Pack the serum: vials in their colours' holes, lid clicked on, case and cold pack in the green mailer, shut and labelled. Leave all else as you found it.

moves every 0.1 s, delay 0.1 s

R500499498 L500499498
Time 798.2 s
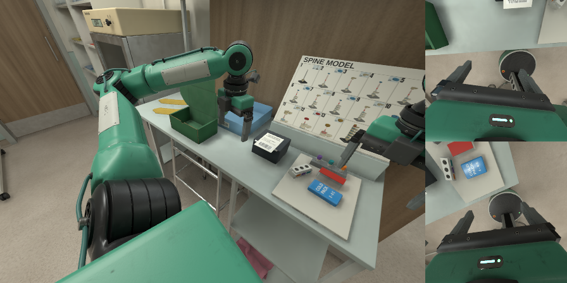C538 R579570304500600500555500416110e618526219 L514575362501600500554500416110e425545373 E557537

B500502501
B499508503
B498517505
R497499501 L497500501 B498526507
B497534510
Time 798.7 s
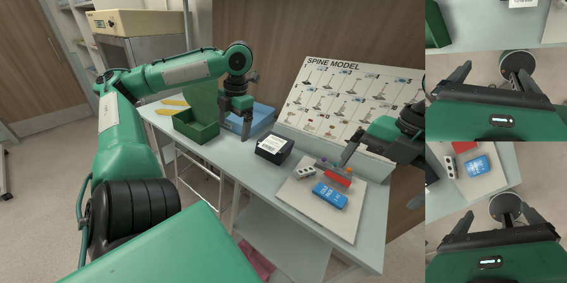C538 R579569304499600500555500416110e618527220 L514575362501600500554500416110e424545374 E557537

B496542513
B495548515
B495553516
B494558518
B494563519
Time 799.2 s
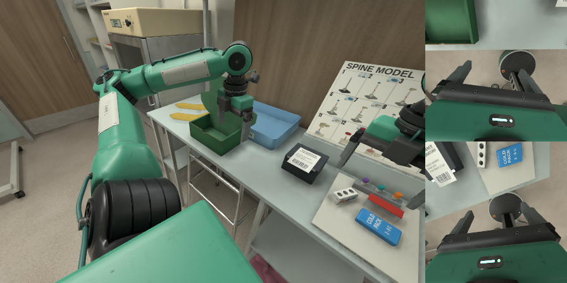C538 R579569304499600500555500416110e620526216 L514575362501600500554500416110e428545371 E557537

B494566520
B494567520
B493568521
B493568521
B493565520
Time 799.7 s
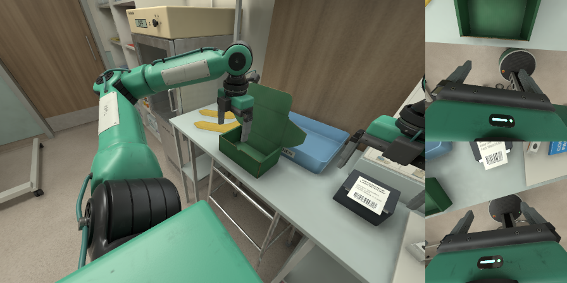C538 R579569304500600500555500416110e618526219 L514575362501600500554500416110e425545373 E557537

B494562519
B494559518
B495554517
B495549515
B496542513
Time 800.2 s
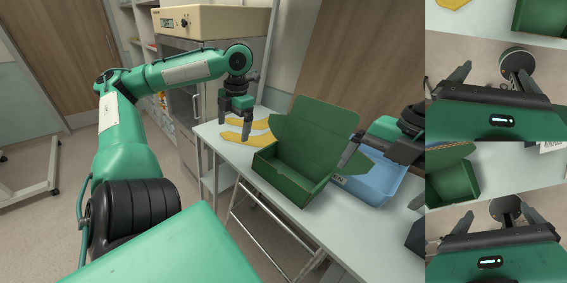C538 R579569304500600500555500416110e620526216 L514575362501600500554500416110e428545371 E557537

B497535510
B498527508
B498519506
B499509503
hold
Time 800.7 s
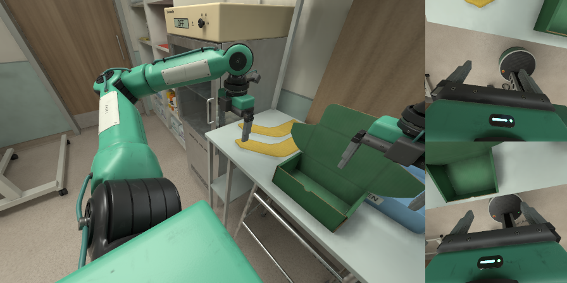C538 R580569303500600500555500416110e619526218 L515575362501600500554499416110e426545372 E557537

hold
hold
hold
hold
R499499499 L499499499 E493500
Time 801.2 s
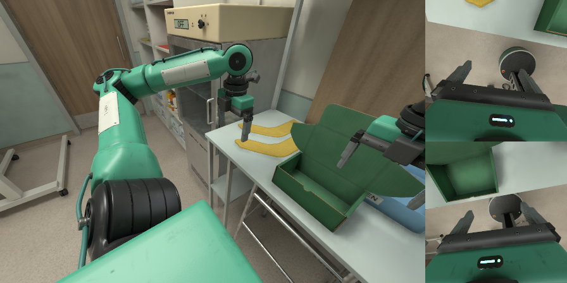C538 R579569304500600500555500416110e618526219 L514575362501600500554500416110e425545373 E557537

E473501
E443502
E410503
E381504
E361505
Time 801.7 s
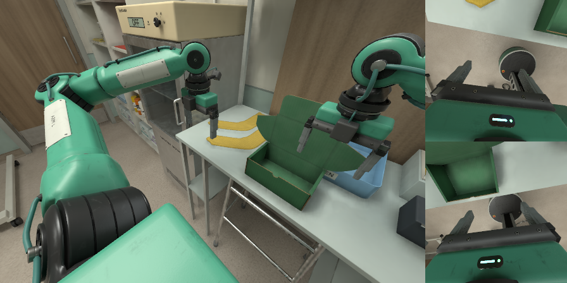C539 R544569330500600500583500444110e613526268 L461575358501600500583500444110e374545334 E534538

E351505
E354505
E369505
E393504
E426503
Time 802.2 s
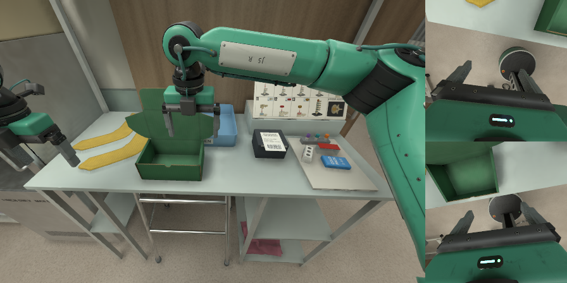C540 R471569338500600500600500508110e564526331 L389574309500600501600500507110e336544236 E496540

hold
hold
hold
hold
hold
hold
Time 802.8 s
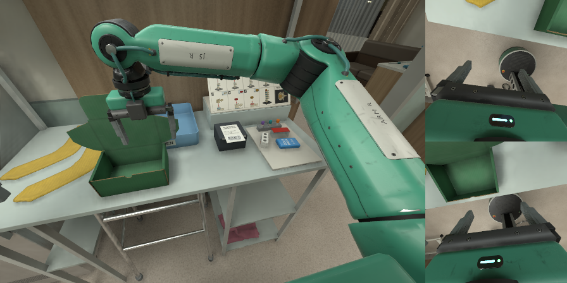C540 R456569333500600500598500522110e549526340 L379574293500600501598500521110e337544213 E487540

hold
R510501505500501500460
R521503513500502500460
R534505524500503500460
R545507531500504500460
R551509535500506500474
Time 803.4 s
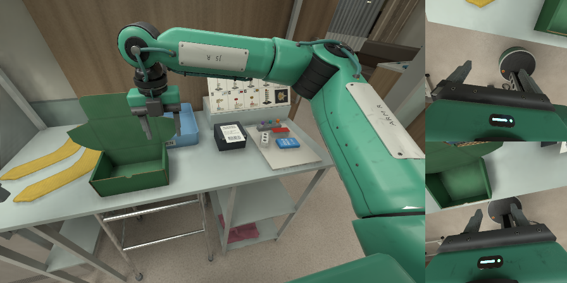C540 R472571345500600499599500516040e562529341 L379574293500600501598500521110e337544213 E487540

R552509537500507500500e546511499
R552509537500507500500e545510496
R552509536500508500500e542512495
R552509537500508500500e540511493
R552509538501509500500
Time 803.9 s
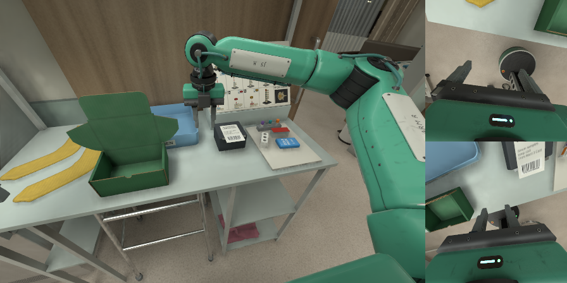C540 R497576363499600499600501503040e587535339 L379574293500600501598500521110e337544213 E487540

R552509537501509499500
R552509536500509499500
R553509537500509500500
R553509537501509500500
R552509537501508500500e519507492
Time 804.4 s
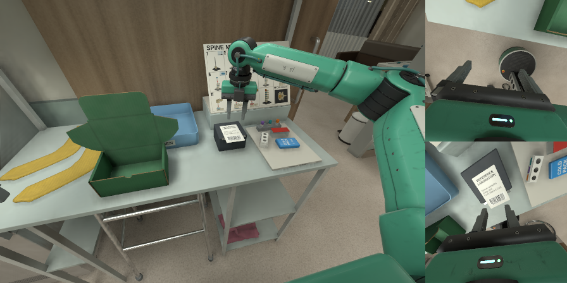C540 R524582384500600500599500486040e603541334 L379574293500600501598500521110e337544213 E487540

R551509537500508500500e515505493
R552508537500508499500
R552509537501507499500
R551509537501506500500
R551509537501505500500 L501499499
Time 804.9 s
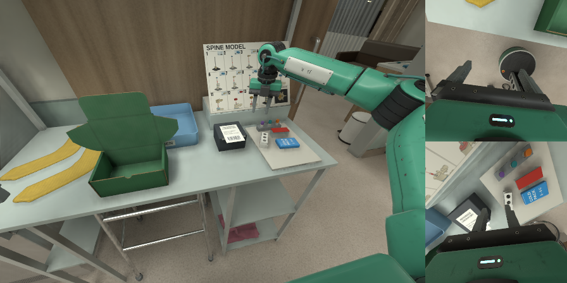C540 R552587404500600500596500473040e609545331 L379574293500600501598500521110e336544213 E487540

R549514535
R543519531501502499500
R529521520
R514520510
R505512503
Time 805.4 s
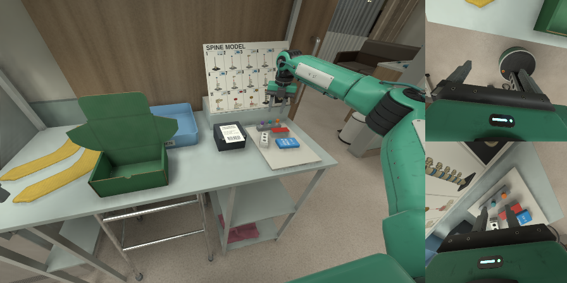C540 R571597418500600500595500470040e608550332 L379574293500600501598500521110e336544213 E487540

hold
hold
hold
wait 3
R500498498
hold
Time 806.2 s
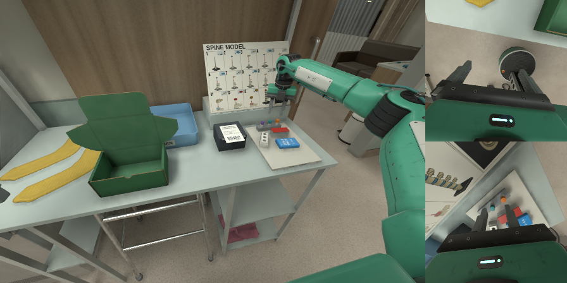C540 R571598418500600500595500470040e609550332 L379574293500600501598500521110e336544213 E487540

hold
hold
R496505497500500500488
R492511495
R492519495
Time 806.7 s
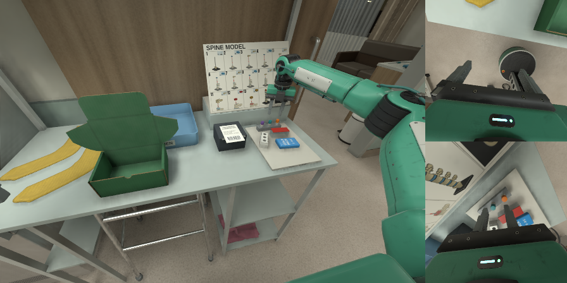C540 R569601417500600500595500470028e609551332 L379574293500600501598500521110e336544213 E487540

R493523495
R496523496
R499518498e498506502
R500509499e497501502
R500502499
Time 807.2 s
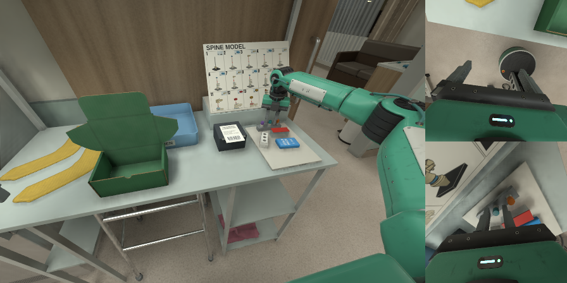C540 R567610416500600500595500470028e609555332 L379574293500600501598500521110e336544213 E487540

hold
R501499499500500501485
hold
hold
R500499499500500500497
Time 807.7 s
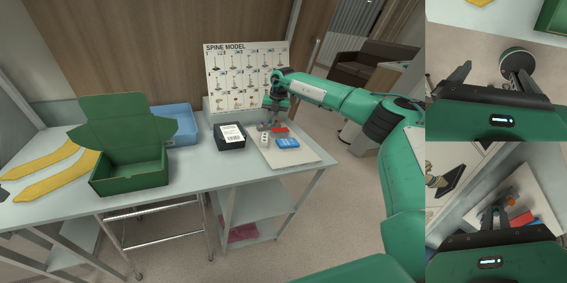C540 R567610416499600500595501470014e610555332 L379574293500600501598500521110e336544213 E487540

hold
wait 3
R501491499
R500482499
R499470497
R498463493
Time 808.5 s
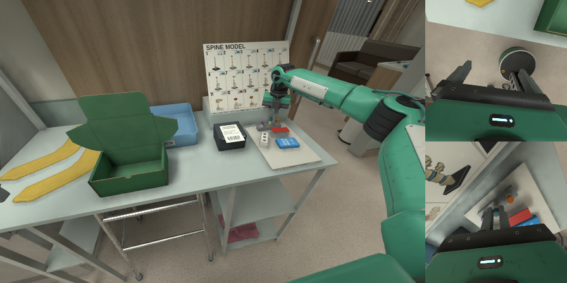C540 R567603416499600500595501470014e609552331 L379574293500600501598500521110e336544213 E487540

R492468477500499499500
R485478462
R483492456
R484503458
R489513473
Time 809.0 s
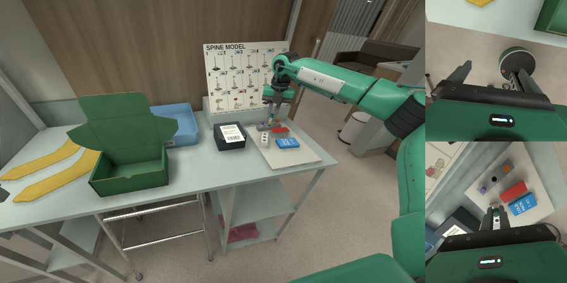C540 R560594399501600501596500471014e618549325 L379574293500600501598500521110e336544213 E487540

R495517488
R499512496
hold
hold
hold
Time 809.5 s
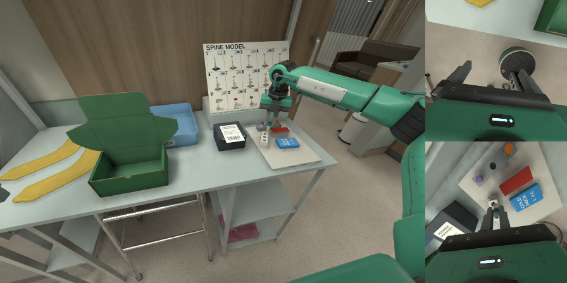C540 R559599395500600500596500470014e620551324 L379574293500600501598500521110e336544213 E487540

hold
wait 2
R496504498
R493509498
R494514498e496501503
R498516499
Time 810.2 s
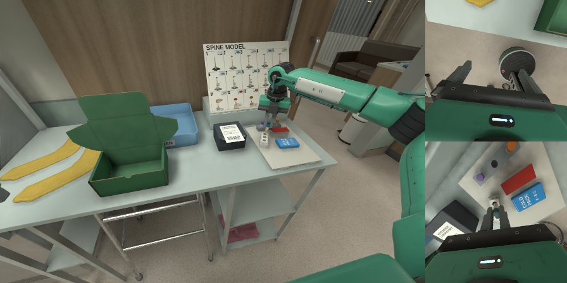C540 R557602395500600500596500471014e619551325 L379574293500600501598500521110e336544213 E487540

R500516499
R501514499
R501508499
hold
hold
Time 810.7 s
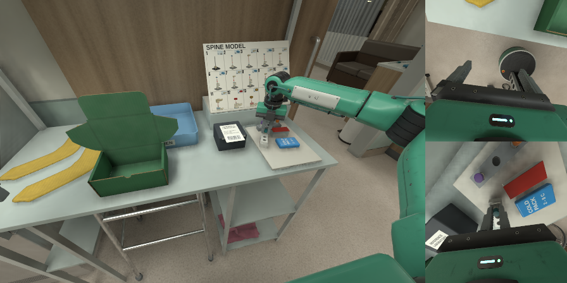C540 R556609395500600500596500470014e619553325 L379574293500600501598500521110e336544213 E487540

hold
R501499499500500500516
hold
hold
hold
R500493500500500500510
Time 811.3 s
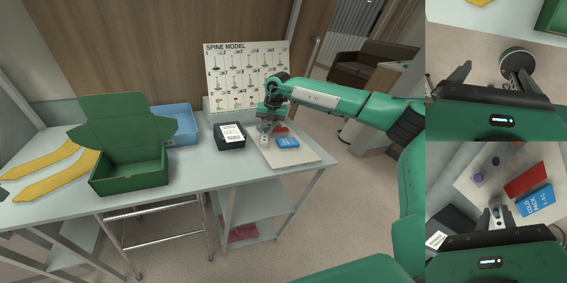C540 R556609395500600500596500470030e619553325 L379574293500600501598500521110e336544213 E487540

R500483501
R501478513
R502481535
R502488544500499500500
R501494538
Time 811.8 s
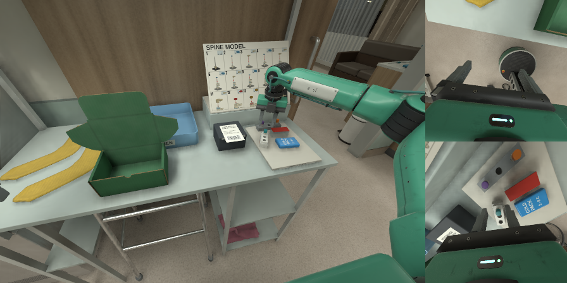C540 R557601405500600500596500471040e610550331 L379574293500600501598500521110e336544214 E487540

R502497523
R502498508
hold
R501499499
hold
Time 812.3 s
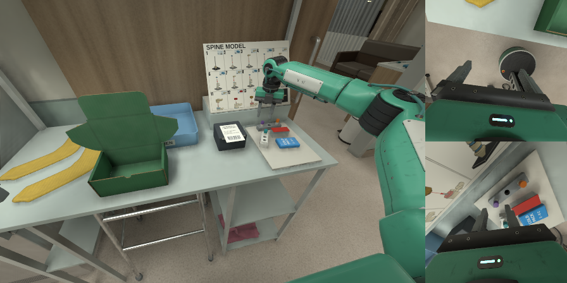C540 R557600414500600500596500471040e606550333 L379574293500600501598500521110e336544213 E487540

hold
hold
hold
hold
R501500499
hold
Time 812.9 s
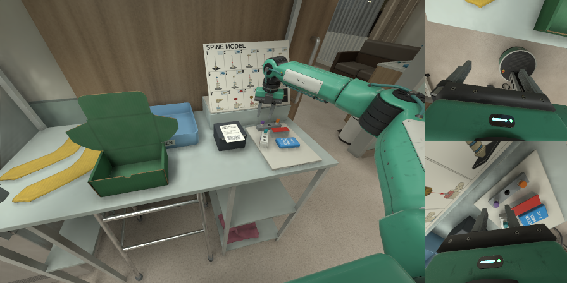C540 R557600414500600500596500471040e606550333 L379574293500600501598500521110e336544213 E487540

hold
R501499499
hold
R501500499500500501488
R501508500
R501518500
R501522500
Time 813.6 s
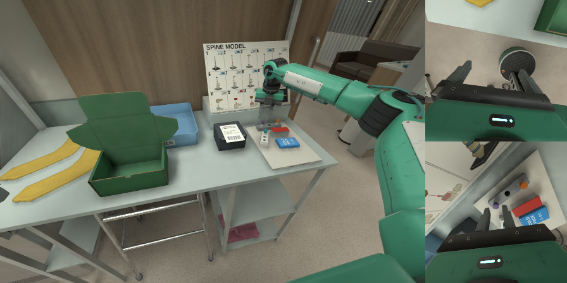C540 R558604414500600500596500471028e606552333 L379574293500600501598500521110e336544213 E487540

R501521499
R501512499
hold
hold
R500499498500500500485
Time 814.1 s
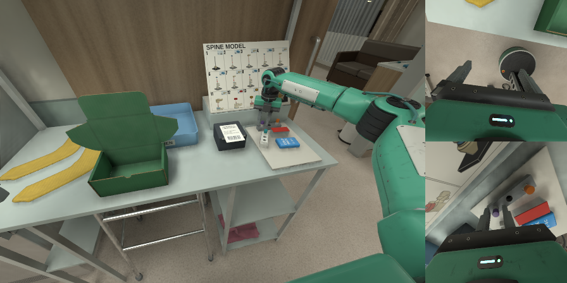C540 R558610414500600500596500471027e607555333 L379574293500600501598500521110e336544213 E487540

hold
hold
R501499499500500500497
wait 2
R501491499
R500481499
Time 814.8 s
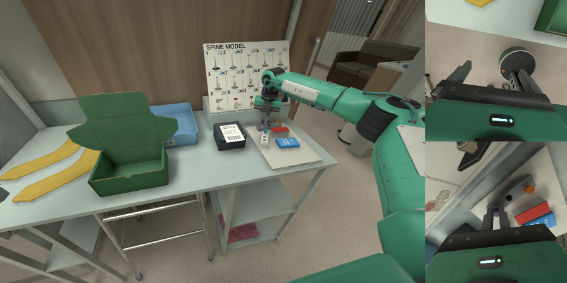C540 R558610414500600500596500471014e607554333 L379574293500600501598500521110e336544213 E487540

R500469497
R499462491e502482496
R497467473
R495479455
R496493448
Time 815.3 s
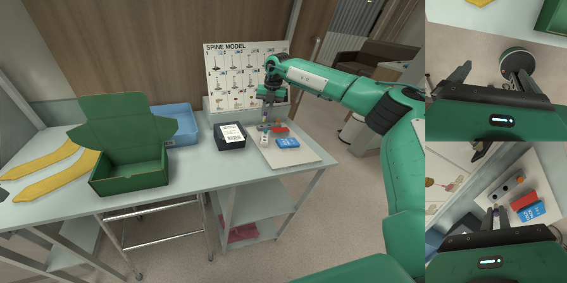C540 R557594406500600500596500471014e613548328 L379574293500600501598500521110e337544213 E487540

R496504452500499500500
R497513469
R498517486
R499512496
R500504498
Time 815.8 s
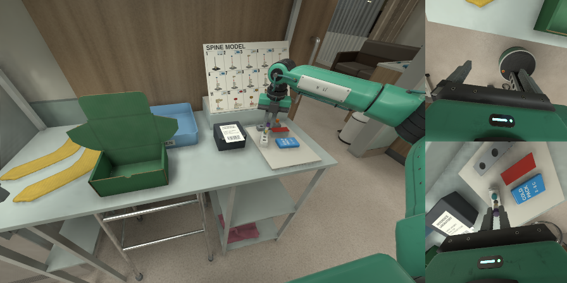C540 R555599390500600500596500472014e621550323 L379574293500600501598500521110e336544213 E487540

hold
hold
hold
hold
hold
hold
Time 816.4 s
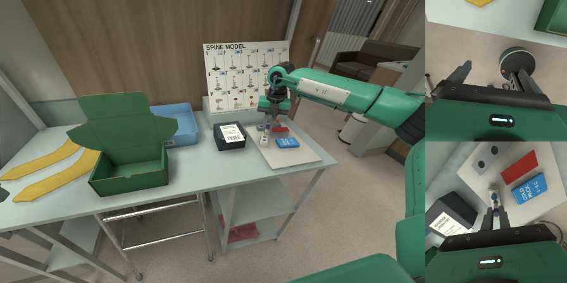C540 R555599390500600500596500472014e621550323 L379574293500600501598500521110e336544213 E487540

R501505500
R501511500
R501515499
R501516499
R501515499
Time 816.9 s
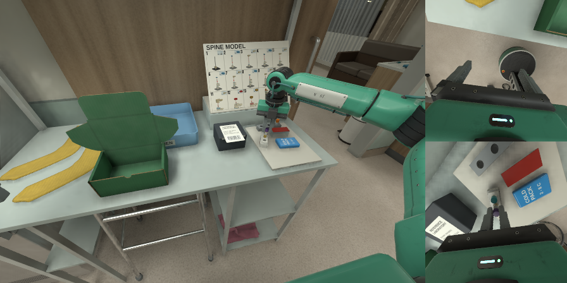C540 R555605390500600500596500472014e621553323 L379574293500600501598500521110e336544213 E487540

R500512499e498502502
R500507499e499500501
hold
hold
hold
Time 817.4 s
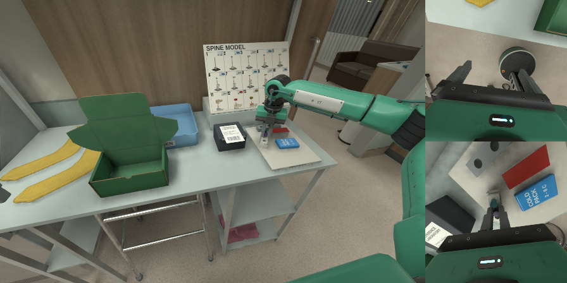C540 R555609390500600500596500472014e621554323 L379575293500600501598500521110e336544213 E487540

R501499499500500500516
hold
hold
hold
R500498499
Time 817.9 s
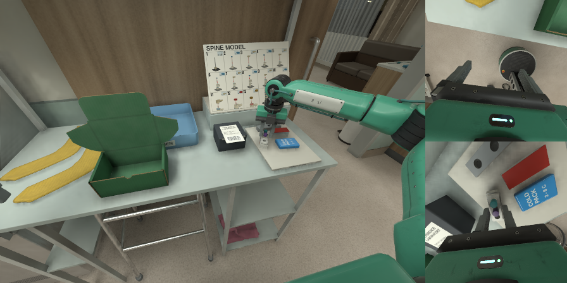C540 R555609390500600500596500472030e621554323 L379575293500600501598500521110e336544213 E487540

R500491499
R502484502500500500510
R511481513
R521482526
R529488536
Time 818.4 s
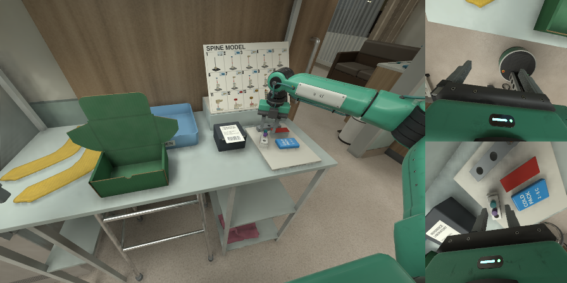C540 R560602396500600500596500472040e620552324 L379575293500600501598500521110e336544213 E487540

R533495541500501500500
R534498541
R531498537
R524498529
R515498519
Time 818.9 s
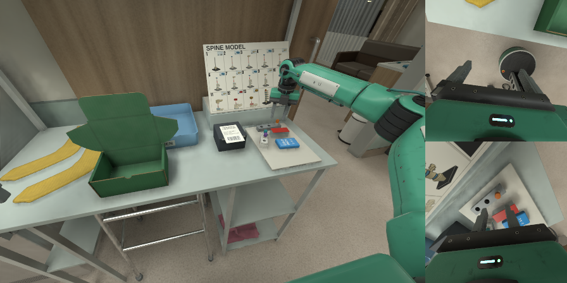C540 R576601417499600499596500471040e612552330 L379575293500600501598500521110e336544213 E487540

R507499508
hold
R501500499
hold
hold
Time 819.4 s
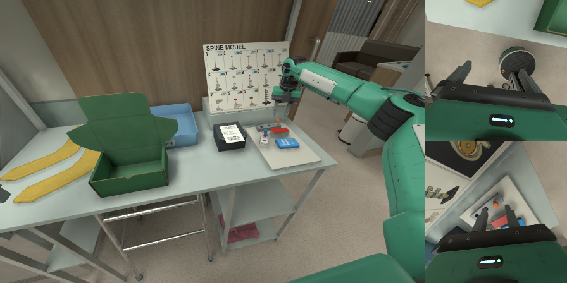C540 R577601418500600500596500471040e611552331 L379575293500600501598500521110e336545213 E487540

R500499499
hold
hold
hold
R500499499
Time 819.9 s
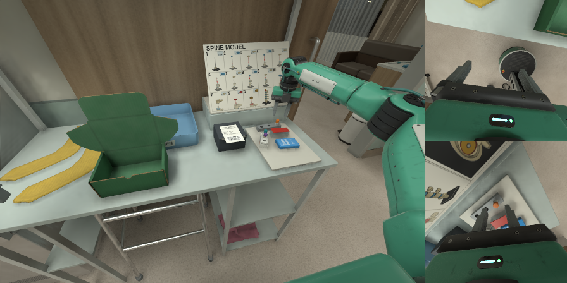C540 R577601418500600500596500471040e611552331 L379575293500600501598500521110e336544213 E487540

hold
hold
R500499499
hold
R500500499500500500488
R500509499
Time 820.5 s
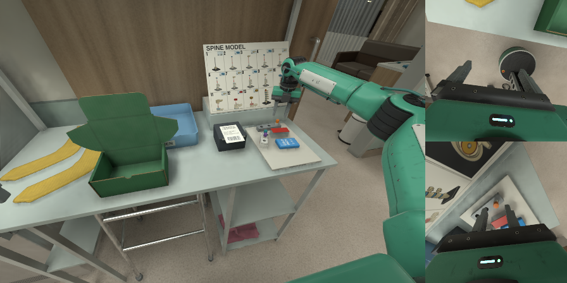C540 R577601418500600500596500471040e611552331 L379575293500600501598500521110e336544213 E487540

R500518499
R500522499
R500520499501500500500
R501512498
R501503499
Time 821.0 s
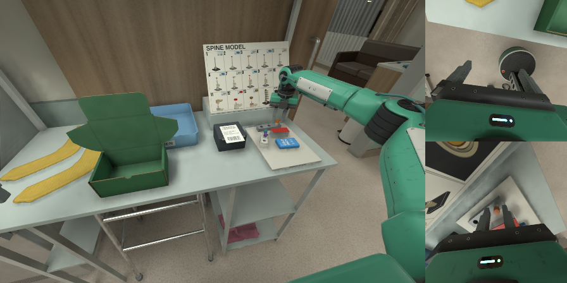C540 R577611418500600500596500471028e611556330 L379575293500600501598500521110e336544213 E487540

R500499499
R500499499500500500485
hold
hold
R500499499500500500497
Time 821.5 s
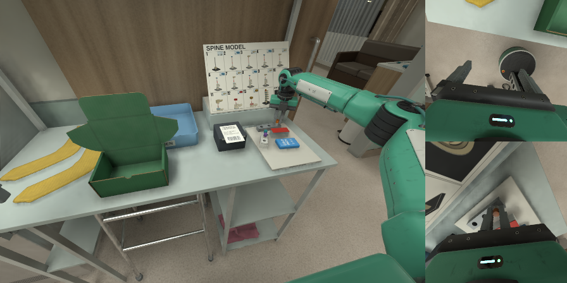C540 R577611418500600500596500471014e611556331 L379575293500600501598500521110e336544213 E487540

hold
R500499499500500500496
R501499499500500500508
Re497498502
hold
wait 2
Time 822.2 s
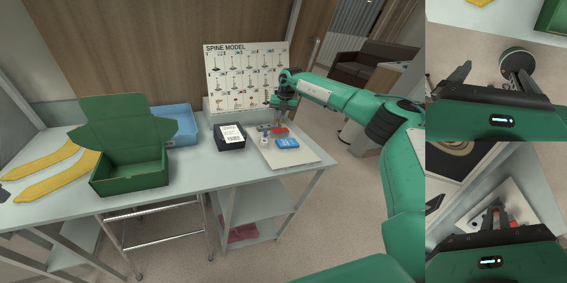C540 R577611418500600500596500471014e611556331 L379575293500600501598500521110e336544213 E487540

hold
R500490498
R499479498
R497466495
R493460489
R483468474
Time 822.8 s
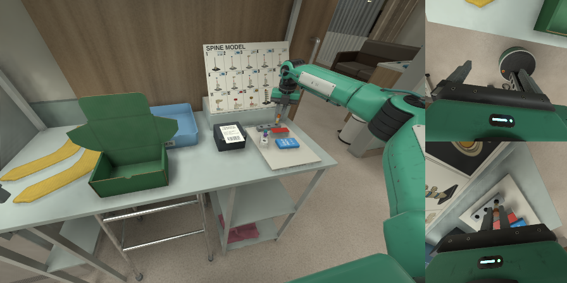C540 R575598416500600500596500471014e612551330 L379575293500600501598500521110e336545213 E487540

R472482458
R467493450e518495486
R465498449
R466503450
R470506455499499501500
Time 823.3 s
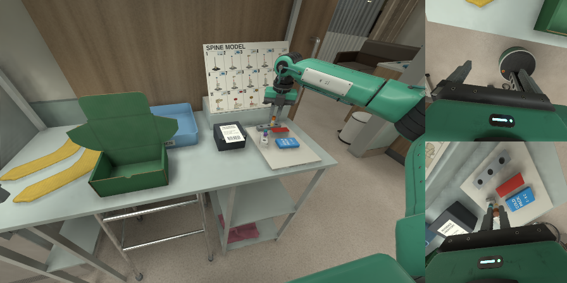C540 R557594390501600501596500471014e621548323 L379574293500600501598500521110e336544213 E487540

R480512470
R491517486
R498513495
R500505498500500500500
hold
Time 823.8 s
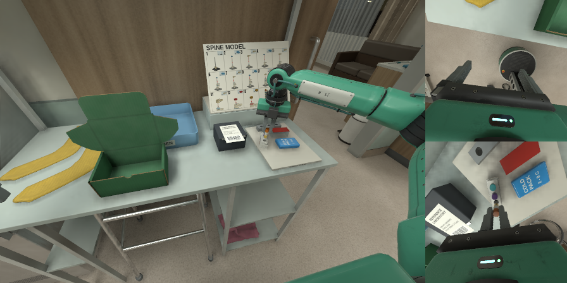C540 R553599384500600500596500472014e623550321 L379574293500600501598500521110e336544213 E487540

hold
hold
hold
hold
R501505500
R501511500
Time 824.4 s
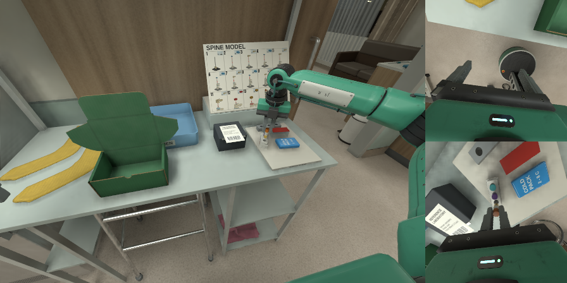C540 R553601384500600500596500472014e623551322 L379574293500600501598500521110e336544213 E487540

R501515500
R500516499
R500515499
R501513499
R501508499
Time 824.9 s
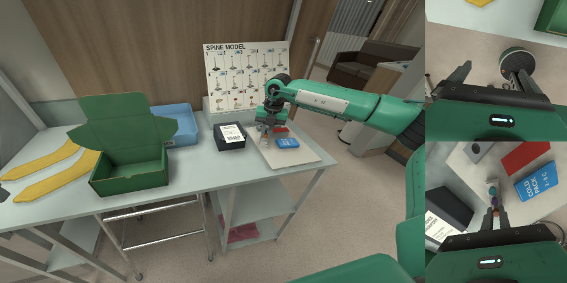C540 R553608385500600500596500472014e623554322 L379574293500600501598500521110e336544213 E487540

hold
hold
hold
R500499499500500500516
hold
hold
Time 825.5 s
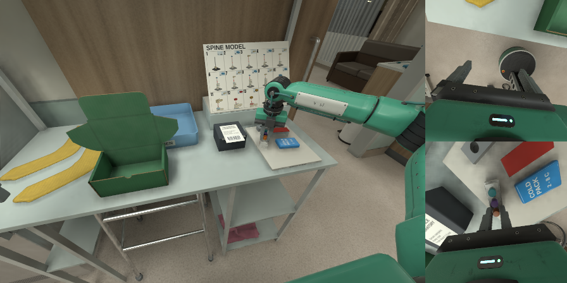C540 R553609385500600500596500472030e623554322 L379574293500600501598500521110e336544213 E487540

hold
R501494499
R502486500e499492500
R510482506500509500530
R521485516500524500500
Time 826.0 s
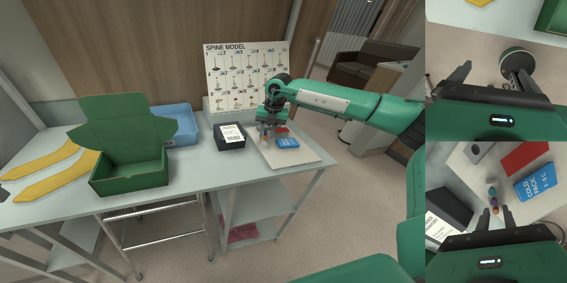C540 R555605386500600500594500467045e623552321 L379574293500600501598500521110e336544213 E487540

R528492521500536500500
R528496521501544500500
R527498519501548500500
R526498519500549500500e498496501
R525498518500544500500e497496502
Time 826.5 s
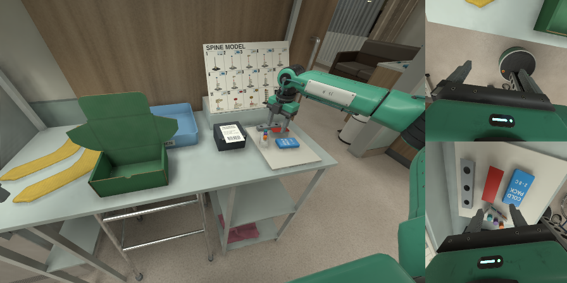C540 R570602398500600499534499406060e624551321 L379574293500600501598500521110e336544213 E487540

R520497515501531499500
R514499510501519499500
R507499504
hold
hold
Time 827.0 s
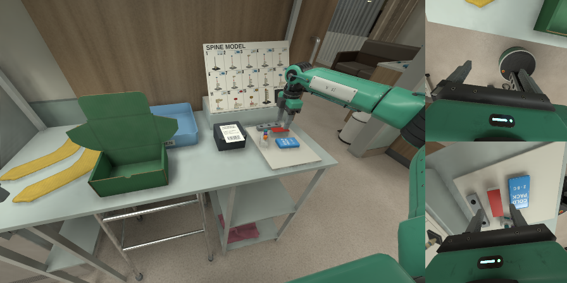C540 R575602402500600500510500401060e623551321 L379574293500600501598500521110e336544213 E487540

hold
hold
hold
hold
R500507499500500500488
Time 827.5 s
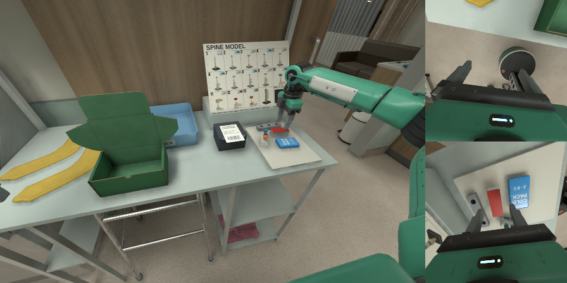C540 R575602402500600500511500401060e623551321 L379574293500600501598500521110e336544213 E487540

R500515499
R501523500
R501526500500500501500
R501523499
R501517499
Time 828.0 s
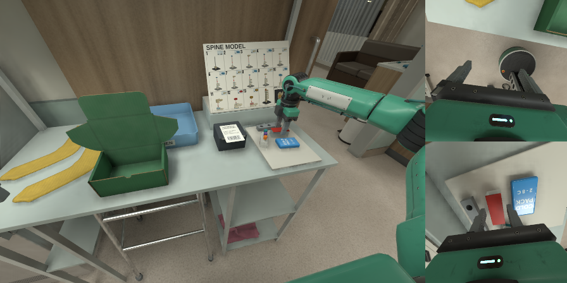C540 R575613402500600500511500401048e623555321 L379574293500600501598500521110e336544213 E487540

R501509499
hold
hold
R500499499500500500475
hold
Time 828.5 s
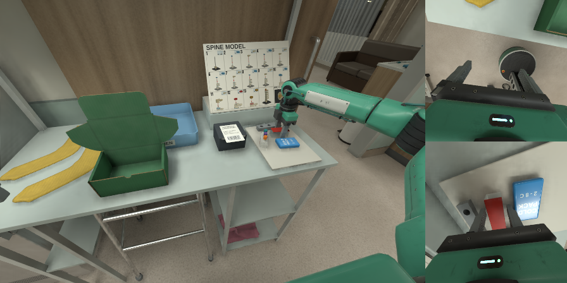C540 R576616402500600500511500401035e624556321 L379574293500600501598500521110e336544213 E487540

hold
hold
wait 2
R500490499
R500479498500498500500
R499468495500488500500
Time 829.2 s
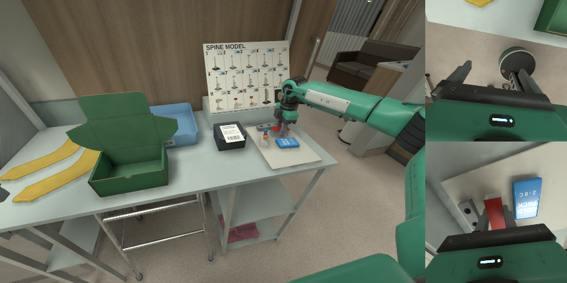C540 R575610402500600500514500401031e624555321 L379574293500600501598500521110e336544213 E487540

R497464491500475500500
R495471485500463500500e504489495
R493483480500454500500e506494494
R491492476500450500500e509498491
R491498475499451500500
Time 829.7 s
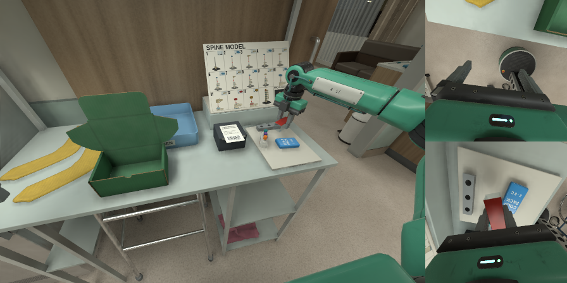C540 R572600393500600501579500439031e627551317 L379574293500600501598500521110e336544213 E487540

R491499476499459500500
R492499479500469500500
R496499487500483500500
hold
hold
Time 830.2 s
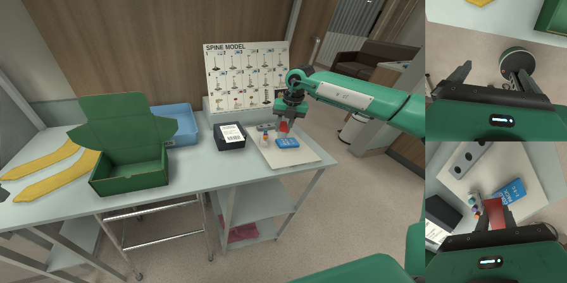C540 R569600386500600500596500473031e630552315 L379574293500600501598500521110e336544213 E487540

hold
hold
hold
R490499501
R478500505
R467503509500501500500
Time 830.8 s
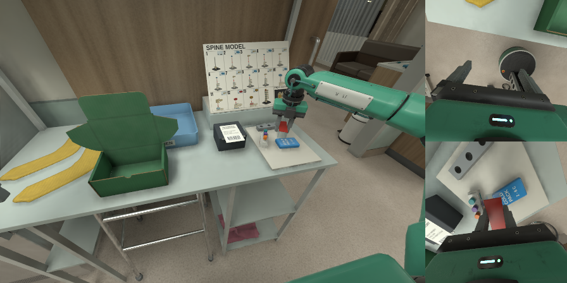C540 R566600387500600500596500473031e627551318 L378574293500600501598500521110e336544213 E487540

R464506510
R476512506
R492518501e494502505
R501518499e499503501
R502513498
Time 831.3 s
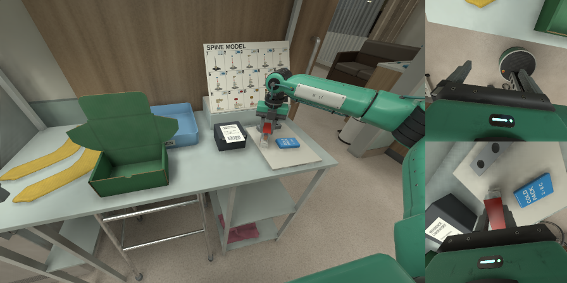C540 R555607390500600500596500472031e621552323 L379574293500600501598500521110e336544213 E487540

R501508498
hold
hold
hold
hold
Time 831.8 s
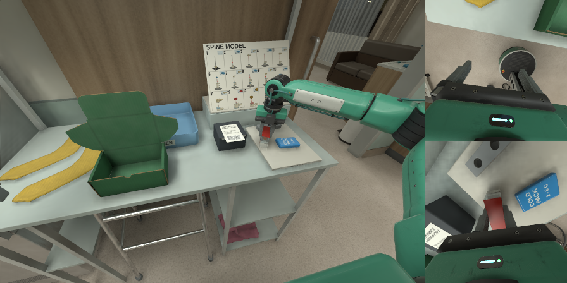C540 R555609390500600500596500472031e621553323 L379574293500600501598500521110e336544213 E487540

R501503500
R501508500
R500510499
R501514499
R501514499
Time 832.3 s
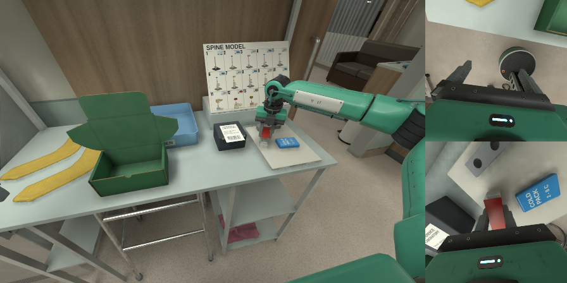C540 R555610391500600501596500472031e621554324 L379574293500600501598500521110e337544214 E487540

hold
hold
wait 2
R501505500
R501494500
R500477499
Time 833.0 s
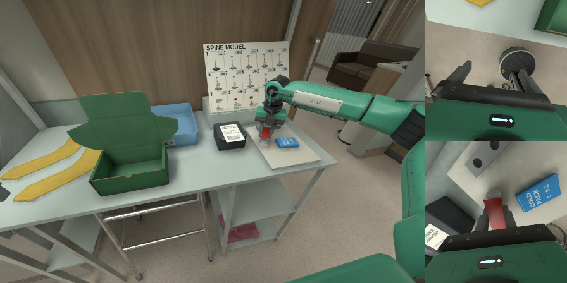C540 R555610391500600500596500472031e621553324 L378574294500600501598500521110e337544214 E487540

R498460496
R488450488500498500500
R475450480500495500500
R461464471500493500500e486482508
R452481464500493500500e482486511
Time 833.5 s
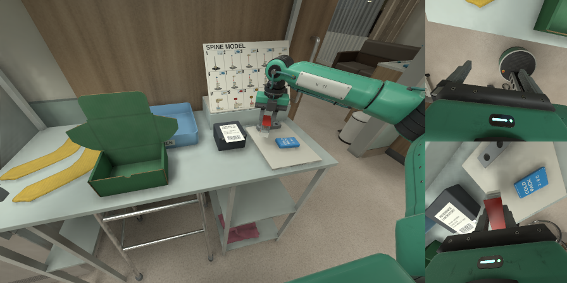C540 R547589385500600501597500476031e618545325 L379574293500600501598500521110e336544213 E487540

R448490460500492500500e479490513
R448493460500491500500e477492514
R447494460499490501500e471491516
R446495462499490501500
R444495465500490501500
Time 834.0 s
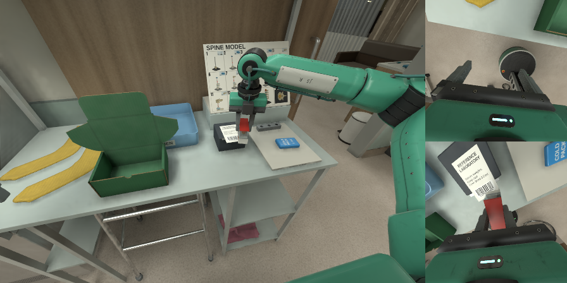C540 R519585364500600500600500493031e604540333 L379574293500600501598500521110e336544213 E487540

R442496469500490500500
R439497473500491500500e446492519
R438498477500491501500e442492516
R437498481500491501500e439494513
R437498485500492501500e438495509
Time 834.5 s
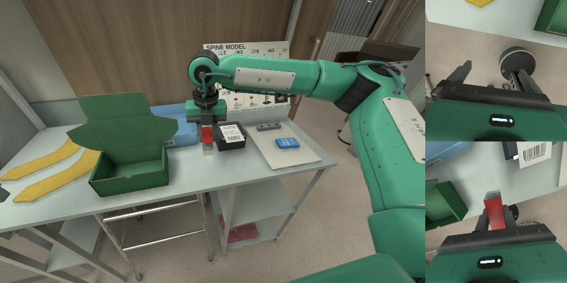C540 R483584349500600500599500512031e576536342 L379574293500600501598500521110e337544213 E487540

R436500488500493501500
R437502492501494501500
R439505497501496501500
R445506501
R459506504500499500500
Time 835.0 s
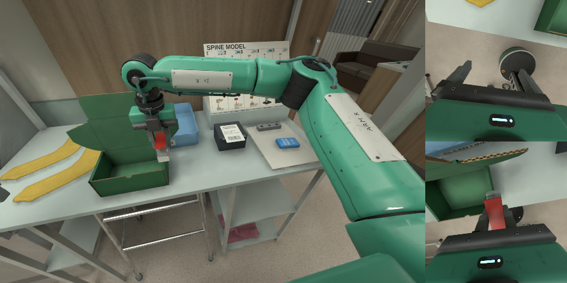C540 R452585345500600500598500521031e543536343 L379574293500600501598500521110e337544213 E487540

R474505504
R489502503
hold
R502499500
hold
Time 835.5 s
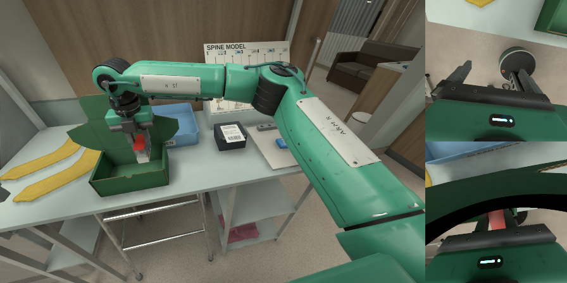C540 R442587347500600500598500522031e535537341 L379574293500600501598500521110e337544213 E487540

hold
hold
hold
hold
R503499500
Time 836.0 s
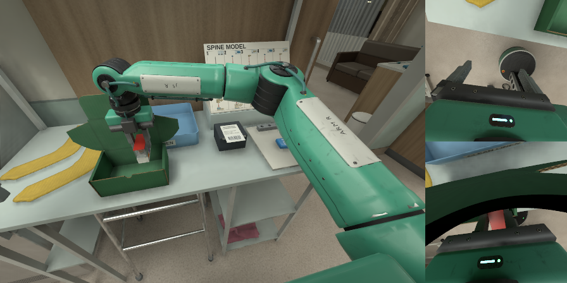C540 R441587347500600500598500522031e535538341 L379574293500600501598500521110e337544213 E487540

hold
hold
hold
hold
R502498499
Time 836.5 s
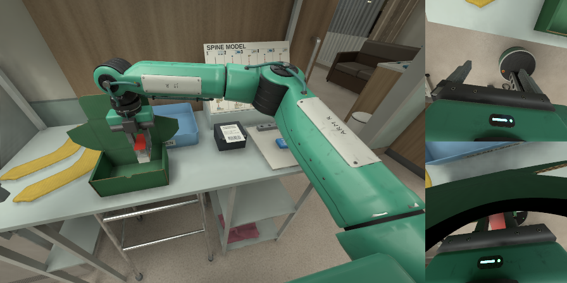C540 R442587347500600500598500522031e535538341 L379574293500600501598500521110e337544213 E487540

hold
hold
R499509501
R497520503
R497533503
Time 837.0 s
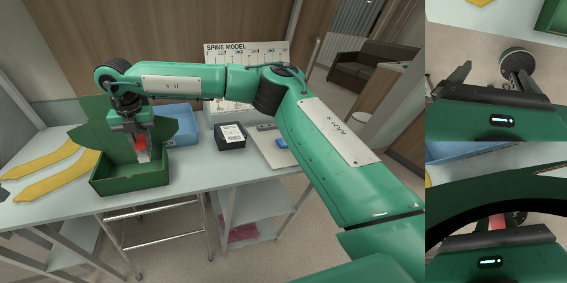C540 R441590347500600500598500522031e535540342 L379574293500600501598500521110e337544214 E487540

R499541503e497520503
R501541501
R501536499501500501500
R501525499
R501514499
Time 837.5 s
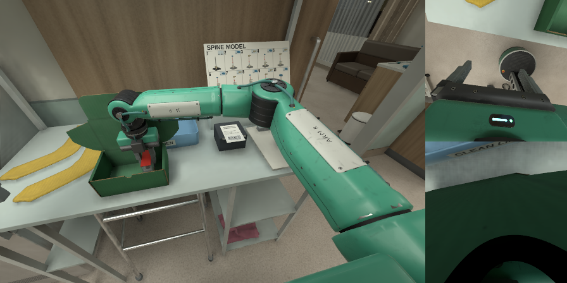C540 R440610348500600500598500522031e534549343 L379574293500600501598500521110e337544213 E487540

hold
R502500499
hold
hold
hold
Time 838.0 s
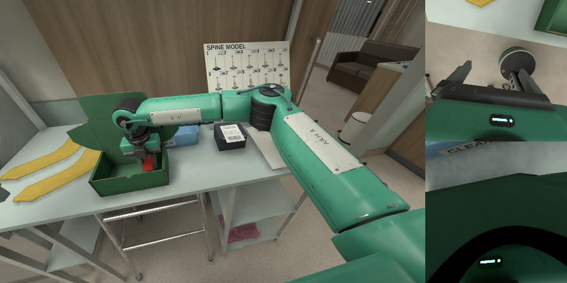C540 R441613349500600500598500522031e534550343 L379574293500600501598500521110e337544213 E487540

R501499499500500500514
hold
hold
hold
R501497499
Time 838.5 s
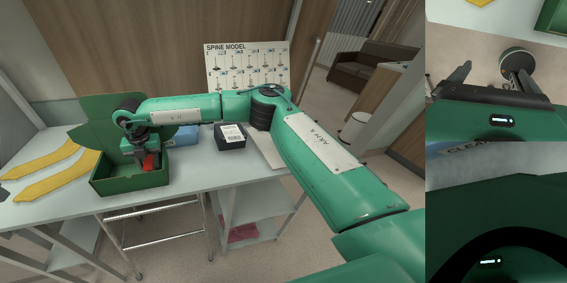C540 R441613348500600500598500522045e534550343 L379574293500600501598500521110e337544213 E487540

R501488499
R502476498
R505458496
R512446493
R533454486500503500500
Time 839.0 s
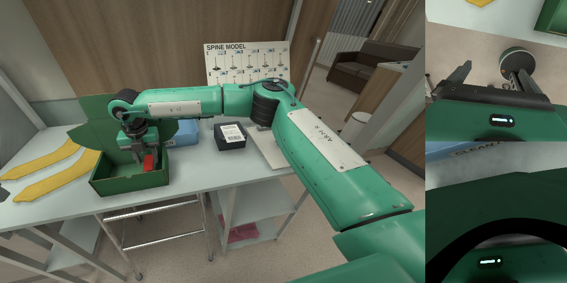C540 R442600347500600500598500522045e537542343 L379574293500600501598500521110e337544213 E487540

R557473482500508500535
R571488491499514500500e566490504
R575495504499519500500e571494500
R575499513499523500500
R575501517499526500500
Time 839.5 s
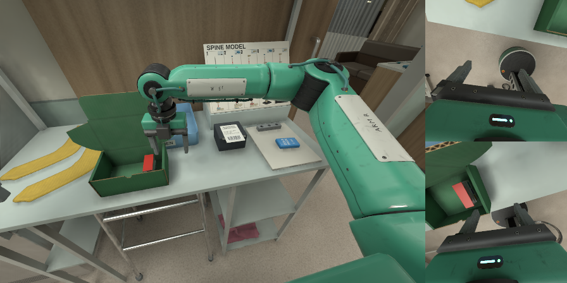C540 R473589345499600501600501499080e571537343 L379574293500600501598500521110e337544213 E487540

R574503519499528499500
R573504521499529499500e565504481
R572506523500531500500
R572507525500532500500
R571510527500532499500
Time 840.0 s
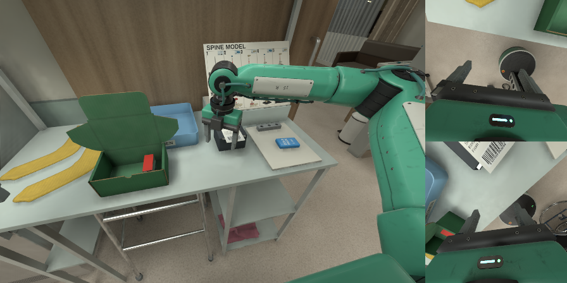C540 R511591356499600500585501447080e606540332 L379574293500600501598500521110e337544213 E487540

R569511529500531499500e544511474
R568512529500530499500e539510474
R567511528500529500500e533510475
R567512528500527500500e529511476
R568511529500525499500e524512479
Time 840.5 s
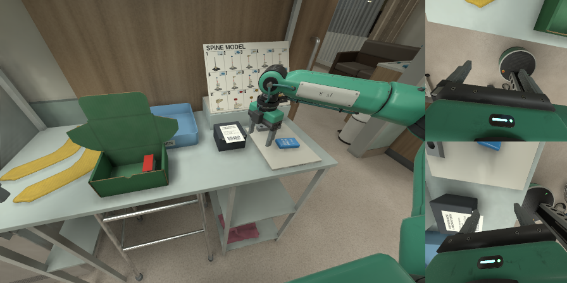C540 R548597372499600500543500410080e627546317 L379574293500600501598500521110e336544213 E487540

R564511528500521499500e519509482
R559510525500517500500
R544507519501512500500
R528504512501507499500
R513501506
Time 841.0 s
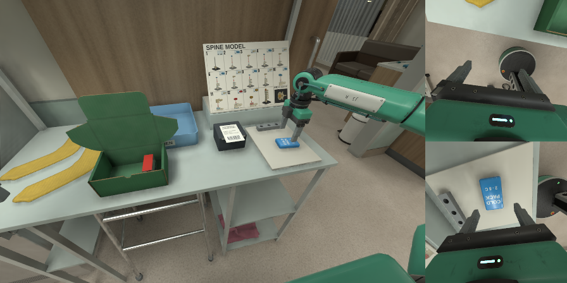C540 R579603385499600500511500401080e634550309 L378574293500600501598500521110e336544213 E487540

hold
R500499499
R500499498500500500500
hold
hold
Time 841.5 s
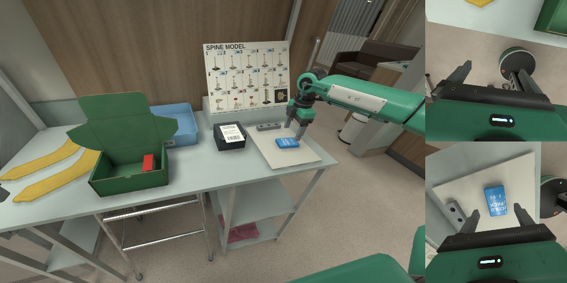C540 R580603386500600500511500401080e634551309 L379574293500600501598500521110e336544213 E487540

hold
hold
R499499499
R498499499
R498499499
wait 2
R500507499500500500490
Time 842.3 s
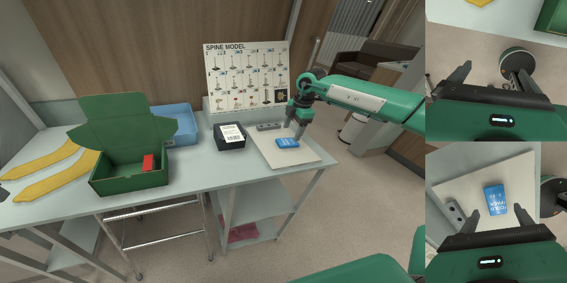C540 R579603386500600500511500401080e634550310 L379574293500600501598500521110e336544213 E487540

R501516499
R501523499
R501526499
R501524499501500500500
R501519498
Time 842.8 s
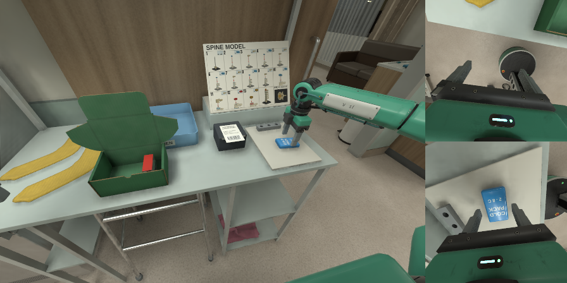C540 R579614386500600500511500401070e634554310 L379574293500600501598500521110e336544213 E487540

R500510498
hold
hold
R501499500500500500482
hold
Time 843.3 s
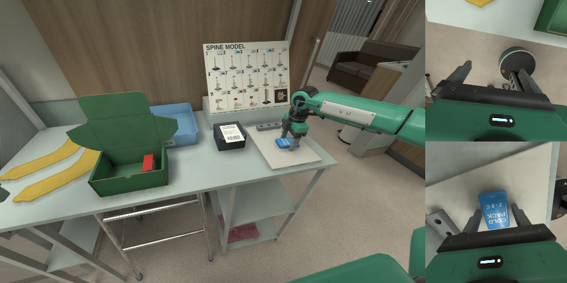C540 R579618386500600500511500401068e635555310 L379574293500600501598500521110e336544213 E487540

R500499499
hold
hold
R500499499500500500497
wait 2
R500489499e498494502
R499476499e499489500
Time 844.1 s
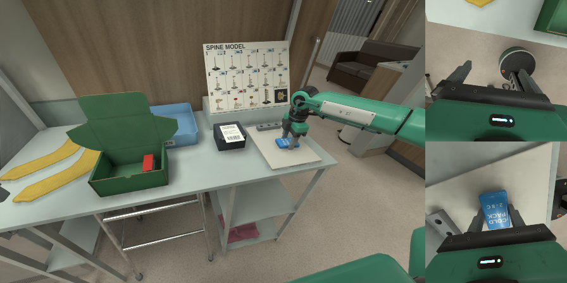C540 R579616386500600500511500401055e634554310 L378574293500600501598500521110e336544213 E487540

R495460497500498500500
R487450493500496500500
R469455485500491500500
R451468478500486500500
R441482474500483500500e481487518
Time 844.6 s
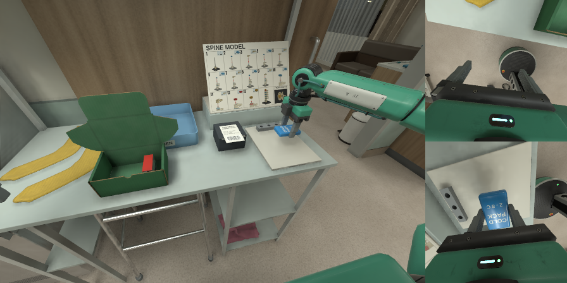C540 R567596380500600500523500403055e631548312 L378574293500600501598500521110e336544213 E487540

R438491472500480500500
R438495471500478500500
R438495470499477500500
R438495471499476500500e466490526
R438495472500474501500e461489526
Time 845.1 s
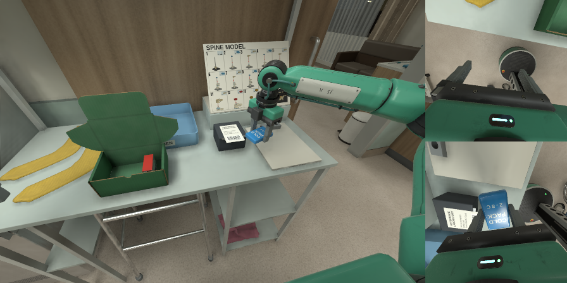C540 R533593365501600500560500420055e617543324 L379574293500600501598500521110e336544213 E487540

R437495472500473501500e457491526
R437496473500473501500e452493526
R436496476500474500500e448493525
R436497478500474500500e443494523
R436498480499474501500e440497520
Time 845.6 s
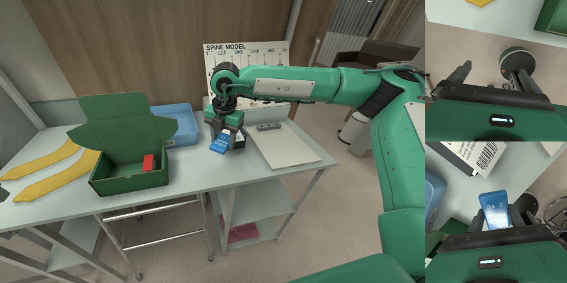C540 R495591351501600500593499464055e591538338 L379574293500600501598500521110e337544213 E487540

R435498481499474501500
R435498483500476501500
R434499484501477501500
R434499485501479501500
R434499486500481500500e432501498
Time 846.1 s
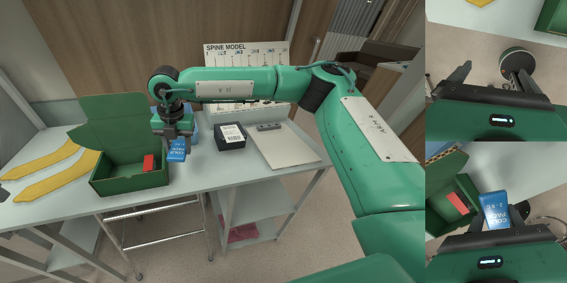C540 R463591343500600500600500503055e557538344 L379574293500600501598500521110e337544213 E487540

R435499488500484500500e433501493
R435501491501487501500e433502488
R437504497501492501500
R443506503
R456506505
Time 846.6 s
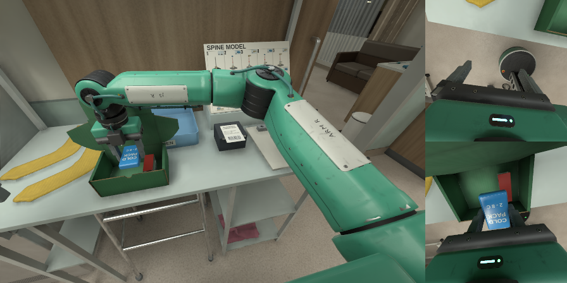C540 R428593340501600500597499523055e522540338 L379574293500600501598500521110e337544214 E487540

R472505505
R489502504
hold
R502498501
hold
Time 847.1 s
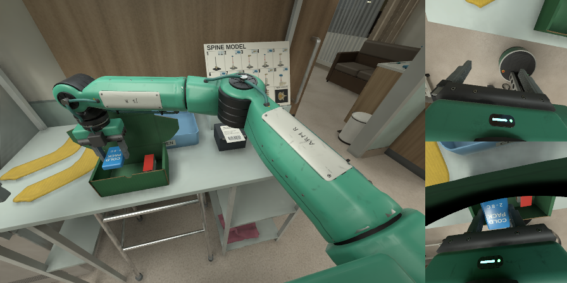C540 R420594341500600500598500522055e514542335 L379574293500600501598500521110e337544214 E487540

hold
hold
hold
hold
R503499500
R504499500
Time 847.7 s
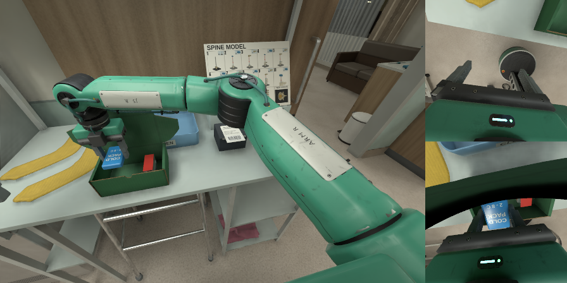C540 R420594341500600500598500522055e514541335 L379574293500600501598500521110e337544214 E487540

hold
hold
hold
R500508503
R500519507
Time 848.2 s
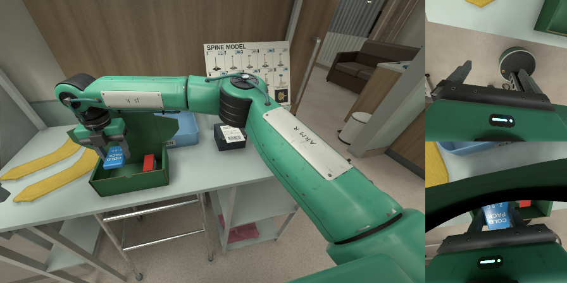C540 R421596342500600500598500522055e514542335 L379574293500600501598500521110e337544214 E487540

R500533507
R501541504
R501541501
R502535500500499501500
R502525499
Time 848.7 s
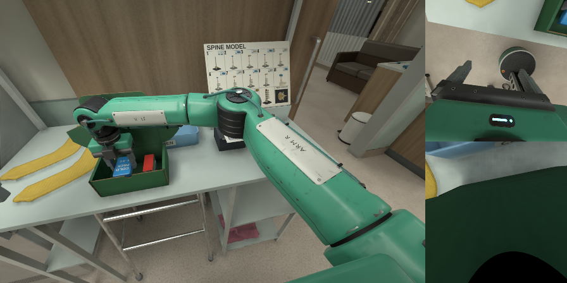C540 R421616345500600500597500522055e514553336 L379574293500600501598500521110e337544213 E487540

R502514499500500500500
R501505499
hold
hold
hold
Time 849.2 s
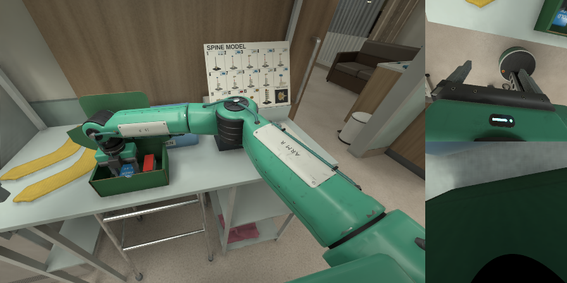C540 R420620345500600500597500522055e514556336 L379574293500600501598500521110e337544213 E487540

R502499499500500500513 L503497508498497498460
L506495518496492494460e501487519
L510492530492484487460e503480530
R501498500 L512491539489477482480e506475536
R501489500 L512489541487473479500e508476537
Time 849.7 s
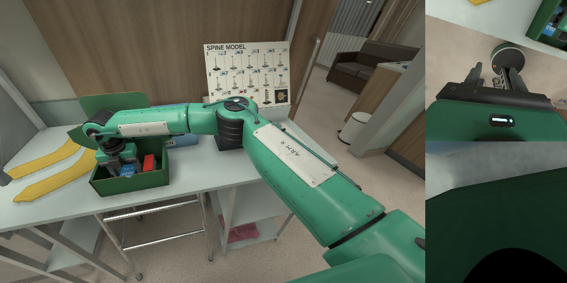C540 R421620345500600500597500522068e514556336 L382572305519598491589487543060e339535225 E487540

R501478499 L512489538486472478500
R501463498 L512488536487472478500
R502451496 L511489536487472478500e502506527
R508448490 L508490537486471477500e500515526
R515451481499501501473 L506492538486471477500e499519522
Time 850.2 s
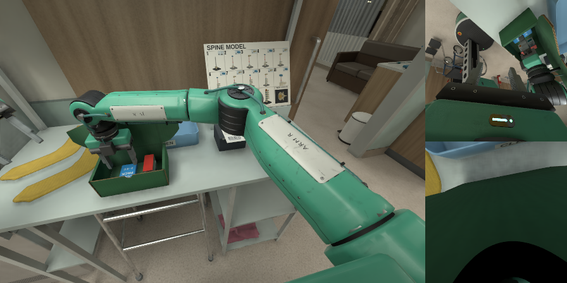C540 R422598342500600500597500522067e516545336 L388566328566574490540476588060e341534240 E487540

R523455474496506503500 L504492540486471477500e499521520
R530459473493512505500 L502493542487472478500e499525520
R536464480487520508500 L499494547487472478500e499533520
R540469490482527510500 L496495551487473479500e501534523
R541475500480531511500 L493498553490480484500e507528532
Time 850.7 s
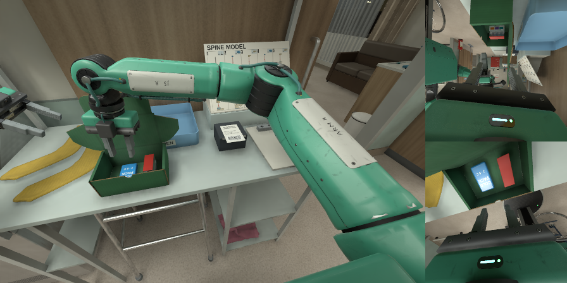C540 R440578332483597482598515487041e538538342 L387563354589542515486496599060e341548251 E487540

R540480506479533512500e567516512 L492499551495488491500e513524540
R538483510479532513500e567518507 L494499539498494496500e513519538
R536482512479532513500 L496499525e512512529
R534483514479532512500 L499499511e508505517
R531481520480532512500 Le504504508
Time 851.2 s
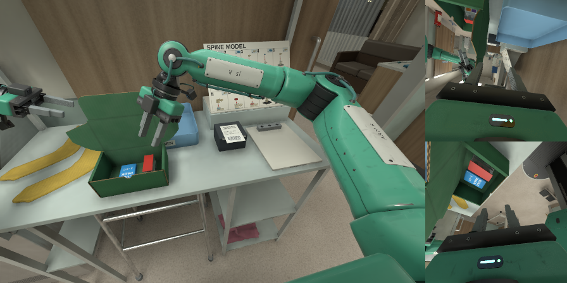C540 R458568339447579469567518428041e574547344 L383563369591537520478501598060e346556266 E487540

R521483533480532513500
R508486545481531512500
R494492550483526510500
R485495549487521508500
R485498538493512505500
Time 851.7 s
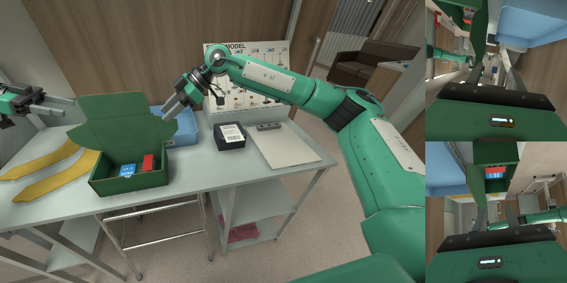C540 R459563361422559480526501403041e587555342 L383563369590537520478501598060e346556266 E487540

R491499525498504502500
R496499511
hold
R502499499 L502498499
hold
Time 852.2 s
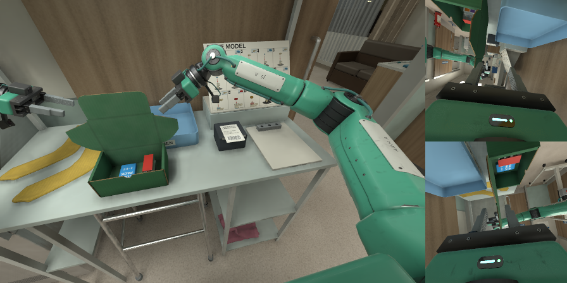C540 R456563368420558481523500403041e583556343 L383563369590537520478500598060e346556266 E487540

hold
hold
R501499499
hold
R501499499 L502498498
R500499499 L503497498
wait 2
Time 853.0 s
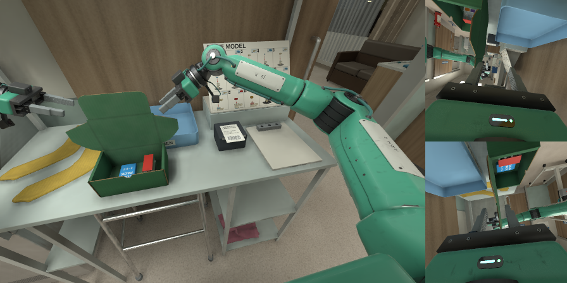C540 R456563368420558481523500403041e583556343 L384563369590537520478500598060e346556266 E487540

hold
R496503497500501500490 L505509500
R490508496e492500502 L508519501e502517505
R483513495e493500501 L506527501e502525504
R479514494e482506504 L503530501e503528503
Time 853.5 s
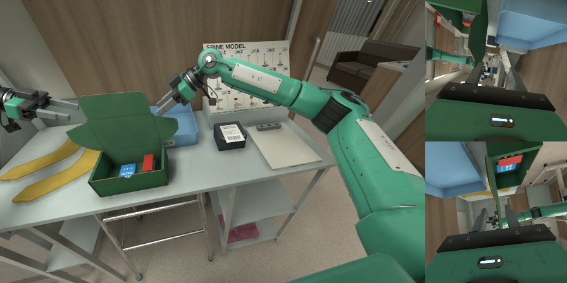C540 R450568367420558482522500402041e580556344 L385572370590537520478501598060e346562266 E487540

R478515493e481510504 L502528500501500500500e503525502
R479515493e480509504 L502524499
R483512495501500501500e484507503 L502513498
R487509495e487505502
R494504497
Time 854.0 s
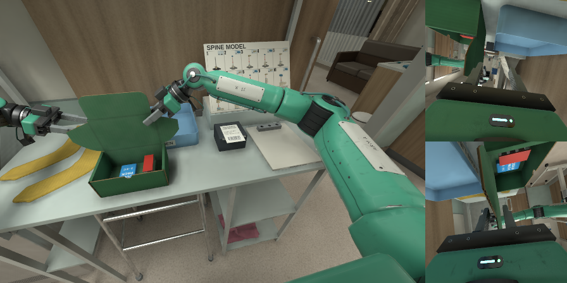C540 R441574365420557482522500402031e573559345 L386581370591537521478500598060e346570265 E487540

R499502498
hold
R502499499500500500469
hold
hold
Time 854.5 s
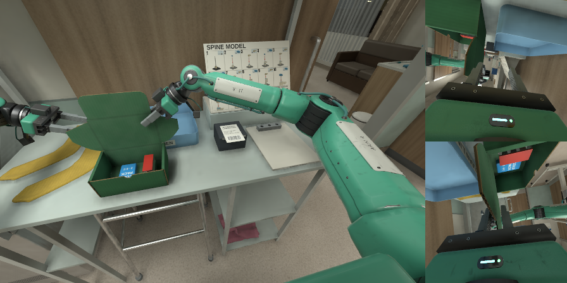C540 R440575364420557482522500402003e572559345 L386580370590537521478500598060e346569265 E487540

hold
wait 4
L504499490
L508499480
L512498472
L518498470
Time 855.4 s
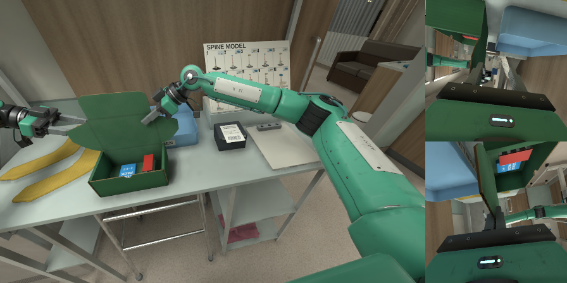C540 R440575364420557482522500402002e572559345 L388580364590537521478500598060e343570258 E487540

L527499476
L535499486
R500499500 L539499496
L539499503499499500460e503499509
L534499505500499500460
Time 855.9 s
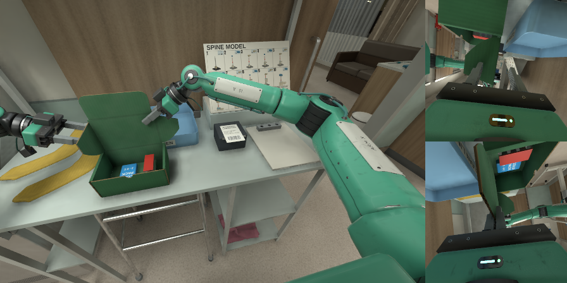C540 R440575365420558482522500403002e572559345 L403580356590537520478500598059e341570253 E487540

L526499504500500500460
L515499502500500500480
R501499499500500500540
R508502501500501501540
R520506503500501501530
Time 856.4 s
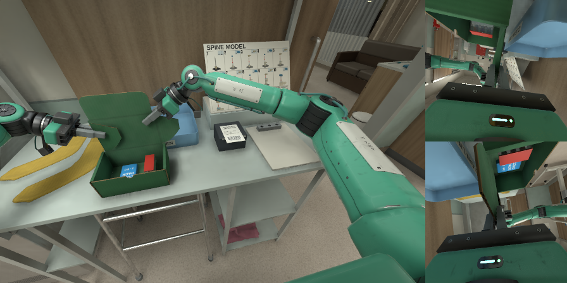C540 R441575365420557482522500403037e573560345 L412581358590537521478500597007e342571256 E487540

R536510505
R544512504500500500500
R540510494
R529506482
R514502476
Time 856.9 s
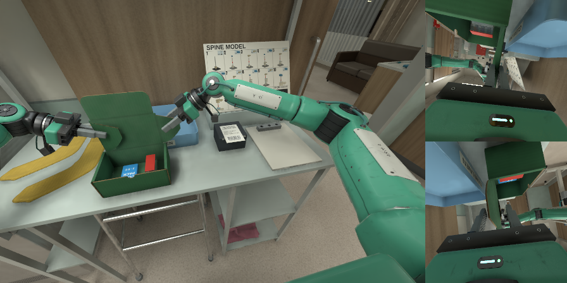C540 R459581363420557482522500402045e590564341 L412581358590538521478500598007e342571255 E487540

R501500474
R492500474 L500499498502499501500
R486501474 L502499497504499501500
R484503476 L504499495508498502500
R485504479 L504500493512498503500
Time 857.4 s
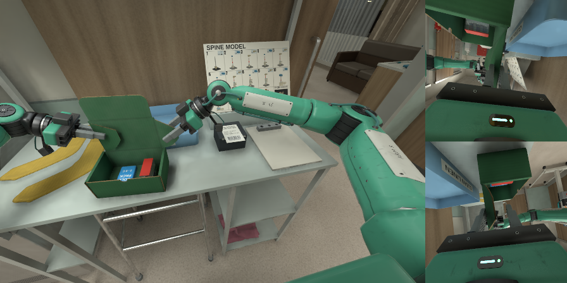C540 R456581352420557483521500402046e591563341 L412581356590538521480494598012e341571254 E487540

R490507481e490500503 L505501491516497504500
R496510483e496501501 L505502490518496504500
R501510485 L504503490518496505500
R503513486 L504504490519496506500
R502516487 L504506491519496505500
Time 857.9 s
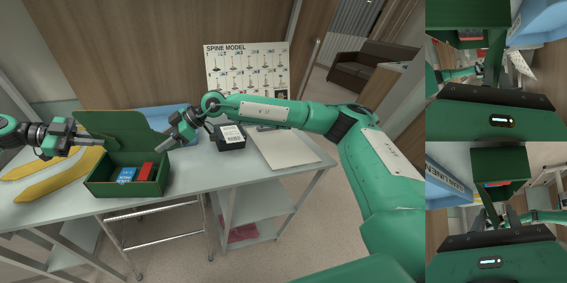C540 R454585346419557484521502402046e591563341 L413582351589535531482465592012e338573243 E487540

R502518487 L504508492518496504500
R501518488 L505508493517496504500
R502517490497498498490 L506507494516496504500
R506509493497498498490 L506506496514496503500
R510497497497499497490 L505505498511496501500
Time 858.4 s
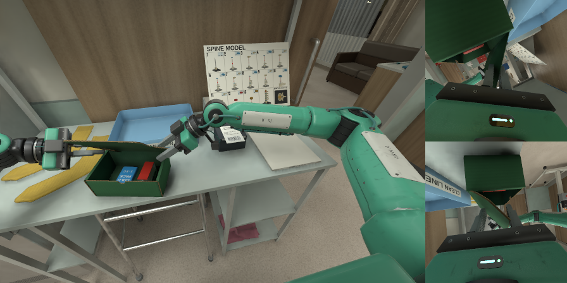C540 R456589343418556484521503402040e594565340 L414586345586530541486435575012e337575234 E487540

R514479501497499497490 L502503500507496500500
R515460506498499497490 L499500501503496500492
R508446509501499494476
R495445507504500490500e477453505 L496500501500497500497
R474459496507501485500 L494503502500496500500e499497498
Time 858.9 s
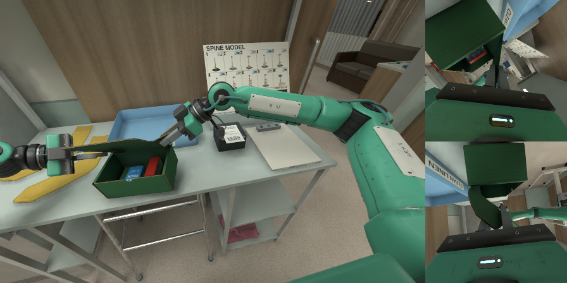C540 R457570345423563486522505403016e591551340 L415585344586527544485431571007e336576233 E487540

R456476486509502482500 L496505500e499497497
R444491478510503481500
R439504476509504483500
R440512478507504486500 L519497498502503500506
R447514480505503491500
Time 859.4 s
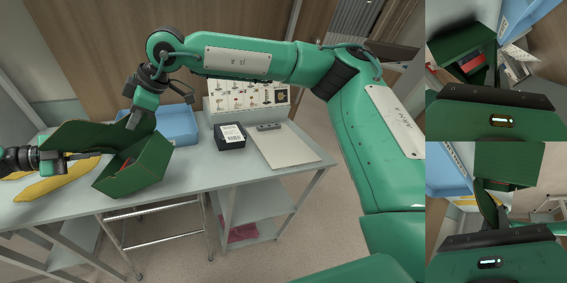C540 R436561337447585503523518404011e558523340 L410588345586524545482433572010e337575230 E487540

R465524474506502497500 L521492501502498505500
R503498498500500500500 L503498498500500500500
L505495499
hold
hold
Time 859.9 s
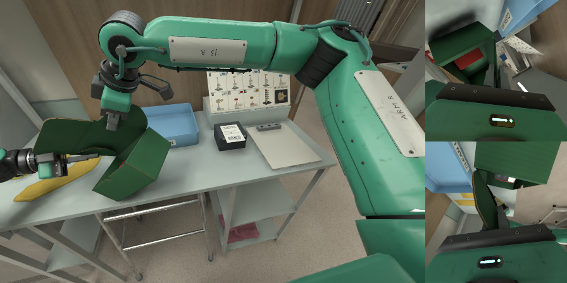C540 R433559335450586507523521405009e554520338 L408588344589519541480434572009e336577230 E487540

hold
R498501497500500501500 L503499500499497504500
R501501500502499502500 L504499502497497503500
R503501502502499504500 L505498503495497503500
R503500503501499505500 L504496503495498502500
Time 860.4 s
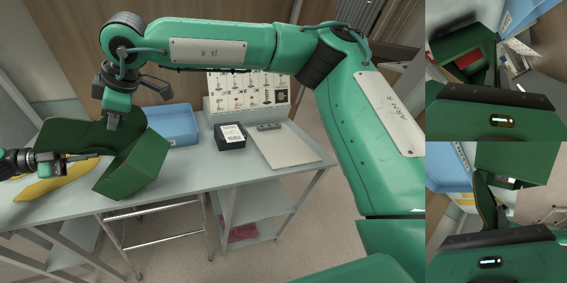C540 R434559336448585509524525406008e556520338 L409588344589520541480436574009e337577231 E487540

R505500505500499506500 L503494504495499501500
R506500507500500508500 L503494504493500501500
R507501509499500509500 L503493505493500501500
R508502510499499509500 L503492505493501500508
R508503511498499510490 L502491505492501499500
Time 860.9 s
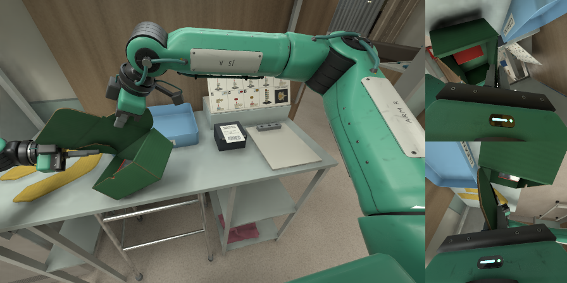C540 R437559341435576509522530407005e566527340 L409585347589529537482448584008e337575236 E487540

R508505512498500510500 L502491506491501498500
R508506513497500510500 L502491506490501498500
R509508513495500511500 L502491507490500498506
R509509514494500511500 L502492507491499498500
R508510514492499510500 L502493507492499498500
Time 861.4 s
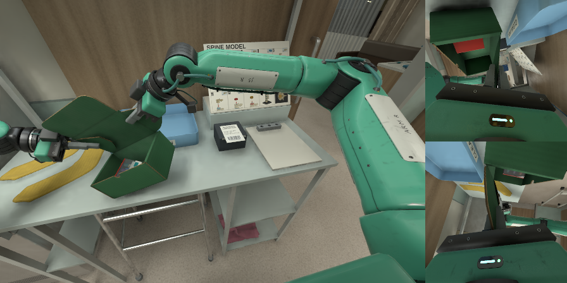C540 R441562348421561505517530406003e578541342 L410582350589535527485466593008e339573244 E487540

R507511514490499509500 L501494507492499499500
R506513514490499508500 L502495507492499499500
R505513514490499508500 L502495507493499499500e503494513
R505514513490498508500 L502495506494498498500e503496512
R504515513490498507500 L502496506494498498500
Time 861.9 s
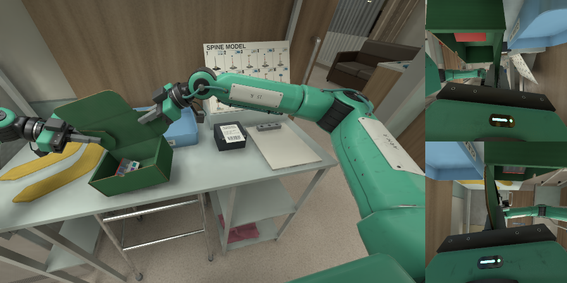C540 R444567355411546494516519403002e584560343 L410581353589540521486479597008e340571251 E487540

R503515512490498506500 L502497506494497498500
R502516511491497505500 L501498506494497498500
R502515510491497504500 L501499506495496498500
R501514508492497503500 L501499505495496498500
R501514507493498502500 L501499504496496498500
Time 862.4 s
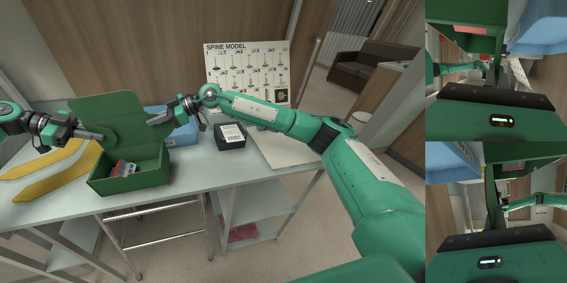C540 R445574362406529483520505402002e583579341 L410581357589542519482493598008e342570255 E487540

R500512506494498501500 L501499504497496499500
R500511504495498500500 L501499503498497499500
R500509502497498499500 L501499502499497499500
R500507501498499498500
L501498501500498499500
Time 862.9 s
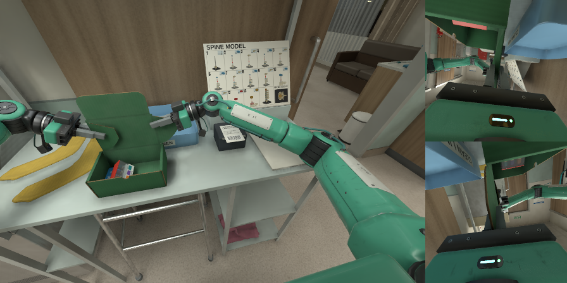C540 R445577365405522479522500402002e581586340 L410582358589542519480498598008e342570256 E487540

hold
R500506499499499498500
hold
hold
R501499499500500500500
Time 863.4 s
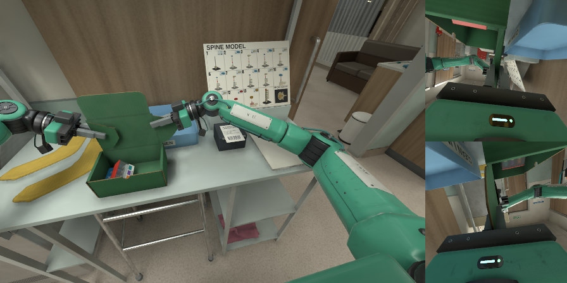C540 R445577366405522478522500402002e581587340 L410582358589542519479498598008e342570257 E487540

hold
hold
hold
hold
R501499499500500500500
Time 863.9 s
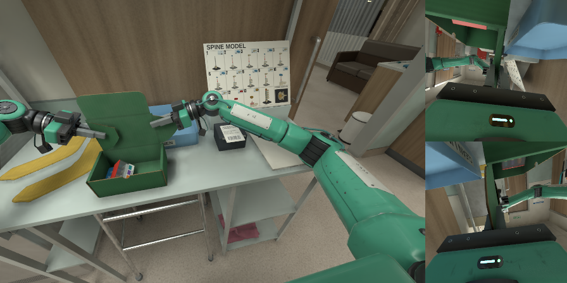C540 R445577366405522479522500402002e581586340 L410581358589542520479498598008e342570257 E487540

hold
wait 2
R502499498500500500538 L501499499500499499492
hold
hold
L502498499500499500504
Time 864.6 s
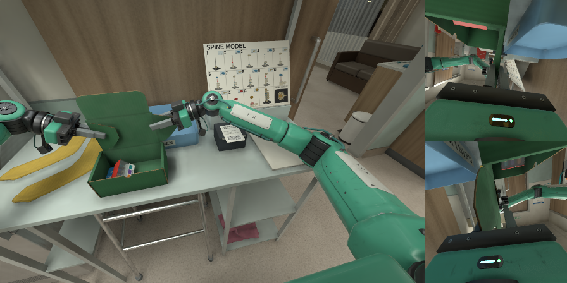C540 R446577365405523479522500402040e581586340 L410582358589541521478498598007e342570256 E487540

R502498500499500500500
R506494500499500498500
R512487500499499498500 L501499499
R520474496
R525467489501499499500
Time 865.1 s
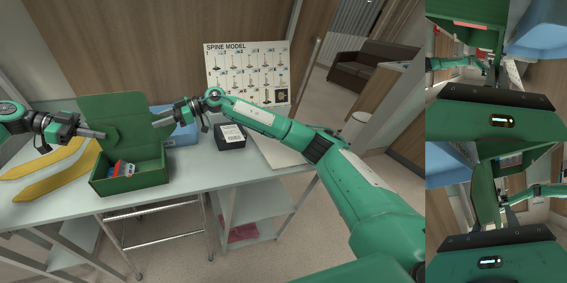C540 R450572365406524477523498403040e585583340 L410582358588542521478498597007e342570256 E487540

R525476472506494496500
R521491455512486492500
R516502451519479488500
R513505454524474485500
R508508460526472484500e478468510
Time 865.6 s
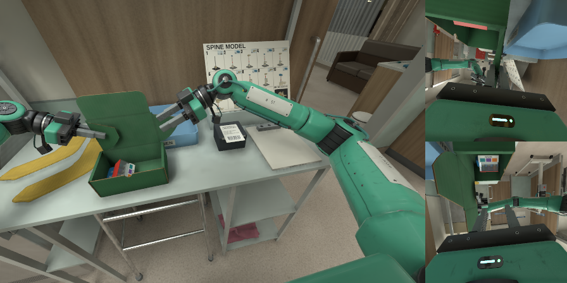C540 R460567345420547463550517415040e589571341 L410582359588542521478498597007e342570256 E487540

R501510465526472483500
R493512473526472483500
R486513480525472483540
R481515487525472483540
R478515491526473484531
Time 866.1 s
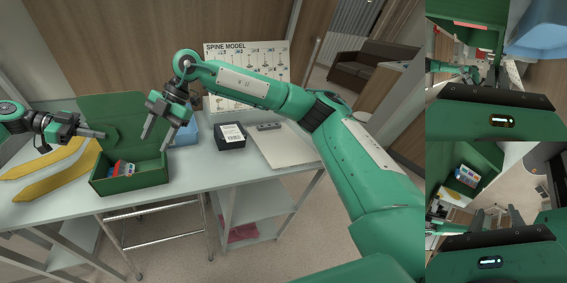C540 R455574332462585464590524464077e565553346 L410581359588542521478498597007e342570256 E487540

R476515493526473484500
R474515495526473484500
R468518497523476486500
R463523499519480489500
R463529504512488493500e451500486
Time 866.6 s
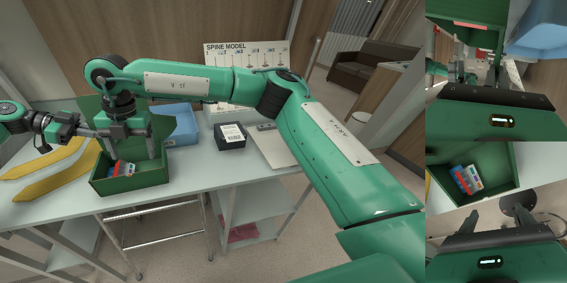C540 R438585330499600496599502516086e532540341 L410581359588542521478498597007e342570256 E487540

R466532509e462510489
R476528512
R485521510
R493510505
hold
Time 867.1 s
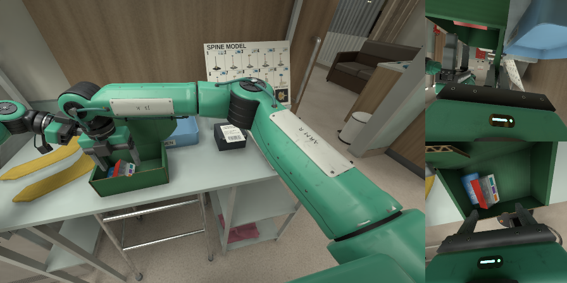C540 R426598335501600500598499519086e519545337 L411582359588542521478498598007e343570256 E487540

hold
R502499500
hold
hold
hold
R497502504500498501500
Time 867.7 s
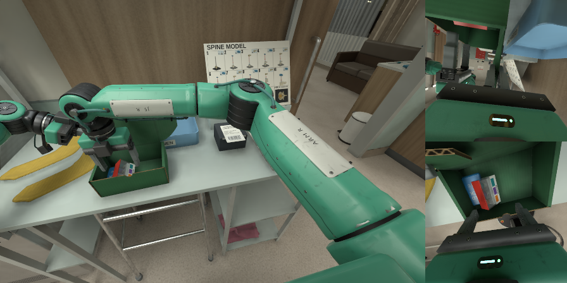C540 R426598335501600500598499519086e520545338 L410582359588542521478498597007e342570256 E487540

R493506510500497501500
R492512511500496500500
R494516510500495501500
R497521505
R500523501
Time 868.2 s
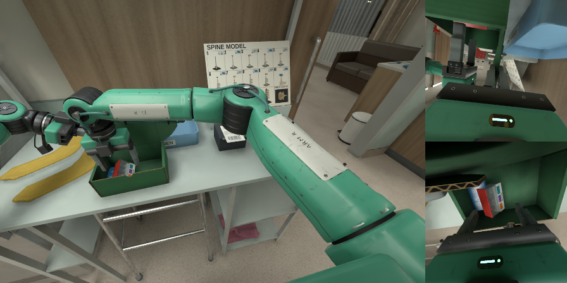C540 R422605340500600499597501526086e517550337 L411582359588542521478498597007e343570256 E487540

R501520499501500500500
R502517499501500500490
R503509500
R505502500500500500488
R506499500
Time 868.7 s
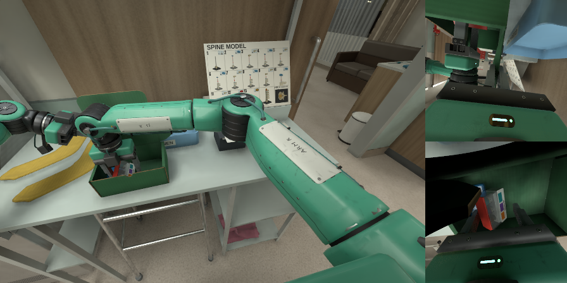C540 R423613341500600500597500526066e517554338 L411582359588542521478498597007e342570256 E487540

R506499500500500500488
R505499500
R505499501500500500488
R506499501
R506499500500500500487
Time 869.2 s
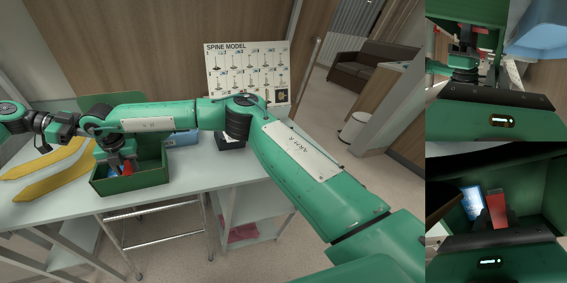C540 R425613341500600500597500526041e519554339 L411582359588542521478498597007e342570256 E487540

hold
R502498499
hold
R502499500500500500494
hold
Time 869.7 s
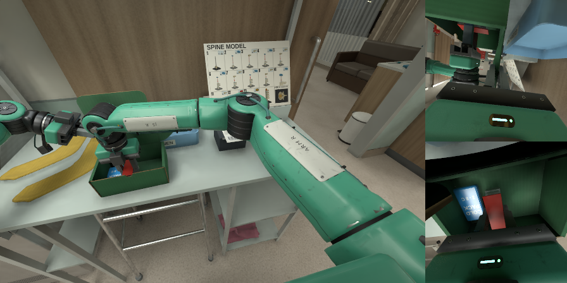C540 R426613341500600500597500526031e520554339 L411582359588542521478498597007e342570256 E487540

R501499499
hold
hold
hold
R506493501
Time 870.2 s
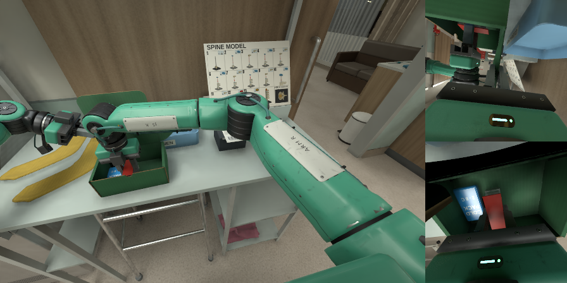C540 R426613341500600500597500526031e520554339 L410582359588542521478498597007e342570256 E487540

R511488504
R519489508
R525495511
R528499512
R526502511
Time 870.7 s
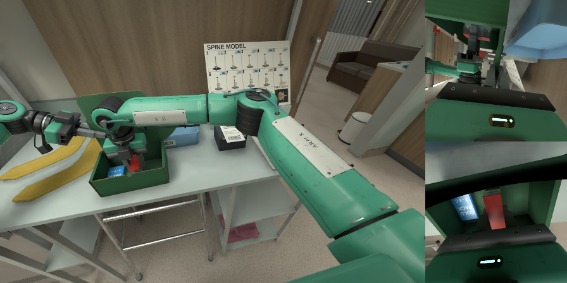C540 R436610346500600500597500526031e530552342 L410582359588542521478498597007e342570256 E487540

R517505507
R508507502
R503505500
hold
hold
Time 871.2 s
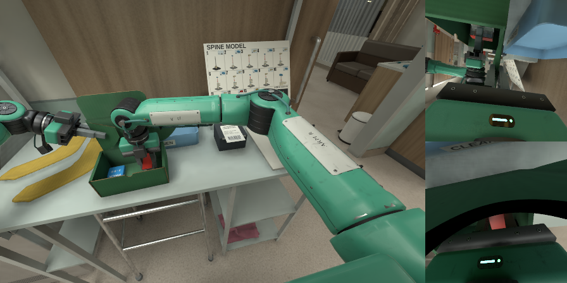C540 R440612348500600500597500526031e534554343 L410582359589541521478498597007e342570256 E487540

R501499499500500501500
hold
hold
R501499499500500500515
hold
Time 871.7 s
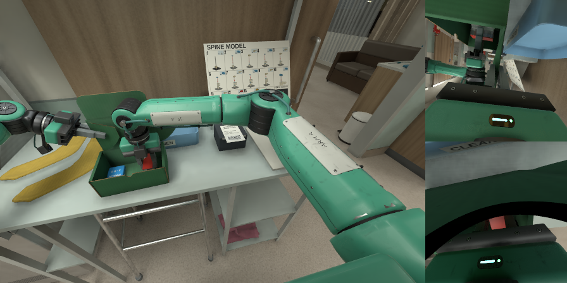C540 R440613348499600500597501526033e534554343 L410582359588542521478498597007e342570256 E487540

hold
hold
R501497499
R501490499
R500481499500500500482
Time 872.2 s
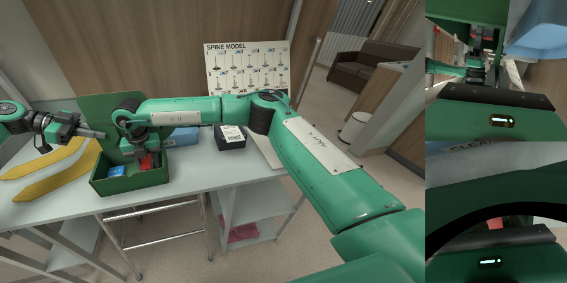C540 R440611348500600500597500526046e534553343 L410582359589542521478498597007e342570256 E487540

R494475496
R485474493
R474483488500500500494
R466493485
R463501484
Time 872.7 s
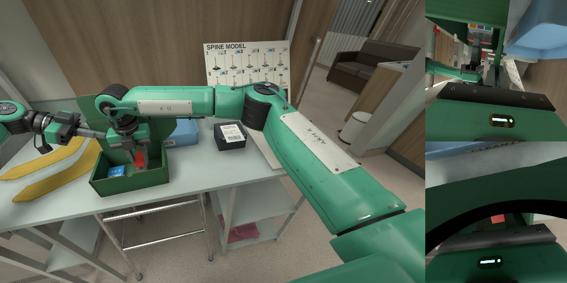C540 R429602344500600500597500526031e523549340 L410582359589541521478498597007e342570256 E487540

R465506485
R476518489
R487528493
R495536496500500500500
R499534498
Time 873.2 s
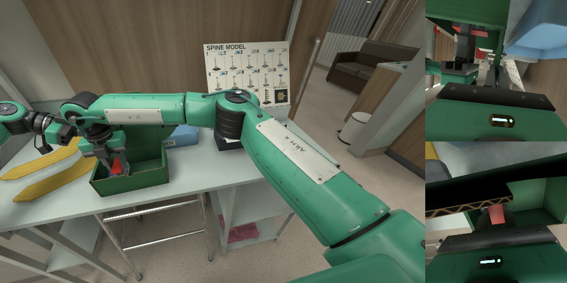C540 R417606340499600501597500526032e511552336 L410582359588542521478497597007e342570257 E487540

R500531499
R501524499
hold
hold
hold
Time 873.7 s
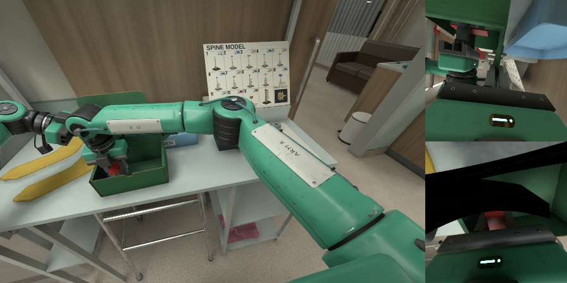C540 R417613340500600500597500525032e511555336 L410582359588542521478498597007e342570257 E487540

hold
R502504500
R504496500
R513492504
R524490508
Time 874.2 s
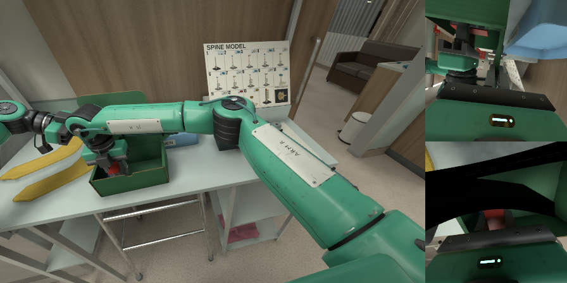C540 R418612340500600500597500526032e513554336 L411581359589541521478498598007e343570256 E487540

R531493510
R533497510
R533500511
R532502511
R528508509
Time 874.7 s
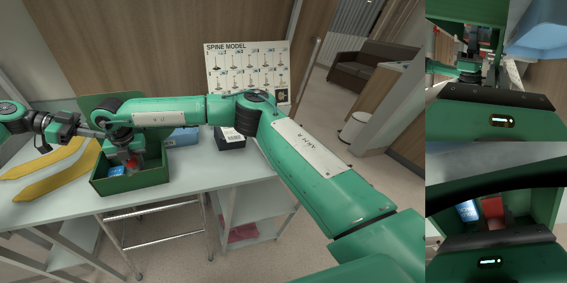C540 R434611346500600500597500526032e530553342 L410582359588542521478498597007e342570256 E487540

R522513507
R513514504
R505511500
R501506498
R501501499
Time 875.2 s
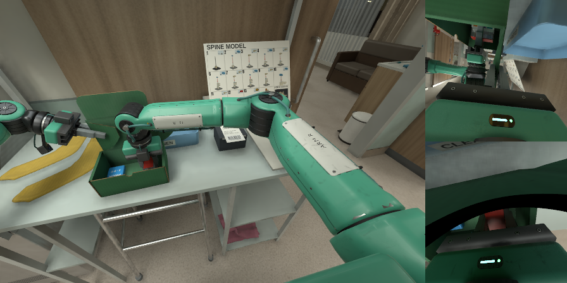C540 R441617348500600500597500526032e535556344 L410582358588542521478498597007e342570256 E487540

hold
hold
R501499499500500500514
R501500499
hold
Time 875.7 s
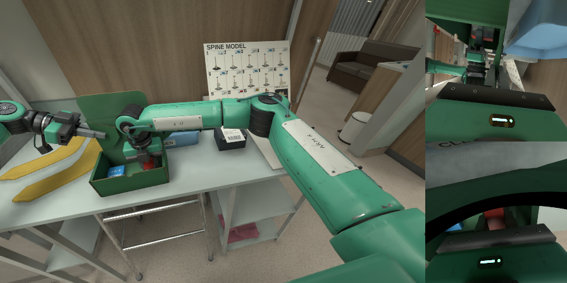C540 R441617348500600500597500526046e535556344 L410582359588542521478498597007e342570256 E487540

R501497499
R501488499
R501477499
R500465499
R497460498
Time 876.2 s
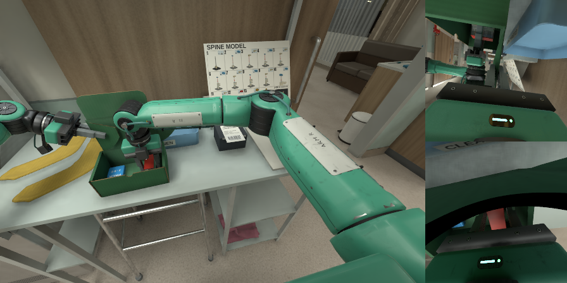C540 R441611348500600500597500526046e535552343 L410582359589542521478498597007e342570256 E487540

R482470492
R467486485
R459497482
R461503483
R470517486
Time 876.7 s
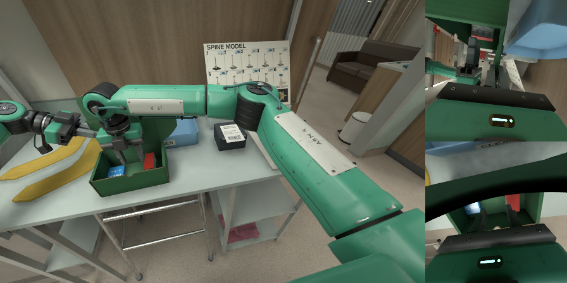C540 R426601342501600500597499526046e518548337 L410582359588542521478498597007e342570256 E487540

R482530491
R492531496
R499524499
R502515499
R502510499
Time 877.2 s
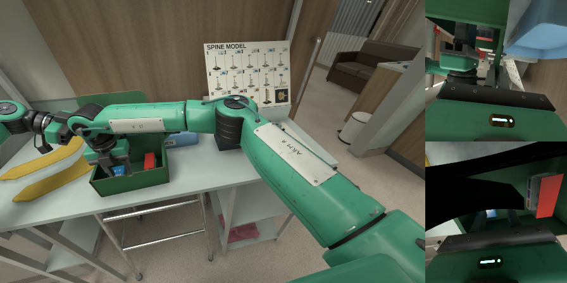C540 R419614339500600500597500526046e513556336 L411582359589542521478498598007e343570256 E487540

hold
hold
hold
R505502501
R510502502
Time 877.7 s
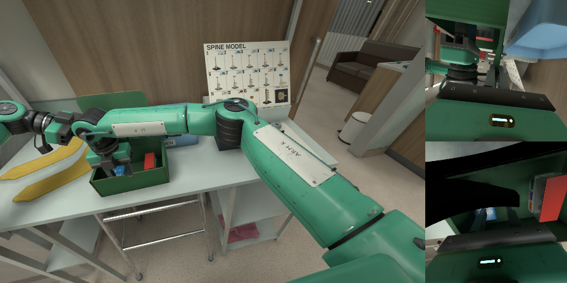C540 R419616340500600500597500526046e513556336 L410582359588542521478498597007e342570256 E487540

R513502504
R514501504
R514501504
R512501503
R508501502
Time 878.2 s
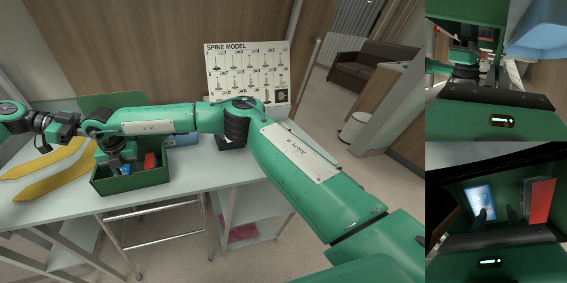C540 R425616341499600500597501526046e519556339 L411582359588542521478498597007e342570256 E487540

hold
hold
hold
R503491499
R503478498
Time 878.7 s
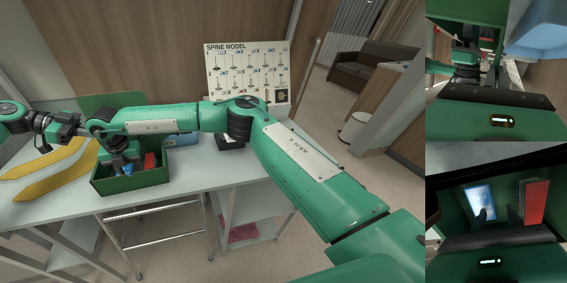C540 R426615342500600500597500526046e520555339 L411582359589542521478498597007e342570256 E487540

R503460496
R506449494
R518448488e514470501
R530453483498502501500
R539457484492512505500
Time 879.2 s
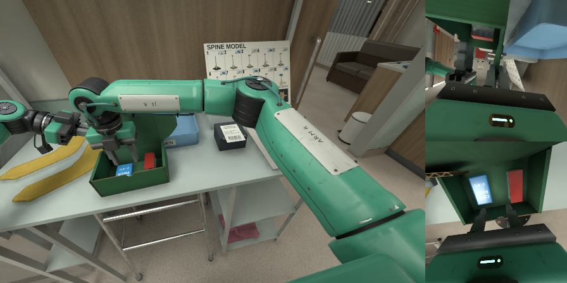C540 R433591337500600499597501525046e527541340 L411581359589541521478498597007e343570256 E487540

R541462487485523509500
R541467495480530511500
R538473503478533512500
R535477509477534512500
R532478513477534512500
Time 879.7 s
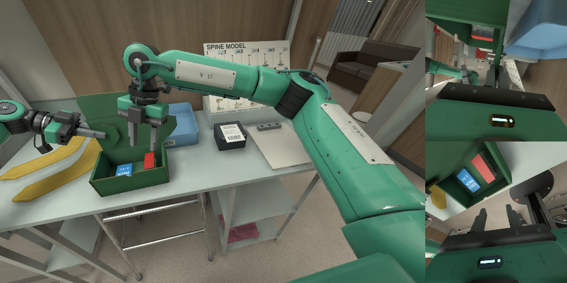C540 R453574336472592473593519469046e559546345 L410581359589541521478498598007e342570256 E487540

R528479517478533512500e557517498
R524480523478533512500
R513482533478534513500
R502486543479533512500
R489490550481530511500
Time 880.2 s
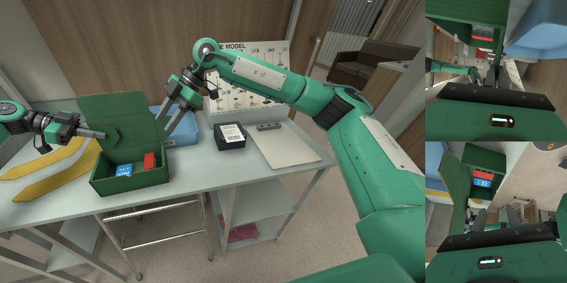C540 R461564352434569470551511415046e583555343 L410581359588542521478498597007e342570256 E487540

R481494550484526510500
R482498540490516506500
R488499527497506503500
R494499513500501501500
hold
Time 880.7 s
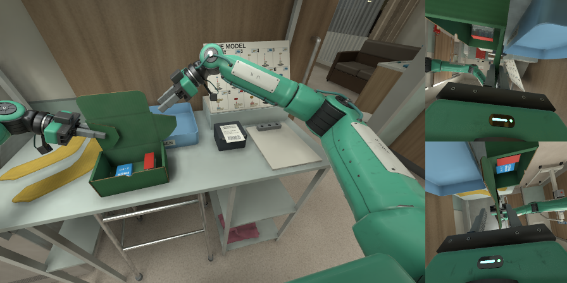C540 R454563371421557478527500404046e579559344 L410582358589541521478498598007e342570256 E487540

hold
hold
hold
R501506499
R501515499
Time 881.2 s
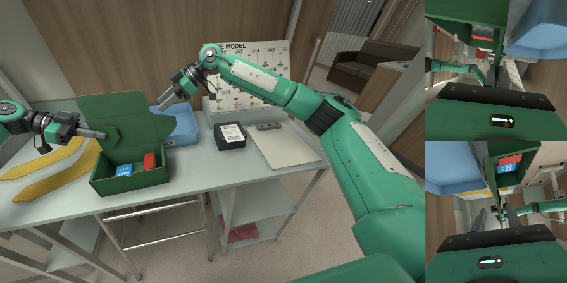C540 R454565371421557478527500404046e579560344 L410582358589541521478498597007e342570256 E487540

R502524499
R502528499500501500500e504512499
R502529499
R503525497
R510517490
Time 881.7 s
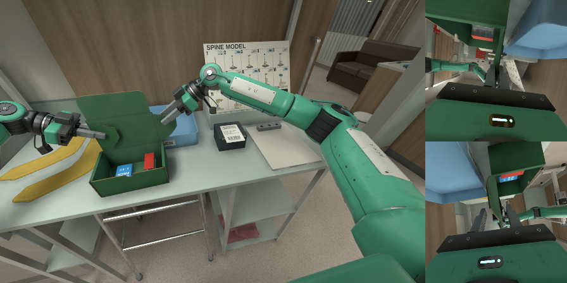C540 R454579370421557479526500403046e581567343 L410582358589541521478498598007e342570256 E487540

R517506483
R515501480
R507500480
R500499480
R496499480
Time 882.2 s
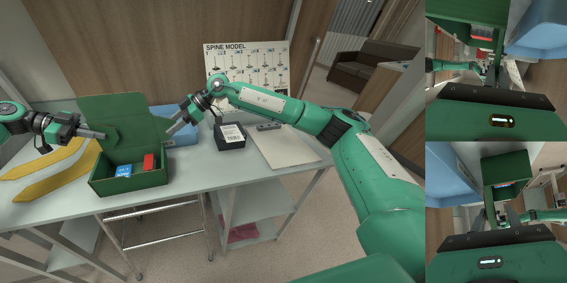C540 R459581361421557479526500403046e589568341 L410582358589541520479498598007e342570256 E487540

R493500479 L502498499502499500500
R490500479500499500500 L503498498504498501500
R488501482 L503499497505498501500
R489502485 L503499496506498501500
R491503488 L504499495508498502500
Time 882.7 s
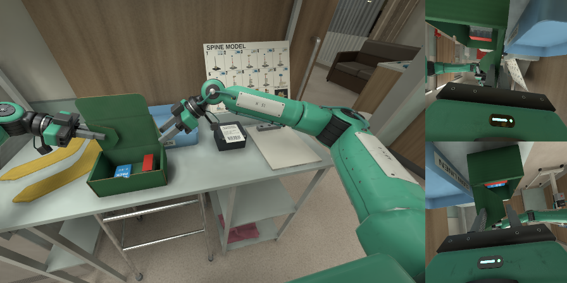C540 R454581353421558479526500403046e587567342 L410582357588541523479490597007e341571254 E487540

R495502491 L504499494508499502500
R498501494 L504499496505500501500
L503499498502500501500
hold
hold
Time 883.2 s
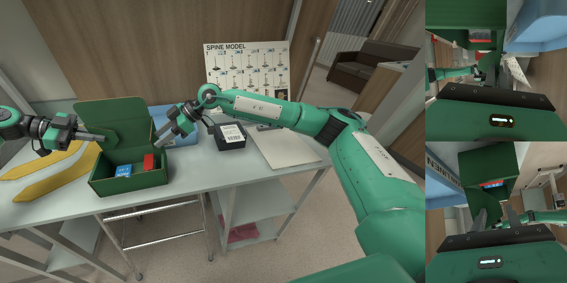C540 R452582350421558479526500403046e586567342 L411582356587541527479482596007e340571251 E487540

hold
R500502493500501500500 L503500496506500501500
R501505487500502500500 L504501493511500503500
R502508485 L505501489515500504500
R502509487 L505502488517499504500
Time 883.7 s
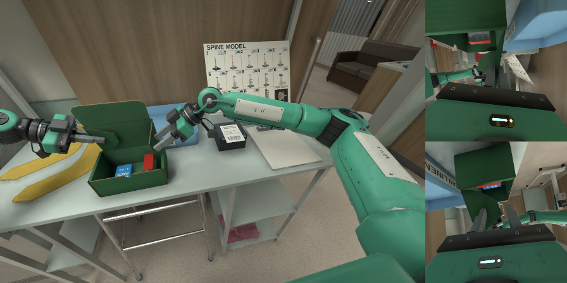C540 R453585347421558481524500403046e588567342 L411583353586540532480468593007e339572246 E487540

R503511489e503503499 L505503489518499504500
R503512490 L505504489518500505500
R503512492 L505505490518500505500
R503511493500500500461 L505506490518500504500
R506501497 L504506491515501504500
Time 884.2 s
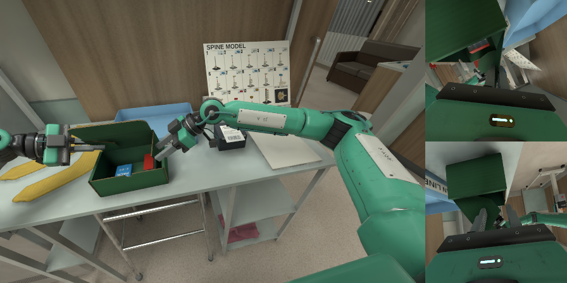C540 R454590342421558481524500403035e590568341 L413585348582534546483438577007e337574235 E487540

R510487501 L503505493511500503500
R514469505 L502503496507499502500
R515457508
R507450510502500496500
R496449508505500492500e480458506
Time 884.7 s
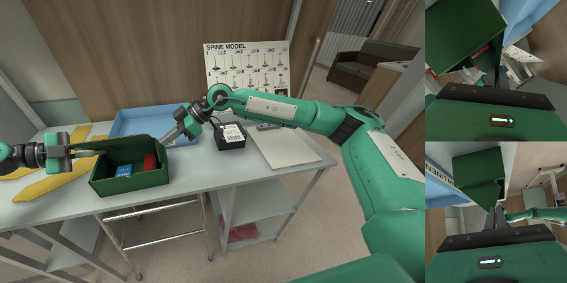C540 R459571346423561482524501403003e592561340 L413587346581531549485430569007e336575232 E487540

R478461499508501489500e464452508
R463477490510502486500e449449507
R454491483511502484500
R452497479511502484500
R453500479510502486500
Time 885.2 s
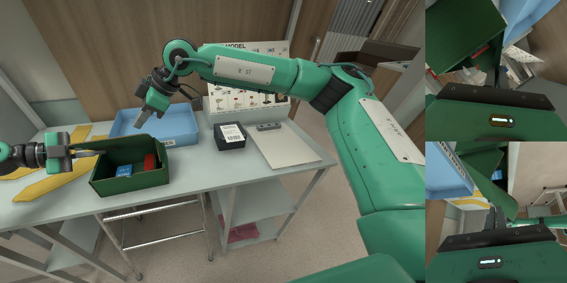C540 R440563340440580495524511403003e565535343 L414587346581531549485430569007e337575232 E487540

R458500481509501489500
R469500485506501493500
R480500490503501496500
R491499495
hold
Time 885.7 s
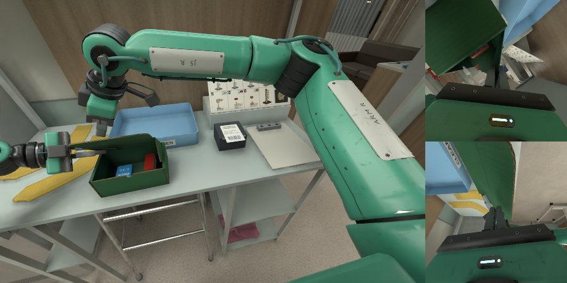C540 R424564334451587503524517404003e544525339 L414587347581531549485430569007e337575232 E487540

hold
hold
hold
R505506491504499501500
R509513484507498502500
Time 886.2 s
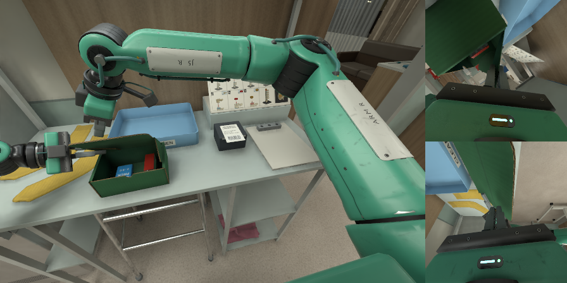C540 R425565332451587505524519405003e545525339 L414587346581531549485430569007e337575232 E487540

R508517482510499503500
R506520484511500503500
R505524488512500503500e500492497
R504527492513500503500 L500497501
R503528498513500503500
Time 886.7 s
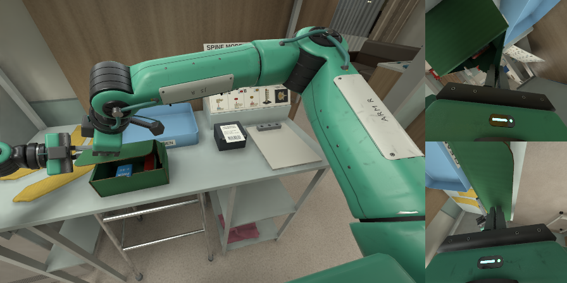C540 R427578326445579525522543413003e547521338 L414588346581532549486429569007e337575232 E487540

R501528503513499503500
R500524507512499502500
R499520510512500502500
R498516511511501502500
R498514510508500502500 L501497499500500499500
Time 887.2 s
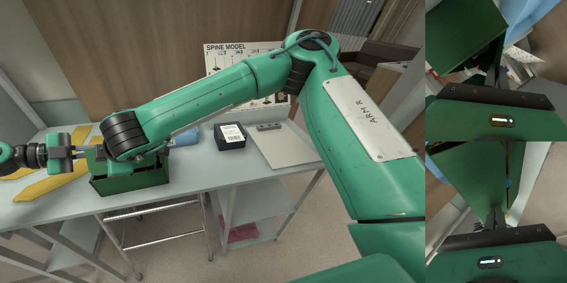C540 R426587331441569542520563425004e544524339 L413588347581531549485429569007e337575232 E487540

R500513505505500501500e495507502 L502500496506500501500
R502513500e495506501 L503503493512500502500
R502512496 L503506492515501503500
R502511496 L503507492515501504500e500504490
R502509497 L503508493514501504500e500503491
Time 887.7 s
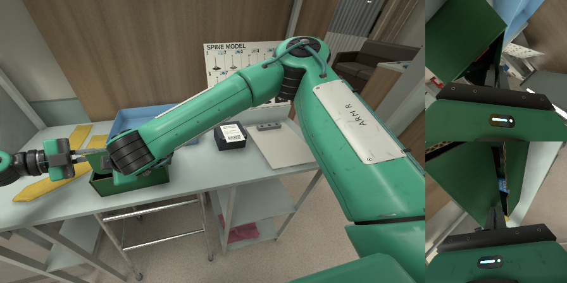C540 R426593330440567543520565426003e542527340 L414589345579524556488416553007e337576227 E487540

R502506497 L504508493513501504500
R503500491498500500500 L504507494510502503500
R505492486496500499500 L503505495507502502500
R510480492492501498500
R513470500487501497500
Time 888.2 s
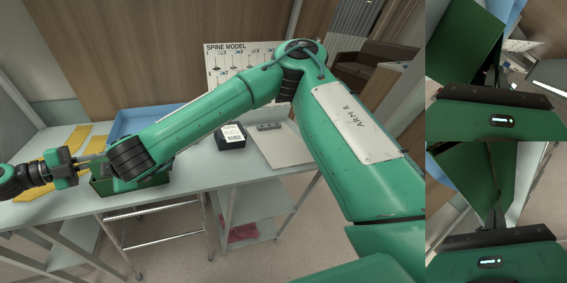C540 R429590326442573537521557421003e544526339 L415592343579519558492409540007e337578224 E487540

R513467509484500496500
R510471517483500496500
R502485526484500496500
R495499531485500496500
R495510523489500497500
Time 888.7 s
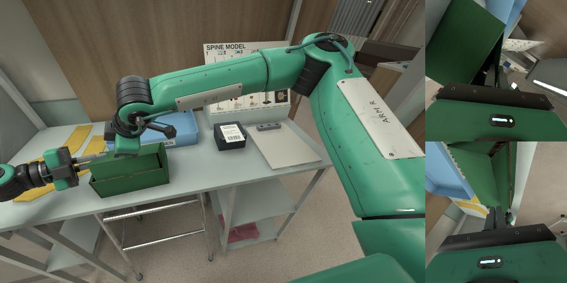C540 R431581337447584515524532408003e552527341 L414592343579519558492409540007e336578224 E487540

R498514510494500498500
R501510502
hold
hold
R501499499
R501500499e499500500 L501500499500500501517
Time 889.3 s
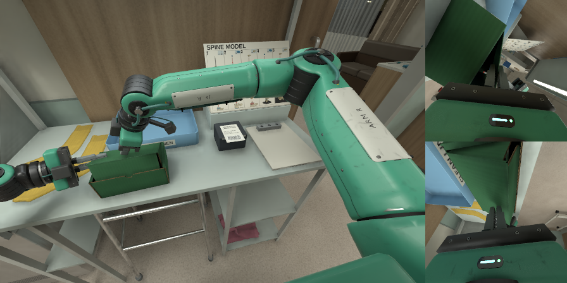C540 R430585340449585511524527407003e552531342 L414592343579519558492409540007e337578224 E487540

R501503497499499501500e500500500 L501498499
R502505496499498501500e500504501 L501497499
R502504496 L502496500
L501497499
L494496494
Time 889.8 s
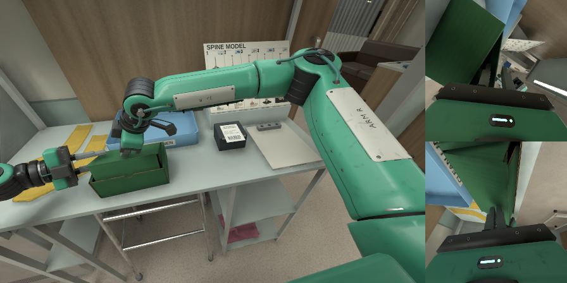C540 R430586339448585509526526407003e552531342 L415591343579519558493409540024e337577224 E487540

L486495488
L478493482
L474492478
R502502498 L478493482
R502503498 L486495488
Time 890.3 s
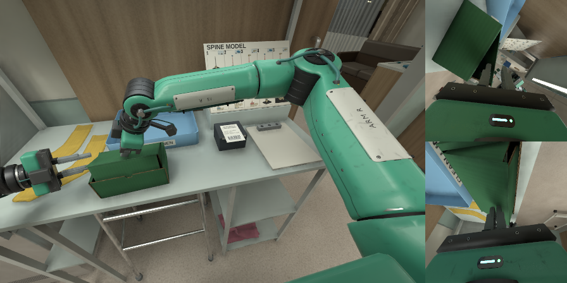C540 R430587339448585509526526407003e552532342 L403589334579519558493409540024e336569213 E487540

R502504498 L491497492
R502503498 L492497493
R502503498 L492497493
R502506497e500502501 L492495493501500500504e501499493
R503512495e497506502 L495490494e500500494
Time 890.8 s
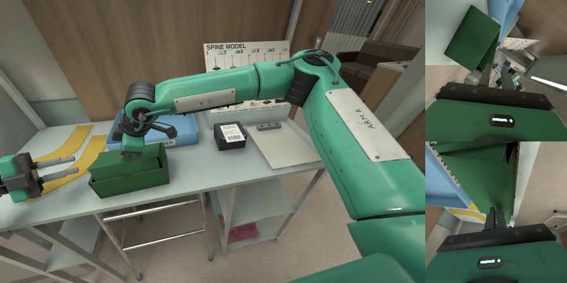C540 R431589338448585509526526407003e552532343 L398587331579519558493408540024e336566208 E487540

R503517494 L498487494499501502500e501499497
R503518494 L499484495498503507500
R502515495 L500484496497505512500
R502512497 L501486497496507514500
R501509498 L502489498496507515500
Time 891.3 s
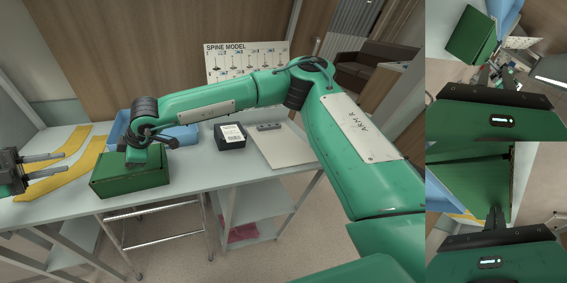C540 R431597336448585509526526407003e552536344 L397581329579531553507410542028e336567209 E487540

R501506498 L504492500496507515500
R501503498 L506494501496507515500
L507496502496507515500
R501499499 L507497503496507515500
R501490498 L507499504496507515500
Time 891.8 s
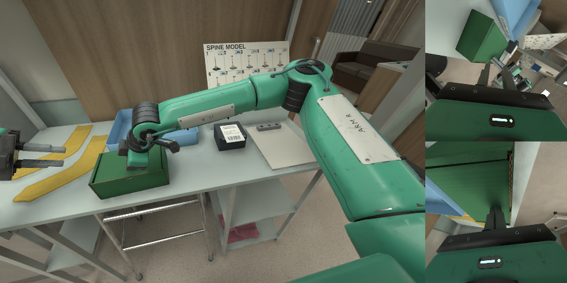C540 R431599336448585510526526407003e551537344 L399578329573556540537419546028e336576224 E487540

R506479500 L507501504496506515500
R518469504 L508501503496506516500
R533470508501500500540 L508501503496507516500
R548481512505500501540e548491496 L508501503496507515500
R557493516509500502532e556494493 L507502504496507515500
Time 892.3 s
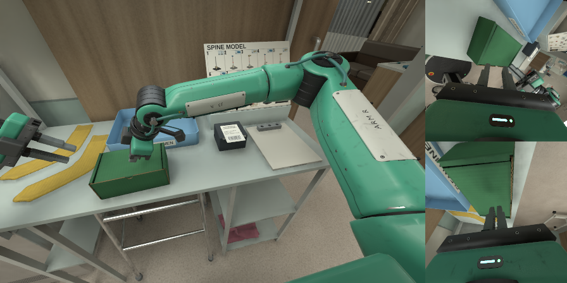C540 R441588338448585511526528407027e566531342 L402579332558577527563437545028e339578242 E487540

R558498517512501504500e561499490 L506503504495507515500
R558498518514501504500e562503487 L505503504495507515500
R558498518516501504500e562507483 L505502503496507515500
R558496518518501505500e563511479 L506501503496507515500e508490529
R558496518518501505500e563517474 L507502504496507515500e509484527
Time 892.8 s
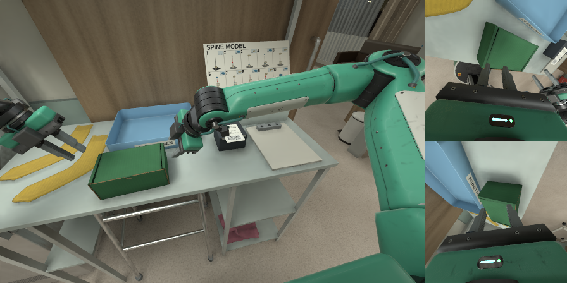C540 R475586349442573535521555419048e600533333 L405581334534593512585464539028e344575258 E487540

R558496518519501505500e562522470 L506502505496507515500e508480526
R558497518519501505500e561526464 L506502506496506515500e510479525
R558496518518501505500e559528458 L507501506496506515500e510478526
R558497517517501505500e555529452 L508501506497506514500e510478524
R557496517516501504500 L507501506497506512500e511480521
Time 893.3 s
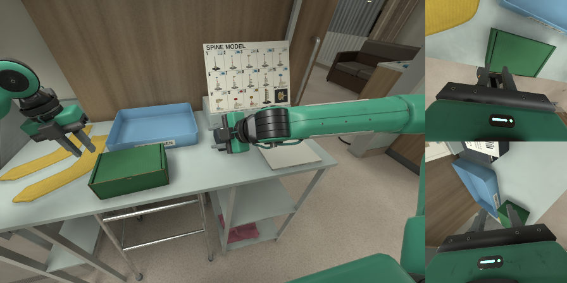C540 R503584358437553556514579440048e632547311 L408582338511599503594489531028e348564271 E487540

R557498517514501504500 L505501505498504508500e508485514
R550506518512501503500 L503500503499502504500e506490510
R534521520508501502500 L502499500500501502500
R517532519 L500500499
R503530514501500500500
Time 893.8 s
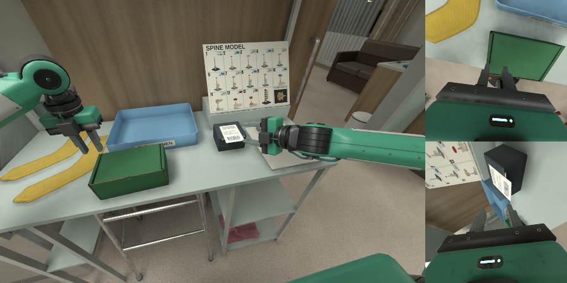C540 R527590369435537567508590458048e646558292 L410583340499600500597501526028e350560275 E487540

R496519508
R496508502
hold
hold
hold
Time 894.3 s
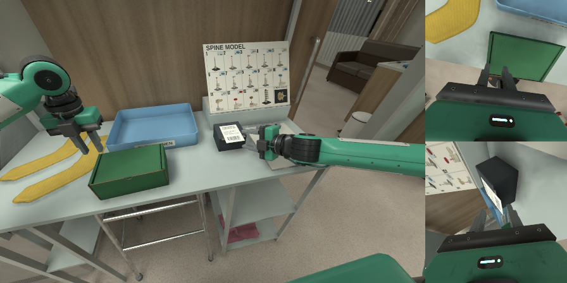C540 R527598372435536567508591459048e645560294 L410583340500600501597500526028e350560275 E487540

hold
R500499499
hold
R499499499 L498500499
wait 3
R492499501
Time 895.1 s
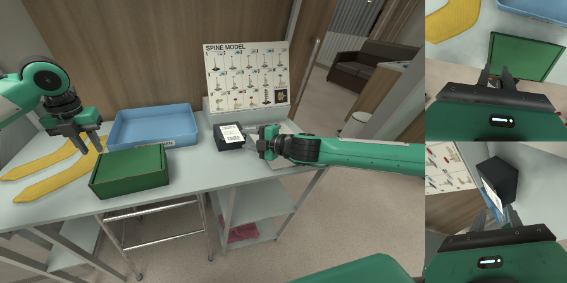C540 R527598372435536567508591459048e645560294 L409583340500600501597500526028e350560275 E487540

R484501503500499500500e490506518
R481504507e487511521 Le500503502
R485506510e488511518
R491503507e492507512
hold
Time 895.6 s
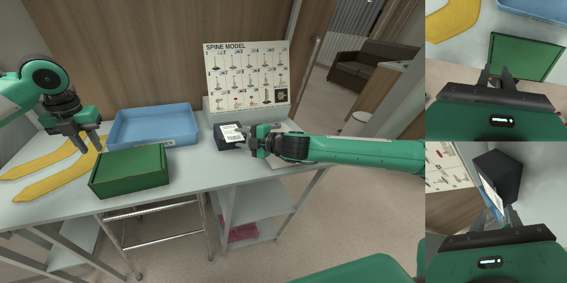C540 R519600376435537566508591458048e640564302 L409583340500600501597500526028e351560275 E487540

hold
R500499498500500500460
R500499499500500499460
R500499499500500499460
R500499499500500500478
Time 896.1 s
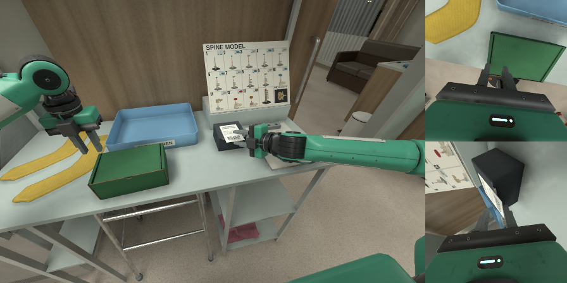C540 R519599376435537566509590458012e640564302 L409583340500600501597500526028e350560275 E487540

hold
hold
hold
hold
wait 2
R500492498
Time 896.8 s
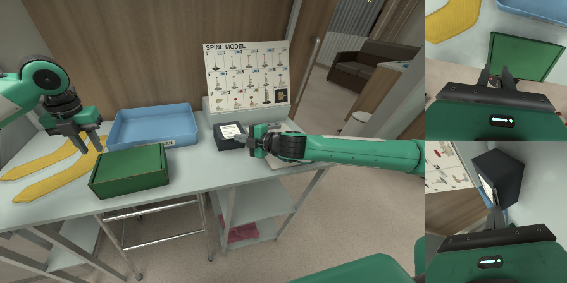C540 R519599376435537566509590458000e640564302 L409583340500600501597500526028e350560275 E487540

R500483497
R500473496
R498465495
R484460492500497500500
R466462488500493500500e485481521
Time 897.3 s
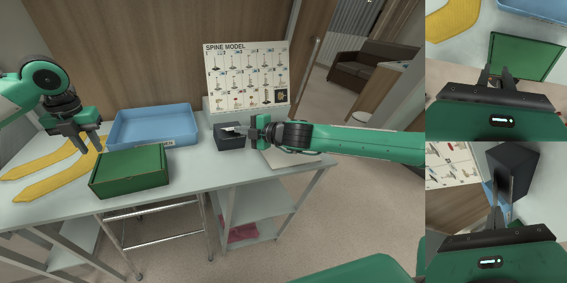C540 R517585374434537565510590458000e639558303 L409583340499600501597500526028e350560275 E487540

R449477484500484500500e475478530
R441492482500476500500e470477533
R455499486501478501500e474480525
R473500490500485501500
R482500491500488500500
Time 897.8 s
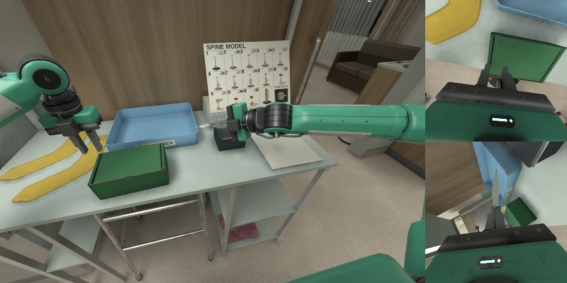C540 R493579367416537541522590464000e628546316 L409583340500600500597500526028e351560274 E487540

R482500491500488500500
R480500492500488501500
R479500493500489501500e455425506
R478498494501488500500e436413502
R471498489501480500500e426429505
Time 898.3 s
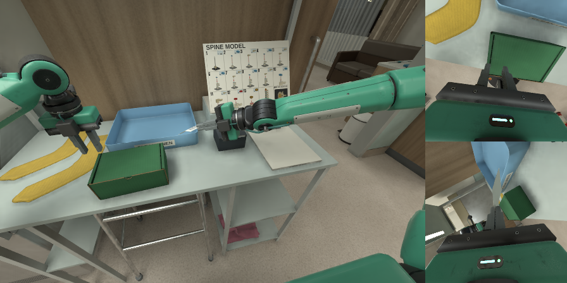C540 R481579363408536518530591472000e608515319 L409583340500600500597500526028e351560275 E487540

R464500485500473500500e429461513
R458503482499468499500e433488522
R454503481500465499500e436507528
R451502479500464500500e432516528
R450502479500464500500e425520523
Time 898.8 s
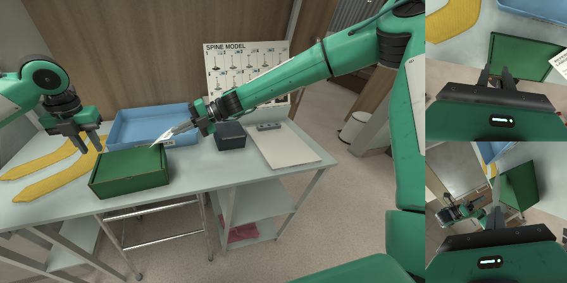C540 R456580354416537461542591494000e572508330 L409583340499600500597500526028e351560274 E487540

R448501479500467500500
R450501481500471500500
R461500485500480501500
R474499490500488501500
R488498495500495501500
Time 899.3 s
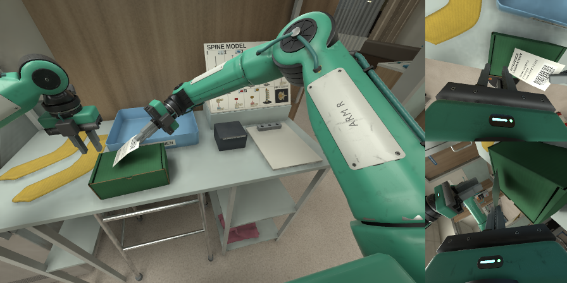C540 R435581346438537431541591512000e540519335 L410583339500600501597500526028e351560274 E487540

hold
hold
hold
hold
R501499499500500500500
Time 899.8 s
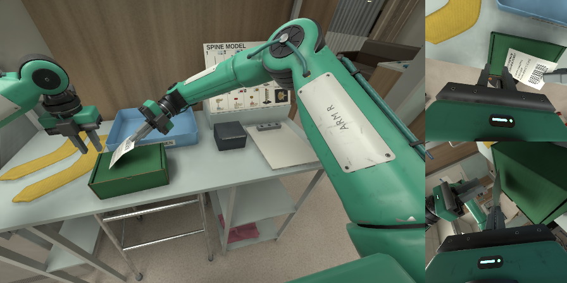C540 R435581346438536431540591511000e538520335 L409583340500600501597500526028e351560274 E487540

R501503499e498503500 L504501500e501496501
R502510500 L510506502e502492503
R504518500500500498500 L516511504e505488507
R507525501502500494500 L520515505e506487508
R508527501503500492500 L522517505500499500500e508494511
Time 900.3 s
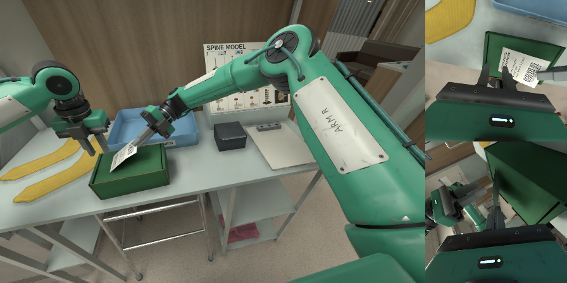C540 R436590347440541431546588513000e536522336 L416589342499600500596500526028e352555276 E487540

R507523501503500491500 L521518505
R505516500502500493500 L518519504
R502507499 L513521503500500499500
L509520501
L505515500
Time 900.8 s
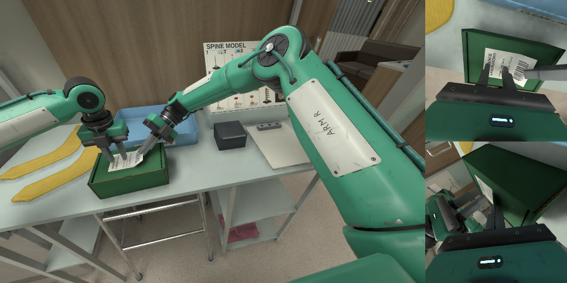C540 R437595347443547432552584515000e534522335 L423598344500600500596500527028e355558281 E487540

R502500499500500499500 L503509500
L502507500499500500500
hold
hold
R501499499499499500512
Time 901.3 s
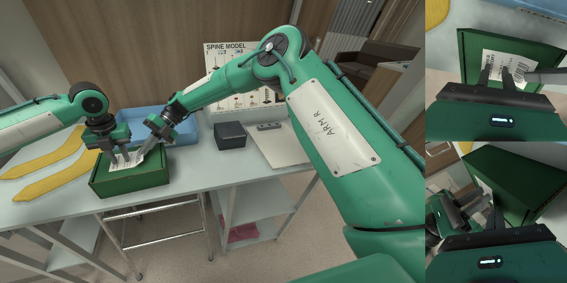C540 R437595348443548433552584516000e533522336 L423599344501600500596499527028e356559282 E487540

hold
hold
hold
R506498501499500500500
R514495503
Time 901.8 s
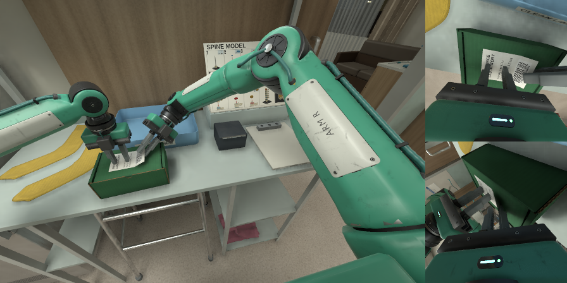C540 R438595348444547432552584515012e534522336 L423599344501600500596499527028e356559282 E487540

R526489505
R538482504 L502506499
R545477500500500500538 L505503500
R547473492 L511497502
R547471486 L519494504
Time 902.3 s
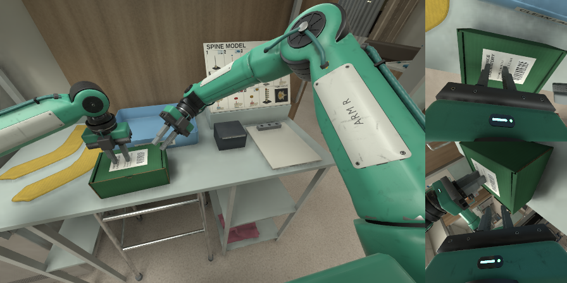C540 R457586348443547432553584515044e550511333 L425598344501600500596499527028e357558283 E487540

R546471483 L528494506
R540474484 L528500506
R530481489 L518507504
R518489493 L507509501
R507495496 L501506500
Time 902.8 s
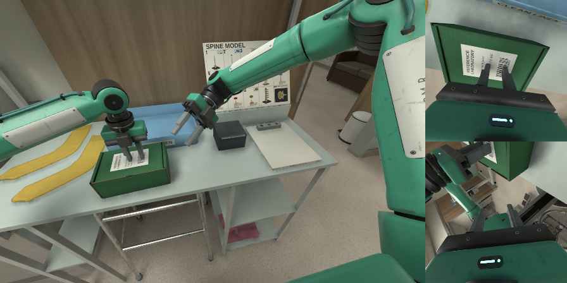C540 R475575341443547433553584515050e567500326 L435599347500600500596500527028e362559290 E487540

L500506499
hold
hold
hold
hold
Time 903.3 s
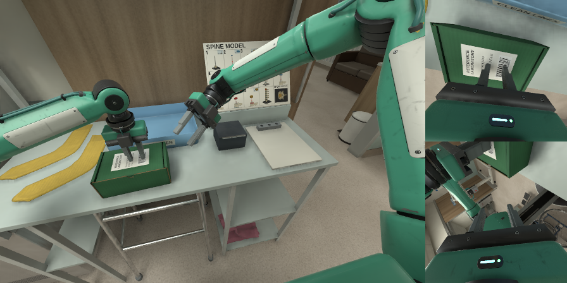C540 R475574341444547432553584515050e567500326 L435599347500600500596500527028e363559290 E487540

R500500500
R500500501
hold
hold
hold
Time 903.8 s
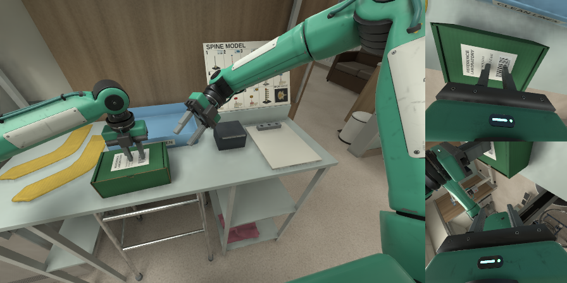C540 R475575342444547432553584515050e567501326 L435599347500600500596500527028e363559290 E487540

hold
L500497500
L499487499499500500540e500491500
R501499499 L492470494500500500540
L482460487500500500540
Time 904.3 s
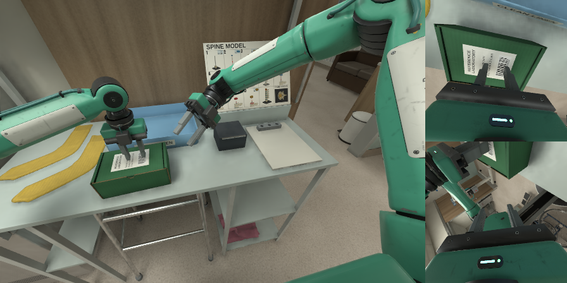C540 R475576341444547432553584515050e567501325 L432592345500600500596500527069e362556289 E487540

L468465480500500500522e480482474
L456475475e473480462
L451480472e471486456
L452481472
L455483473
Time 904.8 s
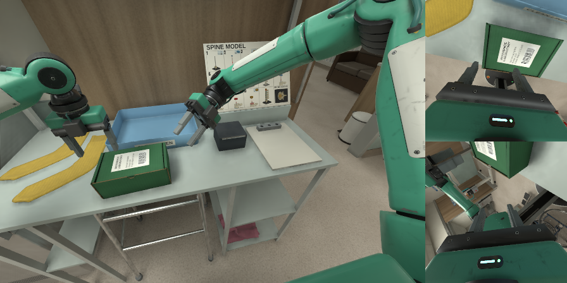C540 R475575341444547432553584515050e567501326 L411580334501600500596499527080e349548269 E487540

L458483475
L468486481
L480491487
L491496494
L498498498
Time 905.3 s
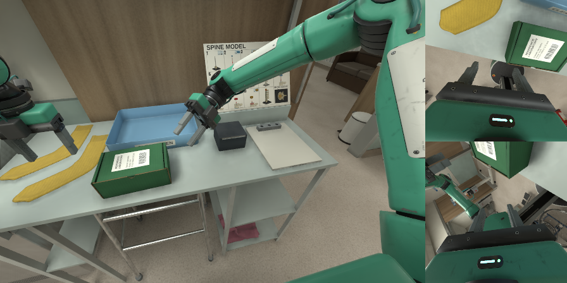C540 R475575341444547432553584515050e567501326 L396574326500600500596500527080e342549256 E487540

hold
hold
hold
hold
L502499499
L503499500
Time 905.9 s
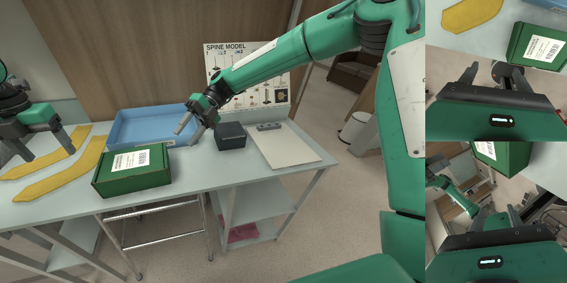C540 R475575341444547432553584515050e567501326 L396574326500600500596500527080e342549256 E487540

hold
hold
hold
hold
hold
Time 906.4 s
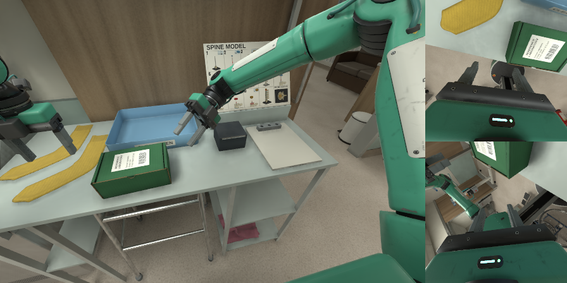C540 R475575341444547432553584515050e567501326 L396574326500600500596500527080e342549256 E487540

hold
hold
hold
hold
hold
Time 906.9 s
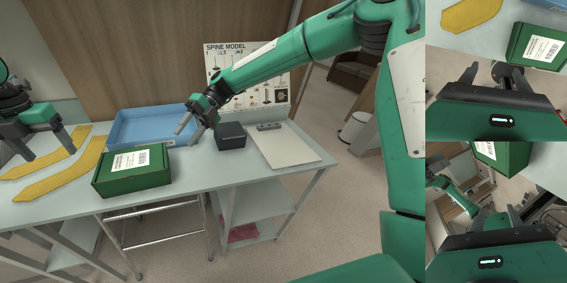C540 R475575341444547432553584515050e567501326 L396574326500600499596500527080e342549256 E487540

done
